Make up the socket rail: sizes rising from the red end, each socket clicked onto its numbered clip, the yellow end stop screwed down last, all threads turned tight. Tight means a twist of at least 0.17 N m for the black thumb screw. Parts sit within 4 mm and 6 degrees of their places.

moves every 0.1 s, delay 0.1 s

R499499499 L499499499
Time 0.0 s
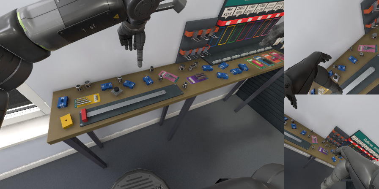C550 R593541326500600500477500597096t515488623i521606624m504606625r487607622l472604602e628552263 L491559351500600500523500403096t515512623i521394624m504394625r487393622l472396602e425532298

hold
Li501500500r500511501l500502501
Li502500500m501500500r500542494l502524507
Lm502500500r502564467l506554496
Li502500500r503552448l507562468
Lr502525456l504539454
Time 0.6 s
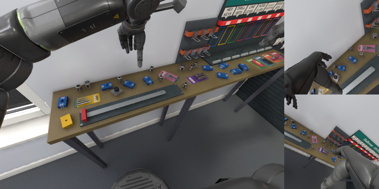C550 R593541326500600500477500597096t515488623i521606624m504606625r487607622l472604602e628552263 L491559351500600500523500403096t515512623i523395624m505394625r488436614l474422609e425532298

Ll502512462
Lr500500495
Lr500499495l501499494
Lr500500498
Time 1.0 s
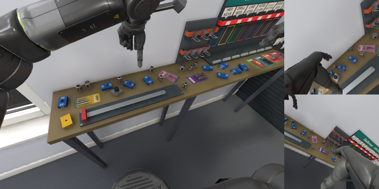C550 R593541326500600500477500597096t515488623i521606624m504606625r487607622l472604602e628552263 L491559351500600500523500403096t515512623i524395624m506394625r490461571l479461562e425532298

Ri501500500r500489501l500498501 Lr500500498l500500499
Ri502500500m501500500r500458494l502476507 Lr500500498
Rm502500500r502436467l506446496 Lr500500498
Rm502500500r503448447l507438468
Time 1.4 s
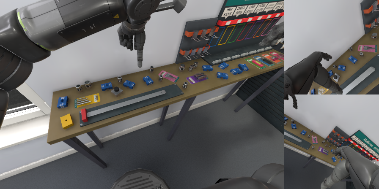C550 R593541326500600500477500597096t515488623i522605624m504606625r487591622l472598605e628552263 L491559351500600500523500403096t515512623i524395624m506394625r490460568l479461560e425532298

Ri501500500r502475456l504461454 Lr500500499
Rl502488462
hold
Rr500501495l501501494
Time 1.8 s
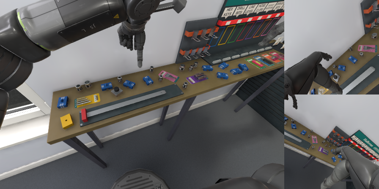C550 R593541326500600500477500597096t515488623i524605624m506606625r490539571l478538565e628552263 L491559351500600500523500403096t515512623i524395624m506394625r490460566l479461560e425532298

Rr500500498 B500497501
Rr500500498l500500499 B502488505
Rr500500498 B503477509
Rr500500498 B505465514
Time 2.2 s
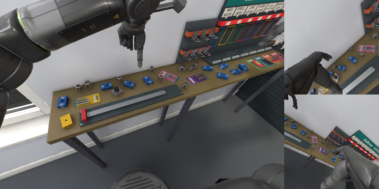C550 R594541326500600500477500597096t515488623i524605624m506606625r490539568l479539560e630552263 L491559351500600500523500403096t515512623i524395624m506394625r490460566l479461560e426532298

Rr500501499 B506456517
Rr500501499 B508449520
B508446521
B509445521
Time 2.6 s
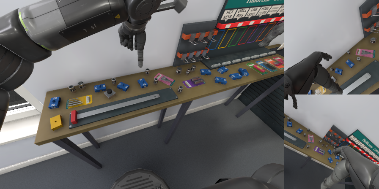C550 R594541326500600500477500597096t515488623i524605624m506606625r490540566l479539560e629552263 L492559351500600500523500403096t515512623i524395624m506394625r490460566l479461560e426532298

B508447520
B507452519
B506461516
B505471512
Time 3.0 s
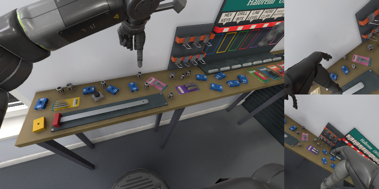C550 R593541326500600499477500597096t515488623i524605624m506606625r490540566l479539560e628552262 L491560350500600500523500403096t515512623i524395624m506394625r490460566l479461560e424532297

B503482507
hold
hold
hold
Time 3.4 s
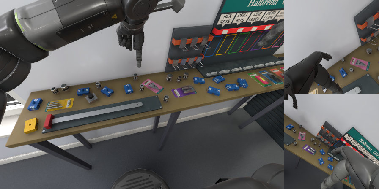C550 R592541325500600499477501597096t515488623i524605624m506606625r490540566l479539560e627551262 L490560350500600500523500403096t515512623i524395624m506394625r490460566l479461560e423532297

hold
hold
hold
hold
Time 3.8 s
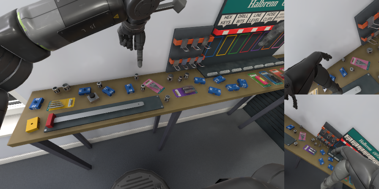C550 R594541326500600500477500597096t515488623i524605624m506606625r490540566l479539560e629552263 L491559351500600500523500403096t515512623i524395624m506394625r490460566l479461560e425532298

hold
hold
hold
hold
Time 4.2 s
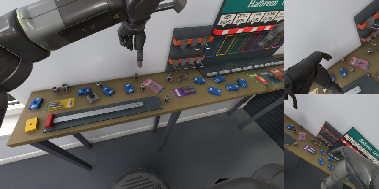C550 R593541326500600500477500597096t515488623i524605624m506606625r490540566l479539560e628552263 L491559351500600500523500403096t515512623i524395624m506394625r490460566l479461560e425532298

hold
R500500499
R501501499500498499500
R502502500500497499500
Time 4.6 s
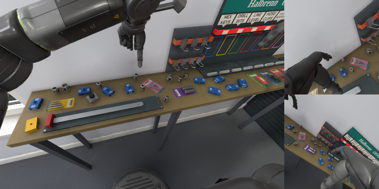C550 R593541326500600500477500597096t515488623i524605624m506606625r490540566l479539560e628552262 L491559351500600500523500403096t515512623i524395624m506394625r490460566l479461560e425532298

R502502501501496499500
R503504501501495498500
R504505501501494498500
R504507502501493498500
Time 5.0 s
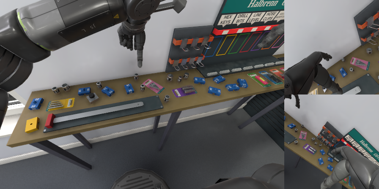C550 R595543326502600501472500596096t515488623i524605624m506606625r490540566l479539560e629553261 L491559351500600500523500403096t515512623i524395624m506394625r490460566l479461560e425532298

R504508503502492498500
R503509503502491497500
R501509505502490497500
R500510506502489498500
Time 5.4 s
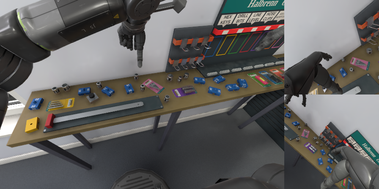C550 R597546328505600503462499592096t515488623i524605624m506606625r490540566l479539560e629555259 L491559351500600500523500403096t515512623i524395624m506394625r490460566l479461560e425532298

R499510507502489498500
R497510508503488498500
R494509509503488497500
R493508509503488497500
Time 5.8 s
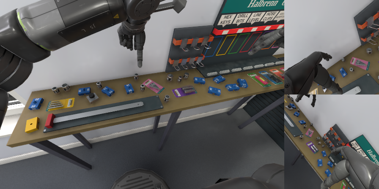C550 R597551331507600507447498585096t515488623i524605624m506606625r490540566l479539560e629556258 L491559351500600500523500403096t515512623i524395624m506394625r490460566l479461560e425532298

R492507510503488497500
R491506510504488498500
R490505509504489498500
R491503508503490498500
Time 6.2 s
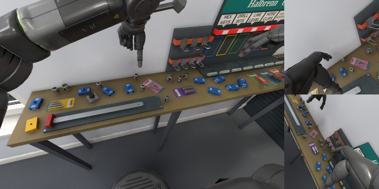C550 R594554335509599512433497575096t515488623i524605624m506606625r490540566l479539560e629556258 L491559351500600500523500403096t515512623i524395624m506394625r490460566l479461560e425532298

R491502507503491497500
R492501506502493498500
R493500504502495499500
R496500502501497499500
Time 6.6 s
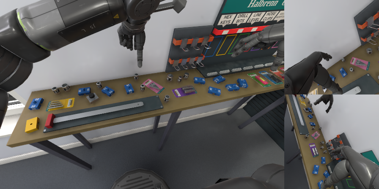C550 R591556339511598517425497566096t515488623i524605624m506606625r490540566l479539560e629555260 L491559351500600500523500403096t515512623i524395624m506394625r490460566l479461560e425532298

R497500500501498499500
R498499500
hold
hold
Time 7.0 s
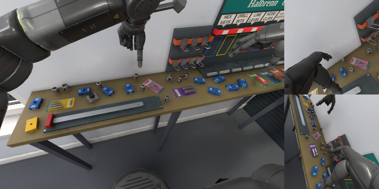C550 R590556340511598519422497563096t515488623i524605624m506606625r490540566l479539560e629554261 L491559351500600500523500403096t515512623i524395624m506394625r490460566l479461560e425532298

hold
hold
hold
R499497498
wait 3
R498504503501498500500t500505501i500492501m500495500 L493504500t500495501i500508501m500505500e495497498
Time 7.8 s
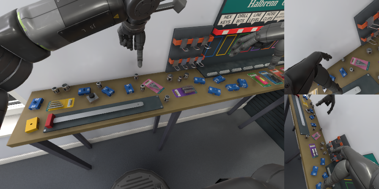C550 R590556340511598519422496563096t515488623i524605624m506606625r490540566l479539560e629554261 L491559351500600500523500403096t515512623i524395624m506394625r490460566l479461560e425532298

R496510508501496499500t500510501i500486501m500489500 L486511501t500490501i500514501m500511500e487496496
R494520517502493499500t500511501i500487501m500488500 L474523503501500500500t500489501i500514501m500512500e476505495
R492528525503490498500t500506500i500496500m500489500 L465533504t500487500i500511500m500512500
R492535531505487498500t500505500i500498500m500495500 L458540505501500500500t500488500i500511500m500512500
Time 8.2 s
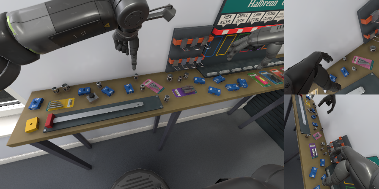C550 R589561345510597522418496557080t515498624i524592626m506595625r490540566l479539560e628554262 L484566352500600501523501403080t515502624i524409626m506405625r490460566l479461560e419531297

R491538534505486498500m500499500 L456541505t500487500i500511500m500512500
R491540534505485499500t500508501i500496500m500498500r500500499l500500499 L456542505502500500500t500487500i500511500m500512500
R491540534505486499500t500502500i500501500m500499500r501500500l501500500 L458542505t500488500i500512500m500512500
R492539532506486499500t500506500i500499500m500496500r500500499l500500499 L461543505t500490500i500512500m500512500
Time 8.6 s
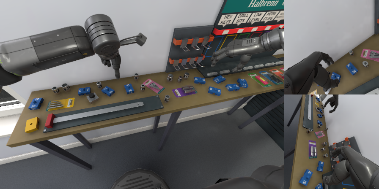C550 R586577359507595529408495539072t515504625i524590626m506591625r490540566l478539559e628552266 L467583354500600502523503403050t515486624i524422626m506420625r490460566l479461560e404541293

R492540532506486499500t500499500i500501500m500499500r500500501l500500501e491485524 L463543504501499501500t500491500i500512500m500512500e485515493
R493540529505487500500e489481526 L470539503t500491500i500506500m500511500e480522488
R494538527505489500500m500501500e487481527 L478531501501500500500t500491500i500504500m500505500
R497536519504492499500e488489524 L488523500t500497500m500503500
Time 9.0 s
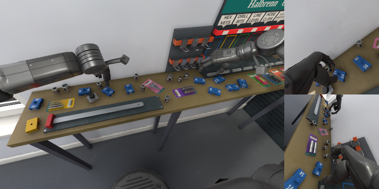C550 R582594372502593536403493522071t515504625i524590626m506590625r490540566l478539560e624547276 L454600356499600503523503403026t515475624i524435626m506434625r490460566l479461560e394550288

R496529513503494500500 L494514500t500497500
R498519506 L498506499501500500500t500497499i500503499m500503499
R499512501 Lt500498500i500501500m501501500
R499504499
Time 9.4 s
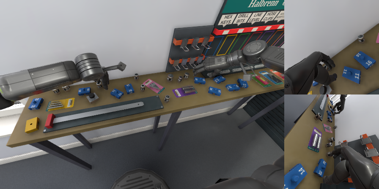C550 R582605377499592539401493515072t515503625i524591626m506590625r490540566l478539560e620544284 L452605356499600504523504403019t515470624i524437625m506437625r490460566l479461560e391555286

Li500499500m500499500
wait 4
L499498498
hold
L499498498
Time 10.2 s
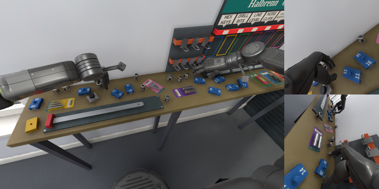C550 R581606377499592539401493515072t515503625i524591626m506590625r490540566l478539560e620544284 L452605356499600504523504403019t515470624i524436625m506436625r490460566l479461560e391555286

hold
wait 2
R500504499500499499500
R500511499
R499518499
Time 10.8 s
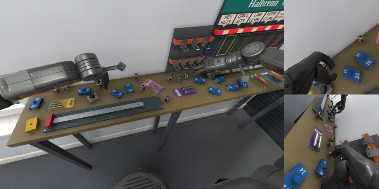C550 R582606377499592539401493514072t515503625i524591626m506590625r490540566l478539560e620544284 L452605356499600504523504403019t515470624i524436625m506436625r490460566l479461560e391555286

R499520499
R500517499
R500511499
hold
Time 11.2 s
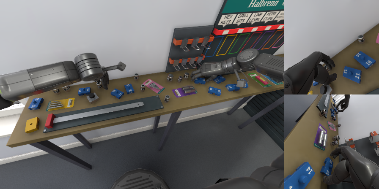C550 R582614377499592539401494514072t515503625i524591626m506590625r490540566l478539560e619546286 L452605356499600504523504403019t515470624i524436625m506436625r490460566l479461560e391555286

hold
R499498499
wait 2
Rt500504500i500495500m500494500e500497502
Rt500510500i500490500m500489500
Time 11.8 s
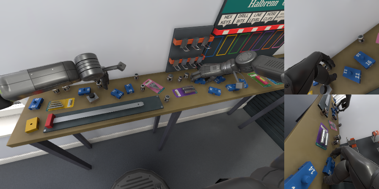C550 R582615377499592539401494514072t515503625i524591626m506590625r490540566l478539560e619546287 L452605356499600504523504403019t515470624i524436625m506436625r490460566l479461560e391555286

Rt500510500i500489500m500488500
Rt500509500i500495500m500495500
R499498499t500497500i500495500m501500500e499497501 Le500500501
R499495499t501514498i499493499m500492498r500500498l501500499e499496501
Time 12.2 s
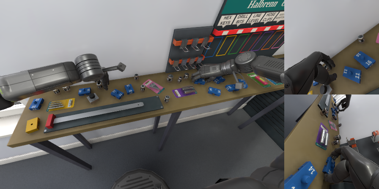C550 R582616378500592539401494514055t515511625i524581626m506580626r490540566l478539560e619546287 L452606356499600504523504403019t515470624i524436625m506436625r490460566l479461560e391555286

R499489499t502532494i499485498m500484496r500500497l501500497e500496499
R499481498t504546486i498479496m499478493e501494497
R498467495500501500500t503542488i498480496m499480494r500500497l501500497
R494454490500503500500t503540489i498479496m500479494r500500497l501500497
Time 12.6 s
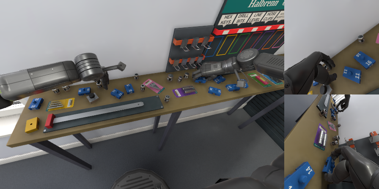C550 R582612377500592539401494514051t515513624i524579625m506579625r490540564l479539558e619543286 L452605356499600504523504403019t515470624i524436625m506436625r490460566l479461560e391554285

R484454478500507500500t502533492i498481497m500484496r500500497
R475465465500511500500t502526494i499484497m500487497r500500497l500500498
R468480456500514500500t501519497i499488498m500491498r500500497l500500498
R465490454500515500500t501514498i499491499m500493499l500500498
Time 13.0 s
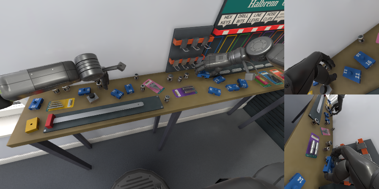C550 R576596370503592539403494522050t515513625i524580626m506577625r490540561l479539555e624544276 L452605356499600504523504403019t515470624i524436625m506436625r490460566l479461560e391555286

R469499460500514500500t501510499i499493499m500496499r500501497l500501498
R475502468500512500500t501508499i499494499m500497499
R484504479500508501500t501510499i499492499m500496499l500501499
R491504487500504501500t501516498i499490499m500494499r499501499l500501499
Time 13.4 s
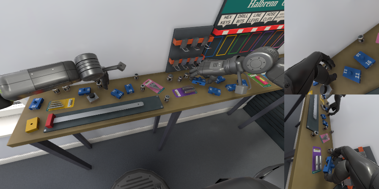C550 R565595354511592538409494540051t515512624i524580625m506577625r490541557l479540552e628558266 L452605356499600504523504403019t515470624i524436625m506436625r490460566l479461560e391555286

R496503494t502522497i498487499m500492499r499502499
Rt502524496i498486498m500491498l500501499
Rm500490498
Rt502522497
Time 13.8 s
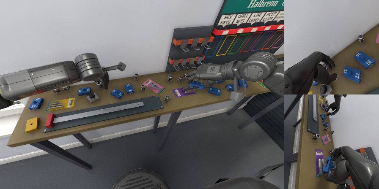C550 R562596351511592538410493544051t515513624i524580626m506577625r490542556l478541551e628560264 L452605356499600504523504403019t515470624i524436625m506436625r490460566l479461560e391555286

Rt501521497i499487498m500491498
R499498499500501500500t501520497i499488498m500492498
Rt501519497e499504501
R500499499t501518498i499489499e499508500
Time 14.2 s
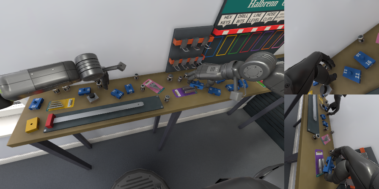C550 R562596351511592538411493544051t515512624i524580625m506576625r490542556l478542551e628560264 L452605356499600504523504403019t515470624i524436625m506436625r490460566l479461560e391555286

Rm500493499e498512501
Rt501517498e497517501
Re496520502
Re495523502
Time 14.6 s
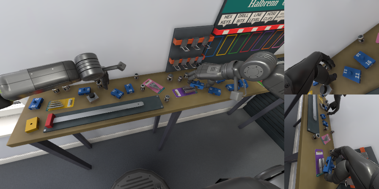C550 R563596351511592538411493544051t515512624i524580626m506576626r490542556l478542551e627565265 L452605356499600504523504403019t515470624i524436625m506436625r490460566l479461560e391555286

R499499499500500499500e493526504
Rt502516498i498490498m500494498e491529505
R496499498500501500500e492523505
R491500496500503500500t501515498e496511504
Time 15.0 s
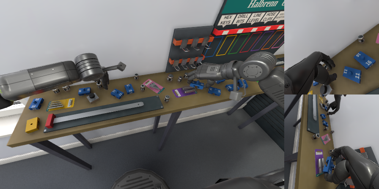C550 R562596351512592538411493544051t515512624i524580626m506576626r490542556l478542551e625575266 L452605356499600504523504403019t515470624i524436625m506436625r490460566l479461560e391555286

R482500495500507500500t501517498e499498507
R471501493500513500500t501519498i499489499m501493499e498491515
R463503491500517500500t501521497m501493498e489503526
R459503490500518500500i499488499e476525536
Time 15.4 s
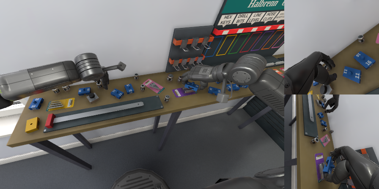C550 R554597349517592536417493556051t515512624i523580625m506576625r490542556l478542551e623576270 L452605356499600504523504403019t515470624i524436625m506436625r490460566l479461560e391555286

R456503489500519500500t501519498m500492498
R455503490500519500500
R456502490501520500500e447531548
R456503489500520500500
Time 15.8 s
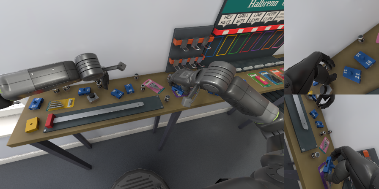C550 R538599345525592530434493575051t515512624i524580626m506577625r490542556l478542551e610588286 L452605356499600504523504403019t515470624i524436625m506436625r490460566l479461560e392555286

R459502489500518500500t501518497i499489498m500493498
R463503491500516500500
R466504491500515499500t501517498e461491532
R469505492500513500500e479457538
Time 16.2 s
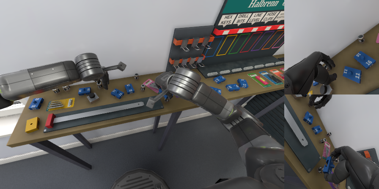C550 R522601341532592523455493589051t515512624i524579625m506576625r490542556l478542551e587597302 L452605356499600504523504403019t515470624i524436625m506436625r490460566l479461560e392554286

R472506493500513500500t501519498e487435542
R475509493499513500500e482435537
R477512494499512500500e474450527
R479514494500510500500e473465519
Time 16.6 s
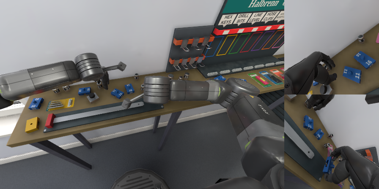C550 R511604338536592517472493596051t515512624i524579625m506576625r490542556l478542551e578577318 L452605356499600504523504403019t515470624i524436625m506436625r490460566l479461560e392554286

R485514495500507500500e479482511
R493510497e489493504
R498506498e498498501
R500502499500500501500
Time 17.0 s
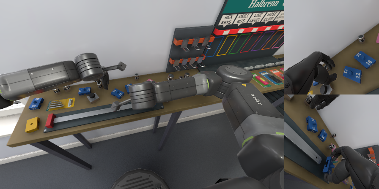C550 R506609337538592514480493598051t515512624i524579625m506576625r490542556l478542551e570568323 L452605356499600504523504403019t515470624i524436625m506436625r490460566l479461560e392555286

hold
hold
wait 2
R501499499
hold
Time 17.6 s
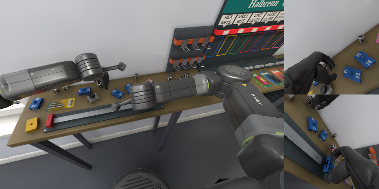C550 R506610337537592514480493598051t515512624i524579625m506576625r490542556l478542551e570567323 L452605356499600504523504403019t515470624i524436625m506436625r490460566l479461560e392554286

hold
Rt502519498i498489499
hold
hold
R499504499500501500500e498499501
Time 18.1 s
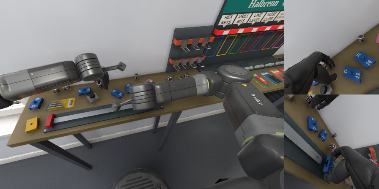C550 R506610337537592514480493598051t515512624i524580626m506576625r490542556l478542551e570567323 L452605356499600504523504403019t515470624i524436625m506436625r490460566l479461560e392554286

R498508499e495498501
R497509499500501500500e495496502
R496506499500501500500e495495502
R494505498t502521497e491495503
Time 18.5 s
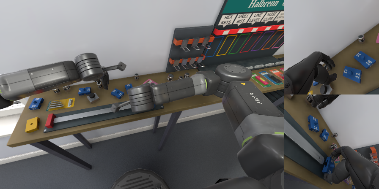C550 R505612337537592514481493598051t515512625i524579626m506576624r490542556l478542551e569566324 L452605356499600504523504403019t515470624i524436625m506436625r490460566l479461560e392554286

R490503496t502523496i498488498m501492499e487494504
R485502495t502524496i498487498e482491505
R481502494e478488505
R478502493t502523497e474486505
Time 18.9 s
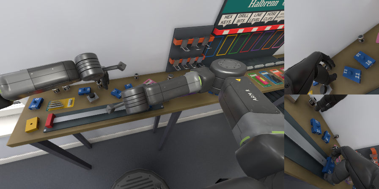C550 R501613336538591514482492598051t515512624i523579626m505576624r490542556l478542551e564563325 L452605356499600504523504403019t515470624i524436625m506436625r490460566l479461560e392555286

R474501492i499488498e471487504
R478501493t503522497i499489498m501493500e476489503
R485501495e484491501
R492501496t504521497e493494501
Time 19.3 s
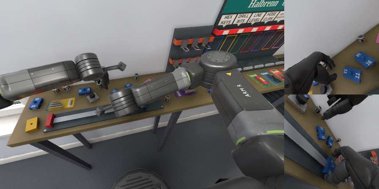C550 R493613334538591515482492598051t513511625i523578626m505576624r490542556l478542551e554558327 L452605356499600504523504403019t515470624i524436625m506436625r490460566l479461560e392554286

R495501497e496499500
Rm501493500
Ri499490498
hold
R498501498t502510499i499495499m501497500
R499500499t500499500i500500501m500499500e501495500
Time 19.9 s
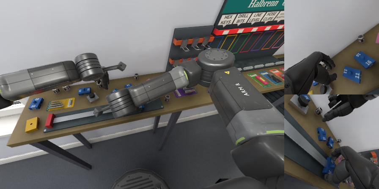C550 R492613334538591515482492598051t513511625i523578625m505576624r490542556l478542551e552556327 L452605356499600504523504403019t515470624i524436625m506436625r490460566l479461560e392554286

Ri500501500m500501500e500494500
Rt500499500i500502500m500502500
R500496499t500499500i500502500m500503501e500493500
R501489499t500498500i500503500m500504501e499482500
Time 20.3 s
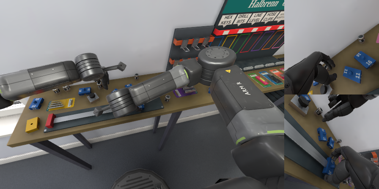C550 R492613334538592514482492598054t513509624i523580626m505577623r490542556l478542551e552555327 L452605356499600504523504403019t515470624i524436625m506436625r490460566l479461560e392555286

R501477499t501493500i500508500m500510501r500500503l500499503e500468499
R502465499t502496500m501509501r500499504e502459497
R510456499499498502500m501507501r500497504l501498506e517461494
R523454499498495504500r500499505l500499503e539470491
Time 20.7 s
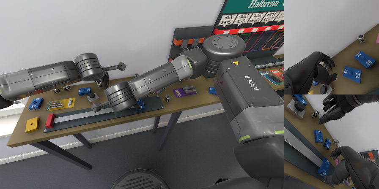C550 R492605334537592514482493598067t514504625i523587626m505586625r490542559l478541553e552543326 L452605356499600504523504403019t515470624i524436625m506436625r490460566l479461560e392554286

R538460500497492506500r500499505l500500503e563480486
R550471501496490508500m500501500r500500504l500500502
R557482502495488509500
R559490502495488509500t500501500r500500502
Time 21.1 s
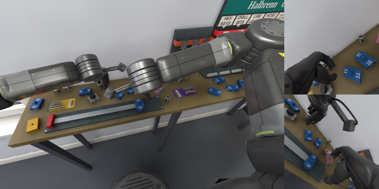C550 R505590335529595513473495596069t515504624i523589626m506588625r490540564l478540557e575535321 L452606356499600504523504403019t515470624i524436625m506436625r490460566l479461560e392555286

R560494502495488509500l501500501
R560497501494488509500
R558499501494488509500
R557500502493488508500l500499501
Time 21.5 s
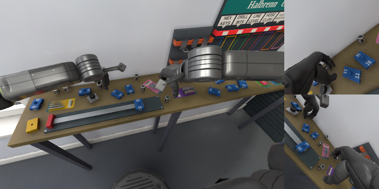C550 R528588335514599510457497590069t515505624i523589626m506589625r490540566l479540559e610543299 L452606356499600504523504403019t515470624i524436625m506436625r490460566l479461560e392555286

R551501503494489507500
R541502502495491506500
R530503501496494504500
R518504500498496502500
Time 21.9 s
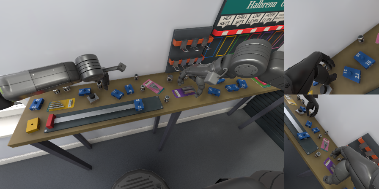C550 R548589336502600503444499583069t515505624i523589626m506589625r490540566l478539559e626551273 L452606357499600504523504403019t515470624i524436625m506436625r490460566l479461560e391555286

R508503500
R503502499499499500500
hold
hold
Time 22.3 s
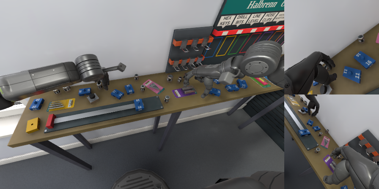C550 R553590336500600500441500581069t515505624i523589626m506589625r490540566l478539559e628552268 L452606357499600504523504403019t515470624i524436625m506436625r490460566l479461560e391555286

hold
R506499502t500505500i500496500m500494500 L501499499500498500500t500506500i500494500m500495500
R515500506t500511500i500490500m500489500 L502499498500495500500t500511500i500488500m500489500
R529502511501500500500t500511500i500490500m500488500e504507486 L505498497500490500500t500516500i500484500m500484500
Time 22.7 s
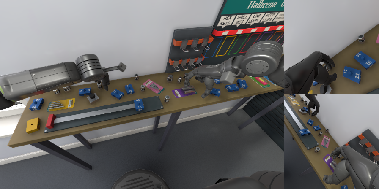C550 R555590337500600500441500580064t515507624i523587626m506586625r490540566l478539559e628552268 L452606357499600504525504403025t515473625i524434625m506433625r490460566l479461560e392555286

R540504516t500511500i500489500m500488500e504508483 L508497497499486500500t500518500i500483500m500482500
R549505519t500510500i500488500m500488500e504507483 L510497497499483499500t500517500i500484500m500484500
R552504521501500501500t500510500i500487500m500488500e503503486 L510496497499482499500
R553505521t500510500i500494500m500495500e503502490 L509498496499481500500
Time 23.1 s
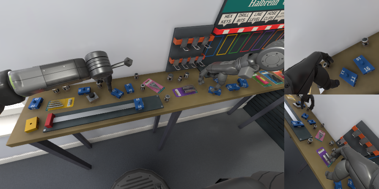C550 R571591343500600501440499580035t515521625i523572626m506570625r490540566l478539559e629553261 L456604355499600503544503410066t515493625i524413626m506413625r490460566l479461560e397554290

R553505521t500503500i500494500m500496500e501501495 L510498496499481500500
R552505520501500500500t500504500m500498500e500500500 L510498496499481499500
R553505521t500502499i500496499e499501504 L509499496499481499500e524497510
R553506521t501508498i500495498m500496498r500500498l501501498 L509499496499482500500e523491509
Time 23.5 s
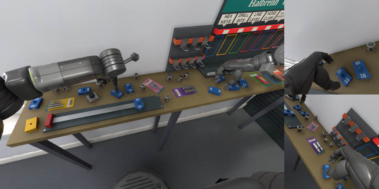C550 R593594352498600501441498580022t515527625i523564626m506565625r490540566l478539559e629554259 L460604354500600501566501425072t515497625i524410625m506410625r490460566l479461560e406554294

R552506521501500500500t500501500i500499500m500499500r500500499l501500500 L509499496500483500500e524486509
R550510519t500500501i500502500r500501500 L507501497500485499500e520487507
R547512519502501499500r500500501 L505501498500488499500e516487505
R539515515m500501500 L503502498499492500500e512490503
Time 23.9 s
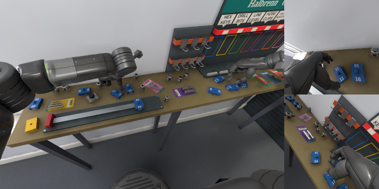C550 R614598361497600502441497580018t515530624i523563625m506563625r490540566l479539559e628554264 L463605353500600501581500442072t515497625i524410625m506410625r490460566l479461560e414551298

R529515511501500500500 L502502498500496500500
R517512506
R507510502
hold
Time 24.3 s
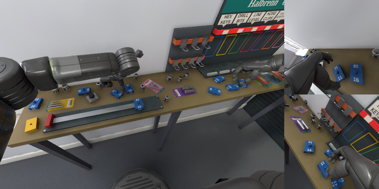C550 R625604365497600503441496580019t515530625i523564625m506564625r490540566l479539559e626552271 L464605352500600500584500446072t515497625i524410625m506410625r490460566l479461560e417548298

R499501499
hold
hold
hold
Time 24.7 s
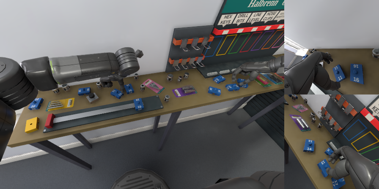C550 R625606365497600503441496580019t515530625i523564625m506564625r490540566l479539559e626552271 L464605353500600500584500446072t515497625i524410625m506410625r490460566l479461560e417548298

hold
hold
R498497498
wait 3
R499498499 L499505499
L499512499
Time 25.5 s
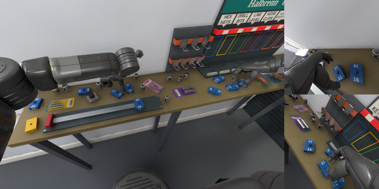C550 R625605365497600503441496580019t515530625i523564625m506564625r490540566l479539559e626552271 L464605352500600500584500446072t515497625i524410625m506410625r490460566l479461560e417548298

L499519499499499500500
L499520499
L500517499
L500511499
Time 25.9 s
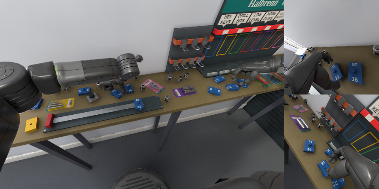C550 R625605365497600503441496580019t515530625i523564625m506564625r490540566l479539559e626552271 L464612353500600499585500447072t515497625i524410625m506410625r490460566l479461560e418552299

L499504499501500500500
L499501499
hold
hold
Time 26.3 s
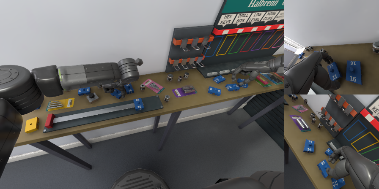C550 R625605365497600503441496580019t515530625i523564625m506564625r490540566l479539559e626552271 L464615353500600500585500447072t515497625i524410625m506410625r490460566l479461560e418554299

hold
Lt500495500i500506500m500506500
Lt500489500i500511500m500511500
Lt500489500i500512500m500512500
Lt500491500i500505500m500505500
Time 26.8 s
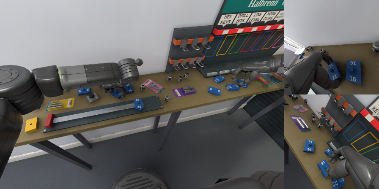C550 R625605365497600503441496580019t515530625i523564625m506564625r490540566l479539559e626552271 L464615353500600500585500447058t515490625i524418625m506418625r490460566l479461560e418554299

L499497499t500501500i499500500m501500500
L499495499t501483498i499507499m500507498r500499499l500500499
L499491499t502467493i498517498m500516496r500500497l501500497
L500486498t504455486i498523495m499522493
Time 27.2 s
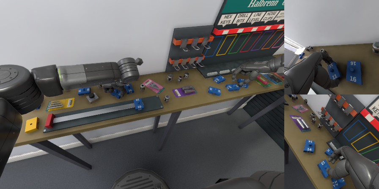C550 R625605365497600503441496580019t515530625i523564625m506564625r490540566l479539559e626552271 L464615353500600500585500447053t515488625i524420625m506420625r490460565l478461559e418553299

L503475497500502500500t503459488i498522496m499520494r500500497
L508466496500505500500t503461489m499521495r500500497l501500498
L519468492500510500500t503466491i499520496m499519495l501500498
L530476489500515500500t502472494i499516498m500516497r500500497l500500498
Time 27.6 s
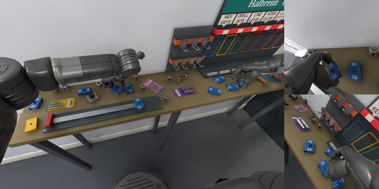C550 R625605365498600503441496580019t515530625i523564625m506564625r490540566l479539559e626552271 L466604352500600500582500443052t515487625i523420625m506420625r490460562l479461556e418548299

L536487486500519500500t501478496i500513498m500512497r500500497l500500498
L537492486500520500500t500483498i500510499m500509498l500500498
L537496486500520500500t500486498i500508499m500508498r500499497l500499498
L536497486500519499500t500488499i499507499m500507499l500499498
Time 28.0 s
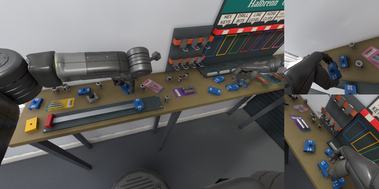C550 R625605365497600503441496581019t515530625i523564625m506564625r490540566l479539559e626552271 L481600347499600500565500424053t515488624i524421625m506421625r490460559l479461553e422544299

L537500485500519499500t501485499
L536502486500519500500t501479497i499510499m499510498r500499499l500499499
L536507487500519500500t502472495i499512498m499512497r500498499e518514504
L534511487500518499500t502471494i499514498m499514496l500499499e514519503
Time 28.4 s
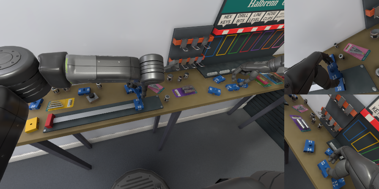C550 R625605365498600503441496580019t515530625i523564625m506564625r490540566l479539559e626552271 L496600342499600500542500409053t515489624i524421625m506421625r490459557l478459552e428543300

L527516489500515499500m500514497e514520503
L519517492500511500500t502473495m500513497r499499499e510519501
L510517495500506500500e507522501
L504511497t502475496i499512498m499512497e504517500
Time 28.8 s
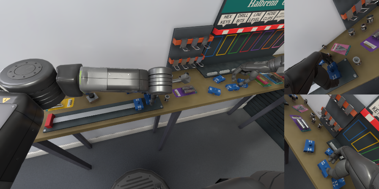C550 R624605365497600503441496580019t515530625i523564625m506564625r490540566l479539559e626553271 L506607338499600499524500403052t515488624i524421625m506421625r490457556l478458551e433551302

L500507499t502477496e502510500
L499501499t501478497i499511499m500511498e502503500
Lt501479497
Lm500510498
hold
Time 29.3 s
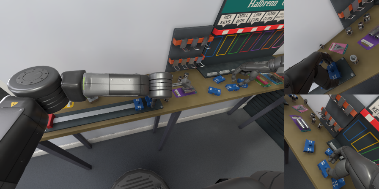C550 R625605365497600503441496580019t515530625i523564625m506564625r490540566l479539559e626552271 L507610338500600500524500403053t515488624i524421625m506421625r490457556l478458551e433556301

R499501499 L498502499
R499505499 L496507499
R500510498 L495510499500501500500
R500514499 L496508499e498511499
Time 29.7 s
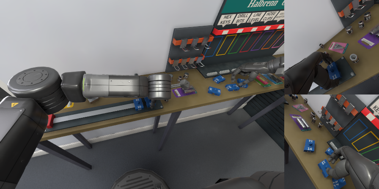C550 R625607365498600503441496580019t515530625i523564625m506564625r490540566l479539559e626552271 L506612338500600500524500403053t515488624i524421626m506421625r490457556l478458551e433556301

R500514499 L495504498e497511499
R499511499 L491501497
R499505498 L486499496
R499502498 L482499495
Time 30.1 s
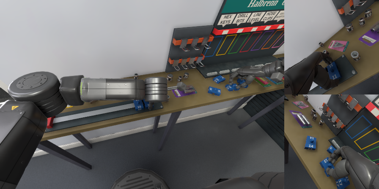C550 R625612365497600503441496581019t515530625i523564625m506564625r490540566l479539559e626553272 L503613337500600500523500403053t515488624i524421626m506421625r490457556l478458551e431560301

L479499495
L476499494
L478499494
Rt501500499 L483499496
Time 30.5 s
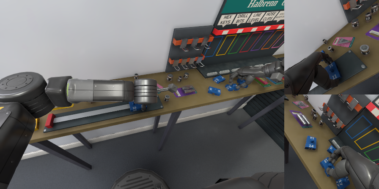C550 R625612365498600503441496581019t515530625i523564625m506564625r490540566l479539559e626553272 L495613335500600500523500403053t515488624i524421626m506421625r490457556l478458551e423559300

L491499497
L496499499
hold
hold
Rt500500501
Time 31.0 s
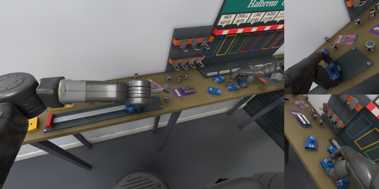C550 R625612365498600503441496581019t515530624i523564625m506564625r490540566l479539559e626553272 L492613334500600500523500403053t515488624i524421626m506421625r490457556l478458551e419559299

hold
L499500500
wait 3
R499499499t500505500i500497500m500495500 Lt500489499i500506499m500506499
R499497499 L499499500500499500500t500501500i500501500m500501500
Ri500497500m500495500 Li500499500m500499500
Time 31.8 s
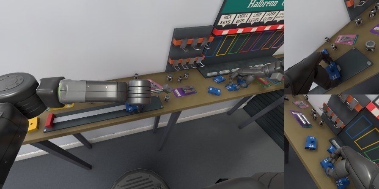C550 R625612365498600503441496581018t515530624i523564625m506563625r490540566l479539559e626553272 L492614335500600500523500403053t515488624i524421626m506421625r490457556l478458551e419559299

Rt500505500i500497500m500495500 L499498499t500501500i500498500m500498500
Rt500504500i500497500m500495500 L499492499t500501500i500497500m500497500
Rt500504500i500496500m500495500 L499483499500501500500t500502500i500497500m500497500
Rt500499500m500500499 L498468499t500506500i500492500m500492500r500501504l500501503
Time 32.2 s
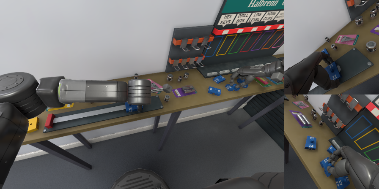C550 R625612365498600503441496580008t515536625i523560625m506558626r490540566l479539559e626553272 L492613334500600500524500403058t515491624i524419625m506419625r490457556l478458551e418558299

Ri500496500m500501499 L494457500t500504500r500501503
R499497499i500496500 L482453503m500495500r500502507l501502506e486478496
R499495498t500505499i500501500m500498500 L468456507i500499500r500501504l501500504
R498492498t501510497i500499499m500496499r500500498l500500499 L454466510l500500503
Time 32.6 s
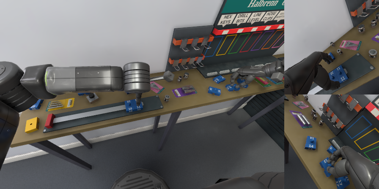C550 R625612365497600503441496580008t515534625i524556625m506558625r490540566l479539559e626553272 L489598335500600500523500403069t515495624i524411626m506411626r490459559l478460554e415550298

R498488499r500500497l500500497 L446476511r500500502l500500502
R494478498500502499500i499496499m500496498 L443488512r500500502
R488467496500505499500t501509497i499495498m500495497r500500497l501501497 L441493513r500500502
R472466492500510500500m499494497r500500497l501501497 L441497512r500500502l501500501
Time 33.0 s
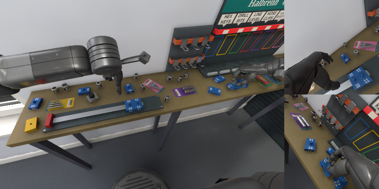C550 R624607365498600503441496581005t515537624i524558625m506557626r490540564l479539557e626553270 L469587340500600500523500403070t515496624i524411626m506411626r490459564l478460558e399545290

R457474488500515500500t501510497 L440499512
R447484486500518500500t501511497r500500497l500500498 L442500512
R444489486501520501500t501512496i499494498m500494498l500500498 L444501512r500500501l500501501
R444495486500520501500t501513496i498493498r500501497l500500498 L454502510
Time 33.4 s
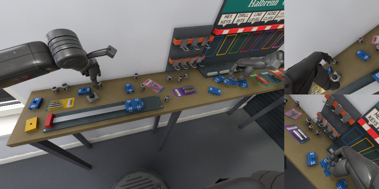C550 R610596361499600503457497590003t515538624i524557625m506556625r490540561l479540554e629554262 L445587345500600499523499403070t515496624i524411626m506411626r490459565l479460559e384547279

R443498486500520501500m500494497l500501498 L462503508501500500500
R443499486500520501500r500501498 L475504505
R443499486500520501500r500501498 L484505503
R443499486500521500500 L493503501
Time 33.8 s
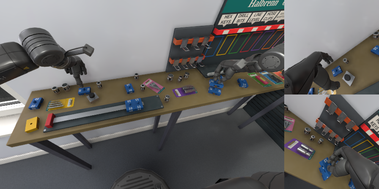C550 R588595356500600504483496599003t515538624i523557625m506555625r490541558l479541552e629553261 L430588349500600500523500403070t515496624i524411626m506411626r490459566l478461560e377549272

R444499487500520500500r499501499l500501499
R443498487500520501500e483489549
R443499486500520501500e475486556
R443498486500521500500r500502499
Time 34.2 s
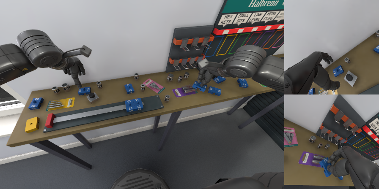C550 R565596351501600504511496599003t515538624i523557625m506555625r490542556l478542551e625551276 L429589350500600500523500403070t515496624i524411626m506411626r490459566l478461560e376549271

R444500486499521500500
R443499486499520501500
R443500485500520500500e439488560
R444501485500520500500e430480553
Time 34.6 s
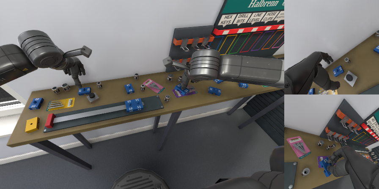C550 R542596346502600504539496592003t515538624i523557625m506555625r490543556l478542551e609546301 L429589350500600500523500403070t515496624i524411626m506411626r490459566l478461560e376549271

R444502485500520500500e426470543
R445506486500519500500e423468533 Le500501500
R450510487500518500500e425470522 Le500501500
R461517489499515500500e439479513
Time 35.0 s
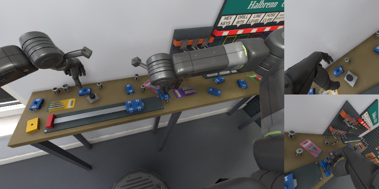C550 R520598340503600504562495578003t515538624i523557625m506555625r490543556l478542551e580536320 L429589350500600501523501403070t515496624i524411626m506411626r490459566l478461560e377550271

R472516493500511501500t500512496i499492497m500495498e454484506
R485516495e470491502
R495512498500502501500e485494500
R500506499t500511496i498493497e495499500
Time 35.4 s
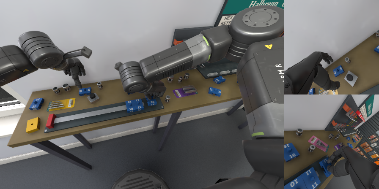C550 R508605337504600503574495567003t515538624i524557625m506556625r490543556l478542551e560529323 L429590350500600500523500403070t515496624i524411626m506411626r490459566l478461560e377550271

hold
hold
Ri499494498
hold
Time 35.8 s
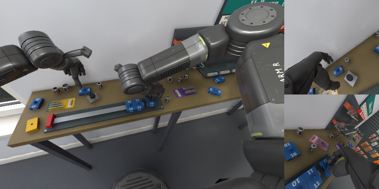C550 R507606337503600503574496567003t515538624i523556625m506556625r490543556l478542551e558529323 L429590350500600500523500403070t515496624i524411626m506411626r490459566l478461560e377550271

hold
hold
R503500499 L502498499
Ri498493497
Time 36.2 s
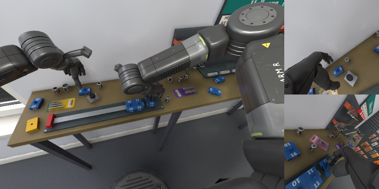C550 R507606337503600503574496567003t515538624i524557625m506556625r490543556l478542551e558529323 L429590350500600500523500403070t515496624i524411626m506411626r490459566l478461560e377550271

Rt501512496
L501499499
hold
hold
R501504500
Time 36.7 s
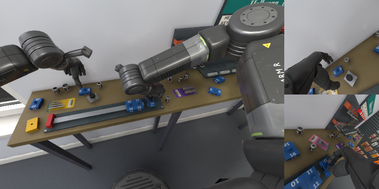C550 R508607337503600503574496567003t515538624i523557625m506556625r490543556l478542551e559529323 L429590350500600500523500403070t515496624i524411626m506411626r490459566l478461560e377550271

R501509500500501500500
R500510500 L501499499
R498506499
R494503497
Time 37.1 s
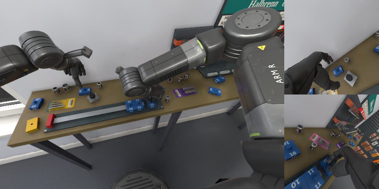C550 R508610337503600502575496566003t515538624i523556625m506555625r490543556l478542551e558531324 L429590350500600500523500403070t515496624i524411626m506411626r490459566l478461560e377550271

R490501496
R485501495
R482501495
R478501493500500500500
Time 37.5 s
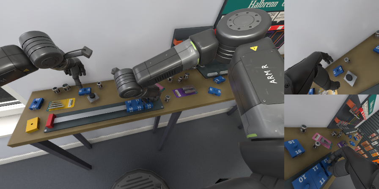C550 R503610336503600503575496566003t515538624i523556625m506555625r490543556l478542551e554532324 L429590350500600500523500403070t515496624i524411626m506411626r490459566l478461560e377550271

R477501493
R480501494
R487501495e484500499
R494501497
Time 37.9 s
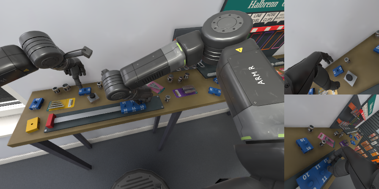C550 R495610334504600503575495566003t515538624i523556625m506555625r490543556l478542551e546533325 L429590350500600500523500403070t515496624i524411626m506411626r490459566l478461560e377550271

R498501498
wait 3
Rt500507498i499496499m500497499
R500501499500499500500t500499500i500499500m500499500
Ri500501500m500501500
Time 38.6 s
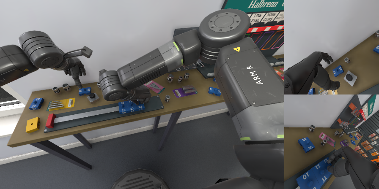C550 R494610334504600503575495566004t515537624i523557625m506556625r490543556l478542551e544532325 L429590350500600500523500403070t515496624i524411626m506411626r490459566l478461560e377550271

R501500499t500498500i500502500m500502500
R501494499t500498500i500503500m500503500
R502487499t500497500i500503500m500504500
R506484500500498501500t500492500i500509500m500510501r500498504l500499503
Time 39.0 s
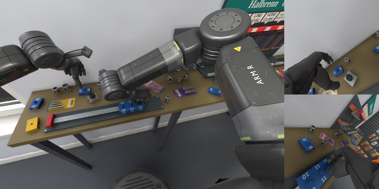C550 R494609334504600503574495567009t515535625i523559625m506558625r490543556l478542551e544532324 L429590350500600500523500403070t515496624i524411626m506411626r490459566l478461560e377550271

R512486502500495501500t500487500i500514501m500514501
R522490504500489500500t500483500i500518501m500517501r500498507l501498506
R530494507500484500500t500482500i500519500m500518500r500500504l501499503
R536497508500481500500t500481500i500518500m500518500r500500504l500500502
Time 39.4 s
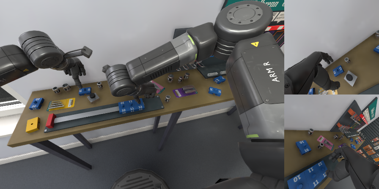C550 R500604335503600503567496574040t515520625i523576626m506574626r490541561l478540555e551528324 L429590350500600500523500403070t515496624i524411626m506411626r490459566l478461560e377550271

R538498508500480500500m500513500r500500502l500500502e553493489
R538498508499480500500r500500502
R537499508499480500500r500500502
R537499508500480500500l500500502
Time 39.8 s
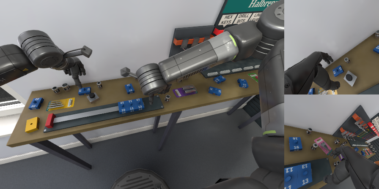C550 R514603339502600503544497590070t515504625i523590626m506589626r490541564l478540558e572525319 L429589349500600500523500403070t515496624i524411626m506411626r490459566l478461560e377550271

R537499507500479500500r500499501
R536499507500480500500r500499501
R536499508500480500500l501499501e559524463
R537499508500480500500e557525457
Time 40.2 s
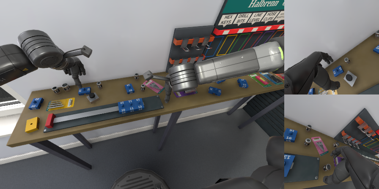C550 R529603342501600503517497599071t515504625i523590626m506590626r490540566l478540559e596529308 L429589349500600500523500403070t515496624i524411626m506411626r490459566l478461560e377550271

R537499508500480500500e551530454
R537498508500479500500e543530452
R537499508499479500500
R537499508499479500500
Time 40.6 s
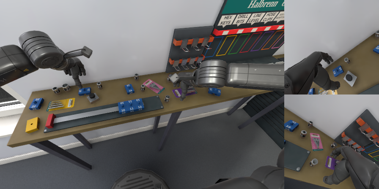C550 R543604346500600502488498599071t515504625i523590626m506590626r490540566l479539560e616541291 L429590350500600500523500403070t515496624i524411626m506411626r490459566l478461560e376550271

R536499508500480499500
R536498508500480499500
R536498508500480499500
R536498508500479500500
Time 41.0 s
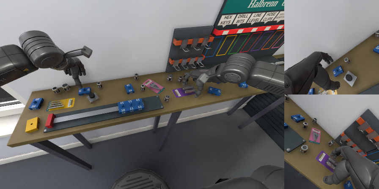C550 R558603349500600501461499592071t515504625i523590626m506590626r490540566l479539560e625550275 L429589350500600500523500403070t515496624i524411626m506411626r490459566l478461560e376550271

R536499508500479499500
R535499508500479499500
R535499507500479499500
R536499507500479499500
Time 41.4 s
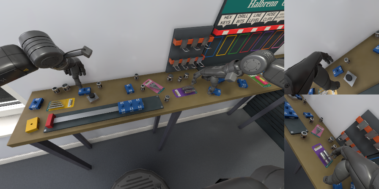C550 R573603353500600500436499577071t515504625i523590626m506590626r490540566l479539560e628553268 L429589350500600500523500403070t515496624i524411626m506411626r490459566l478461560e376550271

R535499508500480499500
R534499508500480500500
R532500507500481500500
R527501506500483499500
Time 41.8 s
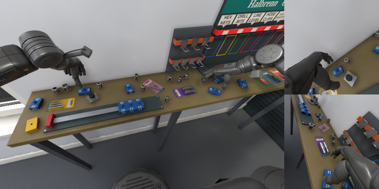C550 R588604356499600500418499557071t515504625i523590626m506590626r490540566l479539560e627552269 L429589350500600500523500403070t515496624i524411626m506411626r490459566l478461560e376550271

R521502505501487499500
R515503503500491499500
R509504501500494499500
hold
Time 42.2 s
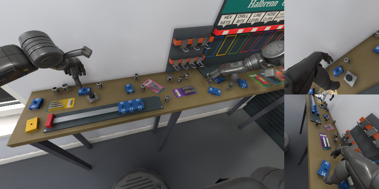C550 R596605358500600500409500542071t515504625i523590626m506590626r490540566l479539560e625550274 L429589350500600500523500403070t515496624i524411626m506411626r490459566l478461560e376550271

hold
hold
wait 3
R498498499
hold
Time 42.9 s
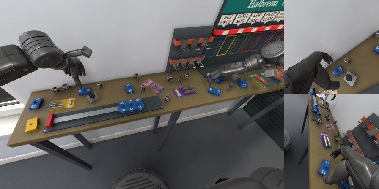C550 R596606358500600500409500541071t515504625i523590626m506590626r490540566l479539560e625550275 L429589350500600500523500403070t515496624i524411626m506411626r490459566l478461560e376550271

hold
hold
R499504498
R499511498
R499518499
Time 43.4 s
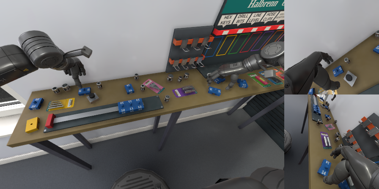C550 R596607358501600500409500541071t515504625i523590626m506590626r490540566l479539560e625550275 L429589350500600500523500403070t515496624i524411626m506411626r490459566l478461560e376550271

R499520500
R499517499
R500511499
R500504499
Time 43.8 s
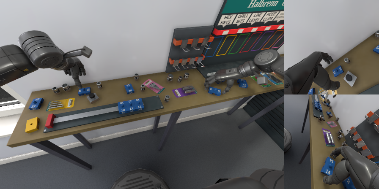C550 R596615358501600500409500541071t515504625i523590626m506590626r490540566l479539560e625551276 L429589350500600500523500403070t515496624i524411626m506411626r490459566l478461560e376550271

hold
hold
Rt500501500i500499500m500497500
R499498499500499500500t500507500i500494500m500492500
Rt500511500i500490500m500488500
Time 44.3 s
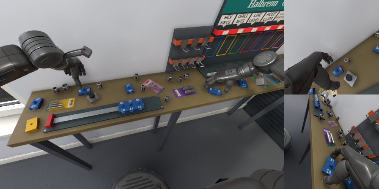C550 R596616358501600500409500541070t515504625i523590626m506588626r490540566l479539560e624551277 L429589350500600500523500403070t515496624i524411626m506411626r490459566l478461560e376550271

Rt500510500i500490500m500495500
R499497499t500503500i500496500m500495500
R499495498500501500500t500498500i500501500m500499500
R499490499t501515498i500493499m500490498r500500499l500501499
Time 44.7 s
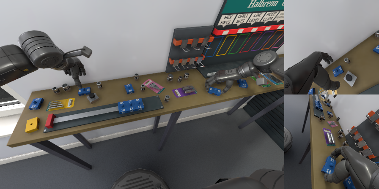C550 R596615358500600500408500540055t515511625i523581626m506581626r490540566l479539560e624551277 L429589350500600500523500403070t515496624i524411626m506411626r490459566l478461560e376550271

R499484498t503534493i499484497m500484495r500500497l500500497
R494474498500502500500t504546486i498478495m500478492l501500497
R486467496500504500500t503542488i498480496m500479493r500500497l501500497
R469469492500508500500t503540489m499479494r500500497l501501497
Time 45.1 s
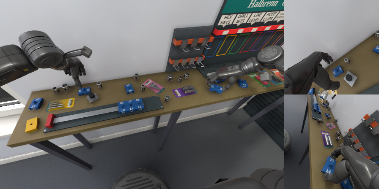C550 R595608358500600500410500543051t515513624i523579625m506579625r490540563l479539557e625551275 L429589350500600500523500403070t515496624i524411626m506411626r490459566l478461560e376550271

R455477488500513500500t502535491i499482497m499481495
R445486486500516500500t502529494i499486498m500484496r500500497l500500498
R442491486501517500500t501522496i500489499m500487498r500500497l500500498
R441496485500517501500t500517497i500492499m500490498l500500498
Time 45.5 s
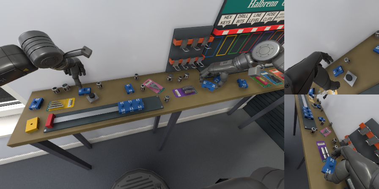C550 R577600354501600500419501558052t515512625i524579625m506579625r490540560l479540554e627551271 L429589350500600500523500403070t515496624i524411626m506411626r490459566l478461560e376550271

R441497485500517501500t500514498i500494499m500492498r500501497l500501498
R441499485500518501500t500512499i499494500m500492499
R441499485500518501500t501516498i499493499m500491498l500501499e489486526 Le500499500
R441498485500518501500t501523497i499490499m500488497r499501499l500501499e483480533
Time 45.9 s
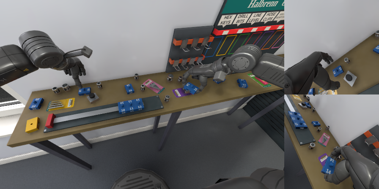C550 R553600348501600500435500576053t515511624i524579625m506579626r490541557l479541552e625550275 L429589350500600500523500403070t515496624i524411626m506411626r490459566l478461560e376550271

R442498486500517500500t502527496i499489499m500487497
R442501486500517500500i499488499m499486497r500502499
R442503486500518501500
R444506486500517501500t501525496
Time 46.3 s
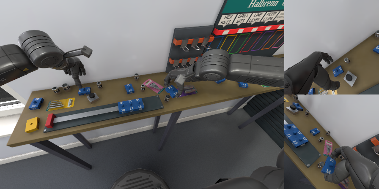C550 R530600343501600500454500589052t515512624i524579626m506579626r490542556l478541551e616542291 L429589350500600500523500403070t515496624i524411626m506411626r490459566l478461560e377549271

R447510486500516501500e445486550
R457515489500513501500t501524496i499489498m500487497e448493541
R469518492500510500500e459499530
R484516495500506500500t501523497i499490499m500488497
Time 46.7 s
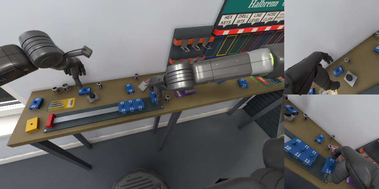C550 R511605339500600500473500596052t515512624i524579626m506579626r490543556l478541551e597537310 L429590350500600500523500403070t515496624i524411626m506411626r490459566l478461560e377550271

R494513497t501522497
R499505499
hold
hold
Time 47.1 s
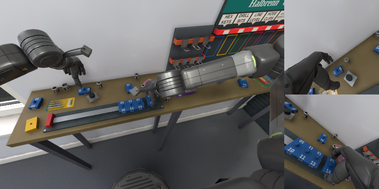C550 R507609337500600500476500597052t515512624i524579626m506579626r490543556l478541551e589538315 L429589349500600500523500403070t515496624i524411626m506411626r490459566l478461560e377549271

hold
hold
R501499499
R502500499
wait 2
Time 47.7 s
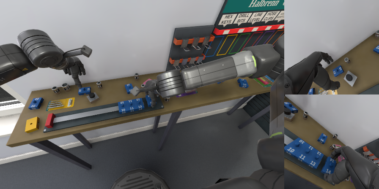C550 R508609338500600500476500597052t515512624i523579626m506579626r490543556l478541551e590538315 L429589349500600500523500403070t515496624i524411626m506411626r490459566l478461560e377549271

hold
R498504500
R497508501
R496509500500499500500
R496506499
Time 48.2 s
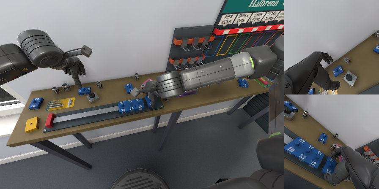C550 R507611338500600500476500597052t515512624i523579626m506579626r490543556l478541551e589539316 L429589349500600500523500403070t515496624i524411626m506411626r490459566l478461560e377549271

R493503497
R490501496
R485500495
R482500494
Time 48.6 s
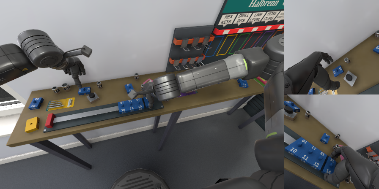C550 R504613338500600500476500597052t515512624i523579626m506579626r490543556l478541551e586540317 L429589349500600500523500403070t515496624i524411626m506411626r490459566l478461560e377549271

R478500493e475498510
R476500493e472498510
R479500494t502524497e476497508
R486500496e486502506
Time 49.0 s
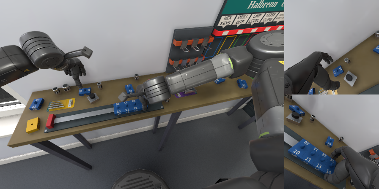C550 R496614336500600500475500597052t514511624i523579626m506579626r490543556l478541551e577541322 L429590350500600501523501403070t515496624i524411626m506411626r490459566l478461560e377550271

R494500498e494502503
Re497500501
hold
hold
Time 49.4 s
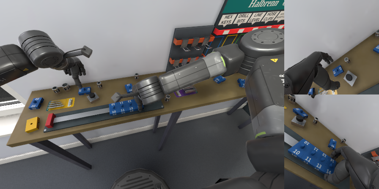C550 R493613335500600500476500597052t514511625i523578626m506578626r490543556l478541551e573540323 L429589350500600500523500403070t515496624i524411626m506411626r490459566l478461560e377549271

hold
Rt501512499i500495500m500494499 Lt500501500i500498500m500499500
R501500500500499500500t500499500i500499500m500499500 L501499499500499500500
Ri500501500m500501500 L507500501
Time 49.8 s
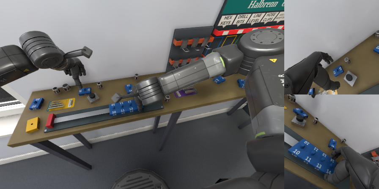C550 R493614335500600500475500597053t514511625i523579626m506579626r490543556l478541551e573540323 L429590350500600500523500403071t515496624i524411626m506411626r490459566l478461560e377550271

R501498499t500499500i500502500m500502500 L516501503m500499500
R501492499t500499500i500503500m500503500 L530504506500499500500
R501485499500501500500t500498500i500503500m500503500 L543506509500497500500
R502479500t500493500i500509500m500509500r500500503l500500502 L552508511500496500500
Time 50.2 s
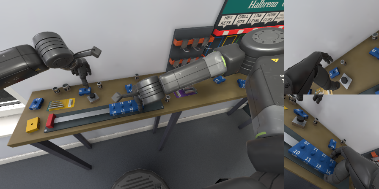C550 R493612335500600500475500597058t514508625i524581626m506581626r490543556l478541551e574540322 L437591352500600500524500403072t515496624i524410626m506410626r490459566l478461560e381550275

R506478500i500509500m500509500r500499504l500499503 L555509512500496500500
R519482504500502500500t501497500r500498507l501498506 L556510512500496500500
R535489508500503500500e536496485 L555510512500495500500
R548493512500505500500r499500503l500500503e546500478 L552513511500496500500
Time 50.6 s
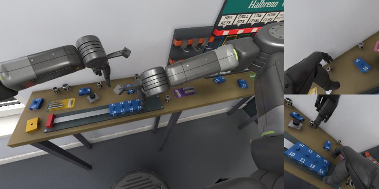C550 R498605336500600500477500597072t515503625i524590626m506590626r490541561l479540556e578536320 L459595357500600499530499405072t515497624i524410626m506410625r490459566l478461560e397551289

R554496513500505500500r500500502l500500502e551502472 L549515511501496500500
R555497513500506500500r500500502l500500502 L539516508501497500500
R555499513500505500500 L528517505
R555498514500506500500 L515515503500499500500
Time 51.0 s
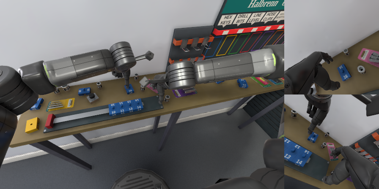C550 R519603341500600500484500599072t515503625i524591626m506590626r490541565l479540559e597537309 L477602361500600500535500406072t515497624i524410626m506410625r490459566l478461560e414553298

R554499514500506500500r500499501 L506511501
R554499513500506499500
R554499513501505499500
R556498514501505499500 L499499499
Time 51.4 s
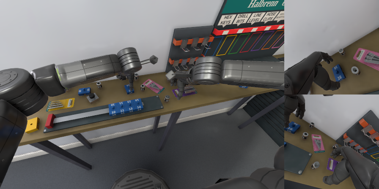C550 R541604347500600500492500600072t515503625i524591626m506590626r490540566l479540559e614543294 L480606362500600500536500407072t515497624i524410626m506410625r490459566l478461560e419556299

R555498514500505500500
R556499514500506500500
R554499514500506500500
R555498514500506499500
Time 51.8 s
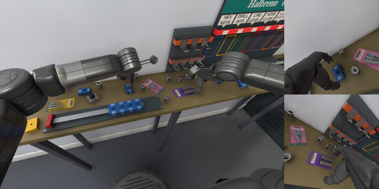C550 R564604353500600500500500600072t515503625i524591626m506590626r490540566l479540559e623549278 L480606362500600500535500407072t515497624i524410626m506410625r490459566l478461560e419556299

R555498514500506499500
R555499513501506500500
R555499513501505500500
R555498513500505500500
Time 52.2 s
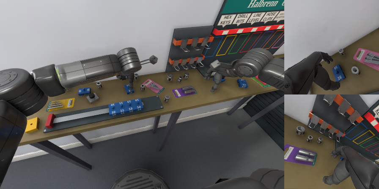C550 R586604359500600500508500600072t515503625i524591626m506590626r490540566l479540559e627553269 L480606362500600500535500407072t515497624i524410626m506410625r490459566l478461560e419556299

R555498514500506499500
R554498514500506499500
R555498514501506499500
R555498514501506500500
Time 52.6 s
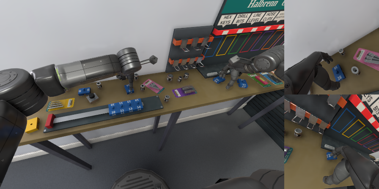C550 R609603365500600499515501599072t515503625i524591626m506590626r490540566l479540559e628553265 L480606362500600500535500407072t515497624i524410626m506410625r490459566l478461560e419556299

R555499513501506500500
R553499513500505500500
R550501512500505499500
R542501511501504499500
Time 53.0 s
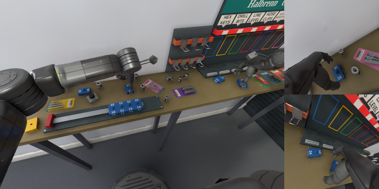C550 R631604371499600499523501597072t515503625i524591626m506590626r490540566l479540559e627553268 L480606362500600500535500407072t515497624i524410626m506410625r490459566l478461560e418556299

R533502508501504499500
R522502505
R512502502e498497507
R505501500e498496504 Le502499501
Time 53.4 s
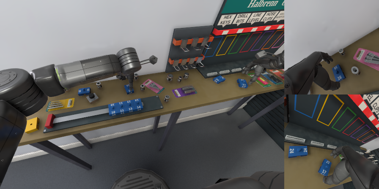C550 R644605374500600500527500596072t515503625i524591626m506590626r490540566l479540559e625552273 L480606362500600500535500407072t515497624i524410626m506410625r490459566l478461560e418556299

hold
hold
hold
hold
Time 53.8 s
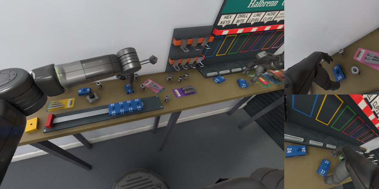C550 R645606374500600500527500596072t515503625i524591626m506590626r490540566l479540559e625551274 L480606362500600500535500407072t515497624i524410626m506410625r490459566l478461560e418556299

hold
hold
R498498498 L498499498
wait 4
L499505499
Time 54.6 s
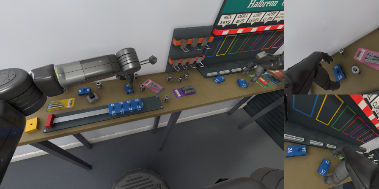C550 R644606374500600500527500596072t515503625i524591626m506590626r490540566l479540559e625551273 L479606361500600500535500407072t515497624i524410626m506410625r490459566l478461560e418556299

L499511499
L499518499
L500519499
L500517499
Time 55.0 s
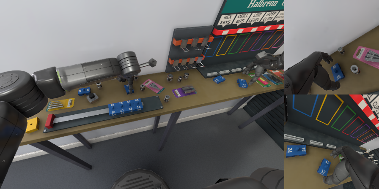C550 R644606374500600500527500596072t515503625i524591626m506590626r490540566l479540559e625551273 L479610362500600500535500407072t515497624i524410626m506410625r490459566l478461560e418558299

L499511499
L499504499
hold
hold
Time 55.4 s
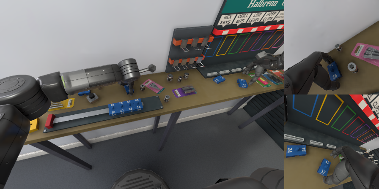C550 R644606374500600500527500596072t515503625i524591626m506590626r490540566l479540559e625551273 L479616361500600500535500407072t515497624i524410626m506410625r490459566l478461560e418560299

Lt500497500i500502500m500503500
L499499499501499500500t500492500i500508500m500508500
Lt500488500i500511500m500512500
Lt500490500i500511500m500510500
L499498498t501489499i499504500m500505499r500500499l501500499
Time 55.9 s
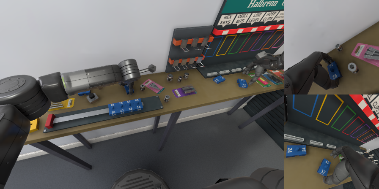C550 R644606374500600500527500596072t515503625i524591626m506590626r490540566l479540559e625551273 L479616362500600500536500407056t515489624i524418626m506418626r490459566l478461560e418560299

L499496498500501500500t502473495i499510499m500511497r500500497l501499498
L499491499t504457488i498518497m499519494l501500497
L500485499t503458487i498521496m499521494r500500497l501500497e501497501
L503474497i498523495m499523493r500500497l501500497
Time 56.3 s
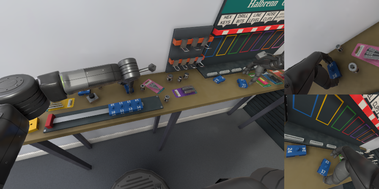C550 R644606374500600500527500596072t515503625i524591626m506590626r490540566l479540559e625551273 L479614361500600500536500407052t516485624i523419626m506419625r490460563l479461557e418560298

L507466492500501500500t502463489i499521496m500521494
L518466483500502500500t502468492i499517497m500518496r500500497l500500498
R499498498 L530474472500504500500t501473494i500513498m500514497l500500498
L538486465500505500500t501479497i499510499m500511498r500499497l500500498
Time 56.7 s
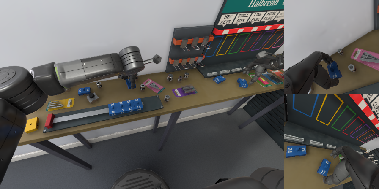C550 R644605374500600500527500596072t515503625i524591626m506590626r490540566l479540559e625551273 L484602357500600500534500406052t515486624i523419625m506419625r490460560l479461554e419554299

L540495464500505500500t501484497i500508499m500509498r500499497l500499498
L539505465499505500500t501487499i499507500m500508499
L536511468499505500500t501487499i500506500m499507499r500499498l500499499
L526517475500504499500t501482498i499508499m499510498l500499499
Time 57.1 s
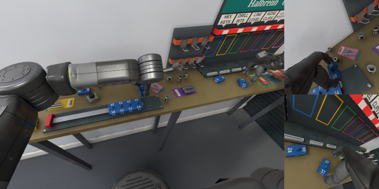C550 R644606374500600500527500596072t515503625i524591626m506590626r490540566l479540559e625551273 L500601343500600500527500404053t515487624i524419626m507419625r490459557l479460552e427553301

L516520484500502499500t502473495i499512498m499513497r500499499l500499499e514515501
L507517492500501500500t502470494i499514498m500515497r499498499l500499499e508514500
L502512496
L500505499t502471494
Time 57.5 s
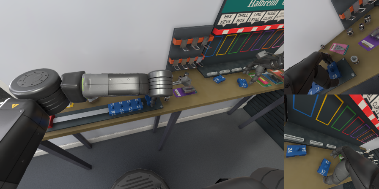C550 R644605374500600500527500596072t515503625i524591626m506590626r490540566l479540559e625551273 L506608337500600500524500403052t515487625i524420625m506420625r490457556l478459551e433558301

Lt502472494i499512498m499514496
L499499499t502473495m499513497
hold
Lt501475495i499511499
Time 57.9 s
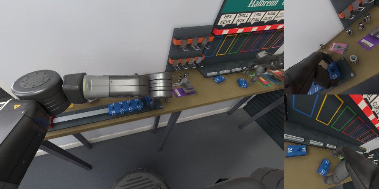C550 R644606374500600500527500596072t515503625i524591626m506590626r490540566l479540559e625551273 L507609337500600500524500403052t515487625i524420625m506420626r489457556l478458551e433559301

R498501499 L498502499t501476495m500512497
R498507499500501500500 L497507499t501477496i499510499
R499514499 L496510498500499500500
R499519499 L496508498
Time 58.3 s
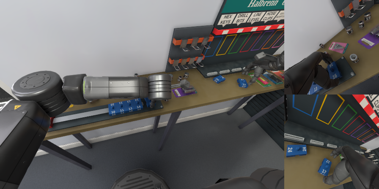C550 R644608374500600500528500596072t515503625i524591626m506590626r490540566l479540559e625551273 L506612337500600500524500403052t515487624i524420625m506420626r489457556l478458551e433559301

R499518498 L494504498
R499513498 L490501497
R499507498 L486499496
L482499495
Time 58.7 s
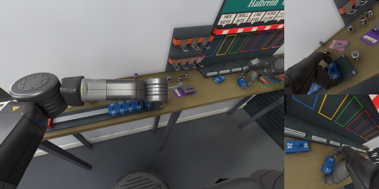C550 R644615374500600500528500596072t515503625i524591626m506590626r490540566l479540559e625552274 L503613337500600500525500403052t515487624i524420625m506420625r489457556l478458551e431560301

L479499494
L476499493
L478499494
L483499495
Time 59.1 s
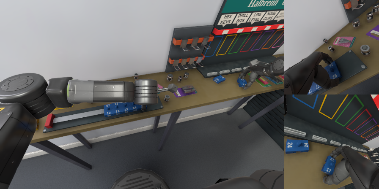C550 R644615374500600500528500596072t515503625i524591626m506590626r490540566l479540559e625552274 L495613335500600500525500403052t515487624i524420625m506420625r489457556l478458551e423560300

R499498499 L490499497
hold
hold
hold
Rt500505500i500496500m500495500 Lt500488499i500505500m500506499
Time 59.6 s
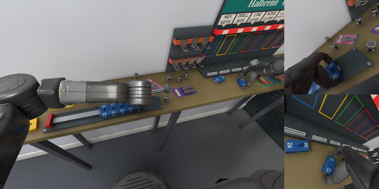C550 R644615374500600500528500596072t515503625i524591626m506590626r490540566l479540559e625552274 L492613334500600500525500403052t515487624i524420625m506420625r489457556l478458551e419560299

Rt500510500i500490500m500489500 L499499499500499500500t501500500i500501500m500501500
Rt500511500i500490500m500488500 Lt500501500i500499500m500499500
Rt500509500i500491500m500495500 L499498499t500501500i500498500m500498500
R499497499t500498500 L499492499t500501500i500497500m500498500
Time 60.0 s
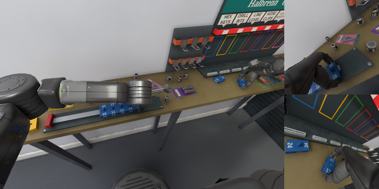C550 R644615374500600500528500596055t515511625i524582626m506581626r490540566l479540559e625552274 L492613334500600500526500403056t515489624i524418625m506418626r489457556l478458551e419560299

R499495499t500507499i500497499m500495498 L499484499t500502500i500497500m500497500
R499489499t501526495i499489498m500486496r500500498l500500498 L498477499t500508500i500492500m500492500r500502503l500501503
R498483498t503543489i498482497m500480494r500500497 L494475500500498499500r500501503
R493473497t504544487i498480496m499479494l501500497 L486480503501492498500t500505500r500502506l501502506
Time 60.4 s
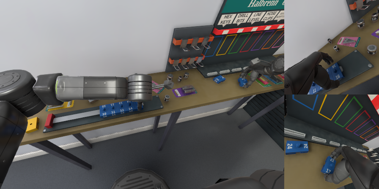C550 R644613374500600500528500596052t515512624i524580625m506580625r490540565l478540558e625552274 L491607334500600500526500403066t515494625i524412626m506413626r490458557l478459552e419557299

R485466494500499500500t504541488i498479496m499478494r500500497 L477489505501486498500i500499500l501500504
R468469490500496500500t503537491i499481497m499479495r500500497l501501498 L470496507501483498500e490493497
R453477486500495500500t502531493i499484498m500482496l500500498 L467498508501481498500r500500502l500500502e487491496
R444486485500494500500t501526495i500487498m500485497r500500497l500500498 L466499508501480498500r500500502e489495496
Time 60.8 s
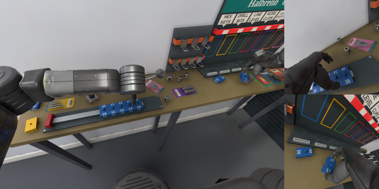C550 R636602372500600500525500597051t516513625i523580625m506579625r490540561l479540555e626552270 L482603337503600502544500410072t515497625i524410625m506409626r490459562l478460557e414553298

R441491484500494500500t501520497i500491499m500489498l500500498 L466499508501479498500e488493495
R441496483499493500500t500514498i500493499m500491498r500501497l500501498 L466499508501479498500r500500502l501500501e489484495
R441498483499493501500t500511499i499495500m500492499l500501498 L467498508502480498500e490479495
R441499483500493501500m500493499l500501498 L466499509502480498500l501500501e490486495
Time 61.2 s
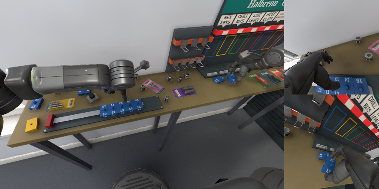C550 R612599366501600500516500599053t515512624i524580625m506579626r491540558l479541553e628554265 L469603341505600504568500426072t515497625i524410625m506409626r490459565l478460558e409550296

R441498483500494501500t501517498i499493499m500491498r499501499 L466499509502480499500r500501501l500501501e491488495
R440499483500494500500t501525496i499489499m500487497l500501499 L466499508502479499500e492487495
R440499484500493500500t502528495i499488498m500486496r499501499 L466499508502479499500e494490496
R441499484500493500500i499488498m499486496r500501499 L466499508503480499500e495489496
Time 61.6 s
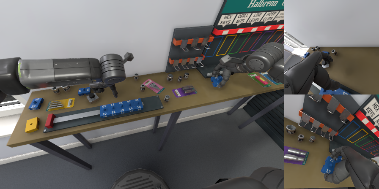C550 R589599359500600501508499600052t515512624i523579625m507579626r490541557l478542551e628553266 L456603345505599509586500449072t515497625i524410625m506409626r490460566l478461560e405544294

R442498484499494500500r500502499 L467499508503480499500e495490496
R441499483499494500500t501526496 L467499508503480499500
R440499483500493501500e489486528 L467500508502480499500e496497498
R440499483500493501500e485483531 L467499508502480500500e499491498
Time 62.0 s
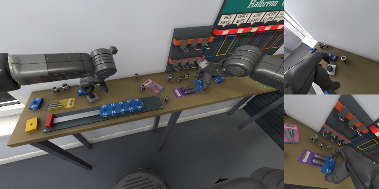C550 R565599353501600500499500600052t515512624i523579625m506579625r490543556l478542551e625550274 L442603349504599514597500475072t515497625i524410625m506409626r490460566l478461560e402541292

R442498484500494500500t501525496i500490499m500488497e481481535 L467499508503480500500
R442499483500494500500e476482538 L468500508503480500500
R441499483500493500500t501524496 L469501507503481500500
R442500483500493500500 L474502506502484500500
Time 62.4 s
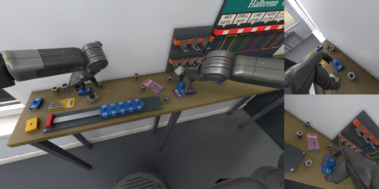C550 R542599347500600500490500599052t515511624i524579625m506579625r490543556l478542551e618543288 L429603352500598518600500503072t515497625i524410625m506409626r490460566l478461560e401539291

R442502483500494500500 L479503505502487500500
R443505484500494501500e456488540 L486504503501491500500
R447510485500494501500e456492536 L491504501501494501500
R456515487500495501500e460498530
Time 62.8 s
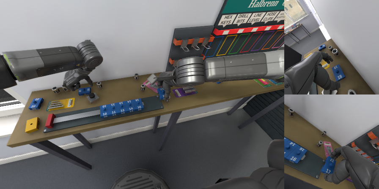C550 R519601341500600500481500598052t515511624i524579625m506579625r490543556l478542551e603537305 L422605355497598519598499519072t515497625i524410625m506409626r490460566l478461560e401542291

R469518490500497500500e469503523
R483516494500498500500
R493512497
R499506499 L500498499
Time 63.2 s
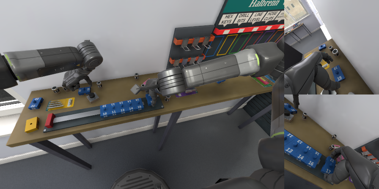C550 R508608337500600500477500597052t515511624i524579625m506579625r490543556l478542551e590537314 L421605354496598519598500521072t515497625i524410625m506409626r490460566l478461560e401542291

hold
R500499499
hold
hold
R499504500500499500500 L500505499
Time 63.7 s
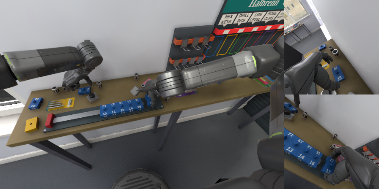C550 R507609337500600500477500597052t515511624i524579625m506579625r490543556l478542551e590538315 L421605354496598519598500521072t515497625i524410625m506409626r490460566l478461560e401542291

R498509500 L500511499
R497510500500499500500 L500518499
R496506499 L500520499
R493502497 L500517499
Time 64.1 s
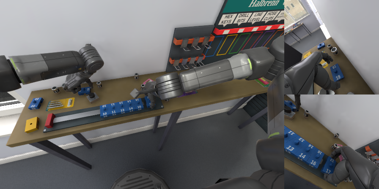C550 R507612338500600500476500597052t515511624i524579625m506579625r490543556l478542551e589540316 L421611355496598519598500521072t515497625i524410625m506409626r490460566l478461560e401544291

R489500496 L500511499
R484499495 L499504499
R481499494
R479499494
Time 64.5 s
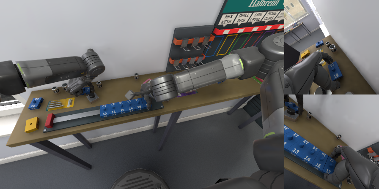C550 R502613336500600500475500597052t515511624i524579625m506579625r490543556l478542551e584541318 L421615355496598519598500521072t515497625i524410625m506409626r490460566l478461560e402547292

R477499494e476497510
R480498494
R487498496
R494499497
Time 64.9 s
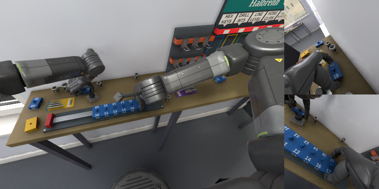C550 R494613334500600500476500597052t515511624i524579625m506579625r490543556l478542551e575540322 L421615354496598519598500521072t515497625i524410625m506409626r490460566l478461560e402547291

R498499498
hold
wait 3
R501499500
hold
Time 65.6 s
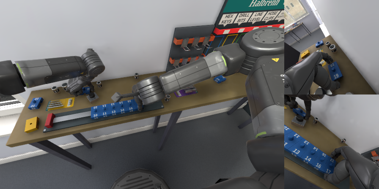C550 R493613334500600500476500597052t515511624i524579625m506579625r490543556l478542551e574540322 L421615354496598519598500521072t515497625i524410625m506409626r490460566l478461560e402547291

Rt502524497i499490499
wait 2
Rt501512499i500495500m500494499 Lt500495500i500505500m500505500
R501500499500499500500t500501500i501500500m500500501 Lt500490500i500511500m500511500
Rt500499500i500501500m500501500 L500499499500499500500t500489500i500512500m500512500
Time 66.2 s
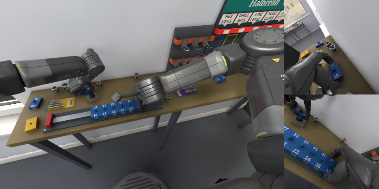C550 R493613334500600500475500597052t515511625i524579626m506579625r490543556l478542551e574540322 L421615354496598519598500521071t515496625i524411625m506410626r490460566l478461560e402547292

R500498499t500499500i500502500m500502500 Lt500499500i499500500m500501500
R500492499t500499500i500502500 L501498499500500500500t501488499i499505500m500505499r500500499l501500499
R500485499500501500500t500498500i500503500m500503500 L500496499t502470494i499513498m500513496r500500497l501500497
R501476499t500492500i500508500m500509500r500498503l501498502 L500490499t504455486i499523495m499522493
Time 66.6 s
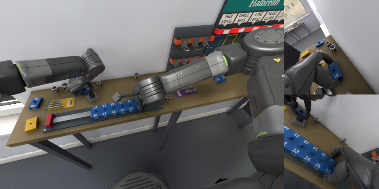C550 R493612334500600500475500597057t515509625i524581626m506581626r490543556l478542551e575539322 L421615354496598519598500521056t515489625i523418626m506418626r490460566l478461560e402547292

R503471500500502500500t500494500i500508500r500497504l500499503e507482494 L500483499500501500500t503458487r500500497e500496500
R517472506500505501500r500498507l501498506e519485489 L505473498500503500500i498523496m499522494r500500497l501499497e499485497
R532478512500510502500l500499504e533491485 L511466496500506499500t503464490i498521497m499520495e500488499
R546487516500514503500r500499503e542500480 L522469494500511500500t503470493i499517498m500516497r500500497e502479498
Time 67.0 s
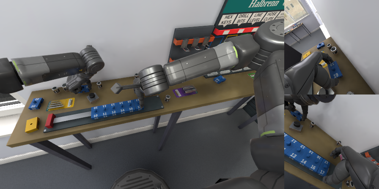C550 R496603335500600500478500598071t515503625i524589626m506589626r490540560l478540554e578534319 L422610355496598519598500519051t515486624i524419625m506419625r490460562l479461556e402544291

R552492519500516504500r500500502l500500502e545504476 L531478493500516500500t502477496i499513499m500513498r500499497l500500498
R554496520500517504500t500501500r500500502 L537487492501520500500t501482497i500510499m500510498l500500498
R554496520500517504500r500500502 L539492491500520500500t501487498i499508499m500508498r500499497l500500498
R553497519500517503500r500500502l500500501 L538496491500520500500t501489499i499507499m500507499l500499498
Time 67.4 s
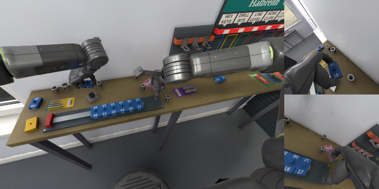C550 R515598343494600500499500600072t515503625i524590626m506590626r490540564l478540558e596535310 L433599352500598520600500499052t515487625i524419626m507419625r490459559l479460553e402537290

R552499520500517503500e533509472 L538498491500520500500t501486499i499508499m500508499r500499498
R552499520501518503500l501500501 L537498491500521499500t501478497i499510499m499510498r500498499l500499499
R553499520502518503500 L538499491500521499500t502471494i499513498m499513497l500499500
R553500518501517503500 L536500491500520500500t502470494i499514498m499514497l500499500
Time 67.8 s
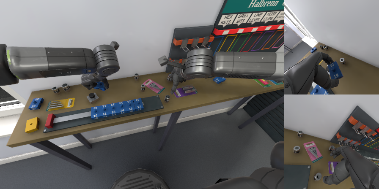C550 R536598352489599502523500597071t515503625i524590626m506590626r490540566l478540559e610540298 L449599349506598519596500471053t515488625i523420625m507420625r490458556l478459551e405535292

R553499520502517503500 L538499491500520500500
R552498519502517503500 L538498491500520499500t502472495
R552499519502517503500 L537499491500520499500t502473495i499513498m500513497
R552498519502517503500 L537499491500521500500t501475495m500512497
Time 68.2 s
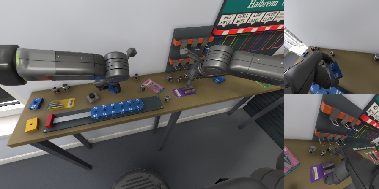C550 R558599360486599507546500589071t515503625i524590626m506590626r490540566l479540559e618545288 L464599346511598516584500445052t515487625i523420625m506420625r490457556l478458551e410535294

R552499519502517503500e509504485 L537499492500521500500t501476496i499512499
R553498519503518502500e508503488 L538498491500521499500t501477496m500511498
R552499518503517502500e506503491 L537499491501520499500i500511499
R552500518503517502500e503503494 L537501491501520500500
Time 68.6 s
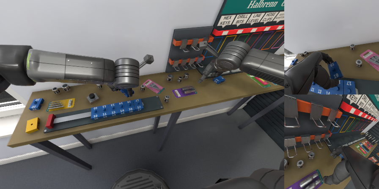C550 R579599368483598514566501575071t515503625i524590626m506590626r490540566l479540559e622548282 L480600343515598512564500423052t515487625i523420626m506420625r490457556l478458551e415534296

R552500519503517502500 L538501492500520500500
R550503519504517502500 L537505492500520499500
R546506517503516501500 L535510492500519499500t502478496
R538509514503513501500 L528516493500515500500
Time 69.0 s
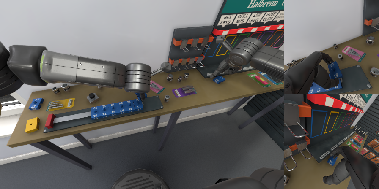C550 R601600376484596521582501558071t515503625i524590626m506590626r490540566l479540559e622549280 L496601339518598508541500409052t515487624i524420626m507420626r490457556l478458551e421535298

R528510510502510501500 L521519495500511500500
R517510505502506500500 L512517496500507499500
R507508502 L505512497
R501504499 L500506498
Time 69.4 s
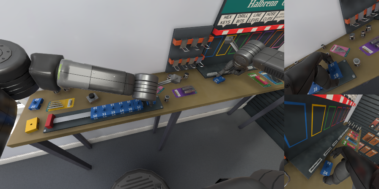C550 R613605381486596526589501545071t515503625i524590626m506590626r490540566l479540559e621549282 L505608337519598504524499403052t515487624i524420626m507420626r490457556l478458551e425540299

L499501499501500500500
hold
hold
hold
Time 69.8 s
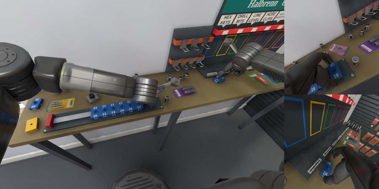C550 R614606381487596527589500545071t515503625i524590626m506590626r490540566l479540559e621550282 L505610337520598505523500403052t515487624i524420626m507420626r490457556l478458551e426541300

hold
R499498499
R498497499
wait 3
L498504499500499500500
L497509499
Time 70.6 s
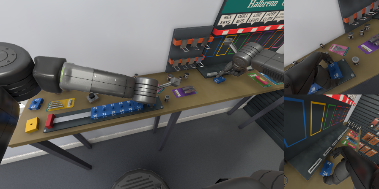C550 R614606381487596526589500545071t515503625i524590626m506590626r490540566l479540559e621550282 L505610337520598505523500403052t515487624i524420626m507420626r490457556l478458551e426541300

L497510498500499500500
L496506498
L493503497
L488500496
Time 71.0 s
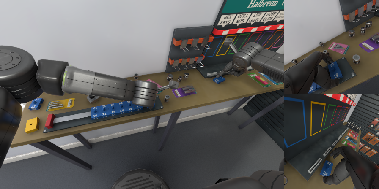C550 R614606381487596526589500545071t515503625i524590626m506590626r490540566l479540559e621550282 L505613337519598505525500403052t515487624i524420626m507420626r490457556l478458551e426543300

L484499495
L480498495
L478499494
L475499493
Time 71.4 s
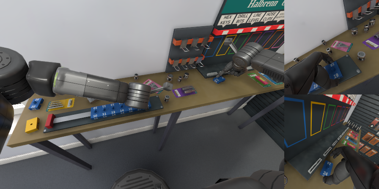C550 R614606381487596526589500545071t515503625i524590626m506590626r490540566l479540559e621550282 L499613336520598505525500403053t516487624i524420626m507420626r490457556l478458551e420542299

L479499494
L486499495
L494499497
hold
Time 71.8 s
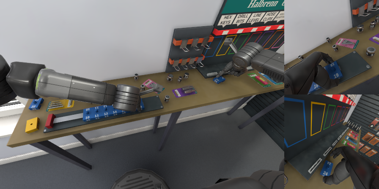C550 R614606381487596527589500545071t515503625i524590626m506590626r490540566l479540559e622550282 L491614334520598505525500403052t516487624i524420626m507420626r490457556l478458551e413542297

hold
L499498499
hold
Lt501489499i499506499m500506499
L499499499500499500500t499500500i500500501m500501500
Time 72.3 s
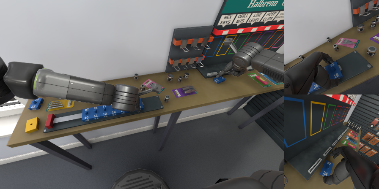C550 R614606381487596526589500545071t515503625i524590626m506590626r490540566l479540559e622550282 L491613334519598505525500403053t516487624i524420626m507420626r490457556l478458551e413542296

Lt500501500i500499500m500499500
Lt500501500i500498500m500498500
L500495499t500501500i500498500m500498500
L500488499t500502500i500497500m500497500
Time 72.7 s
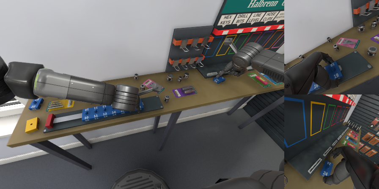C550 R614606381487596526589500545071t515503625i524590626m506590626r490540566l479540559e622550282 L491613334519598505526500403057t515490624i524418626m507418626r490457556l478458551e413542296

L499479499500501500500t500507500i500492500m500492500r500501502l501502502
L497473498t500507500r500502506l500501503
L487471499m499495499l501502506
L471476500500500501500r500501503
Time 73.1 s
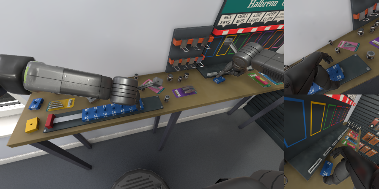C550 R614606381487596526589500545071t515503625i524590626m506590626r490540566l479540559e622550282 L490605334519598505525500403070t515496624i524411626m507411626r490459560l478460554e412537295

L455483500500501502500r500500502l500500503
L446490500499502503500r500500502l500500502
L442494500499502503500l500500502
L442497500499502503500r500500502
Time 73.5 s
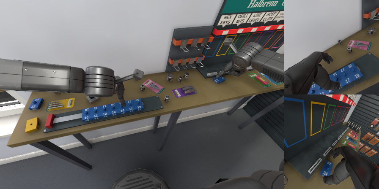C550 R614606382487596527589500545071t515503625i524590626m506590626r490540566l479540559e622550282 L472599334516599504523500403072t515497624i524410626m506410625r490459563l478460558e398533287

L441498499r500500502
L441499499500501503500e463499463
L442499500500501503500
L442499500499502503500r500500501
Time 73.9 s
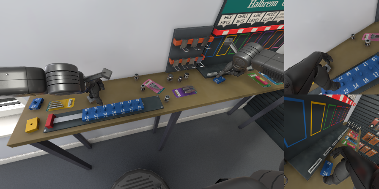C550 R614606382487596526589500545071t515503625i524590626m506590626r490540566l479540559e622550282 L449599334513599503521500402073t515497624i524410626m506410625r490459565l478461559e381533273

L442499500499502503500
L442499500
L442500500500501503500
L441499500500501503500
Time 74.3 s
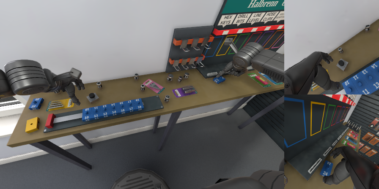C550 R614606382487596527589500545071t515503625i524590626m506590626r490540566l479540559e622550282 L425599335510600502519500402073t515497624i524410626m506410625r490459566l478461559e369535258

L442499500499502503500e487504469
L441499500499502503500e489504471
L442499500500501503500e491506474
L442501500500501503500e493506478
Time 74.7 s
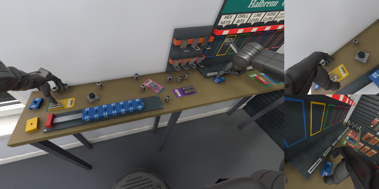C550 R614606382487596527589500545071t515503625i524590626m506590626r490540566l479540559e622550282 L402599335506600501517500401073t515497624i524410626m506410625r490459566l478461559e363538245

L444503500500502503500e494507481
L445504500500502503500
L452508500
L460511500500501502500
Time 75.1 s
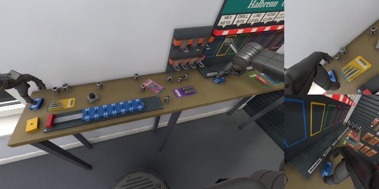C550 R614606382487596527589500545071t515503625i524590626m506590626r490540566l479540559e622550282 L379601336502600500515500401073t515497624i524410626m506410625r490459566l478461559e361541237

L474512500
L486511500
L495508499500500501500
hold
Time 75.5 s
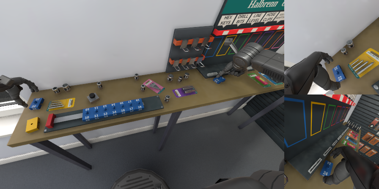C550 R614606382487596526589500545071t515503625i524590626m506590626r490540566l479540559e622550282 L370606336501600500514500401073t515497624i524410626m506410625r490459566l478461559e360544235

hold
hold
hold
L500505499
L500511499
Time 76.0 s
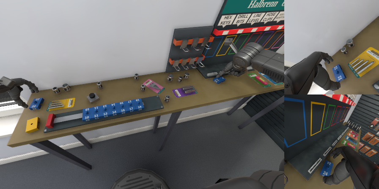C550 R614606382487596527589500545071t515503625i524590626m506590626r490540566l479540559e622550282 L369606336500600500514500401073t515497624i524410626m506410625r490459566l478461559e360544235

L500518499
L500520499500499500500
L499518499
L500512499
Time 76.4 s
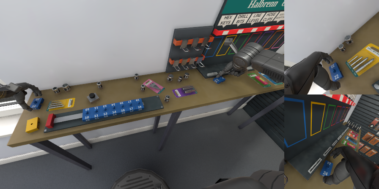C550 R614606382487596527589500545071t515503625i524590626m506590626r490540566l479540559e622550282 L370614336500600500515500401073t515497624i524410626m506410625r490459566l478461559e360546236

hold
L500501499
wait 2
Lt500494500i500503499m500506500
Lt500489500i500509499m500511500
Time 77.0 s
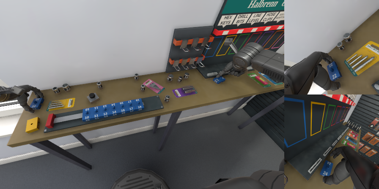C550 R614606382487596527589500545071t515503625i524590626m506590626r490540566l479540559e622550282 L369616336500600500515500401073t515497624i524410626m506410625r490459566l478461559e360547237

Lt500488500i500511500m500512500
Lt500496500i500503500m500502500
L500497499t501482498i499508500m500507499r500500498l500500499
L500495499t502465492i498515498m500515496r500500497l501500497
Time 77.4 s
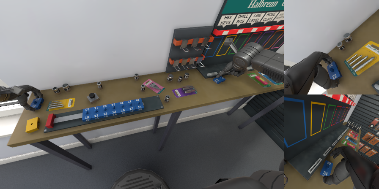C550 R614606382487596527589500545071t515503625i524590626m506590626r490540566l479540559e622550282 L369616336500600500515500401055t515489625i524418625m506419625r490459566l478461559e360547237

L500490500t503456486i498522496m499522493
L500485500t503460488m499521494r500500497
L505475499i498523495m499523493r500500497l500500498e500491498
L513469499t503465491i499521497m500521495l500500498e500489498
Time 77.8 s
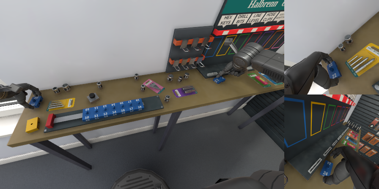C550 R614606382487596527589500545071t515503625i524590626m506590626r490540566l479540559e622550282 L370613336500600500515500401051t515485624i524419625m506419625r490460563l479461556e360546236

L530469500t502471493i499516498m500517496r500500497l500499498e503486502
L546478500500499500500t501477496i499513499m500513498l501499498
L556485500t500483497i499509499m500510498r500499497l500499498
L558491500500499500500t500487499i499507500m500508499l500499498
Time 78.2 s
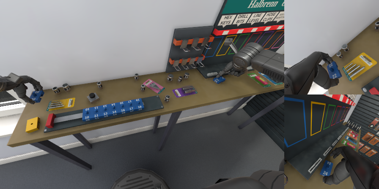C550 R614605382487596526589500545071t515503625i524590626m506590626r490540566l479540559e622550282 L380602336500600500515500401052t515486625i524419625m506419625r490460560l479460554e361541237

L558496500t500489499i500506500m500507499r499499498l500500498
L558498500499499499500t501486498i500507499m500508498r499499498l500499498
L559499501t501478497i499510499m500511498l500499499e515487534
L559499501500499500500t502472495i499513498m500514497r500499499
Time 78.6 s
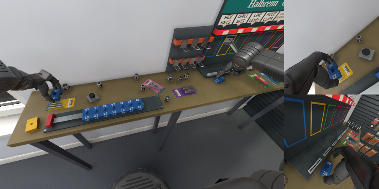C550 R614605382487596527589500545071t515503625i524590626m506590626r490540566l479540559e622550282 L404599336500600500516500401053t515488625i524420626m506420625r490459557l479459551e364538247

L558499500500499500500t502470494i499514498r500499499
L559498500m499515496
L558500500500499499500t502471494m499514496
L558500500500498500500t502472494i499513498
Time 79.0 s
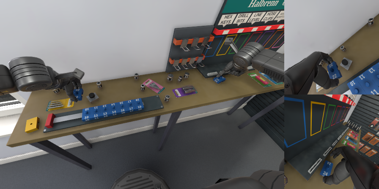C550 R614605381487596526589500545071t515503625i524590626m506590626r490540566l479540559e622550282 L428599336500600500518500402052t515487625i524420625m506420625r490458556l478458551e373533262

L559499499e538490541
Re499496501 L558499499500499500500t502474495i499512498m500513497e542491538
L557498500t502475495e545493536
L557499500500499499500t502476496i499511499m500512498
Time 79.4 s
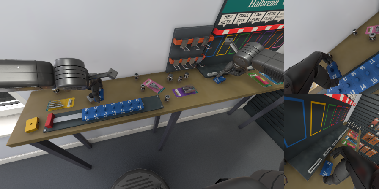C550 R614606381487596526589500545071t515503625i524590626m506590626r490540566l479540559e622549282 L452599337500600500520500402052t515487624i524420625m506420625r490457556l478458551e387530278

L558499500
L558499500501499500500t501477496i499510499m500511497
L558500500501499500500t501478496
L558502500
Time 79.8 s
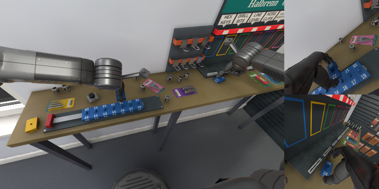C550 R614606381487596526589500545071t515503625i524590626m506590626r490540566l479540559e622549282 L476599337500600500521500402052t515487624i524420625m506420626r490457556l478458551e407529291

L556506500500499499500
L551510499t502476496i499511499m499512498e549523516
L541515499500499500500e538538514
L529519499t502475495i499512498m499513497e526542510
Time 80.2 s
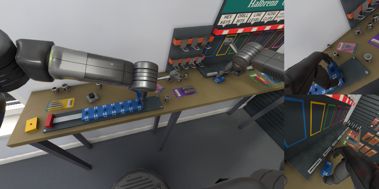C550 R614605381487596527589500545071t515503625i524590626m506590626r490540566l479540559e621549282 L498602337500600500522500403052t515487624i524420625m507420625r490457556l478458551e427533299

L515516500t502475496e516534506
L506512499e508523503
L501506499t501476496i499511499m500512497
L499501499
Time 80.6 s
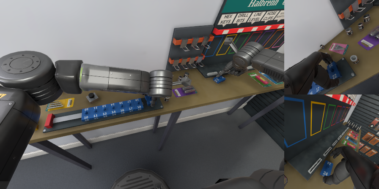C550 R614605381487596526589500545071t515503625i524590626m506590626r490540566l479540559e621549282 L507609337500600499523499403052t516487624i524420625m506420625r490457556l478458551e434547301

hold
hold
hold
R499504499 L498504498e500507500
R499511499 L497509498e499513500
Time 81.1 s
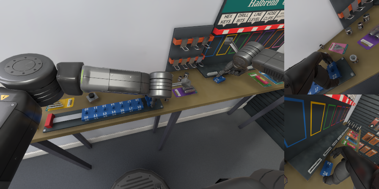C550 R614605381487596526589500545071t515503625i524590626m506590626r490540566l479540559e621549282 L507609337500600500523500403052t515487624i524420625m506420625r490457556l478458551e434548301

R499518499 L496510498500501500500e498516500
R499520499 L496506499e497514500
R499516499 L493503497e493512499
R499511498 L489500496e490509499
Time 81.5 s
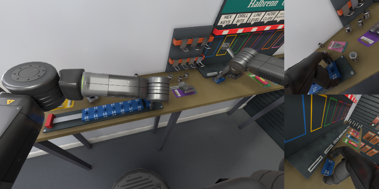C550 R614612382487596526589500545071t515503625i524590626m506590626r490540566l479540559e621550283 L506613337500600500522500402052t515487624i524420625m506420625r490457556l478458551e433553301

L484499495e486504498
R499501498 L481499494e484502498
L477498494
L476499493
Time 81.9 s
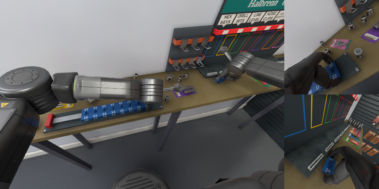C550 R613615381487595527589500545071t515503625i524590626m506590626r490540566l479540559e621550283 L500613336500600500522500402052t516487624i524420625m506420625r490457556l478458551e427556301

L480498494
L486499495
R500498499
hold
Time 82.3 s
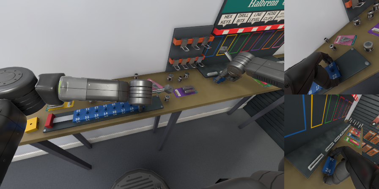C550 R614615381487596527589500545071t515503625i524590626m506590626r490540566l479540559e621550283 L493613334500600500522500402052t516487624i524420625m506420625r490457556l478458551e419555299

hold
hold
Rt500505500i500496500m500495500 L499499499t500488499i500506500m500506499
Rt500510500i500490500m500489500 Lt500501500i500501500m500501500
Rt499511500i500489500m500488500 L499499499500499500500i500499500m500499500
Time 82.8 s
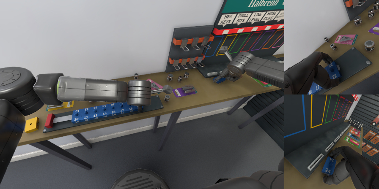C550 R614615381487596526589500545070t516504625i524589626m506589626r490540566l479540559e621550283 L492613334500600500522500402053t515487624i524420625m506420625r490457556l478458551e419555299

Rt499509500i500495500m500495500 L499498499t500501500i500498500m500498500
R499497499t500499500 L499492498500500500500t500501500i500498500m500498500
R499495499t501516498i499493499m500492497r500500498l500500499 L499484499t500502500i500497500m500497500
R499490499t503532493i498483497m499483495r500500497l500500497 L498475499t500507500i500493500m500493500r500500503l500502502
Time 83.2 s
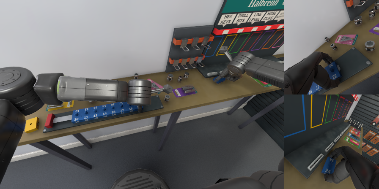C550 R614615381487596526589500545055t515511625i524581626m506581626r490540566l479540559e621550283 L492613334500600500523500403057t515490625i524417626m506418625r490457556l478458551e419554299

R499484498t504545486i498477495m499477492 L495471500t500506500i500494500m500494500r500501504l500501503
R494474497500498500500t503542488i498479496m499479494r500500497 L481472502501497500500t500504500r500502507l501502506
R487467494500496500500t503539489i498478496m500478494r500500497l501501498 L465478505502494499500l500500504
R471469488500490500500t502534491i499481497m500481495l501501498 L451486507502492499500r500500504l500501502
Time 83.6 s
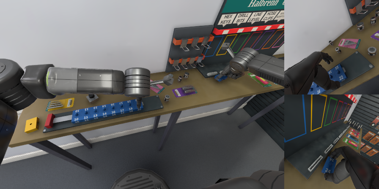C550 R613609381487596526589500546051t516513625i524580625m506580625r490540563l479540556e621550282 L489602334500600500524500403069t515496625i524411626m506411625r490459560l478460554e416549298

R457476481500485500500t502528494i499485498m500484497r500500497l500501498 L445491508502492500500r500500502l500500502
R448485478500481500500t501521497i499488499m500488498l500500498 L443495509502491500500t500499500r500500502
R447491477500480500500t501516498i499491499m500490498r500501497l500500498 L443497509503491500500r500500502
R446496477500480500500t500513498i499493499m500492498r500501497l500500498 L443499509503490500500r500500502l501500501
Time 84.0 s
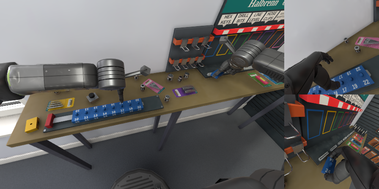C550 R598600375482596524579500561052t515512625i524580625m506579626r490540560l479541554e624550278 L469598338500600503535503406070t515496625i524411626m506411625r490459564l478460558e400546291

R446498477500480500500t500511499i500495500m500493499l500501498 L444499509502490500500
R445499477500480501500t500514499i500494500r500501498e501497501 L443499509502490500500l500500501
R445499477500480501500t501521497i499490499m500490498e499496504 L443499509503491500500l500501501
R445498477500480501500t502527496i499488498m499487497r499502499e496495509 L443499509503491501500
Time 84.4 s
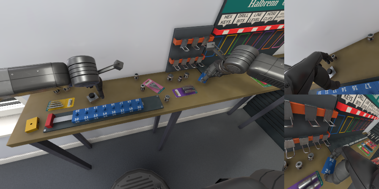C550 R576599366477596518559499581053t515511624i524579626m507579626r490541557l478541551e624550277 L446598343500600506547505412069t515495625i524411626m506411625r490459566l479460559e386547282

R445499476499479500500i499487498e495496512 L443500509502491501500
R445498477500479500500m499486497e493494514 L444499509502490501500
R445499477500480500500t502525496i499488498m500487497e491493518 L444500509503490500500
R445499477500480500500e488492521 L444500509503491500500
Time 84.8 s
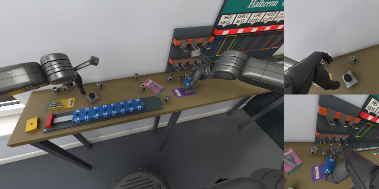C550 R554599357472596510534500594052t515512624i524579626m506579626r490543556l478542551e622548281 L423599347498600509558509419069t515495625i524411626m506411625r490459566l479461560e377548272

R445499477500480500500t501523496i499489498m500488497e485491524 L443502508503491501500
R445500478500480501500 L445503508502491501500
R446502478500481501500 L449506508502491501500
R447506478499481500500i499490499 L458509507502493501500
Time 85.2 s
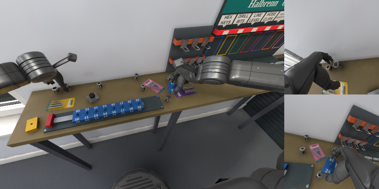C550 R532599348471596502507499600052t515511624i524579625m506579626r490543556l478542551e617545291 L401600351496599512568511428069t515495625i524411626m506411625r490459566l479461560e371549264

R451510479500482500500e473494530 L469512505502495501500
R461515483500485501500t502522497m500489497 L482511502
R472518487500489501500 L491509500501498500500
R485516493
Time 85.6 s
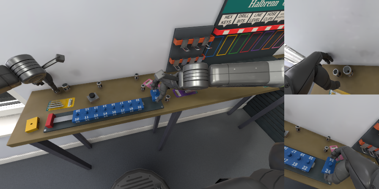C550 R512604339471596495482500598052t515512624i524579625m506579626r490543556l478542551e607542302 L387604354495599514573513433069t515495625i524411626m506411625r490459566l479461560e370551260

R494512496500498500500
R499506499
hold
hold
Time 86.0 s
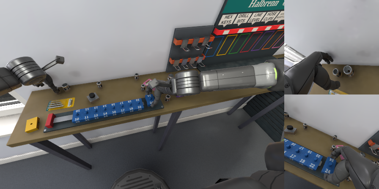C550 R508609338471596493477500597052t516511624i524579625m507579626r490543556l478542551e604545306 L386605354495599514574514434069t515495625i524411626m506411625r490459566l479461560e369552260

hold
hold
R501499499
R502499499 L501499500
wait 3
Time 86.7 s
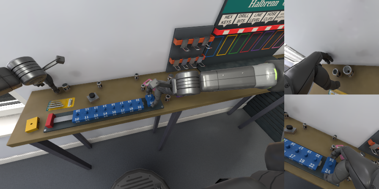C550 R508609338471596493477500597052t516511624i524579625m507579626r490543556l478542551e604545305 L387605354495599514574514434069t515495625i524411626m506411625r490459566l479461560e369552261

R499505500
R499510501500499500500
R498511500
R497506499
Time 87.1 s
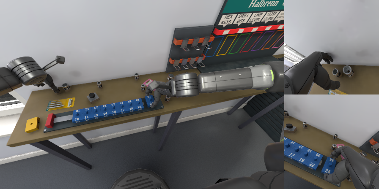C550 R508612338471596493476500597052t516511624i524579625m507579626r490543556l478542551e604546306 L387605354495599514574514434069t515495625i524411626m506411625r490459566l479461560e369552261

R494502498
R490500497
R486499495
R482499494
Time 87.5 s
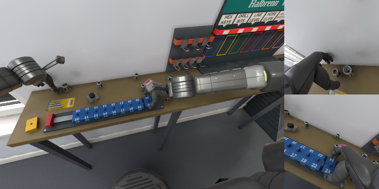C550 R505613338471596493476500597052t516511624i524579625m507579625r490543556l478542551e602547308 L387605354495599514574514434069t515495625i524411626m506411625r490459566l479461560e369552261

R477499493e478499516
R473499493e473497518
R470499492e469498519
R470499492e470501517
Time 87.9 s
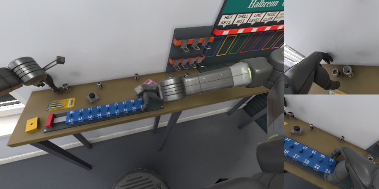C550 R495613335471596493476500597052t516511624i524579625m507579625r490543556l478542551e593547314 L387606354495599514574514434069t515495625i524411626m506411625r490459566l479461560e369552261

R474499493e473502514
R479499494e478500511
R486500496
R492499498
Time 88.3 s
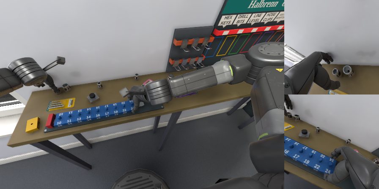C550 R485613333471596493476500597052t516511624i524579625m507579625r490543556l478542551e582547320 L387606354495599514574513434069t515495625i524411626m506411625r490459566l479461560e370552261

R497499499
Rt501524497m499489498
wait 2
Rt501512499i500495500m500494499 L501503499t500495500i500505500m500506500
R500499499500499500500t501500500i501500500m501500500 L501508499t500489500i500511500m500511500
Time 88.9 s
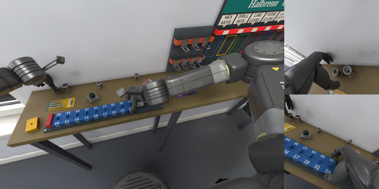C550 R484613333472596493476500597052t515511625i524578625m506578626r490543556l478542551e580547321 L387606354495599514574514434069t515495625i524411626m506411625r490459566l479461560e370552261

Rt500499500i500501500m501501500 L501514499t499489500i500511500m500512500
R500498499t500499500i500502500m500502500 L500515500t499489500i500512500m500512500
R500492499t500499500i500502500m500502500 L501513499t500491500i500505500m500505500
R501485499501501500500t500498500i500503500m500503500 L501507499500500501500t500497500i500506500m500505500
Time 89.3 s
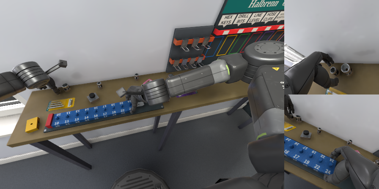C550 R484613332472596492475500597056t515509624i524580626m507580626r490543556l478542551e580547321 L387611354495599514574513434046t515484625i524423626m506424625r490459566l479461560e370554261

R503479500501502500500t501493500i500508500m500508500r500499502l500499501 L501503499t500497500
R506477501500504500500t500495500r500498506l501498505 Lt500499499
R513482506500509500500t500498500r500499505l500499504e508489496 Lt500493499i499504499m500504499r500500498l500499498
R520489510499514500500r500499503l500499503e510493495 Lt500499500i499500500m500500499r500501500l501500500
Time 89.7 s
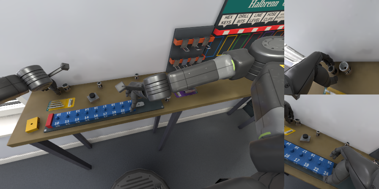C550 R485606333471596494478500598068t515504625i524587626m507587626r490542558l478540553e581543320 L387613354494599514574514434035t515479624i524429626m506429625r490459566l479461560e370555262

R525495513499518500500r500500502l500500502e510496495 Li500499500m500499500
R527496515500520501500t500501500r500500502e511499494 Lr500500501l500500501
R528499515500520500500r500500502l501500502e510500495 Le500500500
R528498515500520500500r500500502e509501496
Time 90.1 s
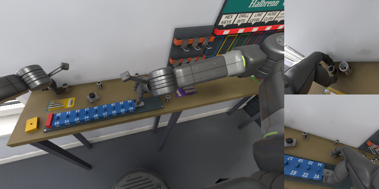C550 R493603338470595500501501600069t515504625i524588626m507588626r490541562l478540557e585542318 L387613354494599514574514434034t515477624i524429625m506429625r490460566l479461559e370555262

R528501514499520500500r500500502l500500502e508501496
R527497515500520500500r500500502
R527498515500520500500l500500501
R528501514500520500500r500499501
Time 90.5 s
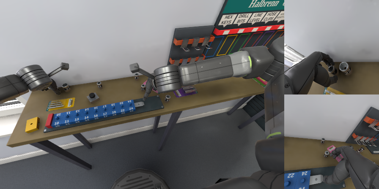C550 R505603345471595508529501596069t515504625i524589626m506588626r490541565l478540559e589542316 L387613354494599514574514434034t515478624i524428625m506428625r490460566l478461559e370555261

R527499515500520500500l501499501
R527499515500520500500
R527499514500520500500e503499498
R527499514500521500500e504497498
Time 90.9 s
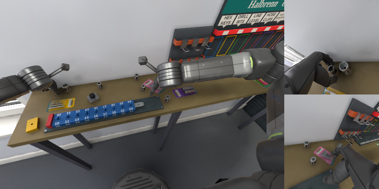C550 R515603351474595515554502584069t515504625i524589626m506588626r490540566l479539560e591543315 L387613354494599514574514434034t515478624i524428625m506429625r490460566l478461559e370555262

R527499515500521500500
R526499515500520500500
R527500514499520500500
R527499515500520500500
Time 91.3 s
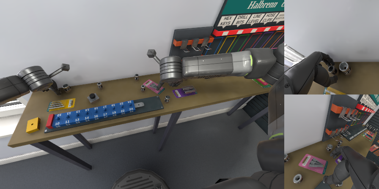C550 R527604358479595522576502565069t515504625i524589626m506588626r490540566l479539560e593543314 L387614354494599514574514434034t515478624i524428625m506429625r490460566l478461559e370556262

R527499515500520500500
R526499515500520500500
R526499514500520501500e498499501
R526499515501520500500
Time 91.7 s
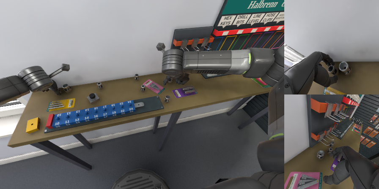C550 R538604365485595526591503541069t515504625i524589626m506588626r490540566l479539560e593545314 L387614354494599514574514434034t515478624i524428625m506429625r490460566l478461559e370556262

R526499514501519500500
R524500514500518500500
R521503511500516500500
R517503509500513500500
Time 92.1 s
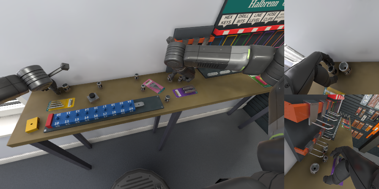C550 R548604371492595530599503515069t515504625i524589626m506588626r490540566l479539560e593544314 L387613354494599514574514434034t515478624i524428625m506428625r490460566l478461559e370555261

R511503506500509500500
R507503504500505500500
R503502501
R501500499501501500500
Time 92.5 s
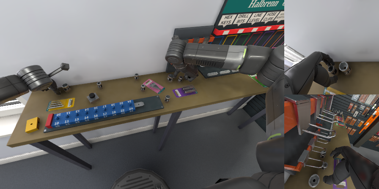C550 R554605374496595530600503502069t515504625i524589626m506588626r490540566l479539560e592546315 L387613354494599514574514434034t515478624i524428625m506428625r490460566l478461559e370555261

R500499499
R500499499
hold
Lt500494500i500506500m500506500
Lt500489500i500511500m500511500
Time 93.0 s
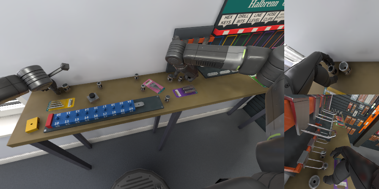C550 R554606374497595531600503501069t515504625i524589626m506588626r490540566l479539560e592546315 L387613354494599514574514434034t515478624i524428625m506429625r490460566l478461559e370555261

Lt500496499i500502499m500502499
Lt501491498i499504499m500503499r500500498l501500498
Lt500498499m500502499r500500499l501500500
Lt501493498i499506499m500506499r500500498l500500499
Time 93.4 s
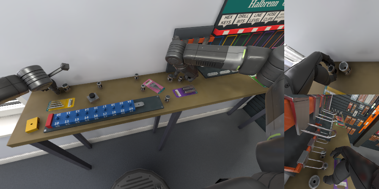C550 R554606374497595531600503501069t515504625i524589626m506588626r490540566l479539560e592546315 L387613354494599514574514434021t515470624i524434625m506434625r490460566l479461559e370555261

L500498499t501489497i499508498m500507498r500500497l500500498
L500497499t501486496m500507498
L500493499r500500497l501499497
L500488499r500500497
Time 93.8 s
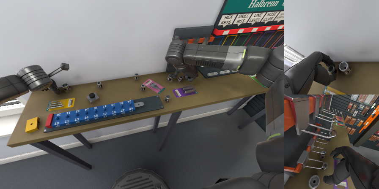C550 R554606374497595531600503501069t515504625i524589626m506588626r490540566l479539560e592546315 L387613354494599514574514434018t515469624i523437625m507437625r490460563l479461557e370555261

L502480498l501499498
L505469497m499506498r500500497l500500498
L515466493500502500500
L530472487500503500500r500499497l500500498
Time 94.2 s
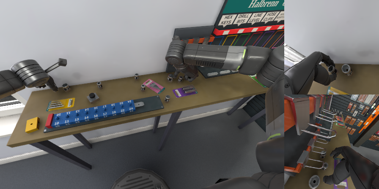C550 R554606374497595531600503501069t515504625i524589626m506588626r490540566l479539560e592546314 L388606353494599514574514434017t515469624i523437625m507437625r490460560l479460554e370553261

L543483481500504500500
L549492479500504500500
L551498478500504500500r499499499l500499499
L552499478500504500500
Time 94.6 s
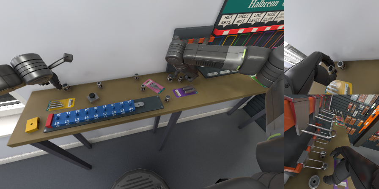C550 R554606374497595531600503501069t515504625i524589626m506588626r490540566l479539560e592546315 L402598347495599515570514431017t515469624i523437625m506437625r490459557l479460552e370550262

L551499477499504500500
L551499477499504499500r500499499l500499499
L552499477500504499500
L552500477500504500500
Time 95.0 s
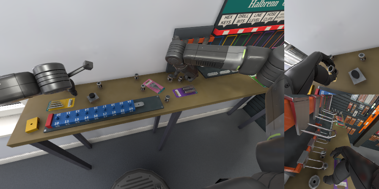C550 R554606374497595531600503501069t515504625i524589626m506588626r490540566l479539560e592546315 L423598338495599515567514427017t515469624i523437625m506437625r490458557l478458551e375549269

L549500478500504500500e525496527
L548501479499504500500e529486528
L542501481499504500500e531476525
L535502483499503500500e527475520
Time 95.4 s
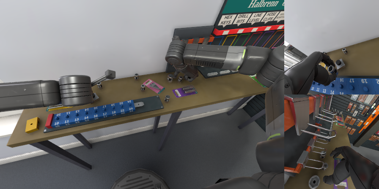C550 R554606374497595531600503501069t515504625i524589626m506588626r490540566l479539560e592546315 L443599329496599515562514423017t515469624i523437625m506437625r490458556l478458551e385548280

L525502488500502499500e523483514
L515503492e513488508
L507504496500501500500e509493505
L502502498e503498502
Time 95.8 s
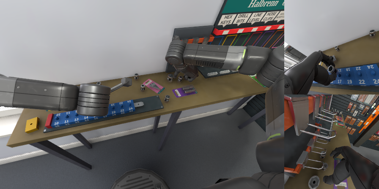C550 R554606374497595531600503501069t515504625i524589626m506588626r490540566l479539560e592546315 L454600324497599515560514421017t515469624i523437625m506437625r490458556l478458551e394540287

L500502499
hold
L499499499
hold
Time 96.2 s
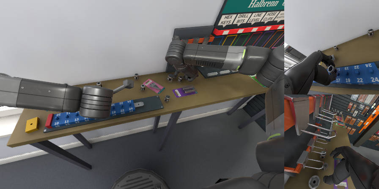C550 R554606374497595531600503501069t515504625i524589626m506588626r490540566l479539560e592546315 L455601324497599515560514421017t515469624i523437625m506437625r490458556l478458551e396540287

hold
hold
hold
L498499498
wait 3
L499502499
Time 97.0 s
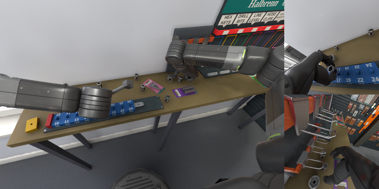C550 R554606374497595531600503501069t515504625i524589626m506588626r490540566l479539560e592546315 L455601324497599515559514421017t515469624i523437625m506437625r490458556l478458551e395540287

L499504499
L499506499
L499506499
L499507498
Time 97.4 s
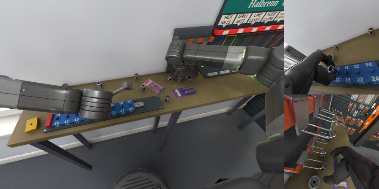C550 R554606374497595531600503501069t515504625i524589626m506588626r490540566l479539560e592546315 L455603324497599515560514421017t515469624i523437625m506437625r490458556l478458551e395541287

L499506498
L499505499
L499506499
hold
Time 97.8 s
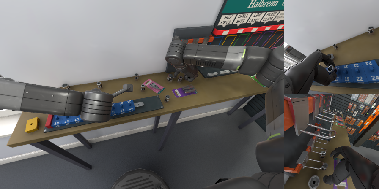C550 R554606374497595531600503501069t515504625i524589626m506588626r490540566l479539560e592546315 L455605324497599516560514421017t515469624i523437625m506437625r490458556l478458551e395542288

hold
L499503499
Lt501488497m500506497r500499500
hold
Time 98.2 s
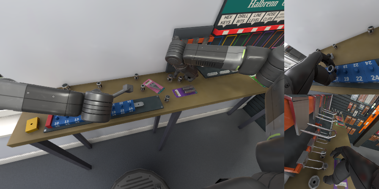C550 R554606374497595531600503501069t515504625i524589626m506588626r490540566l479539560e592546315 L455606324497599516559514421017t515469623i523437625m506437625r490458556l478458551e395542288

Lt502481494i499510498m500510496
L499503498t503474490i498513496m500513495
L499504498t503473490i498514496
L499507498t503473489m499513494
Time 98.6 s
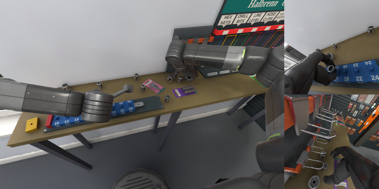C550 R554606374497595531600503501069t515504625i524589626m506588626r490540566l479539560e592546315 L455606324497599516560514421016t515468623i524437625m506438624r490457556l478458551e395543288

L499510498
L499513498
L498516497
L498517497
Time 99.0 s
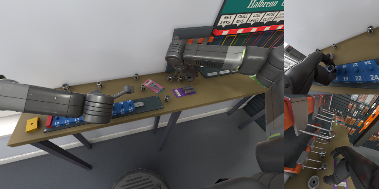C550 R554606374497595531600503501069t515504625i524589626m506588626r490540566l479539560e592546315 L455607325497599517560515421015t514467623i524437625m506437624r490457556l478458551e396543289

L498516498
hold
hold
R499501502t500505500i500495500m500494500 L498506499t502487496i499508498m500507498
R498503503t500511500i500490500m500489500 L499499499t500501500i500501500m500501500
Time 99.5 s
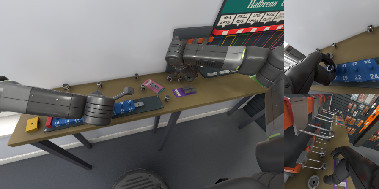C550 R554606374497595531600503501069t515504625i524589626m506588626r490540566l479539560e592546316 L455608325497598517560515421015t514466623i524436625m505437624r490457556l478458551e396544289

R497504504t500511500i500489500m500488500 L499498499i500499500m500499500
R498503503t500511500i500489500m500488500 Lt500501500i500499500
R499503502t500510500i500494500m500494500 Lt500501500i500498500m500498500
R499504501t500502500i500494500m500495500 L499498498t500502500i500497500m500497500
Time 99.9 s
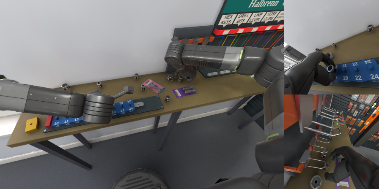C550 R553607375497595531600503501046t515516625i524577626m506576626r490540566l479539560e591547315 L455607324497599515559514421019t514469623i524435626m505435625r490457556l478458551e396543288

R498506502t500503500 L499493499t500508500i499492499m500492500r500502503l501502502
R498507503m500497499 L499485499t500508501m501492500r500501503l500501503
R498506503t500507499i499496499m500496499r500500498l500501498 L499476499t501507501i499496500m501496501r500502507l501502506
R499505502t500501500i500499500m500500499r501500500l500501500 L498470499r500500504l500501504e497473493
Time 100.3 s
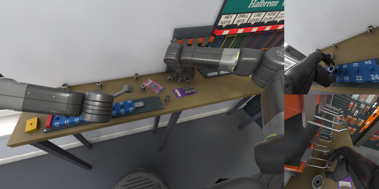C550 R553610377497595531600503501035t515521625i524571626m506571626r490540566l479539560e590548316 L455605324497599515560514421032t514475623i524428625m506428625r490458558l478459553e396542288

R499504500t500501500m500501500r500500501e498500501 L491466500500501500500r500501503e492466486
R499503499r500500501l500500501e498499501 L482467502499503500500r500500502l500500502e481471478
R499503499i500501500 L466475504498505499500e465485466
R499501500 L452481507497507499500r500500502e455496456
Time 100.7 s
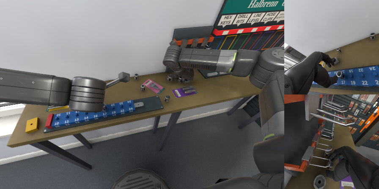C550 R553613377497595531600503501032t515523624i524570626m506570625r490540566l479540560e589549317 L452593324497599515558514420036t515478624i523427626m506428626r490459563l478460557e392531283

L444489507497508499500r500500502l500500501e453509451
R499499499 L444493507497508500500e458516452
L445497508497508500500r500501501l501500501
L445498508497508500500r500501501
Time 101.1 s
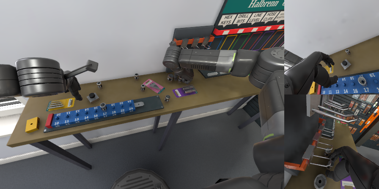C550 R553613378497595531600503501033t515523625i524571626m506570625r490540566l478539560e589549317 L432587327500599510550509414036t515478624i523427626m506428626r490459565l478460558e374533264

L445499508497508500500
L444499508497508501500l500501501
L444500508497509501500
L445500508498508501500
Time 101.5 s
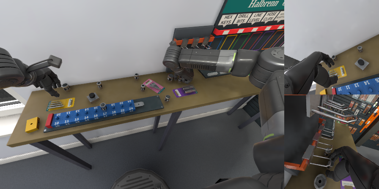C550 R553613378497595531600503501033t515523625i524571626m506570625r490540566l478539560e589549317 L409587331501600506540505408036t515478624i523427626m506428626r490460566l479461559e365538247

L447500508498508500500e494504478
L451501507498507501500e496503485
L458501506498507501500
L468503504498505501500
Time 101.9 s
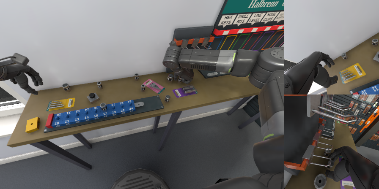C550 R553613378497595531600503501033t515523625i524571626m506570625r490540566l478539560e589549317 L388588335501600502529502404036t515478624i523427626m506428626r490460566l479461560e362541238

L479503503499503500500
L489504501500502500500
L495502499500501501500
hold
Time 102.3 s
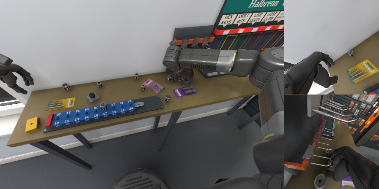C550 R553613378497595531600503501033t515523625i524571626m506570625r490540566l478539560e589549317 L378589336501600500524500403036t515478624i523427626m506428626r490460566l479461560e361542236

hold
hold
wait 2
L503498500
hold
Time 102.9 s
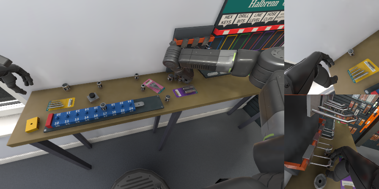C550 R553613378497595531600503501033t515523625i524571626m506570625r490540566l478539560e589549317 L377590336500600500524500403036t515478624i523427626m506428626r490460566l479461560e361543236

hold
hold
R501499499500499500500t500503500i500496500m500498500
Rt500509500i500491500m500492500
Rt500502500i500498500m500499500
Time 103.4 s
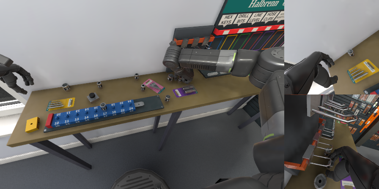C550 R553613378497595531600503501032t515523624i524570626m506570625r490540566l478539560e589549317 L378589336500600500524500403036t515478624i523427626m506428626r490460566l479461560e361542236

Rt500507498i499497499m500497499r500500499l501500499
Rt500503500i500495500m500497500r500501500l501500500
R500499499i500495500r500500501
R500498499t500502501i500496500m500496501r500500501
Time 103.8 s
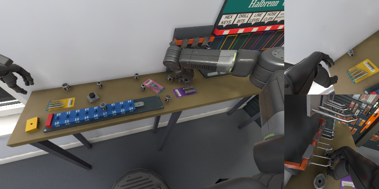C550 R553613378497595531600503502019t515531624i524564625m506565625r490540566l479539559e589549317 L378589336500600500524500403036t515478624i523427626m506428626r490460566l479461560e361542236

R500496499t500501500m499500500
R500491498t501506498i499496499m500498499r500500498l500500499
R498484496t501512496i499494498m500496498r500500497l500500497
R490472490500499500500t501514495i499492497m500494497
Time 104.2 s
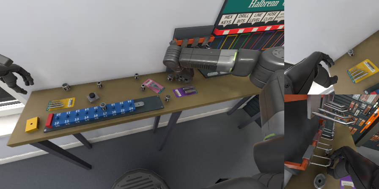C550 R553612377497595531600503502017t515531625i524562626m506563625r490540566l479539560e590548316 L378589336500600500524500403036t515478624i523427626m506428626r490460566l479461560e361542236

R480462482500496500500r500500497e498481499
R467462476500491500500i499491498m500494498r500500497l501500498
R458471474500486500500t502513496l501501498
R452483474499482500500r500500497l501501498
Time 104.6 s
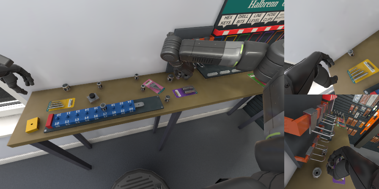C550 R545599372495595531600503507014t515532624i524562625m506562624r490540562l479540557e589543316 L378590336500600500524500403036t515478624i523427626m506428626r490460566l479461560e361543237

R450488475500480500500r500500497l500500498e481491508
R451494477500479500500e480492508
R451496477500479500500i498492497r500501497l500500498e476495509
R451498478500479501500e474497509
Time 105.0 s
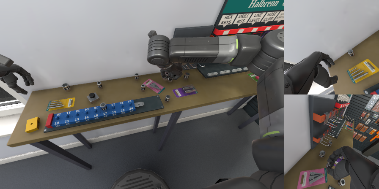C550 R525594362487595528594503534014t515532624i525561626m507562625r490540559l479540554e582539319 L378590336500600500524500403036t515478624i523427626m506428626r490460566l479461560e361542237

R451500478499479501500e475496508
R451499479500479500500t503513496r499501499l500501499e472497508
R452497479500479500500e471497507
R453501478500479500500e470498506
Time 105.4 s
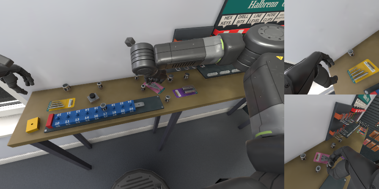C550 R504594353479595523580503559014t515532624i524561626m507562625r490541557l479541552e571538323 L378590337500600500524500403036t515478624i523427626m506428626r490460566l479461560e361542237

R451498479500479501500r500501499l500501499
R452498479500479501500
R452499479500479501500
R453499479500479500500e470499502
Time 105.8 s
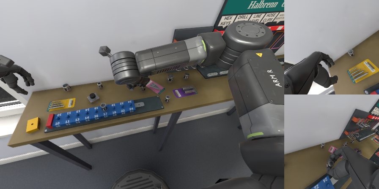C550 R484594345474595516560503580014t515532624i524561626m507562625r490542556l478542551e558537326 L378590337500600500524500403036t515478624i523427626m506428626r490460566l479461560e361543237

R452499479500479500500e467497500
R452498479500479501500e469498499
R451497479500479501500e469500498
R452499479500479501500e468503497
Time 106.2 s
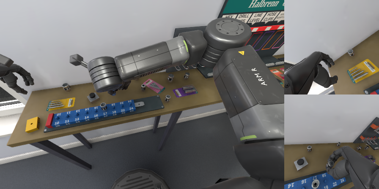C550 R464594336470595507534503594014t515532624i524561626m507562625r490542556l478542551e546536325 L378589336500600500524500403036t515478624i523427626m506428626r490460566l479461560e362542237

R451499479500479500500e468503496
R452499479500480500500e469503495
R451498479500479501500e468502493
R451499479500479501500e469508493
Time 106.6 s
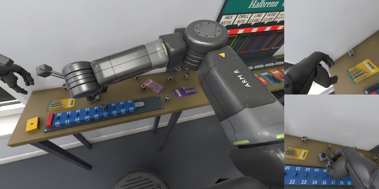C550 R444594327470595498505503600014t515532624i524561626m507562625r490542556l478542551e533537324 L378590336500600500524500403036t515478624i523427626m506428626r490460566l479461560e362542237

R452500480500480501500e469518493
R452503480500480501500e469522492
R455504481500481501500
R462508483501483501500
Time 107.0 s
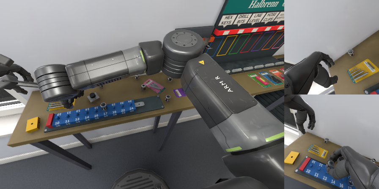C550 R423595319471595489476504597014t515532624i524561626m507562625r490542556l478542551e520543321 L378590336500600500524500403036t515478624i523427626m506428626r490460566l479461560e362542237

R470511486501487501500e479518491
R482512492500492501500e486520494
R492510496e493518497
R499506499e498511499
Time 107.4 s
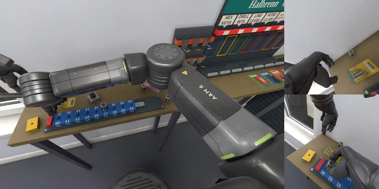C550 R410599313474595484458503591014t515532624i524561626m507562625r490542556l478542551e511549318 L378590336500600500524500403036t515478624i523427626m506428626r490460566l479461560e362542237

R502503500
R502500500
hold
hold
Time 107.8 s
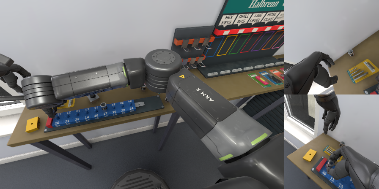C550 R409601313473595484457503590014t515532624i524561626m507562625r490542556l478542551e511552317 L378589336500600500524500403036t515478624i523427626m506428626r490460566l479461560e362542237

hold
hold
hold
R502498499
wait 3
R501501499502499499500
R500504499504499498500
R500506498
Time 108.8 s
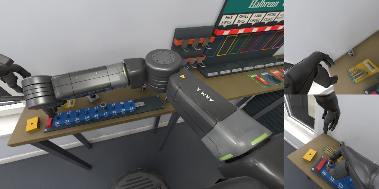C550 R410601313474595485457503590014t515532624i524561626m507562625r490542556l478542551e511552317 L378589336500600500524500403036t515478624i523427626m506428626r490460566l479461560e362542237

R501506498e497510498
R501506499e499515499
R501506500e499515499
R502506499
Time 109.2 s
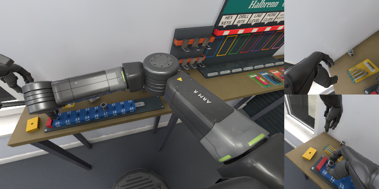C550 R409604313475596487457501590014t515532624i524561626m507562625r490542556l478542551e510555317 L378590337500600500524500403036t515478624i523427626m506428626r490460566l479461560e362542237

R502506499
hold
hold
hold
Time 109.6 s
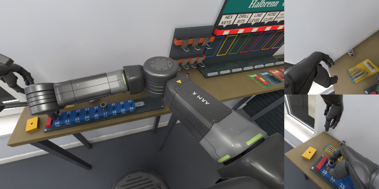C550 R409605313475596487457501590014t516532624i524561626m507561625r490542556l478542551e510557317 L378589337500600500524500403036t515478624i523427626m506428626r490460566l479461560e362542237

Rt503520493i498488496m499491496r500501500
R501503498t504527489i497484494m499488494
R501504498
R501507498
R502510498
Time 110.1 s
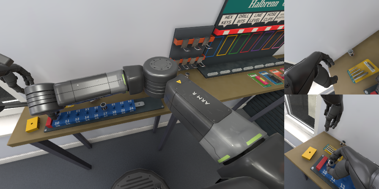C550 R409606313475596487457501590013t516533623i524561625m506561624r490543556l478542551e510557317 L378589337500600500524500403036t515478624i523427626m506428626r490460566l479461560e362542237

R502513498
R502515498
R501517498t502526489m499488495
R502514498
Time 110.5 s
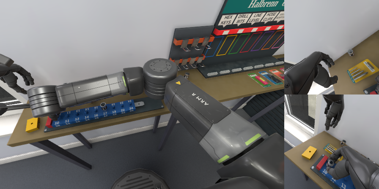C550 R409607314474596488457500590013t517533623i525561625m506561624r490543556l478542551e510559317 L378589337500600500524500403036t515478624i523427626m506428626r490460566l479461560e361542237

R502514498
hold
hold
R501506499t501520493i497488496m500491497 Li500501500m500501500
R501499499t500507498i499496499m500497499 Lt500496499i500503499m500503499r500500499l500500499
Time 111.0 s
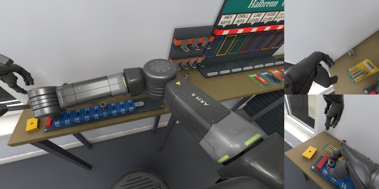C550 R409607314474596488457499590013t517533623i525561625m505561624r490543556l478542551e509559317 L378589337500600500524500403036t515478624i523427626m506428626r490460566l479461560e361542237

R501498499t500499500i500501500m500500499 L501499501500499500500t500499501i500502500m500501500r500499500l500499500
R502498499t500499500m500501500 Lt500497500i500502500m500502500l500500499
Rt501499500i500502500m500502500 L502498499500500500500t500494499i500503499m500503499r500499498l501499498
R502497499t501498500i500502500m500503500 Lt500501500i500499500m500499500r500501500l501500500
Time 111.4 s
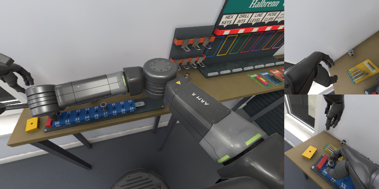C550 R410607313475596487457501590017t516531624i525563626m505562624r490543556l478542551e510558317 L378589337500600500524500403031t515476624i523430625m506430625r490459566l478461559e362542237

R501492499t500494500i500507500m500507500r500499501l500499501 Li500499500m500499500r500501501
R501484499t499491500i499510499m500509500r500498504l500500503
R501476499i499507500m501506501l500499504
R503473500500501500500t499496501m501503501r500499507l501497504e499483500
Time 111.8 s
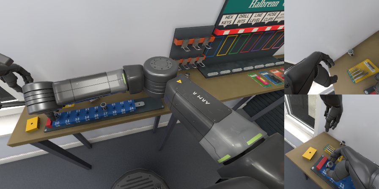C550 R410603313475596487457501590031t516524624i524571625m505570624r490541558l478542553e510557317 L378589336500600500524500403032t515477624i523430625m506430625r490460566l479461559e362542237

R513476504500504501500t499498501l501498505
R525482508500508501500i500499500r500500504 L503499500
R540489514499513502500m500501500r500500502 L509500503500499500500
R549493518499516503500r500500502l500500502e535498515 L518500507500498500500
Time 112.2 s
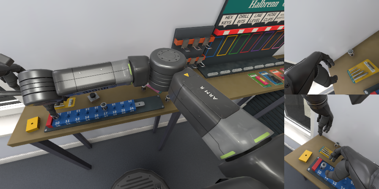C550 R416595315473596489464501593036t515521625i524573626m506572625r490541564l479539558e514552319 L379590337500600500524500403033t515477624i523430625m506430625r490460566l479461559e362542237

R555497521499518503500e541499515 L531502513501495500500
R556498520500519503500e542500513 L543504518501492501500
R556499519500519503500e540503510 L552506521501491501500
R555500519499518503500e541504508 L554506522501491501500
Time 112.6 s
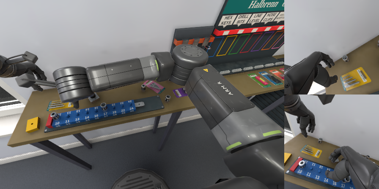C550 R437594324466594496488500599036t515521625i524572626m506573625r490541566l478539560e530552325 L392591343500600501532501405033t515477624i523430625m506430625r490460566l479461559e364541245

R555500520499518503500e542503506 L555506523501490500500
R555500519500519503500e542503504 L555506523501490500500
R555500519501519502500e542504502 L555507523501490500500
R555500519501519502500e541504499 L555508523501490501500
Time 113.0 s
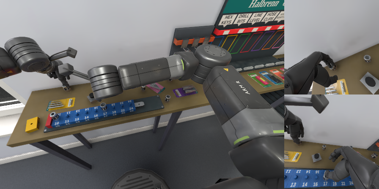C550 R459593332462592505514501599036t515521625i524572626m506573625r490541566l478539560e547553327 L413594352499600502545502410033t515477624i523430625m506430625r490460566l479461559e374538264

R555500520501518503500e541504496 L553510522501491501500
R555499520501518503500e542503494 L551513521501491501500
R555500519501518503500e541503492 L541515517501493500500
R554499518501519503500e540503490 L531517513501495500500
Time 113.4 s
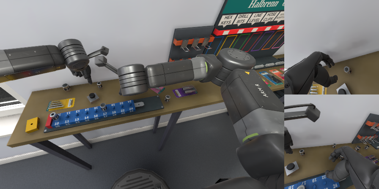C550 R480594340461591516539500592036t515521625i524572626m506573625r490541566l478539560e564555326 L434599361498600502556503417033t515477624i523430625m506430625r490460566l479461559e390538282

R554500519502519502500e539503488 L517515507501497500500
R552499519502519502500e538502487 L508511502
R553499519502519502500e537502485 L502505500
R553499519502519502500e537502483 L500502499500500500500
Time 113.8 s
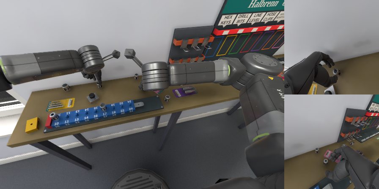C550 R502594349463588528562501579036t515521625i524572626m506573625r490541566l478539560e580556321 L440605364498600503559504419033t515477624i523430625m506430625r490460566l479461559e398542289

R553499519502518502500e533501482
R553500519503518502500e532501481
R552499519503518502500e528501481
R552499519503519501500e524500482
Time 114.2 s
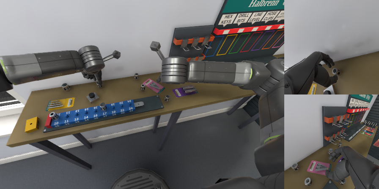C550 R524594357469586540580501560036t515521625i524572626m506573625r490541566l478539560e594556313 L440605364498600503559504419033t515477624i523430625m506430625r490460566l479461559e398542289

R552499519503519501500e522500482
R551500519503519501500e520500483
R552501520503519501500e518501484
R550505520503519501500e514502487
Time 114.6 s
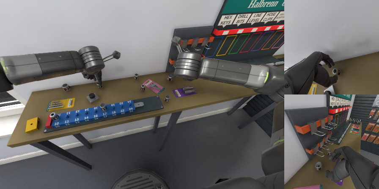C550 R546594366479584550593501537036t515521625i524572626m506573625r490541566l478539560e604557306 L440606364498600503559504419033t515477624i523430625m506430625r490460566l479461559e398542289

R546509522504519500500
R539514523504518500500
R525520520503514500500
R510523516502509500500
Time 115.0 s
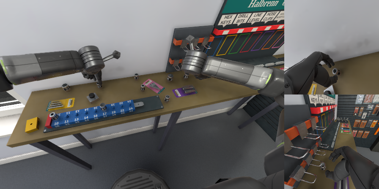C550 R564599375492581558599500513036t515521625i524572626m506573625r490541566l478539560e608558302 L440605364498600503559504419033t515477624i523430625m506430625r490460566l479461559e398542289

R499518509501504500500
R496511504
R497504501
R498501499
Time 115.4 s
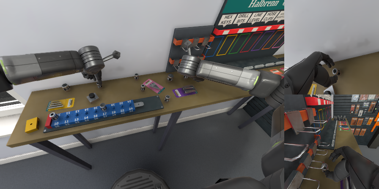C550 R565606379495581559600500507036t515521625i524572626m506573625r490541566l478539560e605561304 L440605364498600503559504419033t515477624i523430625m506430625r490460566l479461559e398542289

hold
hold
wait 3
R497498499 L498499498
hold
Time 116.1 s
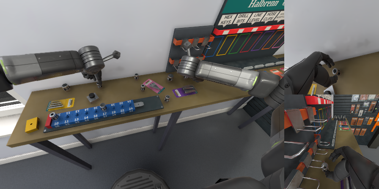C550 R565606379495581559600500507036t515521625i524572626m506573625r490541566l478539560e605562304 L440605364498600503559504419033t515477624i523430625m506430625r490460566l479461559e398542289

hold
hold
R499502502500501500500 L499503499
R498506506 L499508499
R496512510 L499514499
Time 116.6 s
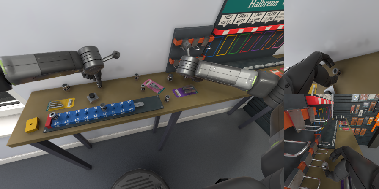C550 R564606380496581559600500507036t515521625i524572626m506573625r490541566l478539560e604562305 L440606364498600503559504419033t515477624i523430625m506430625r490460566l479461559e398542289

R496515511e491503507 L499516499
R497514507 L499513499
R499508503 L499508499
R499504499
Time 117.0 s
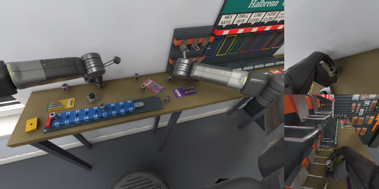C550 R563612384496581559600500507036t515521625i524572626m506573625r490541566l478539560e601564307 L440612364498600503559504419033t515477624i523430625m506430625r490460566l479461559e398545289

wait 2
L499499499
hold
L499499499500499500500t500494500i500505500m500505500
Lt500489500i500510500m500511500
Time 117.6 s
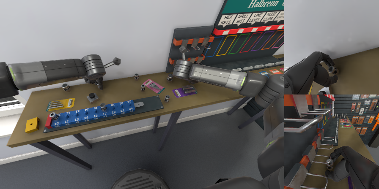C550 R563614384496581559600500507036t515521625i524572626m506573625r490541566l478539560e601564308 L440613364498600503559504419033t515477624i523430625m506430625r490460566l479461559e398546290

Lt500496500i500501500m500501500r500500499
Lt500492498i500503499m500503499r500499498l500500498
Lt500501500i501500500m500504500r500499500l499500500
Lt500497499i500503500m500503500l500500501
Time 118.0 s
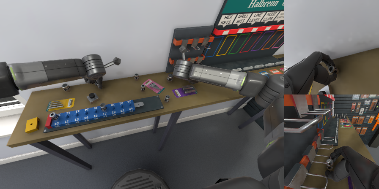C550 R563614384496581559600500507036t515521625i524572626m506573625r490541566l478539560e601564308 L440613364497600503560504420019t515469624i524435625m506435625r490460565l479461559e398546290

Lt501493498i499505499m500504499r500500498l500500499
L500497499t501490497i499505499l501500497
L500494499
L500489499r500500497l501499497
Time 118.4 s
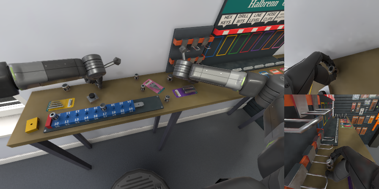C550 R563614384496581559600500507036t515521625i524572626m506573625r490541566l478539560e601564307 L440613364497600503560504420016t515468624i524436625m507438625r490460564l479461557e398546290

L499482497m500503499
L498473495i499505499r500500497l500500498
L495470485t501491498i499506498m499504498r499500497l500500498
L491474470t501489497i499507498m499505498l500500498
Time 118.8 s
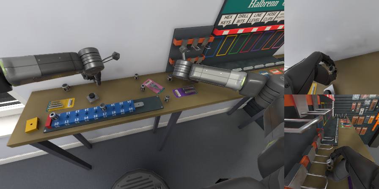C550 R563614384496581559600500507036t515521625i524572626m506573625r490541566l478539560e601564307 L439605363497600503560504420016t515468623i524436626m507438625r491460561l479460555e398543289

L487481457t501488497r500499497l500499498
L485488451i499507498l500499498
L485494448r500499498
L485498447i499508498r500499498l500499499
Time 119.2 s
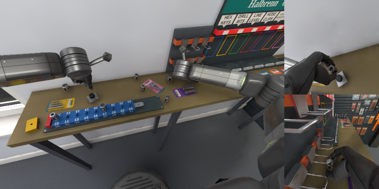C550 R563614384496581559600500507036t515521625i524572626m506573625r490541566l478539560e601564308 L434598346497600504560504420015t515468624i524436625m506439625r490459557l479459552e388537281

L486500448
L486501451
L487502457r499498499
L490503464e484499479
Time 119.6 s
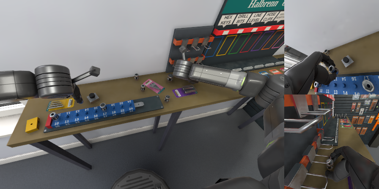C550 R563614384496581559600500507036t515521625i524572626m506573625r490541566l478539560e601564308 L429598327498600504559504420015t515468624i524436625m506439625r490458556l478458551e377537269

L493504474
L496505484
L498504492
L499503497
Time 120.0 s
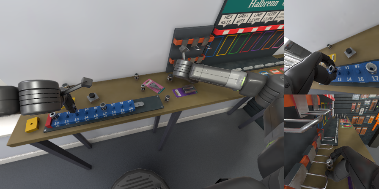C550 R563613384496581559600500507036t515521625i524572626m506573625r490541566l478539560e601564308 L426600318498600503560504420015t515468624i524436625m506439625r490457556l478458551e372537263

hold
L500500499
hold
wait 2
L500502498503500500500
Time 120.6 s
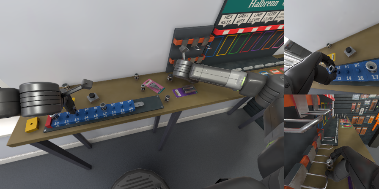C550 R563613384496581559600500507036t515521625i524572626m506573625r490541566l478539560e601564308 L426601317497600503560504420015t515468624i524436625m506439625r490457556l478458551e372538263

L501504497505500499500
L501506497504500499500
L500505498
L500506499
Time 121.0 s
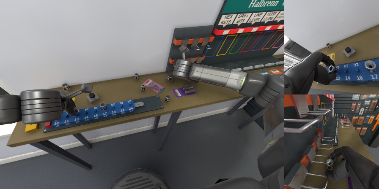C550 R563613384496581559600500507036t515521625i524572626m506573625r490541566l478539560e601564308 L427603317498600508560507420015t515468624i524436625m506439625r490457556l478458551e371539262

L500506499
L500506499
L500505499
L500504499
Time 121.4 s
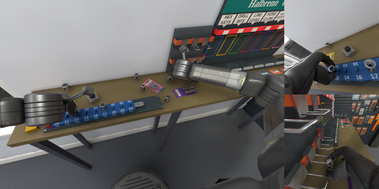C550 R563613384496581559600500507036t515521625i524572626m506573625r490541566l478539560e601564308 L427605317498600508560507420015t515467624i524436625m506439624r490457556l478458551e371541263

hold
hold
Lt502481493i498512496m500508497r500500501
Lt503474490i497515495m500511496
L499504499i497516494
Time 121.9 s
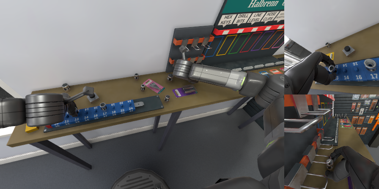C550 R563614384496581559600500507036t515521625i524572626m506573625r490541566l478539560e601564308 L427606317498600508560507420015t515467624i524436625m506439624r490457556l478458551e371541263

L500506498m500512495
L500509498t504474490r500500499
L500512498
L501514498
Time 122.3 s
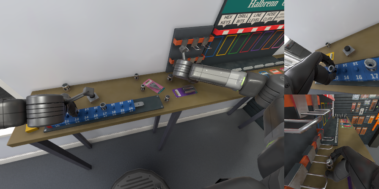C550 R563613384496581559600500507036t515521625i524572626m506573625r490541566l478539560e601564308 L427606317498600508560508420014t514467624i524437625m506439624r490457556l478458551e371542263

L501513498t504474489i498515495
L501514498
hold
hold
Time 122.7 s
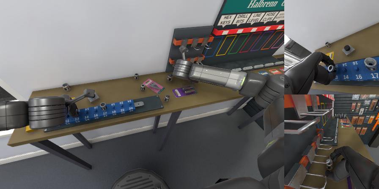C550 R563613385496581559600500507036t515521625i524572626m506573625r490541566l478539560e600564309 L426607318498600510560509420013t514466623i524436625m506439624r490457556l478458551e371543264

Rt500504500i500497500m500498500 L500506499498500500500t503481493i498512497m500510496
R499499501500499499500t500509500i500491500m500492500 L500499499t501493498i499504499m500504499
Rt500506500i500494500m500489500 L500498499t500501500i500500499m500499500
Rt500505500i500494500m500495500 Lt500501500i500499500
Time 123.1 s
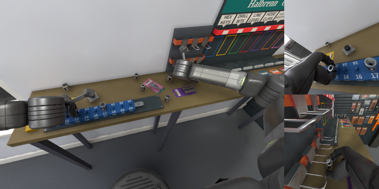C550 R563613384496581559600500507030t515525625i524569626m506570625r490541566l478539560e601564308 L426607317498600509560508420014t514466623i524436626m506438625r490457556l478458551e371542264

Rt500500499i500499500m500496500 Lt500501500i500498500m500498500
Rt500506498i499496499m500500499r500500499l501500499 L500498499t500502500i500498500m500498500
R500498499t501511497i499494498m500497498r500500497l501500497 L500492499t500506500i500495500m500494500r500501501l500501501
R500496499500501500500t501516496i499492498m500495498 L500484499t501512501i499491500m500488500r500500503l500500503
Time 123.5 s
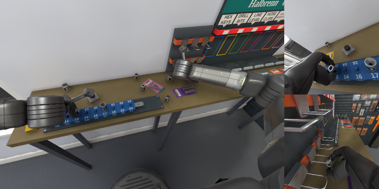C550 R563613384496581559600500507022t515527624i524565626m506564625r490541566l479539560e601564308 L427607317498600508560508420019t514468623i524433625m506436625r490457556l478458551e372542263

R500492497t502514497r500500497 L499478500i499493500m500490500r500501504l500501503
R502488493i499492498r500500497l501500497 L496478503500499499500m500495500r500502507l501503504
R508483480m499494498 L488484514501494498500l501502505
R514480468r500500497 L479492527502489496500r500500503l500500503e499497498
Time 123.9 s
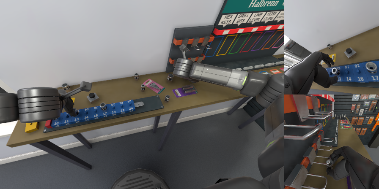C550 R564611383496581559600500507020t514530624i524565626m507564625r490541562l479539556e601563307 L426600317498600508560507420039t515479624i523425625m506425625r490458560l478460554e371539261

R519477463r500500497l500500498 L472497538504484495500r500500502l500499503
R517478464500499501500e527487473 L468499544505482495500r500500502l500500502
R503481467500494500500r500501497l500500498 L466500546505481495500
R485485469500488500500 L465501546506481495500
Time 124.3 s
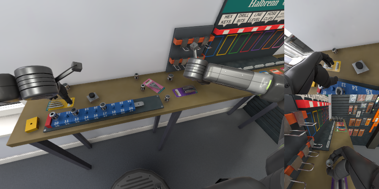C550 R570603370496581559600500507020t515529624i524565626m506563625r491540559l479539553e611559298 L416598332502599512575506434040t515480624i523425625m506426625r490459565l478461559e371538262

R468490472500483500500 L466504545506481495500l501500500
R458493475500481500500t503513496m500495498r499501499l500501499 L467507544506482496500
R452497478500479500500 L473511537506485497500
R451498481500479500500e488501513 L479514528505488498500
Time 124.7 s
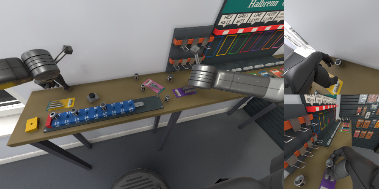C550 R559599359484581557596500528020t515529624i524565626m506563625r490541557l479540552e614558295 L403600351505598520590504456040t515480624i523425625m506426625r490459566l479461559e375542268

R450498482500479500500i498491497r500501499l500501499e488500515 L488514516503493499500
R449498482500479500500e483501518 L494511507502496500500
R450499481500479500500e482502518
R450499482500479500500
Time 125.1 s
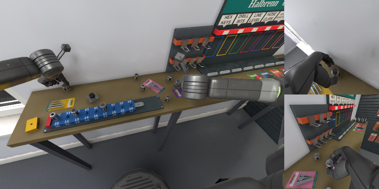C550 R538599351468581550584500554020t515529624i524565625m506563625r490542556l478541551e609559301 L397605359505597524594504467040t515480624i523425625m506426625r490459566l479461559e378546272

R449499482500479500500 L501499499
R449499483500479500500
R449499483500478501500e476503517
R450499483500479501500e476500517
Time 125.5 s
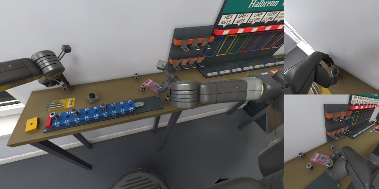C550 R517599344455581538564499576020t515529624i523565625m506563625r490542556l478541551e600561309 L397605359504597525595504468040t515480624i523425625m506426625r490459566l479461559e378546272

R449499482500479500500e473500518
R450499483500479500500e472501517
R449498483500479500500e472501516
R449499483500479500500e471502515 L500499499
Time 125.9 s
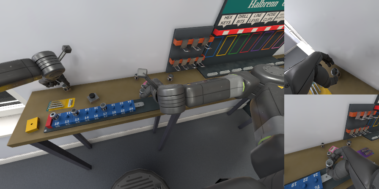C550 R496599337446581523540500592020t515529624i523565625m506563625r490542556l478541551e589561316 L397606359504597525595504468040t515480624i523425625m506426625r490459566l479461559e378546272

R451499484500479500500e471502512
R453501484500480500500e472502511
R459501486500483501500e475501509
R467503488500486501500e478502506
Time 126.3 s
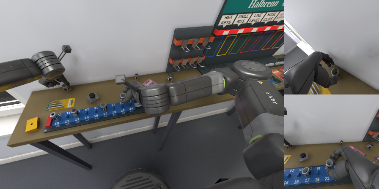C550 R476599330442581507511500599020t515529624i523565625m506563625r490542556l478541551e577562322 L397606359504597525595504468040t515480624i523425625m506426625r490459566l479461559e378546272

R478504492500491501500t501513496r500501500l500501500e486503504
R488503496500495500500
R495503498
R499501499500499500500
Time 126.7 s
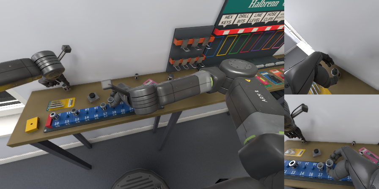C550 R465601327441581498497500600020t515529624i523565625m506563625r490543556l478542551e570562324 L397606359504597525595504468040t515480624i523425625m506426625r490459566l479461559e378546272

R501500499
hold
hold
hold
hold
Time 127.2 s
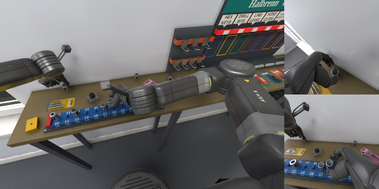C550 R465601327442581498496500600020t515529624i523565625m506563625r490543556l478542551e570563324 L397606359504597525595504468040t515480624i523425625m506426625r490459566l479461559e378546272

R503500500 L502498499
hold
L502498500
hold
hold
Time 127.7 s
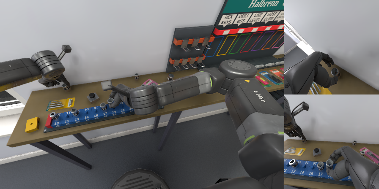C550 R465602327441581498496500600020t515529624i523565625m506563625r490543556l478542551e571563324 L397605359504597525595504468040t515480624i523425625m506426625r490459566l479461559e378546272

hold
R502501499500500501500
R502504499499500501500
R502506499
R501506499
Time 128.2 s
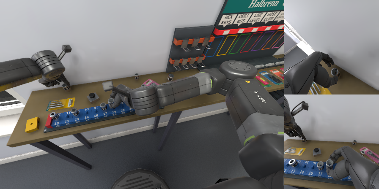C550 R466603327441581497496501600020t515529624i523565625m506563625r490543556l478542551e571564323 L397605359504597525595504468040t515480624i523425625m506426625r490459566l479461559e378546272

R501507499
R501506499
R501506499
R500506499
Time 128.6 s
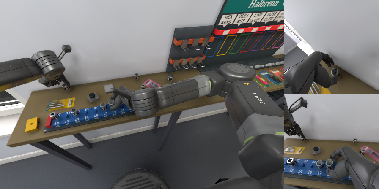C550 R466605327441580497496501600020t515529624i523565625m506563624r490543556l478542551e572566323 L397605359504597525595504468040t515480624i523425625m506426625r490459566l479461559e378546272

R500506499
R500505498
hold
hold
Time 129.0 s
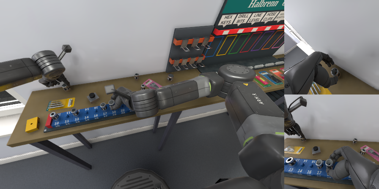C550 R466606327441580497496501600020t516529624i524565625m506563624r490543556l478542551e572567323 L397605359504597525595504468040t515480624i523425625m506426625r490459566l479461559e378546273

R500503498t500516496i499490497m500495498 L501503499
R500504498t501525491i498485495m500491496 L501508499
R500506498t501528490i498484495m500489496 L500514499
R500508498 L500516500
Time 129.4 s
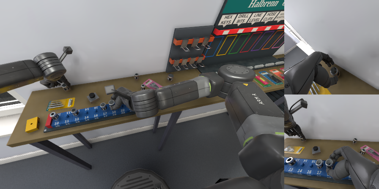C550 R466606327440580497496500600019t516530624i524564625m506563624r490543556l478542551e572567323 L397608359504597525595504468040t515480624i523425625m506426625r490459566l479461559e378547273

R500512498 L500513500
R500515498 L501508500
R500516497t502528489i497485495m499488495 L500503500
R500517497e497506499
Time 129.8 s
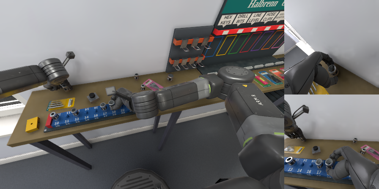C550 R466607328440580498496500600019t517530624i525565625m507563624r490543556l478542551e572568323 L397613360504597525595504468040t515480624i523425625m506426625r490459566l479461559e379549274

R499514498
hold
hold
hold
hold
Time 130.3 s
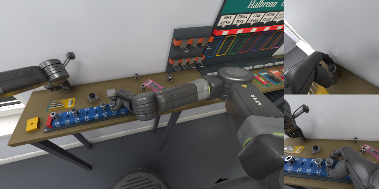C550 R466609327439580498496499600018t517531623i525564625m507564624r490543556l478542551e572569323 L397613360504597525595504468040t515480624i523425625m506426625r490459566l479461559e379550274

hold
L499500501
L498500501
hold
L499500501
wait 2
R499506499t501521493i498489497m499491497 Lt500497500i500502500m500502500
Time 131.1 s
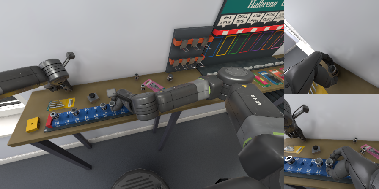C550 R466609327439580498496499600018t517531623i525564625m507564624r490543556l478542551e572569323 L397613360504597525595504468040t515480624i523425625m506426625r490459566l479461559e379550274

R500499500t500507498i499496499m500497499 Lt500492500i500508500m500508500
R500498500t500499500i500501500m500501500 Lt500495500i500506500m500505500
R500499499499499500500t500499500 Lt501495499i500502500m500502500
Rt501499500i500502500m500502500 Lt501490498i500504499m500503499r500500497l500500498
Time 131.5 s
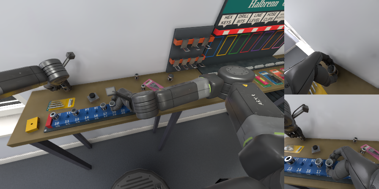C550 R466608327441580497496501600021t517528624i525566626m507564624r490543556l478542551e572568322 L397614360504597525595504468029t515475624i523431625m506432625r490459566l479461559e379550274

R500498498500500500500t501498500i500502500m500503500 Lt501486496i499506498m500506498
R500492499t500494500i500506500m500507500r500499501l500499501 L500497499r500500497l501500497
R500484499t499490500i499510499m500512500r500500503 L500495499t501489497i499506499m500507498r500500497
R501476499i499508500m500508501r500499505l500499504e499484503 L501490499l501499498
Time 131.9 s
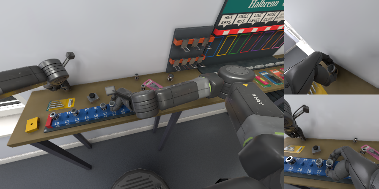C550 R466606327441580497496501600030t517525624i525570626m507570624r490543557l478542551e572567322 L397613360504597525595504468024t515471623i523432625m506432625r490459563l479461557e379550273

R502474500t498495501i499504500r500497505l501497505e500481503 L502484499r500500497l500500498
R507479504500498498500r500498506l501498506 L504470498500502500500i500505499l500500498
R513488509501494495500r500500503 L508457496500503500500r500499497l500500498
R522494515502490491500r500500503l500501503 L521452491500508500500e498475493
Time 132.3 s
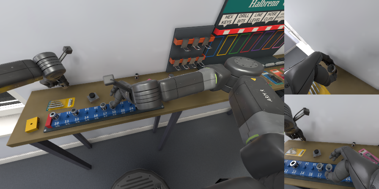C550 R468598328442582496494501600043t515518625i524576625m507576625r490540563l478539557e573560323 L398605359505597525594504466023t515471623i524433625m506432625r490460560l479461554e379547272

R528496519502487489500r500500502l500500502 L534459486500512500500r500499497l500499498
R532497523503485488500 L545470482500516500500
R533498523504484488500 L550482480499518500500
R532498523505484488500 L552489479500520500500r499499499l500499499
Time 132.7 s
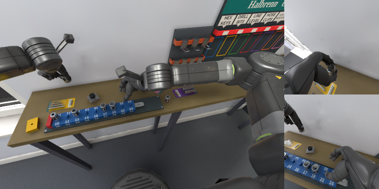C550 R479597336457590489476500597043t515518625i524576625m507576625r490541566l478539560e584554320 L412591354509597524587504450023t515471623i524433625m506432625r490458557l478460552e377539270

R531498522505485487500 L552494479500520500500
R531499522506485487500 L553497478500520500500
R531498521507485488500e515489490 L553498479500520500500
R532499521507484489500e516491489 L553499479500520500500e510495510
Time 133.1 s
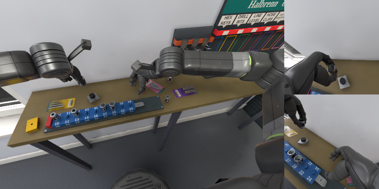C550 R492597345476596489455499590043t515518625i524576625m507576625r490541566l478539560e593549315 L433589345515597520570505428023t515471623i524433625m506432625r490458556l478459551e379537271

R532499521508484489500e513493490 L553500478499520499500
R532499521509484489500 L554501478500520499500
R531499520509485490500 L552505478500520500500
R531499520509485491500 L549509480500519500500
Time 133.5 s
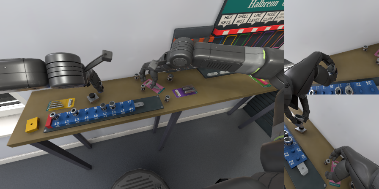C550 R506597354492600496437498577043t515518625i524576625m507576625r490541566l478539560e599546310 L455589337520597515547504412023t515471623i524433625m506432625r490458556l478459551e383535276

R532499520510485491500 L545514482500517500500
R532499520511484491500 L535520485500513499500
R532499520511484492500 L523522489500509499500
R531501519511485493500 L511519494500505499500
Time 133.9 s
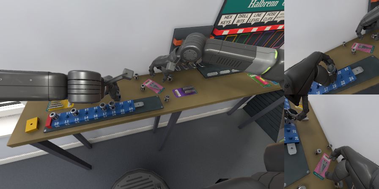C550 R519597363504600509421497562043t515518625i524576625m507576625r490541566l478539560e604546306 L471596330523597511527504404023t515471623i524433625m506432625r490458556l478459551e390538283

R531502519512485493500 L504513497
R531504519512485494500e512503488 L500507499
R530507518512486495500e511502488 L499502499500500500500
R525513515510488496500e509505490
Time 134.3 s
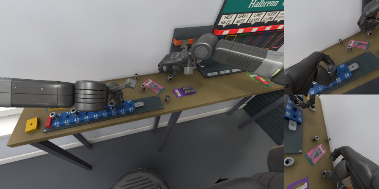C550 R532598372508596526410496544043t515518625i524576625m507576625r490541566l478539560e609548301 L474601329524597510524504403023t515471623i524433625m506432625r490458556l478459551e391542285

R519516511508491497500e505509495 L499499499
R511516506505494498500
R505512502
R500505500
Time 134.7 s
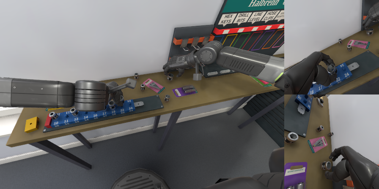C550 R539604376508593536406496533043t515518625i524576625m507576625r490541566l478539560e612550298 L473601329524597510524504403023t515471623i524433625m506432625r490458556l478459551e391542285

hold
hold
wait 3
L499498498
R498498498
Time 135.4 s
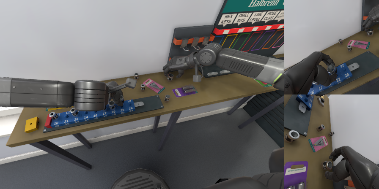C550 R540606377508593536406496533043t515518625i524576625m507576625r490541566l478539560e612551298 L473601329523597510524504403023t515471623i524433625m506432625r490458556l478459551e391542284

L499498498
hold
hold
L500502499500500501500e504497502
L500505499t502488498i499506499r500499500
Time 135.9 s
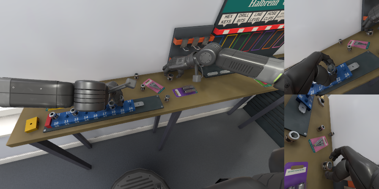C550 R539605376508593536406496533043t515518625i524576625m507576625r490541566l478539560e612551298 L473601328523597510524504403023t515471623i524433625m506432625r490458556l478459551e391542284

R499499499 L500506499
L499506498
L499506499
L499506499
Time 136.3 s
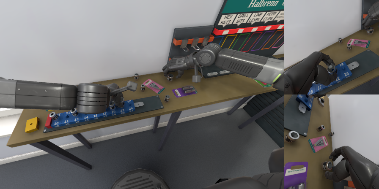C550 R539606377508593536406496533043t515518625i524576625m507576625r490541566l478539560e611551298 L474604329523597510524504403023t516471624i524433625m506432625r490457556l478459551e392543285

L499505499
L499505498
L499505499
Lt499488496i499506498
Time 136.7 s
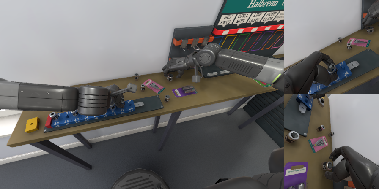C550 R539606377508593536406496533043t515518625i524576625m507576625r490541566l478539560e611551298 L474605329523597510524505403023t517471624i524433625m506433624r490457556l478459551e392544286

hold
hold
hold
R499502502 L499502498t500480493i499509497m499509497
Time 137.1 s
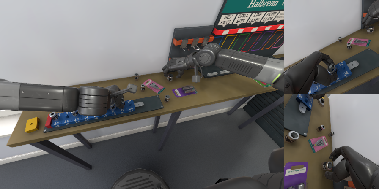C550 R539606377508593536406496533043t515518625i524576625m507576625r490541566l478539560e611551298 L474606329523597510524504403023t517471624i524433625m506433624r490457556l478459551e392544286

R498507505 L499503498t501474490i498513496m499512495
R497513507 L499505498t501473490m499513495
R497515508 L499507498
R498513505 L499511498i498514496m500513496
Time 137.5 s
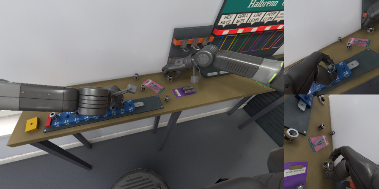C550 R539609379508593536406496533043t515518625i524576625m507576625r490541566l478539560e610552300 L474606329523597510524505403022t517470623i523433625m506433624r490457556l478459551e392544286

R498509502 L499514498
R499504500 L499516497
L498517497
hold
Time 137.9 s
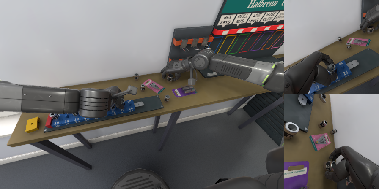C550 R538613380508593536406496533043t515518625i524576625m507576625r490541566l478539560e609554302 L474608329523597511524505403021t517470623i523433625m506433624r490457556l478459551e392546287

hold
hold
hold
R499499502
hold
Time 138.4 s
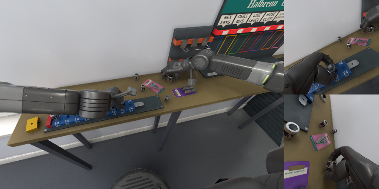C550 R538613380508593536406496533043t515518625i524576625m507576625r490541566l478539560e609554302 L474608329523597512524506403021t517469623i523433625m506433624r490457556l478459551e392546287

hold
hold
Rt500507500i500494500m500494500 L499506498t500487496i499507498m500507498
R499500501500499499500t500511500i500489500m500489500 L499499499498499501500t500501500i500501500m500501500
Rt500505499i500498500m500498500 L500498499i500499500m500499500
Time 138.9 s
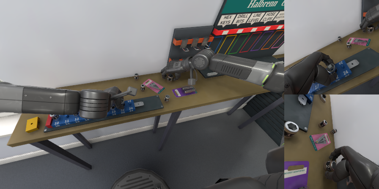C550 R538613381508593536406496533041t515519625i524575625m507575625r490541566l478539560e609554302 L474608329523597511524505403022t517469623i523433625m506433624r490457556l478459551e392546286

Ri500498500m500499500 Lt500501500i500499500m500499500
Ri500496500m500499500 Lt500501500i500498500m500498500
Rt500506499i500495499m500495499l501500499 L499498498t500502500i500497500m500497500
R500497498t501512498i499494499m499493498r500500497l501501498 L499492498t499509500i500492500m500492500r500502503l500501501
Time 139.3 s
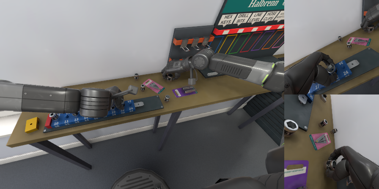C550 R538613381509593536405496532030t515524624i524569626m507570626r490541566l478539560e609554301 L474607329522597510525504403026t517472624i524431625m506431625r490457556l478459551e393545286

R500496499t501514497i499495498m499494498l501500497 L499483499500501500500m501492500r500503504l501502505
R499492498i499494498l501500497 L499473499t499507501i500496501m501496501r500502507
R499488496500501500500m500494498r500500497l500500498 L497466499
R497483485m500493498l500500498 L487464497i500501500r500500504l500500502
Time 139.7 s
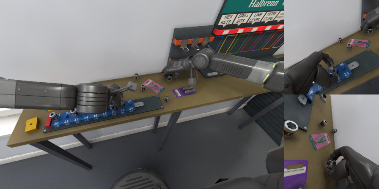C550 R538613380509593536405496532026t515527624i524567625m506568625r490541563l479539557e609553301 L474602328522597510524504403042t516480624i524424625m506423625r490460561l479461555e392542285

R494478473500501500500t501512497r500500497l500500498 L474467496499499501500m500501500l500500502
R486476462500504500500t501514497i499493499r500500497l501501498 L457475494499498503500r500500502
R478477457500507500500l501501498 L446484492498498504500r500500502l500500502e464491460
R469481457500511500500r500501497l500501498 L440491492498498504500e462496455
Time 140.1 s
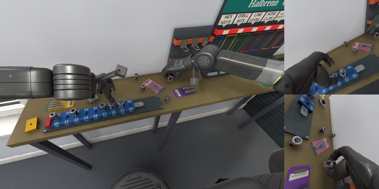C550 R536605371510593536406496534026t515526624i524567625m506568625r491540560l479539554e612551297 L464589327520598509525504403042t515482625i524425625m506424625r490460565l478461558e384535277

R463485460500514500500l500500498 L439496492498498504500
R458490464500517500500 L440498492498498504500l501500501
R455494466500519500500t500514496r499501499l500501499e466493534 L439499492498498504500
R453496469500519501500 L439499492498498504500
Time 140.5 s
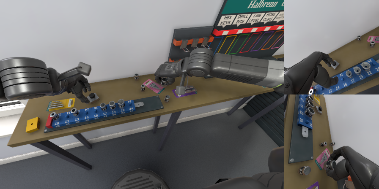C550 R523600356516593534414496551026t515527624i524567626m506568625r491541557l479540552e609549301 L440587325515599507528503404042t515482625i524425625m506424625r490460566l478461559e370535259

R453497472500519501500 L440499492498498504500
R454499473499520500500r500501499 L440499492498498504500
R454500474499520500500 L440499492498498504500
R457500476500519500500e428497529 L441500492498498504500e491509462
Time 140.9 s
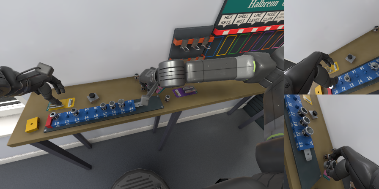C550 R504599344524593528430496572025t515527624i524567626m506568625r490542556l478541551e589547317 L416587322509599505530502405042t515482625i524425625m506424625r490460566l479461560e362540240

R459501477500518500500e429497521 L441500492498498504500e495508463
R466501480500515500500 L442499492498498504500
R474502483500511500500 L445500493499499504500
R484504489500508500500 L454502494499499504500
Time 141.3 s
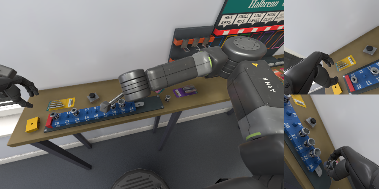C550 R488599335530593522450496586025t515527624i524567626m506568625r490543556l478541551e562547326 L391587319505600502533500405042t515482625i524425625m506424625r490460566l479461560e360544225

R491504494 L463502495499499503500
R497503498500502500500 L476503496499499502500
R500502499 L487503497499499502500
L495502498
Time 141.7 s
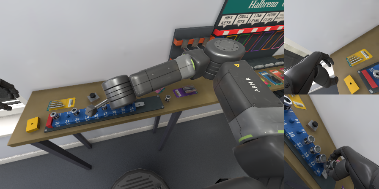C550 R483601332532593519457496590025t515527624i524567626m506568625r490543556l478541551e553549327 L375589317501600500534500406042t515482625i524425625m506424625r490460566l479461560e359547219

hold
hold
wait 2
R502499499 L502498500
R503499498 L504498500
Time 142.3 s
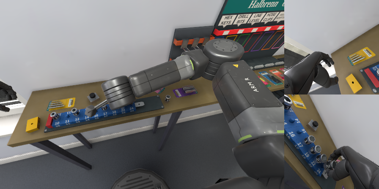C550 R483602332532593519457496590025t515527624i524567626m506568625r490543556l478541551e553549327 L373590317500600500534500406042t515482625i524425625m506424625r490460566l479461560e359548218

hold
hold
R501498499
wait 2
R501501498
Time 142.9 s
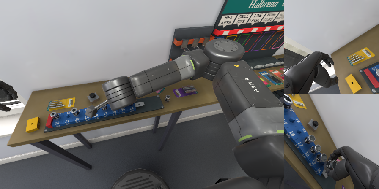C550 R483602332532593519457496590025t515527624i524567626m506568625r490543556l478541551e553549327 L374590317500600500534500406042t515482625i524425625m506424625r490460566l479461560e359547219

R501503498
R501505498
R501505499
R501506499
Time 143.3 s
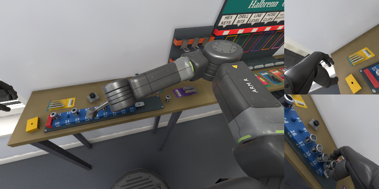C550 R483603331532593519457496590025t515527624i524567626m506568625r490543556l478541551e553550327 L374590317500600500534500406042t515482625i524425625m506424625r490460566l479461560e359547219

R501506499
R501505499
R502505499
hold
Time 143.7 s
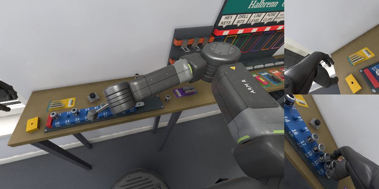C550 R483605331532593520457496590025t513527624i524567625m506568625r490543556l478541551e553551328 L374590317500600500534500406042t515482625i524425625m506424625r490460566l479461560e359547219

hold
Rt504514496i499494498
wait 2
Rt504521494i499490497m500489496
R502503499t505528490i498487496m500486494 L501498500
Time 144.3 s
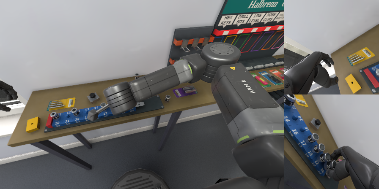C550 R483606332532593520457496590025t514527624i523567625m506568625r490543556l478541551e553552328 L374590317500600500534500406042t515482625i524425625m506424625r490460566l479461560e359547219

R502505499
R502507499t505529490i498487496
R502510499m499486495
R502512499
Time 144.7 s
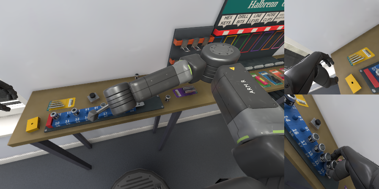C550 R483606332532593520457496590024t514527624i523566625m507568624r490543556l478541551e553552328 L374590317500600500534500406042t515482625i524425625m506424625r490460566l479461560e359547219

R503514499
R503515499
R504515499e499505500
Re500503500
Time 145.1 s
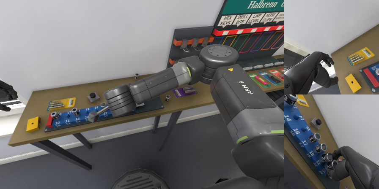C550 R483608332532593520457495590024t512528624i523566625m506568624r490543556l478541551e552553328 L374589317500600500534500406042t515482625i524425625m506424625r490460566l479461560e359547220

R503511499
hold
hold
R503505500t505521494i499490498m500489497
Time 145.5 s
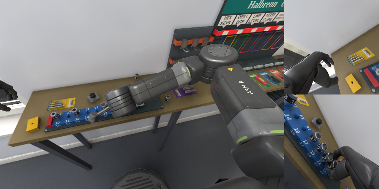C550 R483608332531593520457495590024t511528623i523565624m506568624r490543556l478541551e552553328 L374590317500600500534500406042t515482625i524425625m506424625r490460566l479461560e359547219

R502499500t502507498i500497499m500496499
R502498500499499500500t500499500i500501500m500500499
Rt499499500m500501500
Rt499499500i500502500m500502500
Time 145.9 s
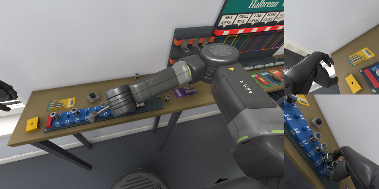C550 R483608331532593520456496590027t511526624i523567625m506569625r490543556l478541551e553552327 L374590317500600500534500406042t515482625i524425625m506424625r490460566l479461560e359547219

R501498499t500499500i500502500m500502500
R501493499t500494500i500506500m500506500r500499501l500499501
R501486499500501500500t502491500i500508500m500508500r500497503l500499504
R501480500t503493500m501505500r500498506l500499503e499486500
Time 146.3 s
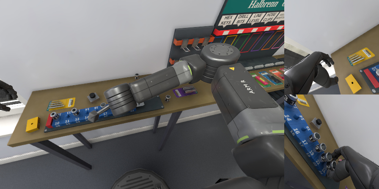C550 R483606331532593520456496590035t511522624i523571625m506574625r490542557l478541552e553552327 L374589317500600500534500406042t515482625i524425625m506424625r490460566l479461560e359547219

R502478501l501499506e503480500
R508482511498500504500t502499501r500500503e518485498
R515489523496500508500r500500502l501499504e536495496
R523496536494500512500r500500502l500500502e554505493
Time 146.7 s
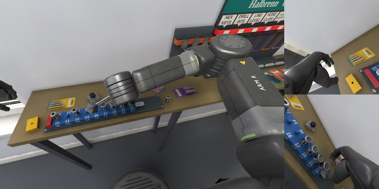C550 R485599334529594518457496590045t514517624i523576625m506577625r490540562l479539558e556546327 L374589317500600500534500406042t515482625i524425625m506424625r490460566l479461560e360547219

R528498545493500515500m500500501r500500502e560511488
R529501547493500516500r500500502l500500501e558514484
R527504544494500515500r500500502e547514483
R521509535495500512500e533513486
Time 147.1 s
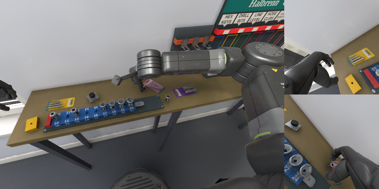C550 R494599351510599508458496591045t514517625i523576625m507577626r490540565l479539559e577549322 L374589317500600500534500406042t515482625i524425625m506424625r490460566l479461560e359548218

R516514525496500509500
R509514513498500506500
R505511506
R502505501
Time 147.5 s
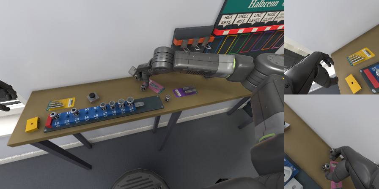C550 R499604360498600503458496591045t514517625i523576625m507577626r490540566l479539560e588554318 L374589317500600500534500406042t515482625i524425625m506424625r490460566l479461560e359547218

hold
hold
R500504499t501504500i500499501m500496500
R500509499t501506500i500496501m500494500
R501514499
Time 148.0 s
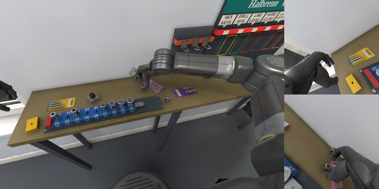C550 R499606360498600504458496591044t515517625i523576625m507577626r490540566l479539560e588555318 L374589317500600500534500406042t515482625i524425625m506424625r490460566l479461560e359547218

R501515499t500502500i500499500m500499500
R501513499t500506499i500497499m500496499r500500499l500500499
R501509499t500501500m500499500r500500501l501500500
hold
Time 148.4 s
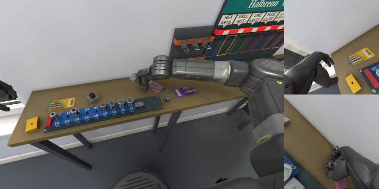C550 R499612360498600504458496591034t515523625i523573625m507572626r490540566l479539560e588558318 L374589317500600500534500406042t515482625i524425625m506424625r490460566l479461560e359547218

Rm500501500r500500501
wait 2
R501499499500499500500t500506500i501496501m500494500
Ri501491501m500489500
Rt500506500i500490500
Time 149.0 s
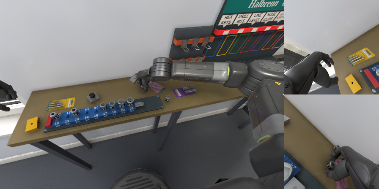C550 R499613360498600504458496591031t515524625i523570625m507570625r490540566l479539560e588559318 L374589317500600500534500406042t515482625i524425625m506424625r490460566l479461560e359547218

Rt500505500i500494500
Rt500502499m500499499
Rt500507498i499498499m500497499r500500499l500500499
R501498500t501512496i499495498m499495497r500500497l500500497
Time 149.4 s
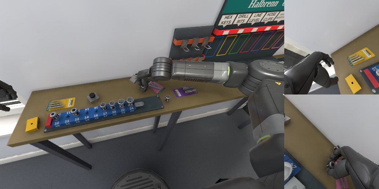C550 R499613360498600504457496590018t515529625i524561626m507562626r490540566l479539560e588559318 L374589317500600500534500406042t515482625i524425625m506424625r490460566l479461560e359547218

R501496500t501514496i499494498m499493497
R501491500t500511497i499495498m499494497r500500497
R501484499t500509498i499495499m500494498r500500497l501500497
R498469497r500500497e500483501
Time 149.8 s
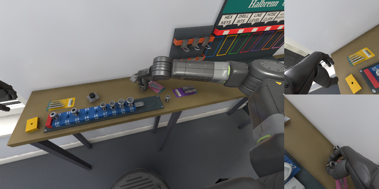C550 R499612360498600504457496590015t516531624i524560625m506562625r490540563l479539557e588558318 L374589317500600500534500406042t515482625i524425625m506424625r490460566l479461560e359547218

R493456495r500500497e496477503
R481454488500499500500t500512497r500500497l500500498e484477508
R470461481500498500500t500513496i499494498m500493497l500500498e475481511
R459471476500497500500t500514496r500501498e465484514
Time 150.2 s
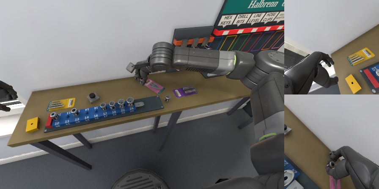C550 R496597358498600504457496590015t515530624i523560625m506561625r491540560l479539554e585551319 L374590317500600500534500406042t515482625i524425625m506424625r490460566l479461560e359547219

R453479473500496500500r499501498l500501498e458487514
R451489471500496500500e454492513
R450492471500496500500r499501499e452494511
R451498471500497500500e450495508
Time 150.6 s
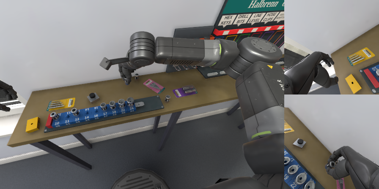C550 R477589348498600504453496588015t515531624i523560625m506561625r490540557l479540552e570546325 L374590317500600500534500406042t515482625i524425625m506424625r490460566l479461560e359547218

R451499471500497501500r500502499l500501499e449496505
R451498472500496501500e450497502
R451499471500496500500e448498499
R450498471500496500500e446497495
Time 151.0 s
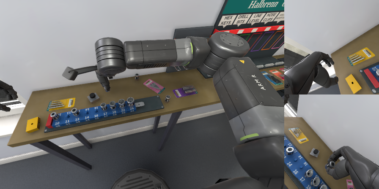C550 R457588337498600503449496586015t515531624i523560625m506561625r490542556l478541551e550544327 L374590317500600500534500406042t515482625i524425625m506424625r490460566l479461560e359547219

R451499471500497501500e449498492
R451499471500496501500e448498488
R451500471500496501500
R455506474501497500500
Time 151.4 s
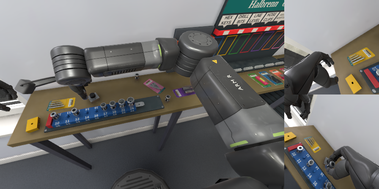C550 R436588326498600503444497583015t515531624i523560625m506561625r490542556l478541551e529543324 L374589317500600500534500406042t515482625i524425625m506424625r490460566l479461560e359547219

R460515476501497500500
R472522483
R485525490500498501500
R496522496
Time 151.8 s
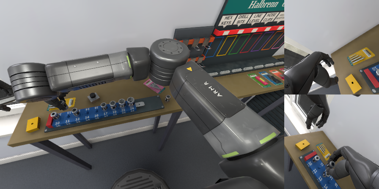C550 R420594317499600504441496580015t515531624i523560625m506561625r490542556l478541551e512546318 L374590317500600500534500406042t515482625i524425625m506424625r490460566l479461560e360547219

R500514498
R501507499e498501499
hold
R501500500
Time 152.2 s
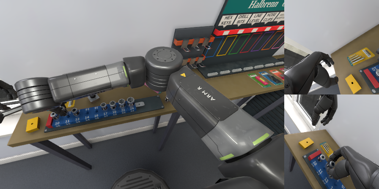C550 R418601315498600503440496580015t515531624i523560625m506561625r490542556l478541551e511550318 L374589317500600500534500406042t515482625i524425625m506424625r490460566l479461560e359547219

hold
hold
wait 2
R501501499
R500503498500500501500
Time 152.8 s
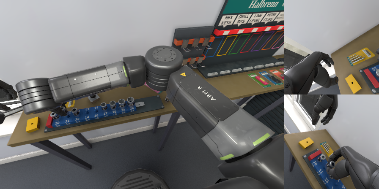C550 R418601316498600503440496580015t515531624i523560625m506561625r490542556l478541551e511550318 L374589317500600500534500406042t515482625i524425625m506424625r490460566l479461560e360547219

R500505498
R500506499
R501506499
R501506499e498511499
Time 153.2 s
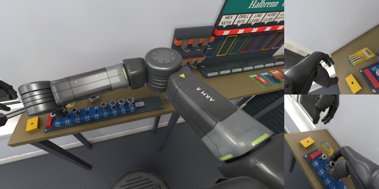C550 R418604315497600503440496580015t515531624i523560625m506561625r490542556l478541551e511551318 L374589317500600500534500406042t515482625i524425625m506424625r490460566l479461560e360547219

R502505499e499514499
R502506500e499514499
Re498509499 L501499500
hold
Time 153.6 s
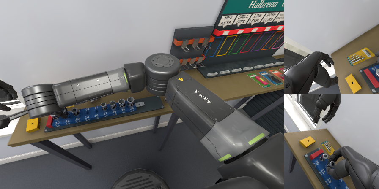C550 R417605316497600503440495580014t515531624i523560625m506561625r490542556l478541551e511556318 L374589317500600500534500406042t515482625i524425625m506424625r490460566l479461560e359547219

hold
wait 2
Rt500521493i499491497m499490496
R502503499t501528489i498488495m499487494r500501500
R502505499
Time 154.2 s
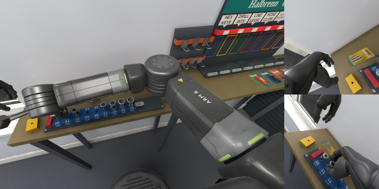C550 R418605315497600504440495580014t515531624i524559625m506561625r490542556l478541551e511556318 L374589317500600500534500406042t515482625i524425625m506424625r490460566l479461560e359547219

R502507500t502528489i498487495m500485494
R502509500
R502513499
R502516499
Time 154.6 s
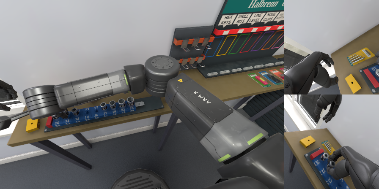C550 R417606316496600504440495580013t514532624i524559625m507561625r490543556l478541551e511557318 L374589317500600500534500406042t515482625i524425625m506424625r490460566l479461560e359547219

R502517499t504529488i497487495m498485494l500501500
R502514499
hold
hold
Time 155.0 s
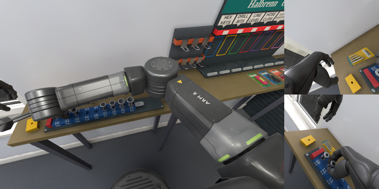C550 R417607316496600504440494580013t514532624i524559625m505561625r490543556l478542551e510558318 L374589317500600500534500406042t515482625i524425625m506424625r490460566l479461560e359547219

hold
hold
R502506500t502514496i499493498m501492497
R501499499t500499500i500499500m500499500
R501499499499500499500i500501500m500501500
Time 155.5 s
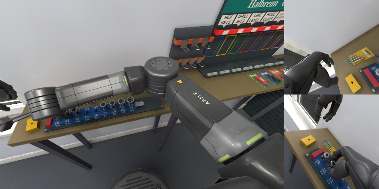C550 R417607315496600504440495580014t513532624i524559625m505562625r490543556l478542551e510558318 L374589317500600500534500406042t515482625i524425625m506424625r490460566l479461560e359547219

R501499499t500499500i500502500m499501500
Rt500499500m500502500
R502498499t500498500i500503500m500503500
R502492499t501492500i500509500m500509500r500498503l500498503
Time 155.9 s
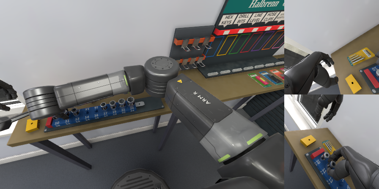C550 R418607315497600503440496580018t513529624i524561625m505564625r490543556l478542551e511557317 L374589317500600500534500406042t515482625i524425625m506424625r490460566l479461560e360547219

R501484500500501500500i500509500m501508500r500499503l500499503
R501476500t502495500i500508500m501505500r500498507l501498506
R503473499l500500504e500483500
R512476501r500500504l500500503
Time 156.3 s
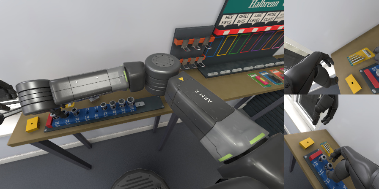C550 R418601315497600503441496580034t514522624i524571625m506572625r490541561l478540555e511555317 L374589317500600500534500406042t515482625i524425625m506424625r490460566l479461560e360547219

R524481505r500500502l500500502
R540489510r500500502
R552493512
R558497513l501500501e552499517
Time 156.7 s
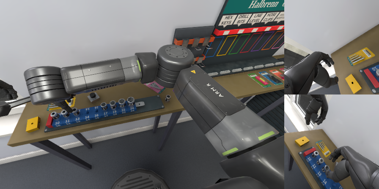C550 R429594318497600503441496580035t515522624i524572625m506572625r490541565l478540558e519551321 L374589317500600500534500406042t515482625i524425625m506424625r490460566l479461560e360547219

R558497513r500499501e553498513
R557498513l500499501e554499509
R557499513l500499501e558501506
R558500513e559502502
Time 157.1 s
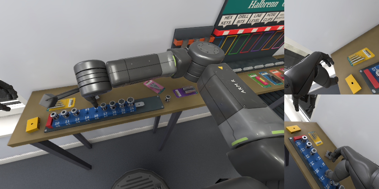C550 R451594323497600503441495580035t515522624i524572625m506572625r490540566l479539559e541551327 L374590317500600500534500406042t515482625i524425625m506424625r490460566l479461560e359547219

R558499514e560502497
R557499513e560501492
R557499513
R558500513
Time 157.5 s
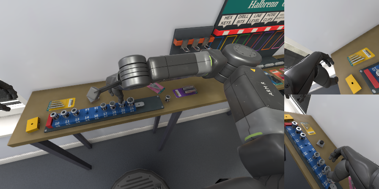C550 R474594329497600503441495580035t515522624i524572625m506572625r490540566l479539560e565552326 L374590317500600500534500406042t515482625i524425625m506424625r490460566l479461560e359547219

R558500513
R557500513
R558500514e557498466
R557501514
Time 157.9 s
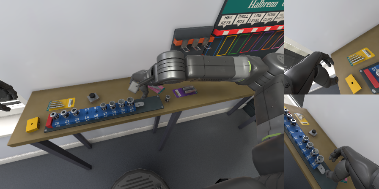C550 R497594334497600503441496580035t515522624i524572625m506572625r490540566l479539560e590553317 L374590317500600500534500406042t515482625i524425625m506424625r490460566l479461560e359547219

R556504513
R555509512
R550514512
R539519509
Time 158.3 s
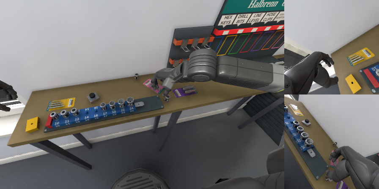C550 R520596339497600503441496580035t515522624i524572625m506572625r490540566l479539560e610554300 L374589317500600500534500406042t515482625i524425625m506424625r490460566l479461560e359547219

R526522506
R514519503
R506513502
R501506501
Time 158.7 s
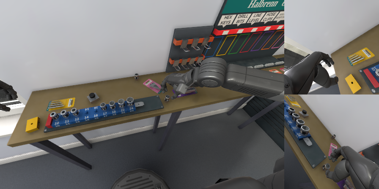C550 R529604342497600503441496580035t515522624i524572625m506572625r490540566l479539560e618556290 L374589317500600500534500406042t515482625i524425625m506424625r490460566l479461560e359547219

R500502500
hold
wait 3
R499499500
hold
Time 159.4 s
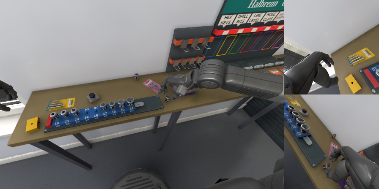C550 R529606342497600503441496580035t515522624i524572625m506572625r490540566l479539560e618556290 L374589317500600500534500406042t515482625i524425625m506424625r490460566l479461560e359547219

hold
hold
R501504500
R500509500
R500514500
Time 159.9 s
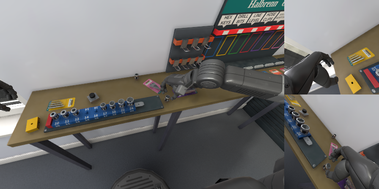C550 R529606342497600503441496580035t515522624i524572625m506572625r490540566l479539560e618556290 L374589317500600500534500406042t515482625i524425625m506424625r490460566l479461560e359547219

R500516500500501500500
R500514500
R500509500
hold
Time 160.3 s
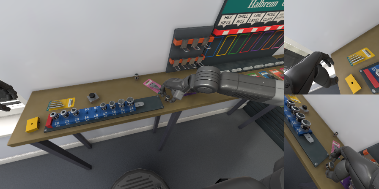C550 R529612342497600503441496581035t515522624i524572625m506572625r490540566l479539560e617558291 L374589317500600500534500406042t515482625i524425625m506424625r490460566l479461560e359547219

R501501500
hold
hold
hold
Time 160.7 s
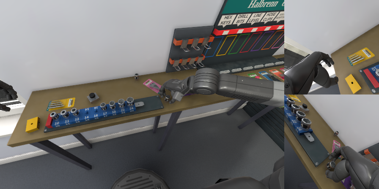C550 R529613342497600503441496581035t515522624i524572625m506572625r490540566l479539560e617559291 L374589317500600500534500406042t515482625i524425625m506424625r490460566l479461560e359547219

R500499500500499500500t500505500i500495500m500495500
Rt500510500i500490500m500489500
Rt500510500i500489500m500489500
Rt500501500i499500500m500499500
Rt501504499i499500500m500499499r500500498l500500499
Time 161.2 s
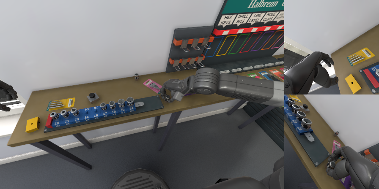C550 R529613342497600503441496580018t515529624i524562625m506563626r490540566l479539560e617559291 L374589317500600500534500406042t515482625i524425625m506424625r490460566l479461560e359547219

Rt501510497i499498499m500496497r500500497l501500497
R501498500t501514496i499493498m500493497
R501496500m500493497r500500497l501501497
R500491500r500500497l501501497
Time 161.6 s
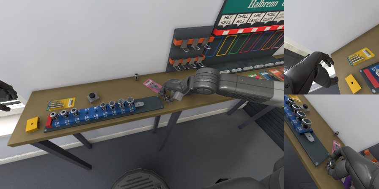C550 R529613342497600503441496580016t516532623i523563625m506564625r490540563l479539557e617559291 L374589317500600500534500406042t515482625i524425625m506424625r490460566l479461560e359547219

R499484499500501500500t500506499i500497500m500495499
R497470499r500500497l500500498e499488503
R492457498500501500500t500507498i500497499l500500498
R479454494500502500500t500509498i500496499m500494498r500501497l500500498
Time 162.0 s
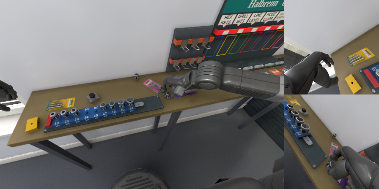C550 R528604342497600503441496581017t515531624i523562625m506563625r490540560l479540554e617556291 L374589317500600500534500406042t515482625i524425625m506424625r490460566l479461560e359547219

R465460490500504500500t501511496i499496498l500501498
R453471488500506499500t501512496m500493497
R447481488500507499500t501513496i499494498m500492497r499501499l500501499
R444489487500507500500r499501499l500501499
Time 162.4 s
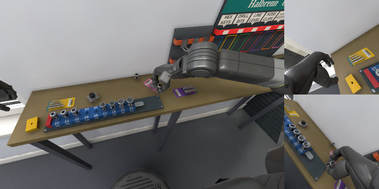C550 R513590338498600503447496584016t515532623i523562625m506563625r491541558l479541552e608551303 L374589317500600500534500406042t515482625i524425625m506424625r490460566l479461560e359547219

R444494486500507501500e441490540
R445497485500506500500
R445498486500506500500i499495499r500501499
R444500486500507500500
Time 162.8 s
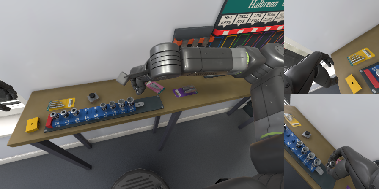C550 R491588333499600503455496589016t515532624i524562625m506563625r490541557l478542551e585548319 L374590317500600500534500406042t515482625i524425625m506424625r490460566l479461560e359547219

R444500486501507501500
R444499485501507501500e429494510
R445499485500507500500e432493504
R445501485500507500500e432495498
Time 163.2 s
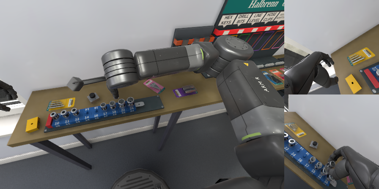C550 R468588328499600504464496593016t515532624i524562625m506563625r490542556l478542551e557547327 L374590317500600500534500406042t515482625i524425625m506424625r490460566l479461560e359547219

R446505485500507500500e434500493
R449510486500506501500e440504489
R453515487501506501500
R464519490501504501500
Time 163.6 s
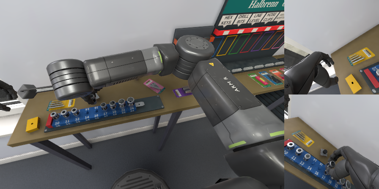C550 R446592322499600503473497596016t515532624i524562625m506563625r490542556l478542551e531546325 L374590317500600500534500406042t515482625i524425625m506424625r490460566l479461560e360547219

R476522493500503501500
R489519497
R497512499
R501506499
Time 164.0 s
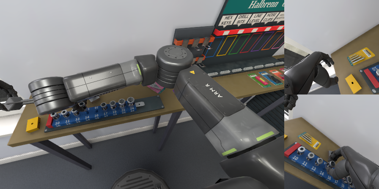C550 R437600320499600504477496597016t515532624i524562625m506563625r490542556l478542551e519551321 L374590317500600500534500406042t515482625i524425625m506424625r490460566l479461560e360547219

R502503499
hold
R501499500
hold
hold
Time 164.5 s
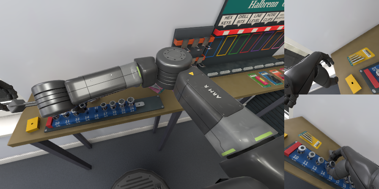C550 R437602320499600504476496597016t515532624i524562625m506563625r490542556l478542551e518552321 L374590317500600500534500406042t515482625i524425625m506424625r490460566l479461560e360547219

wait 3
R502498499
hold
R502498499
hold
hold
R501501499501500499500
R502504499
R502506499501500500500
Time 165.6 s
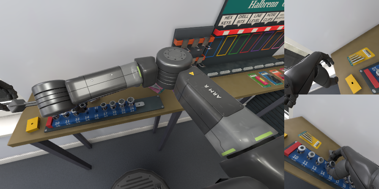C550 R437602320499600504476496597016t515532624i524562625m506563625r490542556l478542551e518552321 L374590317500600500534500406042t515482625i524425625m506424625r490460566l479461560e359547219

R502506499
R501506499
R501506499
R501506500
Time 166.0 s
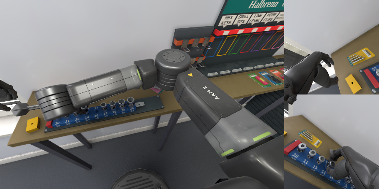C550 R437604320499600505476495597016t515532624i524562625m506563625r490542556l478542551e518554321 L374590317500600500534500406042t515482625i524425625m506424625r490460566l479461560e359547219

R501506500
hold
R502504499
hold
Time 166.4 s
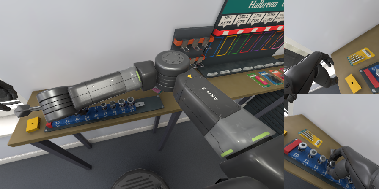C550 R437606320499600505476495597015t515532623i524562625m506563625r490542556l478542551e518555321 L374590317500600500534500406042t515482625i524425625m506424625r490460566l479461560e359547219

hold
Rt502515496i499493498m499491497r500501500
Rt503524491i498488496m499486494
R502504500t503526490i498487495m499485493
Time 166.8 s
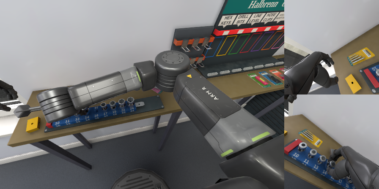C550 R437606320499600505476495597015t516532623i524562625m506563625r490542556l478542551e518555321 L374590317500600500534500406042t515482625i524425625m506424625r490460566l479461560e359547219

R502506500e498499499
R502508499t503526490
R502511499m500486494
R502515499
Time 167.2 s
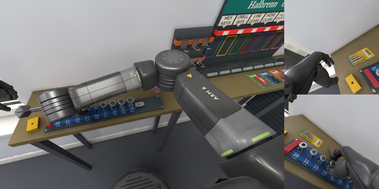C550 R437606320499600505476494597014t516532624i524561624m506562624r490543556l478542551e518554322 L374590317500600500534500406042t515482625i524425625m506424625r490460566l479461560e359547219

R502516499t503527489m500487495
R502517499e499516499
R502514499
hold
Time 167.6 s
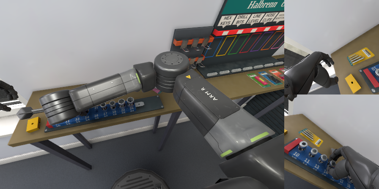C550 R436608321498600506477494597014t516533623i524561624m506563624r490543556l478542551e517556322 L374590317500600500534500406042t515482625i524425625m506424625r490460566l479461560e359547220

hold
hold
R502506499t502520493i498490497m499489496
R501499500t500507498i499497499m500496499
R501498500499499499500t500499500i500500499m501500500
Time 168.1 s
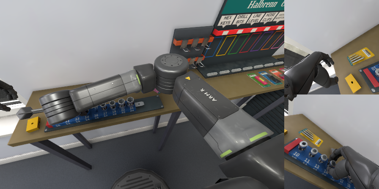C550 R436608320498600506477494597014t516533623i524562625m506563625r490543556l478542551e517557322 L374589317500600500534500406042t515482625i524425625m506424625r490460566l479461560e359547219

Rt500499500i500501500m500501500
Rt500499500i500502500m500502500
R502498499t500499499i500502500m500502499
R501492499t500494500i500506500m500506500r500499501l500499501
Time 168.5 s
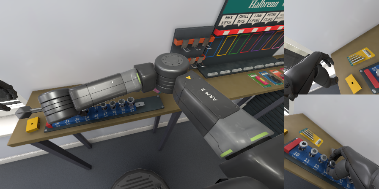C550 R437607320499600505476495597018t516531624i524564625m506565625r490543556l478542551e518557321 L374589317500600500534500406042t515482625i524425625m506424625r490460566l479461560e359547219

R501485500500501500500t499492500i500508500m500508500r500498504
R502479500t499493501i500506501m500506501r500499503l500498505
R504478502500502500500m500502500r500499507l500499504
R512484512500506502500r500499505l501498504
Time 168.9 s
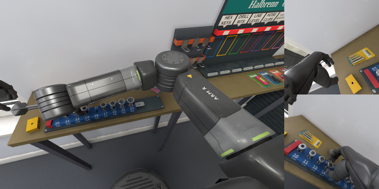C550 R437603320500600505477495597033t515524624i524571625m506572625r490541559l478540553e518554321 L374589317500600500534500406042t515482625i524425625m506424625r490460566l479461560e360547219

R522491524499511503500r500499505l501499504e518496507
R531497534499515504500e528500510
R536498539499518505500r500500502e529502509
R538499541500519505500l500500501e530504508
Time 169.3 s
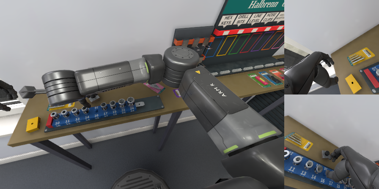C550 R444598329497600504490495599035t515522624i524572625m506572625r490540565l479539558e525553324 L374590317500600500534500406042t515482625i524425625m506424625r490460566l479461560e360547219

R539498542500520505500e530503507
R538499541501520505500e528504505
R538499541501520505500e527504504
R538499541502519505500e525503503
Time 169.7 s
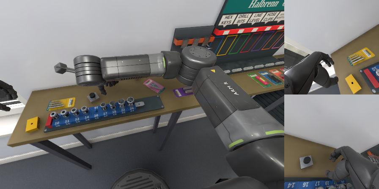C550 R459598345491599506518496598035t515522624i524572625m506572625r490540566l479539559e538554327 L374589317500600500534500406042t515482625i524425625m506424625r490460566l479461560e359547219

R538500541502519504500e523503502
R538500542502520504500e521503501
R538501542502520505500e518503500
R537504540503519505500
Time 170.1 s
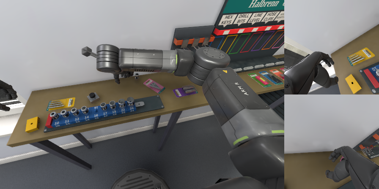C550 R474598362487598511544496590035t515522624i524572625m506572625r490540566l479539559e548555327 L374589317500600500534500406042t515482625i524425625m506424625r490460566l479461560e359547218

R535506538503518504500
R529511531502515503500
R522513524502512502500
R513513514502507501500
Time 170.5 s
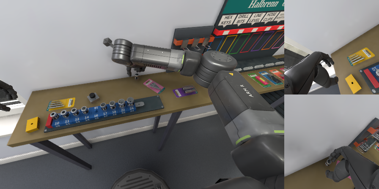C550 R487601378485597518565496576035t515522624i524572625m506572625r490540566l479539559e554558327 L374589317500600500534500406042t515482625i524425625m506424625r490460566l479461560e359547218

R507510506
R503505501
hold
R501499499
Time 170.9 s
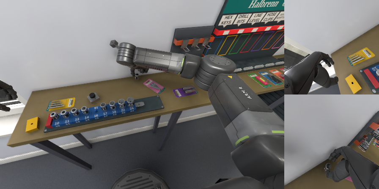C550 R491606382485597520569496572035t515522624i524572625m506572625r490540566l479539559e555561327 L374590317500600500534500406042t515482625i524425625m506424625r490460566l479461560e359547218

hold
hold
R501504499 L506502496499499502500t500506500i500495500m500495500
R501508499 L511507493498497505500t500511500i500489500m500489500
R501514499 L518517487497495508500t500514500i500486500m500486500
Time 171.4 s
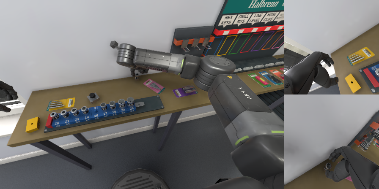C550 R491607382485597520569496572035t515522624i524572625m506572625r490540566l479539559e555561327 L375590316498600499535500406047t515484625i524422625m506422625r490460566l479461560e359547219

R501515500500501501500e497505500 L523524484496494511500
R501514499 L522528484496494511500
R501508499 L518527488496496508500
L510521493497497504500
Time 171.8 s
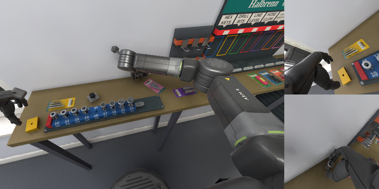C550 R491612382485597520570496571035t515522624i524572625m506572625r490540566l479539559e554563326 L382600310485599493542501409071t515496625i524410625m507410625r490460566l479461560e359548222

R501500499 L505514496499499502500e500498506
L502506498
hold
hold
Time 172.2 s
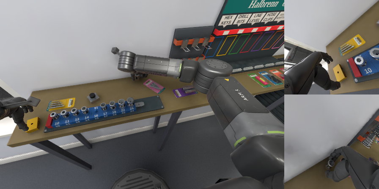C550 R491613382485597520570496571035t515522624i524572625m506572625r490540566l479539559e554564326 L384606309482598492544500410072t515497625i524410625m507410625r490460566l479461560e359548225

hold
R501499500500499500500t500502500i500497500m500498500
Rt500508500i500491500m500492500
Rt500511500i500488500m500489500
Rt500501500i500499500m500499500
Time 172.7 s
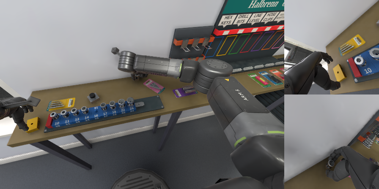C550 R491613382485597520569496572025t515526624i524567626m506567625r490540566l479539559e555564326 L384606309482598492544500410072t515497625i524410625m507410625r490460566l479461560e359548225

Rt501506499i499497499m500498499r500500499l500501499
Rt501510497i499496498m500497498r500500497l501501498
R501498499t501513497i499492498m500494498l501501497
R501496499500501500500t501510497r500500497
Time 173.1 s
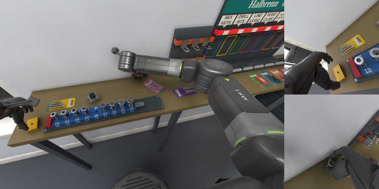C550 R491613382485597520569496572017t515531624i524564625m506564624r490540564l479539558e555564326 L384606309482598492544500410072t515497625i524410625m507410625r490460566l479461560e359548225

R501490499r500500497l500500498
R501483499t502510497i499493498m499495499r500500497l500500498
R499468496500499500500t502511497r500500497l500500498
R496456492500497500500t502512497r500500497l500501498
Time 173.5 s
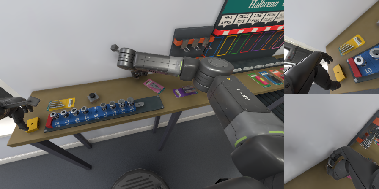C550 R491609382485597520570496571016t515531624i524563625m506563624r490540561l479540555e554563327 L384606309482598492544500410072t515497625i524410625m507410625r490460566l479461560e359548225

R487452480501492500500i499492498l500501498e499476502
R479460468500488500500m500495498r500501497l500501498e497479501
R472472459500485500500i498492498l500501498e493486501
R469482456500483500500e491492501
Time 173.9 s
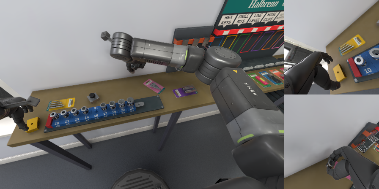C550 R484592373483597519561496579016t515532624i524563625m506563625r490541558l478541552e554555327 L384606309482598492544500410072t515497625i524410625m507410625r490460566l479461560e359548225

R467490453500481500500r499501499l500501499e488496500
R467495453499481500500e485498500
R466497451499481500500e483499500
R467501452500482500500r500502499e481499500
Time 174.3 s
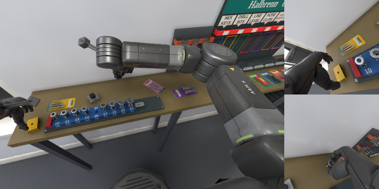C550 R470588354479597513538496592016t515531624i523563626m506562624r490542556l478542551e550552327 L384606309482598492544500410072t515497625i524410625m507410625r490460566l479461560e359547225

R466500452500482501500e478488498
R467504453500482500500e475488497
R468509454500482500500e475497497
R471515458499483500500e476507497
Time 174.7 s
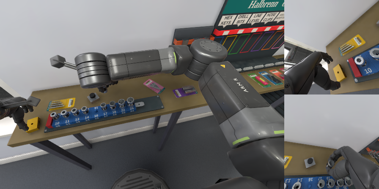C550 R456590335476597508514495599016t515531624i523563626m506562624r490543556l478542551e541549327 L384606309482598492544500410072t515497625i524410625m507410625r490460566l479461560e359548225

R477520467499487500500
R485522478500492501500
R493519488500496501500
R498513495
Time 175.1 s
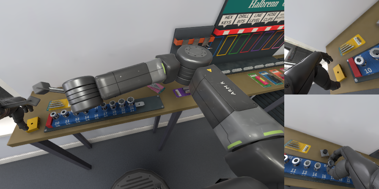C550 R447598323475597504498496600016t515531624i523563626m506562624r490543556l478542551e533553326 L384606309482598492544500410072t515497625i524410625m507410625r490460566l479461560e360548225

R501507498
R501503499
hold
R501499500
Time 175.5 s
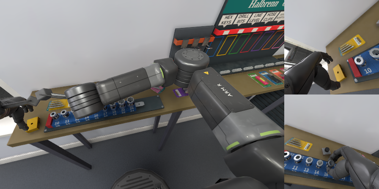C550 R446601322475597503497496600016t515531624i523563626m506562624r490543556l478542551e532555326 L384605309482598492544500410072t515497625i524410625m507410625r490460566l479461560e359548225

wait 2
R502501500
R503504500
R503506500
R502506499
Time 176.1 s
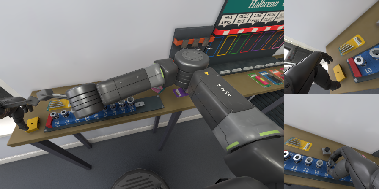C550 R447602322475597503497496600016t515531624i523563626m506562624r490543556l478542551e533556326 L384605309482598492544500410072t515497625i524410625m507410625r490460566l479461560e359548225

R501506499
R501506499
R501506499
R501506499
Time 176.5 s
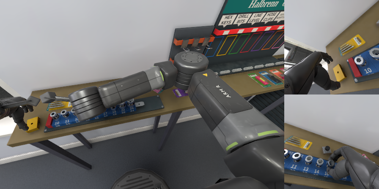C550 R447605322475597503497496600016t515531624i523563625m506562624r490543556l478542551e533558326 L384605309482598492544500410072t515497625i524410625m507410625r490460566l479461560e359548225

hold
R501505500
hold
Rt500512497
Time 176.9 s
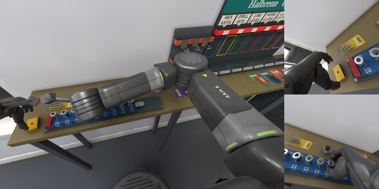C550 R446605322474597504497496600016t515532624i523563625m506562624r490543556l478542551e533558326 L384605309482598492544500410072t515497625i524410625m507410625r490460566l479461560e359548226

hold
Rt501520493i498488496m500492497r500500501 L501502500
Rt502526490i498484495m500489496 L501507500
R502505499t502527489i498484494 L500514500
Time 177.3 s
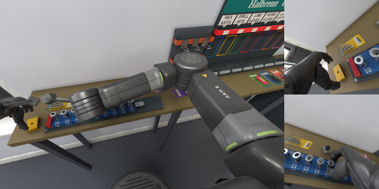C550 R446606322474597504497496600016t515532624i523563625m506562624r490543556l478542551e533558326 L384606309482598492544500410072t515497625i524410625m507410625r490460566l479461560e359548226

R502507499m500488495r500500499 L500520500
R502510499e498502499 L501520500
R501514499 L501514500
R501516499 L501507500
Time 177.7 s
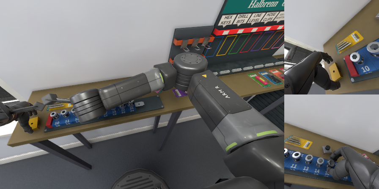C550 R446606323474596504498495600015t515533623i524562625m506562624r490543556l478542551e533559326 L383613309482598492544500410072t515497625i524410625m507410625r490460566l479461560e359549227

R501518499
R502518499
R501514499
hold
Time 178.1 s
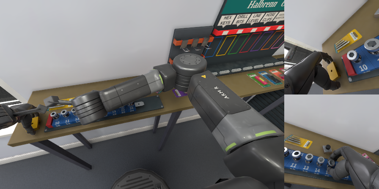C550 R446608323473596505498495600015t514533623i524562625m507563624r490543556l478542551e532559326 L383615309482598492544500410072t515497625i524410625m507410625r490460566l479461560e359550227

hold
L500500502
R501513499t503520493i498489497m499490497 Lt500498500i500504500m500503500
R501506500498499498500t501507498i499496499m500497499 Lt500493500i500509500m500508500
R501499500t500499500i500501500m500501500 L500499501499499500500t500489500i500512500m500512500
R501498500499499499500t500498500 L501499501t500489500i500505500m500510500
Rt500498500i500501500m500502500 Lt500497500i500505500m500505500
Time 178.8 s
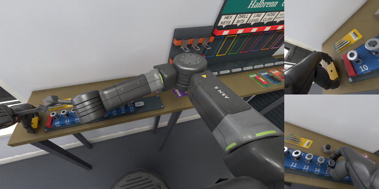C550 R447607322475597503497496600017t515532623i525563625m506564624r490543556l478542551e533559326 L383615309482598491544500410059t515491625i524418625m507417625r490460566l479461560e359550227

Rt500498500i500502500m500503500 Lt500493499m500503499
R501498499t500494500i500506500m500506500r500499501l500499501 Lt501476496i499513499m499511497r500500497l500500498
R501492499t500493501i499507500m500507501r500499502 L501498499t503459489i498520496m499519494
R501484499m500504501r500498506l501498505 L501496499t503457488i498522496m499520494r500500497l501500497
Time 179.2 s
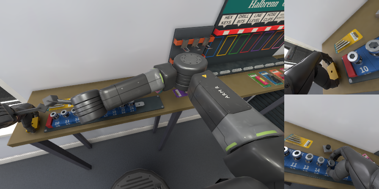C550 R447607322475597503496496600023t514528623i525566625m506567624r490543556l478542551e533559326 L384615309482598491544500410053t515488624i524420625m506420625r490460566l479461559e359550227

R501475499m500502501r500499504l501499503e498484500 L501490499500501500500t503459488i498523495m500521494r500500497l501499497
R503469500t501498500r500497504l501499506 L502484499t503463491i499521496m500520495r500500497
R510466501500499500500r500498503 L505470500t503469493i499518497m500517496r500500497l500500498
R520469504500498499500r500499503l500499504 L512460502t502475495i499514498m499514497r500500497l500500498
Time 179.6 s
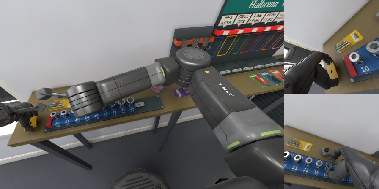C550 R447599322475597503496496600034t514523624i524572625m507572625r490541561l479540555e533554326 L384612309482598491544499410052t515487624i524421625m507421625r490460562l479460555e360549226

R535475508500496498500r500500502l500500502 L526458506500501501500t501481497i499511499m499510498l500500498
R548483511500494497500r500500502l500500501e550489504 L541467509500502501500t501486498i499508499m499508498r500499497l500499498
R556489514499492497500r500500502e561492501 L552477512500503500500t501488499i499507499m500506499l500499498e509480544
R557493514500492497500r500501501e564496496 L556485513500503500500r500499498e515480547
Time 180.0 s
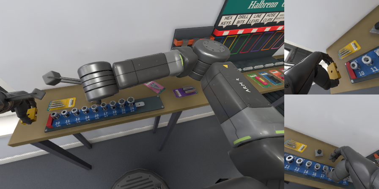C550 R459589325477597502491496600035t515522624i524572625m507572626r490539564l478539559e547549328 L393598311482598492542500409053t515489624i524421626m506421625r490460559l479460553e361544233

R556497513500492497500r500501501e564500491 L556492513500503500500t501482498i499509499m500508498r500499499l500499499e519482552
R555498512500492496500 L556496512500502500500t502474496i499512498m500511497
R555499512500492496500 L556499512500502500500t502472495i499513498m500513497r500499499
R555499513500493496500 L557498512500503500500t502471495i499514498r500499499
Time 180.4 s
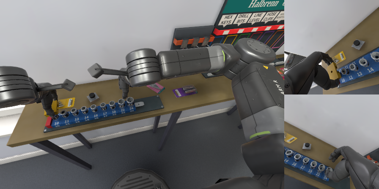C550 R482587330481598499480497598035t515522624i524572625m507572626r490540566l478539559e573547324 L415594316481598492539500408053t515489624i524422625m506421625r490458557l478458551e368537253

R557500513500493497500 L558499512500503499500t502472495
R556499512500492497500e559502463 L557499512500503499500t502474495i499513498r499499499
R556499512501492497500e553500459 L556500512500503500500
R555498513501492496500 L556498512500503500500t502475496m499512497
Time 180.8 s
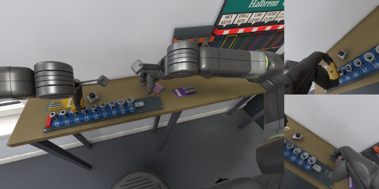C550 R504587335486599498469498595035t515522624i524572625m507572626r490540566l478539559e597550311 L438594321482598493535500406052t515489624i524422625m507421625r490458556l478458551e382534274

R554500513501492496500 L555499512500503500500t502476497i499512499m499511498
R554499513501492497500 L555499513500503499500t502477497
R554499512501492497500 L555499512501503499500t501478497i499511498m500510498
R555498512501493496500 L555499511501503500500t501479497i499511498
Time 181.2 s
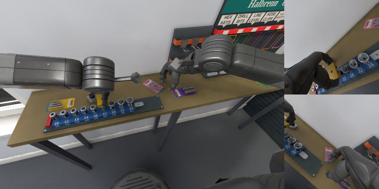C550 R526587341491600498459498591035t515522624i524572625m507572626r490540566l478539559e615551294 L460594327481598493531499405052t516489624i524421626m506421625r489457556l478458551e401533289

R555499512501492496500 L556500512501503500500t501480497
R554499512502492497500 L555501512500503499500i499510499m499509498
R552499512502492497500 L555504512500503499500e551511514
R549499511501493497500 L553508512t501478497i499511499m499510498e551519512
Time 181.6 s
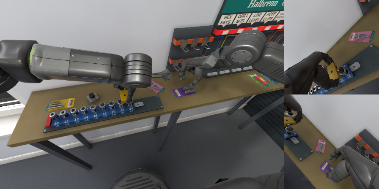C550 R549587346495600498449499586035t515522624i524572625m507572626r490540566l478539559e624552278 L483594332481598494528500404053t515489624i524422625m507421625r489457556l478458551e421533297

R541501509501494497500 L549515511501502500500e548524509
R532503507501495497500 L543521509501503500500t501476496i499512498m500511497e542531506
R521504504 L531525507t501477497e531530503
R511505502501498499500 L518526504e519530501
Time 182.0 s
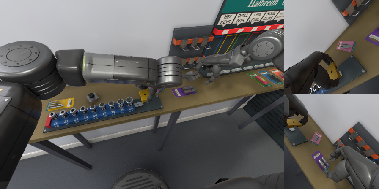C550 R566588350499600500442500581035t515522624i524572625m507572626r490540566l478539559e626552270 L503600337480598495524500403052t515489624i524421626m506421625r489457556l478458551e440543301

R503503500 L507522501e511525501
L502514499e504520500
R499499499 L499506500
Lt502475496
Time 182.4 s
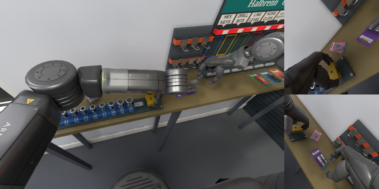C550 R569590351500600500440500580035t515522624i524572625m507572626r490540566l478539559e627552268 L509609338480598495524500403052t515489624i524422625m506422625r489457556l478458551e446553302

hold
hold
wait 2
R498498499 L498499499
R497498499 L497499498
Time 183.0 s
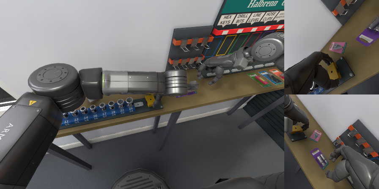C550 R570590351500600500440500580035t515522624i524572625m507572626r490540566l478539559e627552268 L509610338481598495524500403052t515489624i524422625m506422625r489457556l478458551e445554302

hold
R498499499 L498499499
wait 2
L499500499
L497505499t501476497
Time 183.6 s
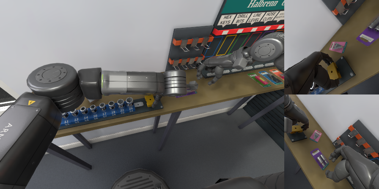C550 R569590351500600500440500580035t515522624i524572625m507572626r490540566l478539559e627552268 L508610338481598495524500403052t515489624i524422625m506422625r489457556l478458551e445554302

L496509499
L496509499
L496506499
L492503498t502475496i499512498
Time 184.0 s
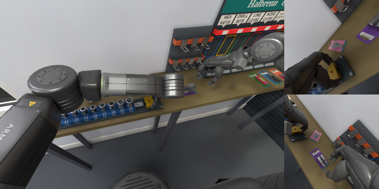C550 R569590351500600500440500580035t515522624i524572625m507572626r490540566l478539559e627552268 L507613338481598495524500403052t515489625i524422625m506422625r489457556l478458551e444555302

L487500496
L482499494
L479499494
L478499494
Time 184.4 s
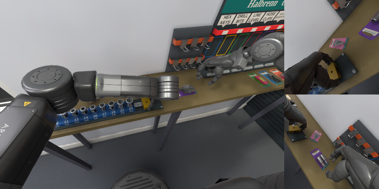C550 R569590351500600500440500580035t515522624i524572625m507572626r490540566l478539559e627552269 L503614337481598495524500403052t515489624i524422625m506422625r489457556l478458551e440555302

L478499494
L483499495
L489499497
L495499498
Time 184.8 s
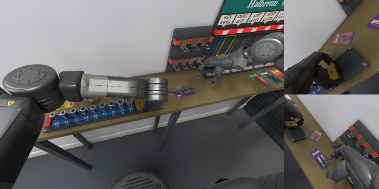C550 R569590351500600500440500580035t515522624i524572625m507572626r490540566l478539559e627552269 L495614335481598496524500403052t515489624i524422625m506421625r489457556l478458551e432554301

hold
L499499499
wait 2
L499499499500499500500t500487499i499506499m500506499
Lt499500500i500501500m500501500
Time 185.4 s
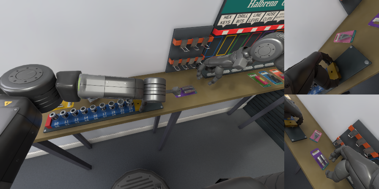C550 R569590351500600500440500580035t515522624i524572625m507572626r490540566l478539559e627552268 L493614335481598495524500403052t516489624i524422625m506421625r489457556l478458551e430554301

Lt500501500i500499500m500499500
L499498499t500501500i500498500m500498500
L499492499t500501500i500498500m500498500
L499484499t500502500i500497500m500497500
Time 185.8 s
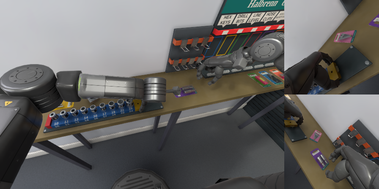C550 R569590351500600500440500580035t515522624i524572625m507572626r490540566l478539559e627552268 L493613335481598495525500403057t515491625i524420625m507419625r489457556l478458551e431554301

L499473499t500506500i500492500m500492500r500501504l501502502e499489500
L495465499t500504500l500501503e495483499
L482465502501497498500r500502507l501502506e483471496
L466472504501494497500e471473493
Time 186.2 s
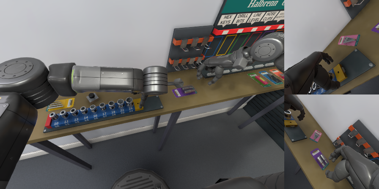C550 R569590351500600500440500580035t515522624i524572625m507572626r490540566l478539559e627552268 L492602335481598495525500403069t515496625i524412625m507412625r490458559l478460554e429550301

L453484506501491496500r500500503l500500503
R498498499 L446493508501490495500r500500502l500500502
L443498508502490495500t500499500r500500502
L442499508502489495500
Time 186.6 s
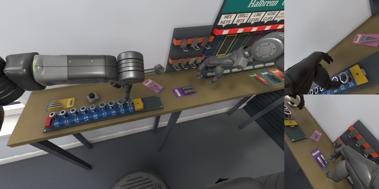C550 R569589351500600500440500580035t515522624i524572625m507572626r490540566l478539559e627552268 L474596338488599495536500407070t515496625i524412625m507411625r490459564l478460558e414543297

L443500507502489495500r500500502l501500501
L443502508502489495500
L446504507503490496500
L449506507503491496500
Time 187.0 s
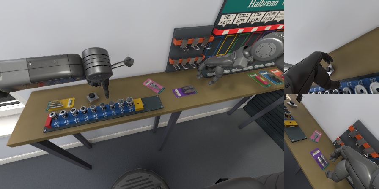C550 R569589351500600500440500580035t515522624i524572625m507572626r490540566l478539559e627552268 L451597342495600497550500413069t515495625i524412625m507411625r490459566l479461559e396544289

L458509505502492497500
L468512503502494498500
L481512502501496499500
L491509501
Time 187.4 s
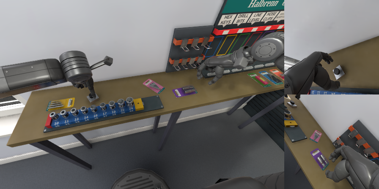C550 R569590351500600500440500580035t515522624i524572625m507572626r490540566l478539559e628552268 L436602344500600500558500419069t515495625i524412625m507411625r490459566l479461559e385547281

L497504500
hold
hold
hold
L500504499t500495500i500506500m500506500
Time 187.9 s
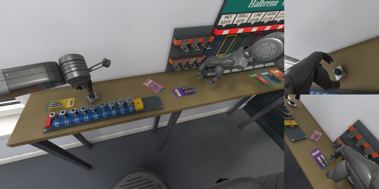C550 R569590351500600500440500580035t515522624i524572625m507572626r490540566l478539559e627552268 L435603344500600499559500419069t515495625i524412625m507411625r490459566l479461559e384549280

L500508499t500489500i500512500m500511500
L500514499t500489500i500512500m500512500
L499515499t500489500i500510500m500511500
L499513499t500497500i500505500m500505500
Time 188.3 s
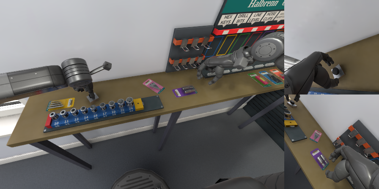C550 R569590351500600500440500580035t515522624i524572625m507572626r490540566l478539559e627552268 L435608344500600499559500419048t515485625i524423625m507422625r490459566l479461559e384550280

L499508499t500497500i500503500m500503500
L500504499t500501500
Lt500496499i500502500m500503499r500500499
Lt500498500i500501500m500501500r500501500
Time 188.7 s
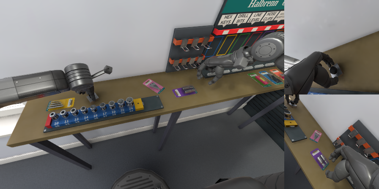C550 R569590351500600500440500580035t515522624i524572625m507572626r490540566l478539559e627552268 L435611344500600499559500419040t515482625i524427625m507427625r490459566l479461559e384553280

Lt500496500i500502500m500502500
Lt500499500i500499500m500499500
Lt500496500i500505500m500505500
Lt500491500
L499499499501499500500t500490500i500505500
Lt499496500i500505500m500505500
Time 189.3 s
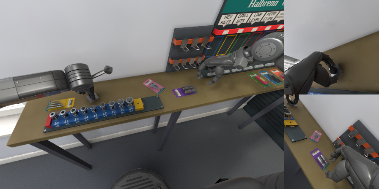C550 R569590351500600500440500580035t515522624i524572625m507572626r490540566l478539559e627552268 L435611344500600499559500419029t516476624i524432625m507431625r490460566l479461559e384553280

Lt499496500i500505500m500505500
Lt500500499i500501500m499500500
L499498499t501493498i499501499m500501499r500500499
L499497499500501499500t502488496i499503498m500503498r500500497l500500497
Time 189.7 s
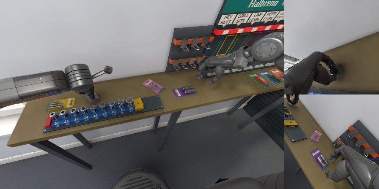C550 R569590351500600500440500580035t515522624i524572625m507572626r490540566l478539559e627552268 L435611344500600500560500420022t515472625i524435626m506435626r490460566l479461559e384553280

L499494499t502485496i499506498m500506498
L499489499t501487497r500500497l501500497
L500478499t501488497i499507499r500500497l501499498
L502465499t501489497m500506498l501499498
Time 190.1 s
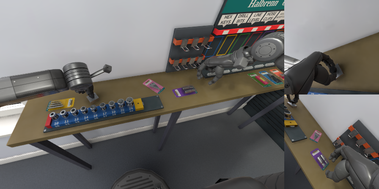C550 R569590351500600500440500580035t515522624i524572625m507572626r490540566l478539559e627552268 L435609344500600500559500419019t515468624i524434625m506435625r490460563l479461557e384552280

L512459497i499507498r500500497l500500498
L527460494r500499497l500500498
L542469491
L551478490r500499497l500499498
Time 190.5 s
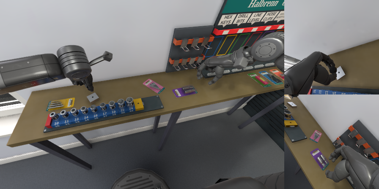C550 R569589351500600500440500580035t515522624i524572625m507572626r490540566l478539559e628552268 L440595344501600500559500419019t515469624i524434625m506435625r490460560l479460554e387545282

L554488489e541485525
L556493489e545480523
L556498489r500499499l500499499e549476520
L555503488e551482518
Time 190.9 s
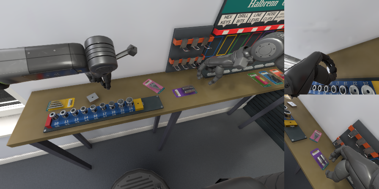C550 R569590351500600500440500580035t515522624i524572625m507572626r490540566l478539559e627552268 L462589340500600500559500419019t515469624i524434625m506435625r490459557l478459552e402538291

L554507489
L551512490r500499499l500500499
L541517492
L529522493500500500500e531522510
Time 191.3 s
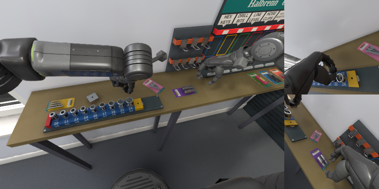C550 R569590351500600500440500580035t515522624i524572625m507572626r490540566l478539559e627552268 L484592336500600500559500419019t515469624i524434625m506435625r490458556l478458551e421534298

L517522495
L507517497
L501510499
L499505499
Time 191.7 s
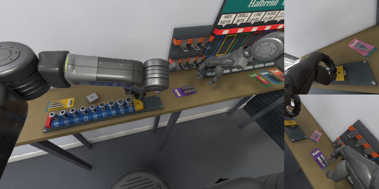C550 R569589351500600500440500580035t515522624i524572625m507572626r490540566l478539559e627552268 L492600334500600500559500420019t515469624i524434625m506435625r490458556l478458551e430541300

hold
hold
hold
L500504499
L501508499
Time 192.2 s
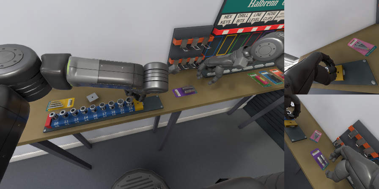C550 R569589351500600500440500580035t515522624i524572625m507572626r490540566l478539559e627552268 L493602334500600500559500419019t515469624i524434625m506435625r490458556l478458551e430542301

L501510498
L500508498e501512501
L499506499e500515501
L499504499e501515501
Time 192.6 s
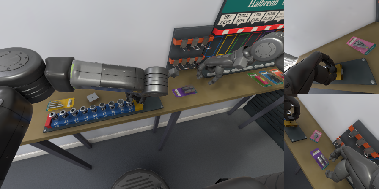C550 R569590351500600500440500580035t515522624i524572625m507572626r490540566l478539559e627552268 L493605333500600500559500419019t515469624i524434625m506435625r490458556l478458551e430545301

L499503499
L499503499
hold
hold
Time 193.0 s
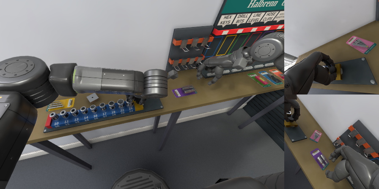C550 R569590351500600500440500580035t515522624i524572625m507572626r490540566l478539559e627552269 L493607334500600500559500419019t515469624i524435625m506435625r490458556l478458551e430549301

hold
L499499499
L499496499
L500496499
L501496499
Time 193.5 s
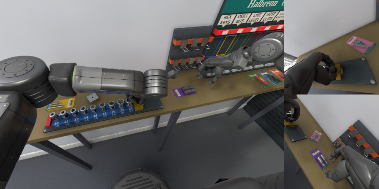C550 R569590351500600500440500580035t515522624i524572625m507572626r490540566l478539559e627552269 L493606334500600500559500419019t515469624i524435625m506435625r490458556l478458551e430549301

L501498499
L500499499
L499502499
L499503499
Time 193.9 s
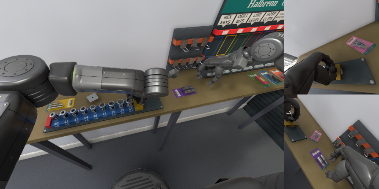C550 R569590351500600500440500580035t515522624i524572625m507572626r490540566l478539559e627552269 L493606334500600500559500419019t515469624i524435625m506435625r490458556l478458551e430548301

L499503499
L500503499
Lt502488497r499499500
hold
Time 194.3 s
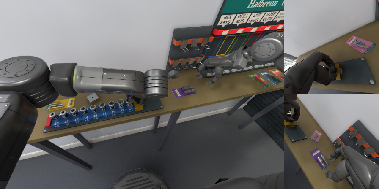C550 R569590351500600500440500580035t515522624i524572625m507572626r490540566l478539559e627552269 L493607334500600500559500419019t515469624i524435625m506435625r490458556l478458551e431549301

hold
L499499499
L499496499
L497496499
L496496500
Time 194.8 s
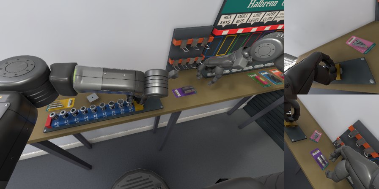C550 R569590351500600500440500580035t515522624i524572625m507572626r490540566l478539559e627552269 L493606334500600500559500419019t516469624i524435625m506435625r489457556l478458551e431549301

L496498499
L498499499
L499502499500499500500
L500503499
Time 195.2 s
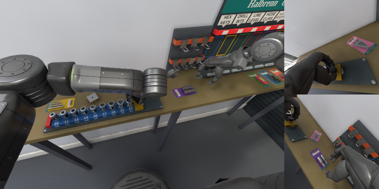C550 R569590351500600500440500580035t515522624i524572625m507572626r490540566l478539559e627552269 L493606334500600500559500419019t516469624i524435625m506435625r489457556l478458551e430548301

L500504499
L499503499
hold
hold
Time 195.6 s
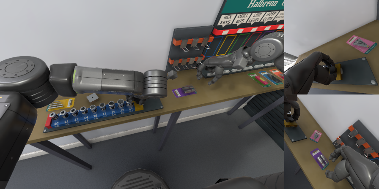C550 R569590351500600500440500580035t515522624i524572625m507572626r490540566l478539559e627552268 L493608334500600500560500420019t516469624i524435625m506435625r489457556l478458551e430549301

hold
L499500499t502481493i499510497m499509496l501500501
L499501500500503500500t503476491i498512497m499512495
L499501500500519500500t503475490i498513496
L498500499500536500500t503474490i498514496m500512495
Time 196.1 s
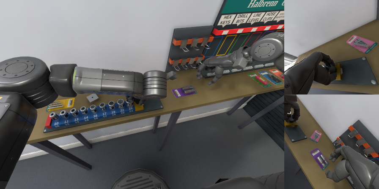C550 R569590351500600500440500580035t515522624i524572625m507572626r490540566l478539559e627552269 L493608334500600500559500419018t516468624i524435625m506436624r489457556l478458551e430549301

L498498499500547500500t503474490
L498499500500550500500t502475490i498513496m500510496
L499499500500549499500t502476491i498512496
L499498499501545499500t501478492m500509497
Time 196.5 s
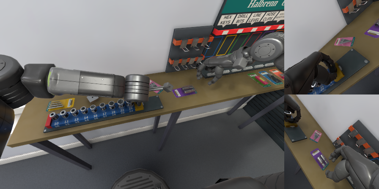C550 R569590351500600500440500580035t515522624i524572625m507572626r490540566l478539559e627552269 L492609334499600499505500400018t517469624i524435625m506437624r489457556l478458551e416546298

L499498499501530499500t501479493i498511497
Lt501480493m500508497
L500498499500503500500t501481493
Lt500482494i498510497
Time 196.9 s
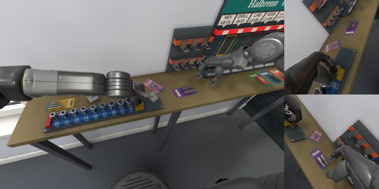C550 R569590351500600500440500580035t515522624i524572625m507572626r490540566l478539559e627552268 L492608334500600500463500407018t517469624i524435625m506436625r489457556l478458551e406546294

Lm500507497
hold
Lt500491498i499505499m500504499
L499499499t501500500i501500500m500501500
Lt500501500i500499500m500499500
Lt500501500i500498500m500498500
Lt500501500i499498500m500497500
Lt500502500i500497500m500497500
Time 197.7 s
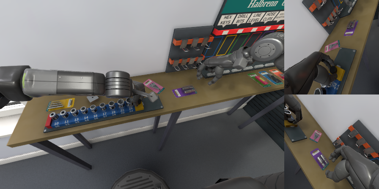C550 R569590351500600500440500580035t515522624i524572625m507572626r490540566l478539559e627552268 L492608334500600500463500407023t516471625i524432626m506434625r489457556l478458551e406546294

Lt499506500i500495500m500495500r500502503l500501501
Li500497500r500501503l501503503
Li500499500r500502507l501502505
Ll500501503
L500499499500494500500r500500504l500500502
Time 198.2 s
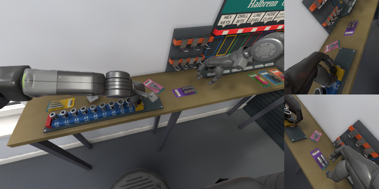C550 R569590351500600500440500580035t515522624i524572625m507572626r490540566l478539559e627552268 L492608334500600500463500407033t516477625i524429626m506429625r490459560l479461554e406546294

L500499499500483500500m501500500r500500502l500500502
L500499499500474500500r500500502
L500499499500469500500
L496499504500475500500l501500502
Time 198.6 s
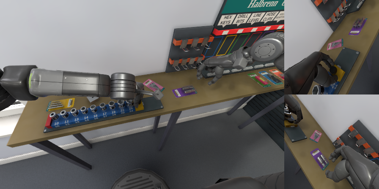C550 R569590351500600500440500580035t515522624i524572625m507572626r490540566l478539559e627552269 L492609334500600500482500402033t516477625i524429626m506429625r490459564l478461557e410546296

L489499513500487500500r500501501
L487499505
L492499481
L509499470t499497499
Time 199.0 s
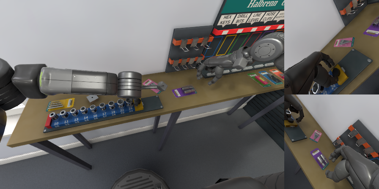C550 R569590351500600500440500580035t515522624i524572625m507572626r490540566l478539559e627552269 L489609337500600500505500400036t516480625i524429626m507429625r490460566l479461559e413547297

L527499480
L532499502i500507499
L522500523i499511498
L497500529i499504499m500509498
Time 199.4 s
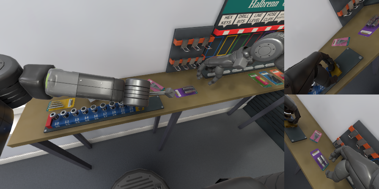C550 R569590351500600500440500580035t515522624i524572625m507572626r490540566l478539559e628552268 L497608331500600500505500400038t515477624i524427626m506422626r490460566l479461559e420546299

L472499518i499500500
L467499494i500499501m500501500
L478500472t495498500
L502500469t492494500m500499501
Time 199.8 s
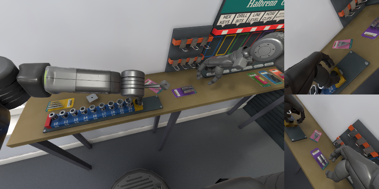C550 R569590351500600500440499580035t515522624i524572625m507572626r490540566l478539559e626552269 L491608337500600499505499400037t521482625i523430625m506430625r490460566l479461559e413547298

L527499480500500500500t498498500
L533500502t500499500i500507499e531506510
L522500523t501500500i500512498
L497500528i500504499m501509498
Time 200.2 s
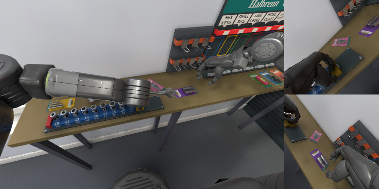C550 R569590351500600500440500580035t515522624i524572625m507572626r490540566l478539559e628552268 L497608331500600501506501400037t514477624i524427626m505422627r490460566l479461559e420547299

L472498518i500500499m500503499
L467499494i500498501m500501500
L478500472m500499500
L502500469t492494499
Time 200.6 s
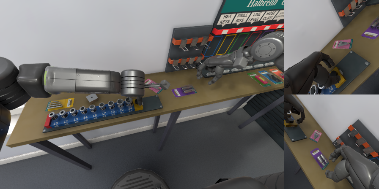C550 R569590351500600500440499580035t515522624i524572625m507572626r490540566l478539559e626552269 L491608337500600500505500400037t522482625i524430625m506430625r490460566l479461559e413547298

L527499481t498498500
L534500502i500507499
L522500523t501500500i500512498
L498500528i500504499m501509499
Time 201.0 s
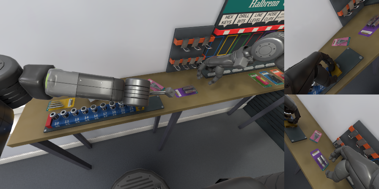C550 R569590351500600500440500580035t515522624i524572625m507572626r490540566l478539559e628552268 L497608331500600500506500400037t514477625i524427626m505422626r490460566l479461559e420547299

L472498518i499500500m500503500
L467499494i500498500m500501500
L478499472m500499500
L502500468t491494499
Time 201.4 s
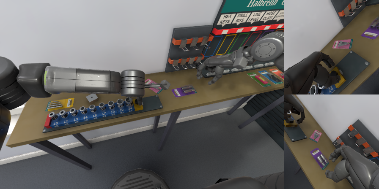C550 R569590351500600500440499580035t515522624i524572625m507572626r490540566l478539559e626552269 L491608337500600500505500400037t522482625i523430625m506430625r490460566l479461559e413547298

L527500479t498498500
L533500502i500507500
L523500523t501500500i499512499
L507500529i499505500m501509499
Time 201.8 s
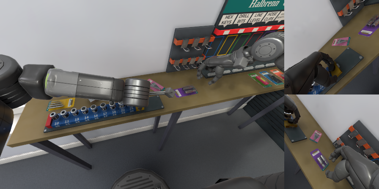C550 R569590351500600500440500580035t515522624i524572625m507572626r490540566l478539559e628552268 L497608331500600501506501400038t514477624i524426626m505422627r490460566l479461559e420547299

L498499519i500501500
L497499506i500499500m500501500
Lm500499500
Li500499500
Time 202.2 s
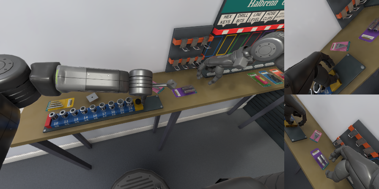C550 R569589351500600500440500580035t515522624i524572625m507572626r490540566l478539559e627552268 L498608339500600500505500400031t515477624i524431625m506430626r490460566l479461559e421547299

hold
hold
L500499499
L500499499
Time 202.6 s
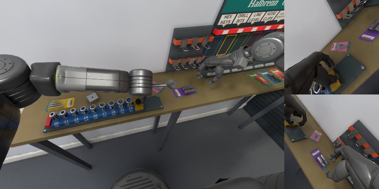C550 R569590351500600500440500580035t515522624i524572625m507572626r490540566l478539559e627552268 L498608339500600500505500400032t515477624i524430625m506429626r490460566l479461559e421547299

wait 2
L482499498
L468499494
L472499479
L488499467
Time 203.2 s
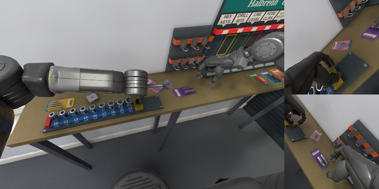C550 R569590351499600500440499580035t515522624i524572625m507572626r490540566l478539559e626552268 L493608338501600500504500400036t523480625i524430625m506429626r490460566l479461559e415547298

L514500472t495496499
L532500490t499499500
L529500513i500511499
L512500528i499508499m501508498
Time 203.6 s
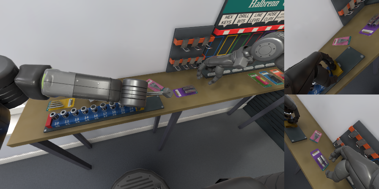C550 R569589351500600500440500580035t515522624i524572625m507572626r490540566l478539559e628552268 L495608330500600501506501400039t515477624i524424626m505422627r490460566l479461559e419546298

L483499526i500501500m500506499e487505497
L466499507m500501500
L472500481
L488500467t492496499
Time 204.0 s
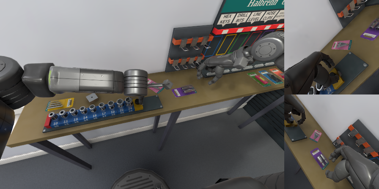C550 R569590351500600500440500580035t515522624i524572625m507572626r490540566l478539559e626552268 L493608338500600499505499400036t522481625i524430625m506430625r490460566l479461559e415547298

L516500472t496496499
L533499491t499499500
L529500514i500511499
L512500528t501500500i499508498m501508498
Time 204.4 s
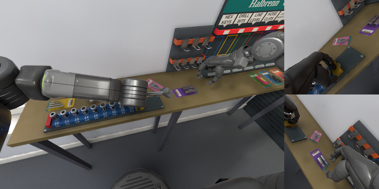C550 R569589351500600500440500580035t515522624i524572625m507572626r490540566l478539559e628552268 L495608330500600501506501400039t514477624i524424626m505422627r490460566l479461559e419547298

L483499525i500501500m500506499
L467499507i500499500m500501500
L472499481
L487499466
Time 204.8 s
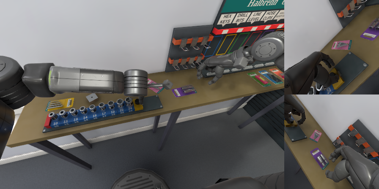C550 R569589351500600500440499580035t515522624i524572625m507572626r490540566l478539559e626552268 L493608338501600500505500400034t525479624i524430625m506430625r490460566l479461559e415547298

L513499472t490497500
L532499490t498499500
L530500513i500511499
L517499528i500511499m501502499
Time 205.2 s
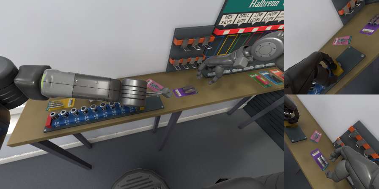C550 R569589351500600500440500580035t515522624i524572625m507572626r490540566l478539559e628552268 L494608330499600501507501400038t514477624i524422626m504427626r490460566l479461559e418547298

L489500525i500504500m502505499
L469499507i500499500
L472499481m501500500
L486500466
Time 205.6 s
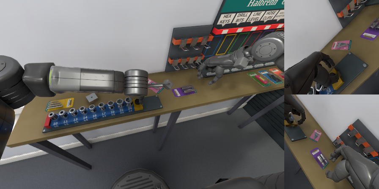C550 R569590351499600500440499580035t515522624i524572625m507572626r490540566l478539559e626552268 L493608338500600500505500400032t524477625i524431625m506430625r490460566l479461559e415547298

L512500472t489498499
L531499490t498500500
L530500513i500511499
L519499528i499512499m501500501
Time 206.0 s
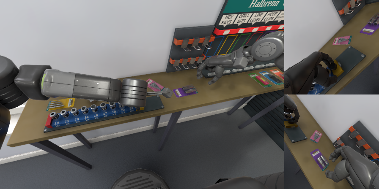C550 R569589351500600500440500580035t515522624i524572625m507572626r490540566l478539559e628552268 L494608330499600500507501400037t514477624i524421626m504430625r490460566l479461559e418547298

L492500493500499502500t501502500i500503499m502501499 B500500500
Li500498500
Li500496500m501499500
Lm500506499
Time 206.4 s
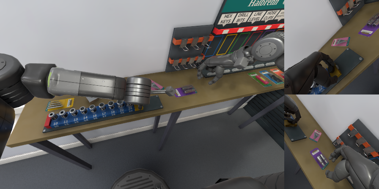C550 R569590351499600500440499580035t515522624i524572625m507572626r490540566l478539559e626552268 L494608331498600501507501400038t515479624i524430625m507422626r490460566l479461559e417546298

R498498499 Li499499500m499507499
L496499500500497500500m499509498
L492499505500491499500m499510498
L490500507500484499500m499510498
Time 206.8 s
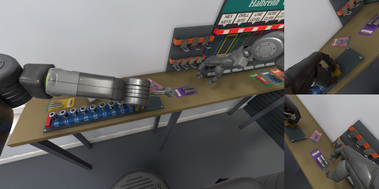C550 R569589351500600500440500580035t515522624i524572625m507572626r490540566l478539559e627552268 L494608331498600501507501400039t515479624i524428625m507422626r490460566l479461559e417546298

L494499505500476499500i499500500
L500499501500471500500m500498500
L502499500500469500500m500496501
L501499499500474500500i500501500
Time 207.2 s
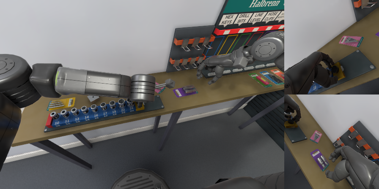C550 R569589351500600500440500580035t515522624i524572625m507572626r490540566l478539559e627552269 L492608333500600500536500407035t515479624i523427625m506432624r490460566l479461559e424547300

L499499499500485500500
hold
hold
hold
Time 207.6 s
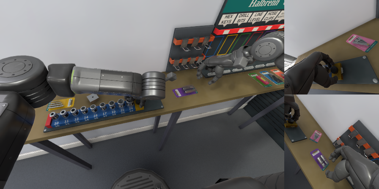C550 R569589351500600500440500580035t515522624i524572625m507572626r490540566l478539559e627552268 L492608333500600500558500418036t515479624i523428625m506428625r490460566l479461559e429549301

L502499500501499500500t500498500i501501500m500502500
L504498501501498500500t500493500i501507500m500507500
Lt500491500i500508500m500508500
Lt501489498i499505499m500505498r500500499
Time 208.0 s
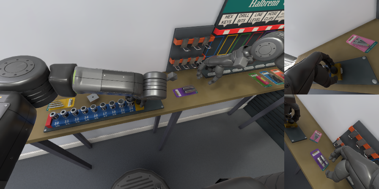C550 R569589351500600500440500580035t515522624i524572625m507572626r490540566l478539559e627552269 L493608334500600500559501419032t515477624i524430625m506430625r490460566l479461559e430549301

L499499499500502500500t500499500i500501500m500502500r500499500
L499499499500506500500t500495499i500503499m500504499
L499499499500520500500t502479493i499512497m500512496r500499498l500500498
L499499499500536499500t504464484i497519494m499518492r500500497e468496494
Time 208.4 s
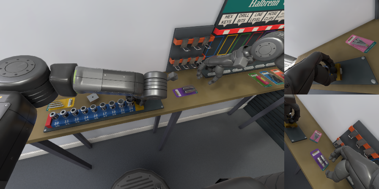C550 R569589351500600500440500580035t515522624i524572625m507572626r490540566l478539559e627552268 L493608334499600500557501418022t515472624i524434625m506435625r490460566l479461559e430549301

L499499499500547499500t504460480i497521492m499519490r500500497l501500497
L499499499500550500500t501461481m499518491r500500497
L500498499500548500500t497464482m500516492r500500497l501499498
L501498499500544500500t492467484i497520492m501514493l501499498
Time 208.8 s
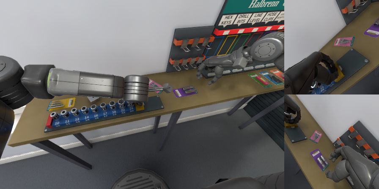C550 R569589351500600500440500580035t515522624i524572625m507572626r490540566l478539559e627552269 L493609334500600500503500400016t524468623i524435625m505439624r490459563l479461556e416547298

L502498499500529499500t488471487i497518494m501510495r500500497l500500498
Lt485475489i498516495m501507496l500500498
L503498498500503499500t482478491i499514496m501505497r500499497l500500498
Lt480479492i500516495m502504498l500499498
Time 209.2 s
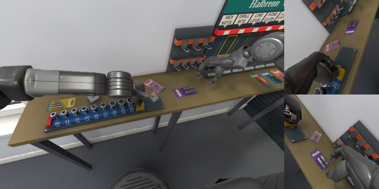C550 R569590351500600500440500580035t515522624i524572625m507572626r490540566l478539559e628552268 L493609334499600500463500407014t528467623i522434625m504442624r490460559l479460554e407547294

Lt481481492i500515495r500499498
Lt494490497i500507498m501503499r500500499
Lt502499499i499499500m499501499r500501501l500501501
Lt502500499i499498500m499500499
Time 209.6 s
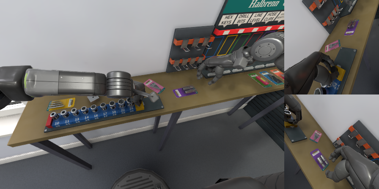C550 R569590351500600500440500580035t515522624i524572625m507572626r490540566l478539559e627552268 L493609334499600501463500407016t526468623i524435625m505440624r490459557l478459552e407547294

Lt500501500i499498500m499499500
Lt499501500i499498500m500498500
Lt500502500i499497500m500497500
Lt495505500i500497500m501493500r500500502l501500502
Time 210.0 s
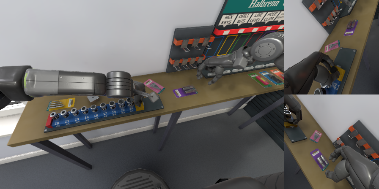C550 R569590351500600500440500580035t515522624i524572625m507572626r490540566l478539559e627552268 L493609334500600501462501407019t528470623i523433625m504439624r490460558l478460553e406547294

Lt492505501i501499500m501491501l501500504
Lt490504501m502492501r500499504l501501503
L499499499t493502501m502497501r500500504l501501503
L499499499500490500500t495501500m501500500l500500502
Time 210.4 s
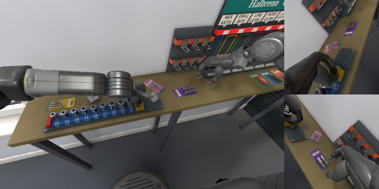C550 R569590351500600500440500580035t515522624i524572625m507572626r490540566l478539559e627552269 L493609334500600500462500407030t520475624i523430625m505430625r490460561l479461556e406547295

L499499499500474500500l500500502
L500499499500460500500m500501500r500500502
L501499499500453500500r500500502l500500502
L500499499500451500500
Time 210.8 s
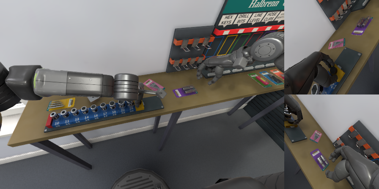C550 R569590351500600500440500580035t515522624i524572625m507572626r490540566l478539559e627552269 L493609334500600500492500400031t515476624i523431625m506430625r490460564l479461558e413547297

L499499499500453500500
L499499499501464501500
L499499499500482501500
L499499499
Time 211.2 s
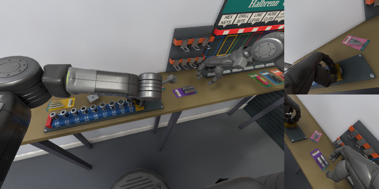C550 R569590351500600500440500580035t515522624i524572625m507572626r490540566l478539559e627552269 L493609334500600500551500414031t515476624i523431625m506430625r490460566l479461560e428549301

L498499499500499500500
hold
hold
L500499499500498500500t500498500i500502500m500502500
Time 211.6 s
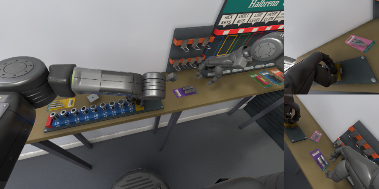C550 R569590351500600500440500580035t515522624i524572625m507572626r490540566l478539559e627552269 L493609334500600500556500417031t515476624i523431625m506430625r490460566l479461560e429549301

L500499499500496500500t500496500i500504500m500505500
Li500504500
L499499499500504500500t500497500i500505500m500505500
L499499499500520500500t499497500i501500500m500502500
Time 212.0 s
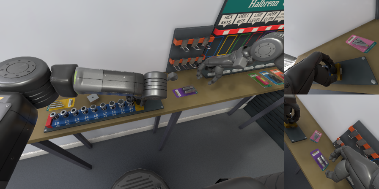C550 R569590351500600500440500580035t515522624i524572625m507572626r490540566l478539559e627552269 L493609334500600500559500419024t516473624i523433625m506434625r490460566l479461560e430549301

L499499499500537500500m500499500
L499499499500547500500t501486496i499508498m500507497r500500499l500500499
L498499499500550500500t503472489i498516495m499514493r500500497l501500497e455498488
L498498499500548499500t504463482i497521492m499520490
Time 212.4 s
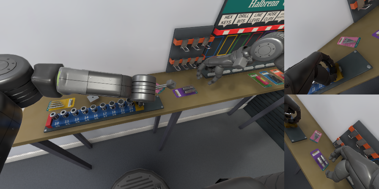C550 R569590351500600500440500580035t515522624i524572625m507572626r490540566l478539559e627552269 L493609334499600500520500402021t516471624i524435625m506435625r490460566l479461560e420547299

L499498499500542499500t501463482r500500497l501499497
L500497499501527499500t498464483i496522492m500517492r500500497l501500497
Lt494466484i496521492m501515493
L502497498500503500500t491469486i497520493m501512495r500500497l500500498
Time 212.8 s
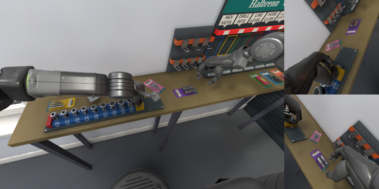C550 R569590351500600500440500580035t515522624i524572625m507572626r490540566l478539559e627552268 L493609334500600500465500406015t525468623i524435625m504440624r490460562l479461556e407547294

L502498498500501500500t489473488i499518494m501510495r500500497l500500498
L502498498t487476490i499516495m501509496l500500498
Lt494488496i499508498m501504498r500500499l500500499
Lt501500500i499500500m501500500r500500502l500500501
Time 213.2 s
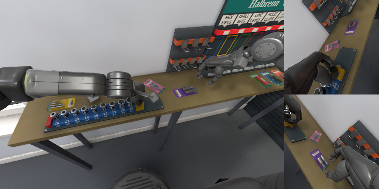C550 R569590351500600500440500580035t515522624i524572625m507572626r490540566l478539559e627552268 L493609334499600501463501407015t524468623i523435625m505440624r491460558l479461553e407547294

Lt500501500i499499500m500499500r500500502
Lt500501500i500498500m500498500
Lt499501500i500498500m500497500
Lt499502500i500498500m500497500
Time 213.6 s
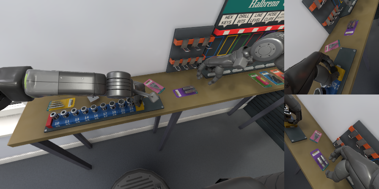C550 R569590351500600500440500580035t515522624i524572625m507572626r490540566l478539559e627552268 L493609334500600501463501407020t526470624i523432626m504438625r491460560l479461554e406547294

Lt495505500i500497500m501493500r500500502l500500502
Lt493505500i501499499m501493500r499499504
Lt493504501i501500500m502493501
Lt495502501m501498501r499500503l500500502
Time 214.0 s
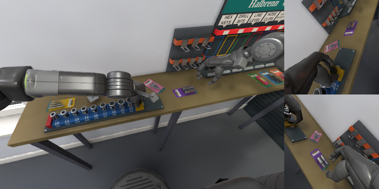C550 R569590351500600500440500580035t515522624i524572625m507572626r490540566l478539559e627552269 L493609334500600501462500407029t520475624i523430625m505431625r490460563l479461556e406547295

L499499499500491500500t496501500r500500502
L499499499500474500500r500500502l500500502
L500499499500460500500
L500499499500452500500l501500502
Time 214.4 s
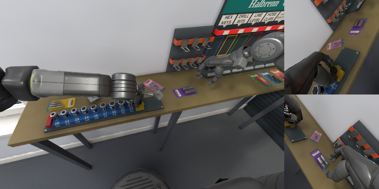C550 R569590351500600500440500580035t515522624i524572625m507572626r490540566l478539559e627552269 L493609334500600500484500401031t515476624i524431626m506430626r490460565l478461558e409547296

L500499500500451500500
L500499499500452500500
L499499499500464501500
L499499498500481501500
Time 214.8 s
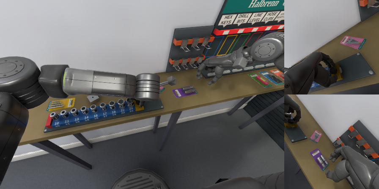C550 R569590351500600500440500580035t515522624i524572625m507572626r490540566l478539559e627552269 L493609334501600500547500412031t515476624i524431626m506430626r490459566l479461560e425549300

hold
hold
hold
L499499500500497500500t500499501i500504500m500504500
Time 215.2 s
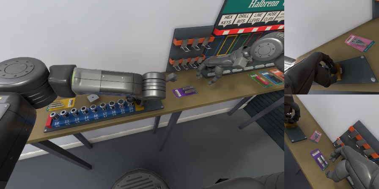C550 R569590351500600500440500580035t515522624i524572625m507572626r490540566l478539559e627552269 L493609334500600500555500417031t515476624i524431626m506430626r490459566l479461560e429550301

L500499500500495500500t500493501i500506500m500506500
L500499499500497500500t500496500i500506499
L499499499501505500500t500494500i500505500m500506500
L499499499501521500500t500494499i500505499m500504499
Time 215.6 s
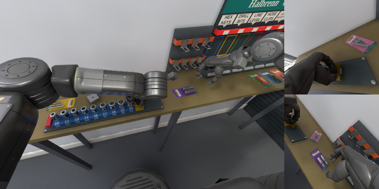C550 R569590351500600500440500580035t515522624i524572625m507572626r490540566l478539559e627552269 L493609334500600500558500419023t515472625i524435626m506435626r490459566l479461560e430550301

L499499498500536500500t501481494i499510497m500509496r500500498l500500498
L499499498500546500500t502472490i498514495m500512494r500500497
L499499499500550500500t499480493i498511496m500508496l501500497
L500498499500549499500t496480493i498512496r500500497l501499497
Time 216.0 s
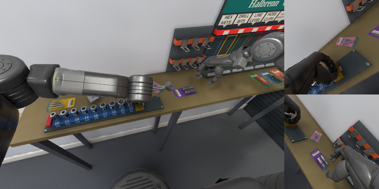C550 R569590351500600500440500580035t515522624i524572625m507572626r490540566l478539559e627552269 L493609334499600500512500401017t522469624i524436626m506438625r490459564l479461558e420547299

L501498499500544499500t491480492i498514495r500500497
L502497499500529499500t487480492i498516495m500506497l500500498
Lt485481493r500500497l500500498
L501497498t483480492l500500498
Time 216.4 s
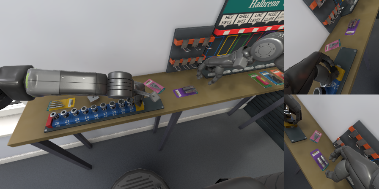C550 R569590351500600500440500580035t515522624i524572625m507572626r490540566l478539559e627552268 L493609334500600500464500407014t527467623i524435626m505440624r490460561l479460555e407546295

Lt482480492r500499497l500499498
Lt481481492r500499497l500499498
Lt494491498i499508498m501503499r500500499l500500499
Lt501500500i500501500m500501500r500501501l500501501
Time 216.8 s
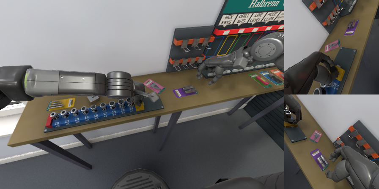C550 R569590351500600500440500580035t515522624i524572625m507572626r490540566l478539559e627552268 L493609334500600500464500407015t526467623i523435626m504440624r490459558l478459552e407546294

Lt500501500i500499500m500499500l500500501
Lt499502500i500499500m500498500l500500501
L501495498t498502500i500498500m500497500r500500501
L500490498500500500500t499503500i500497500m500497500
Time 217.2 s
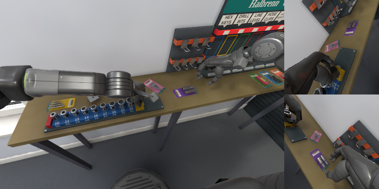C550 R569590351500600500440500580035t515522624i524572625m507572626r490540566l478539559e627552268 L493609334500600500463500407019t528469624i524433626m504438625r490460559l478460553e407546294

L500479499t495509500i500492499m501490499r500500502l500500502
L499468499t492510500m501487499r500499503l500500503
L499457498t491508501m502490500r500500504l500500503
L499451496500499500500t493504501m501497501r500500504l500500503
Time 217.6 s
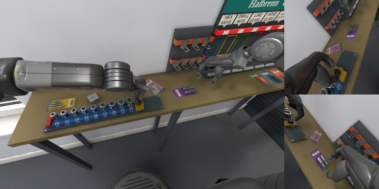C550 R569590351500600500440500580035t515522624i524572625m507572626r490540566l478539559e627552269 L493599334500600500463500407037t521478624i524426625m505426624r490459562l478460555e406542294

L501449492500497500500r500501503
L502450486500495500500t497501500r500500502
L504461479500492500500l501501502
L506476472500489500500r500500501
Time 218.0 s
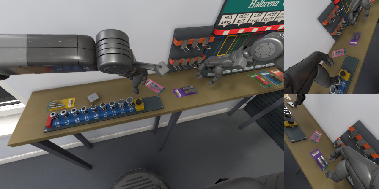C550 R569590351500600500440500580035t515522624i524572625m507572626r490540566l478539559e627552269 L494579330500600501467501405040t516481625i524425625m506426625r490460565l478460558e407531292

L507491470500488500500
L506498472500489500500
L504503479500491500500
L502506487499494500500
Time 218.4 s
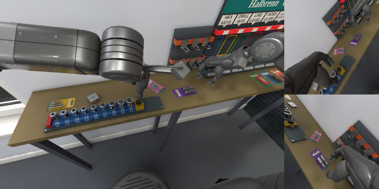C550 R569590351500600500440500580035t515522624i524572625m507572626r490540566l478539559e627552269 L497576319500600501483501402041t515481624i524425625m506426625r490460566l479461559e411524291

L500505493
L499502497
L499500499
hold
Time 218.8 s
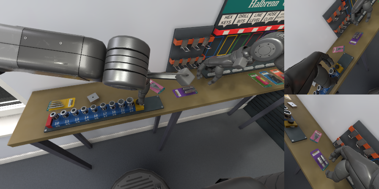C550 R569590351500600500440500580035t515522624i524572625m507572626r490540566l478539559e627552269 L497578317500600500486500401041t515481624i524425625m506426625r490460566l479461559e414523292

hold
hold
hold
hold
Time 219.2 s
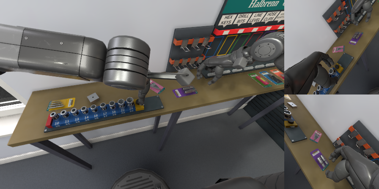C550 R569590351500600500440500580035t515522624i524572625m507572626r490540566l478539559e627552269 L497578317500600500486500401041t515481624i524425625m506426625r490460566l479461559e414523292

hold
hold
hold
hold
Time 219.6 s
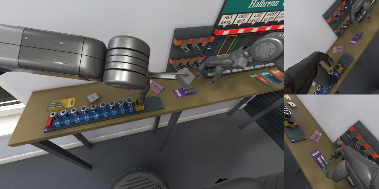C550 R569590351500600500440500580035t515522624i524572625m507572626r490540566l478539559e627552269 L497578317500600500486500401041t515481624i524425625m506426625r490460566l479461559e414523292

done
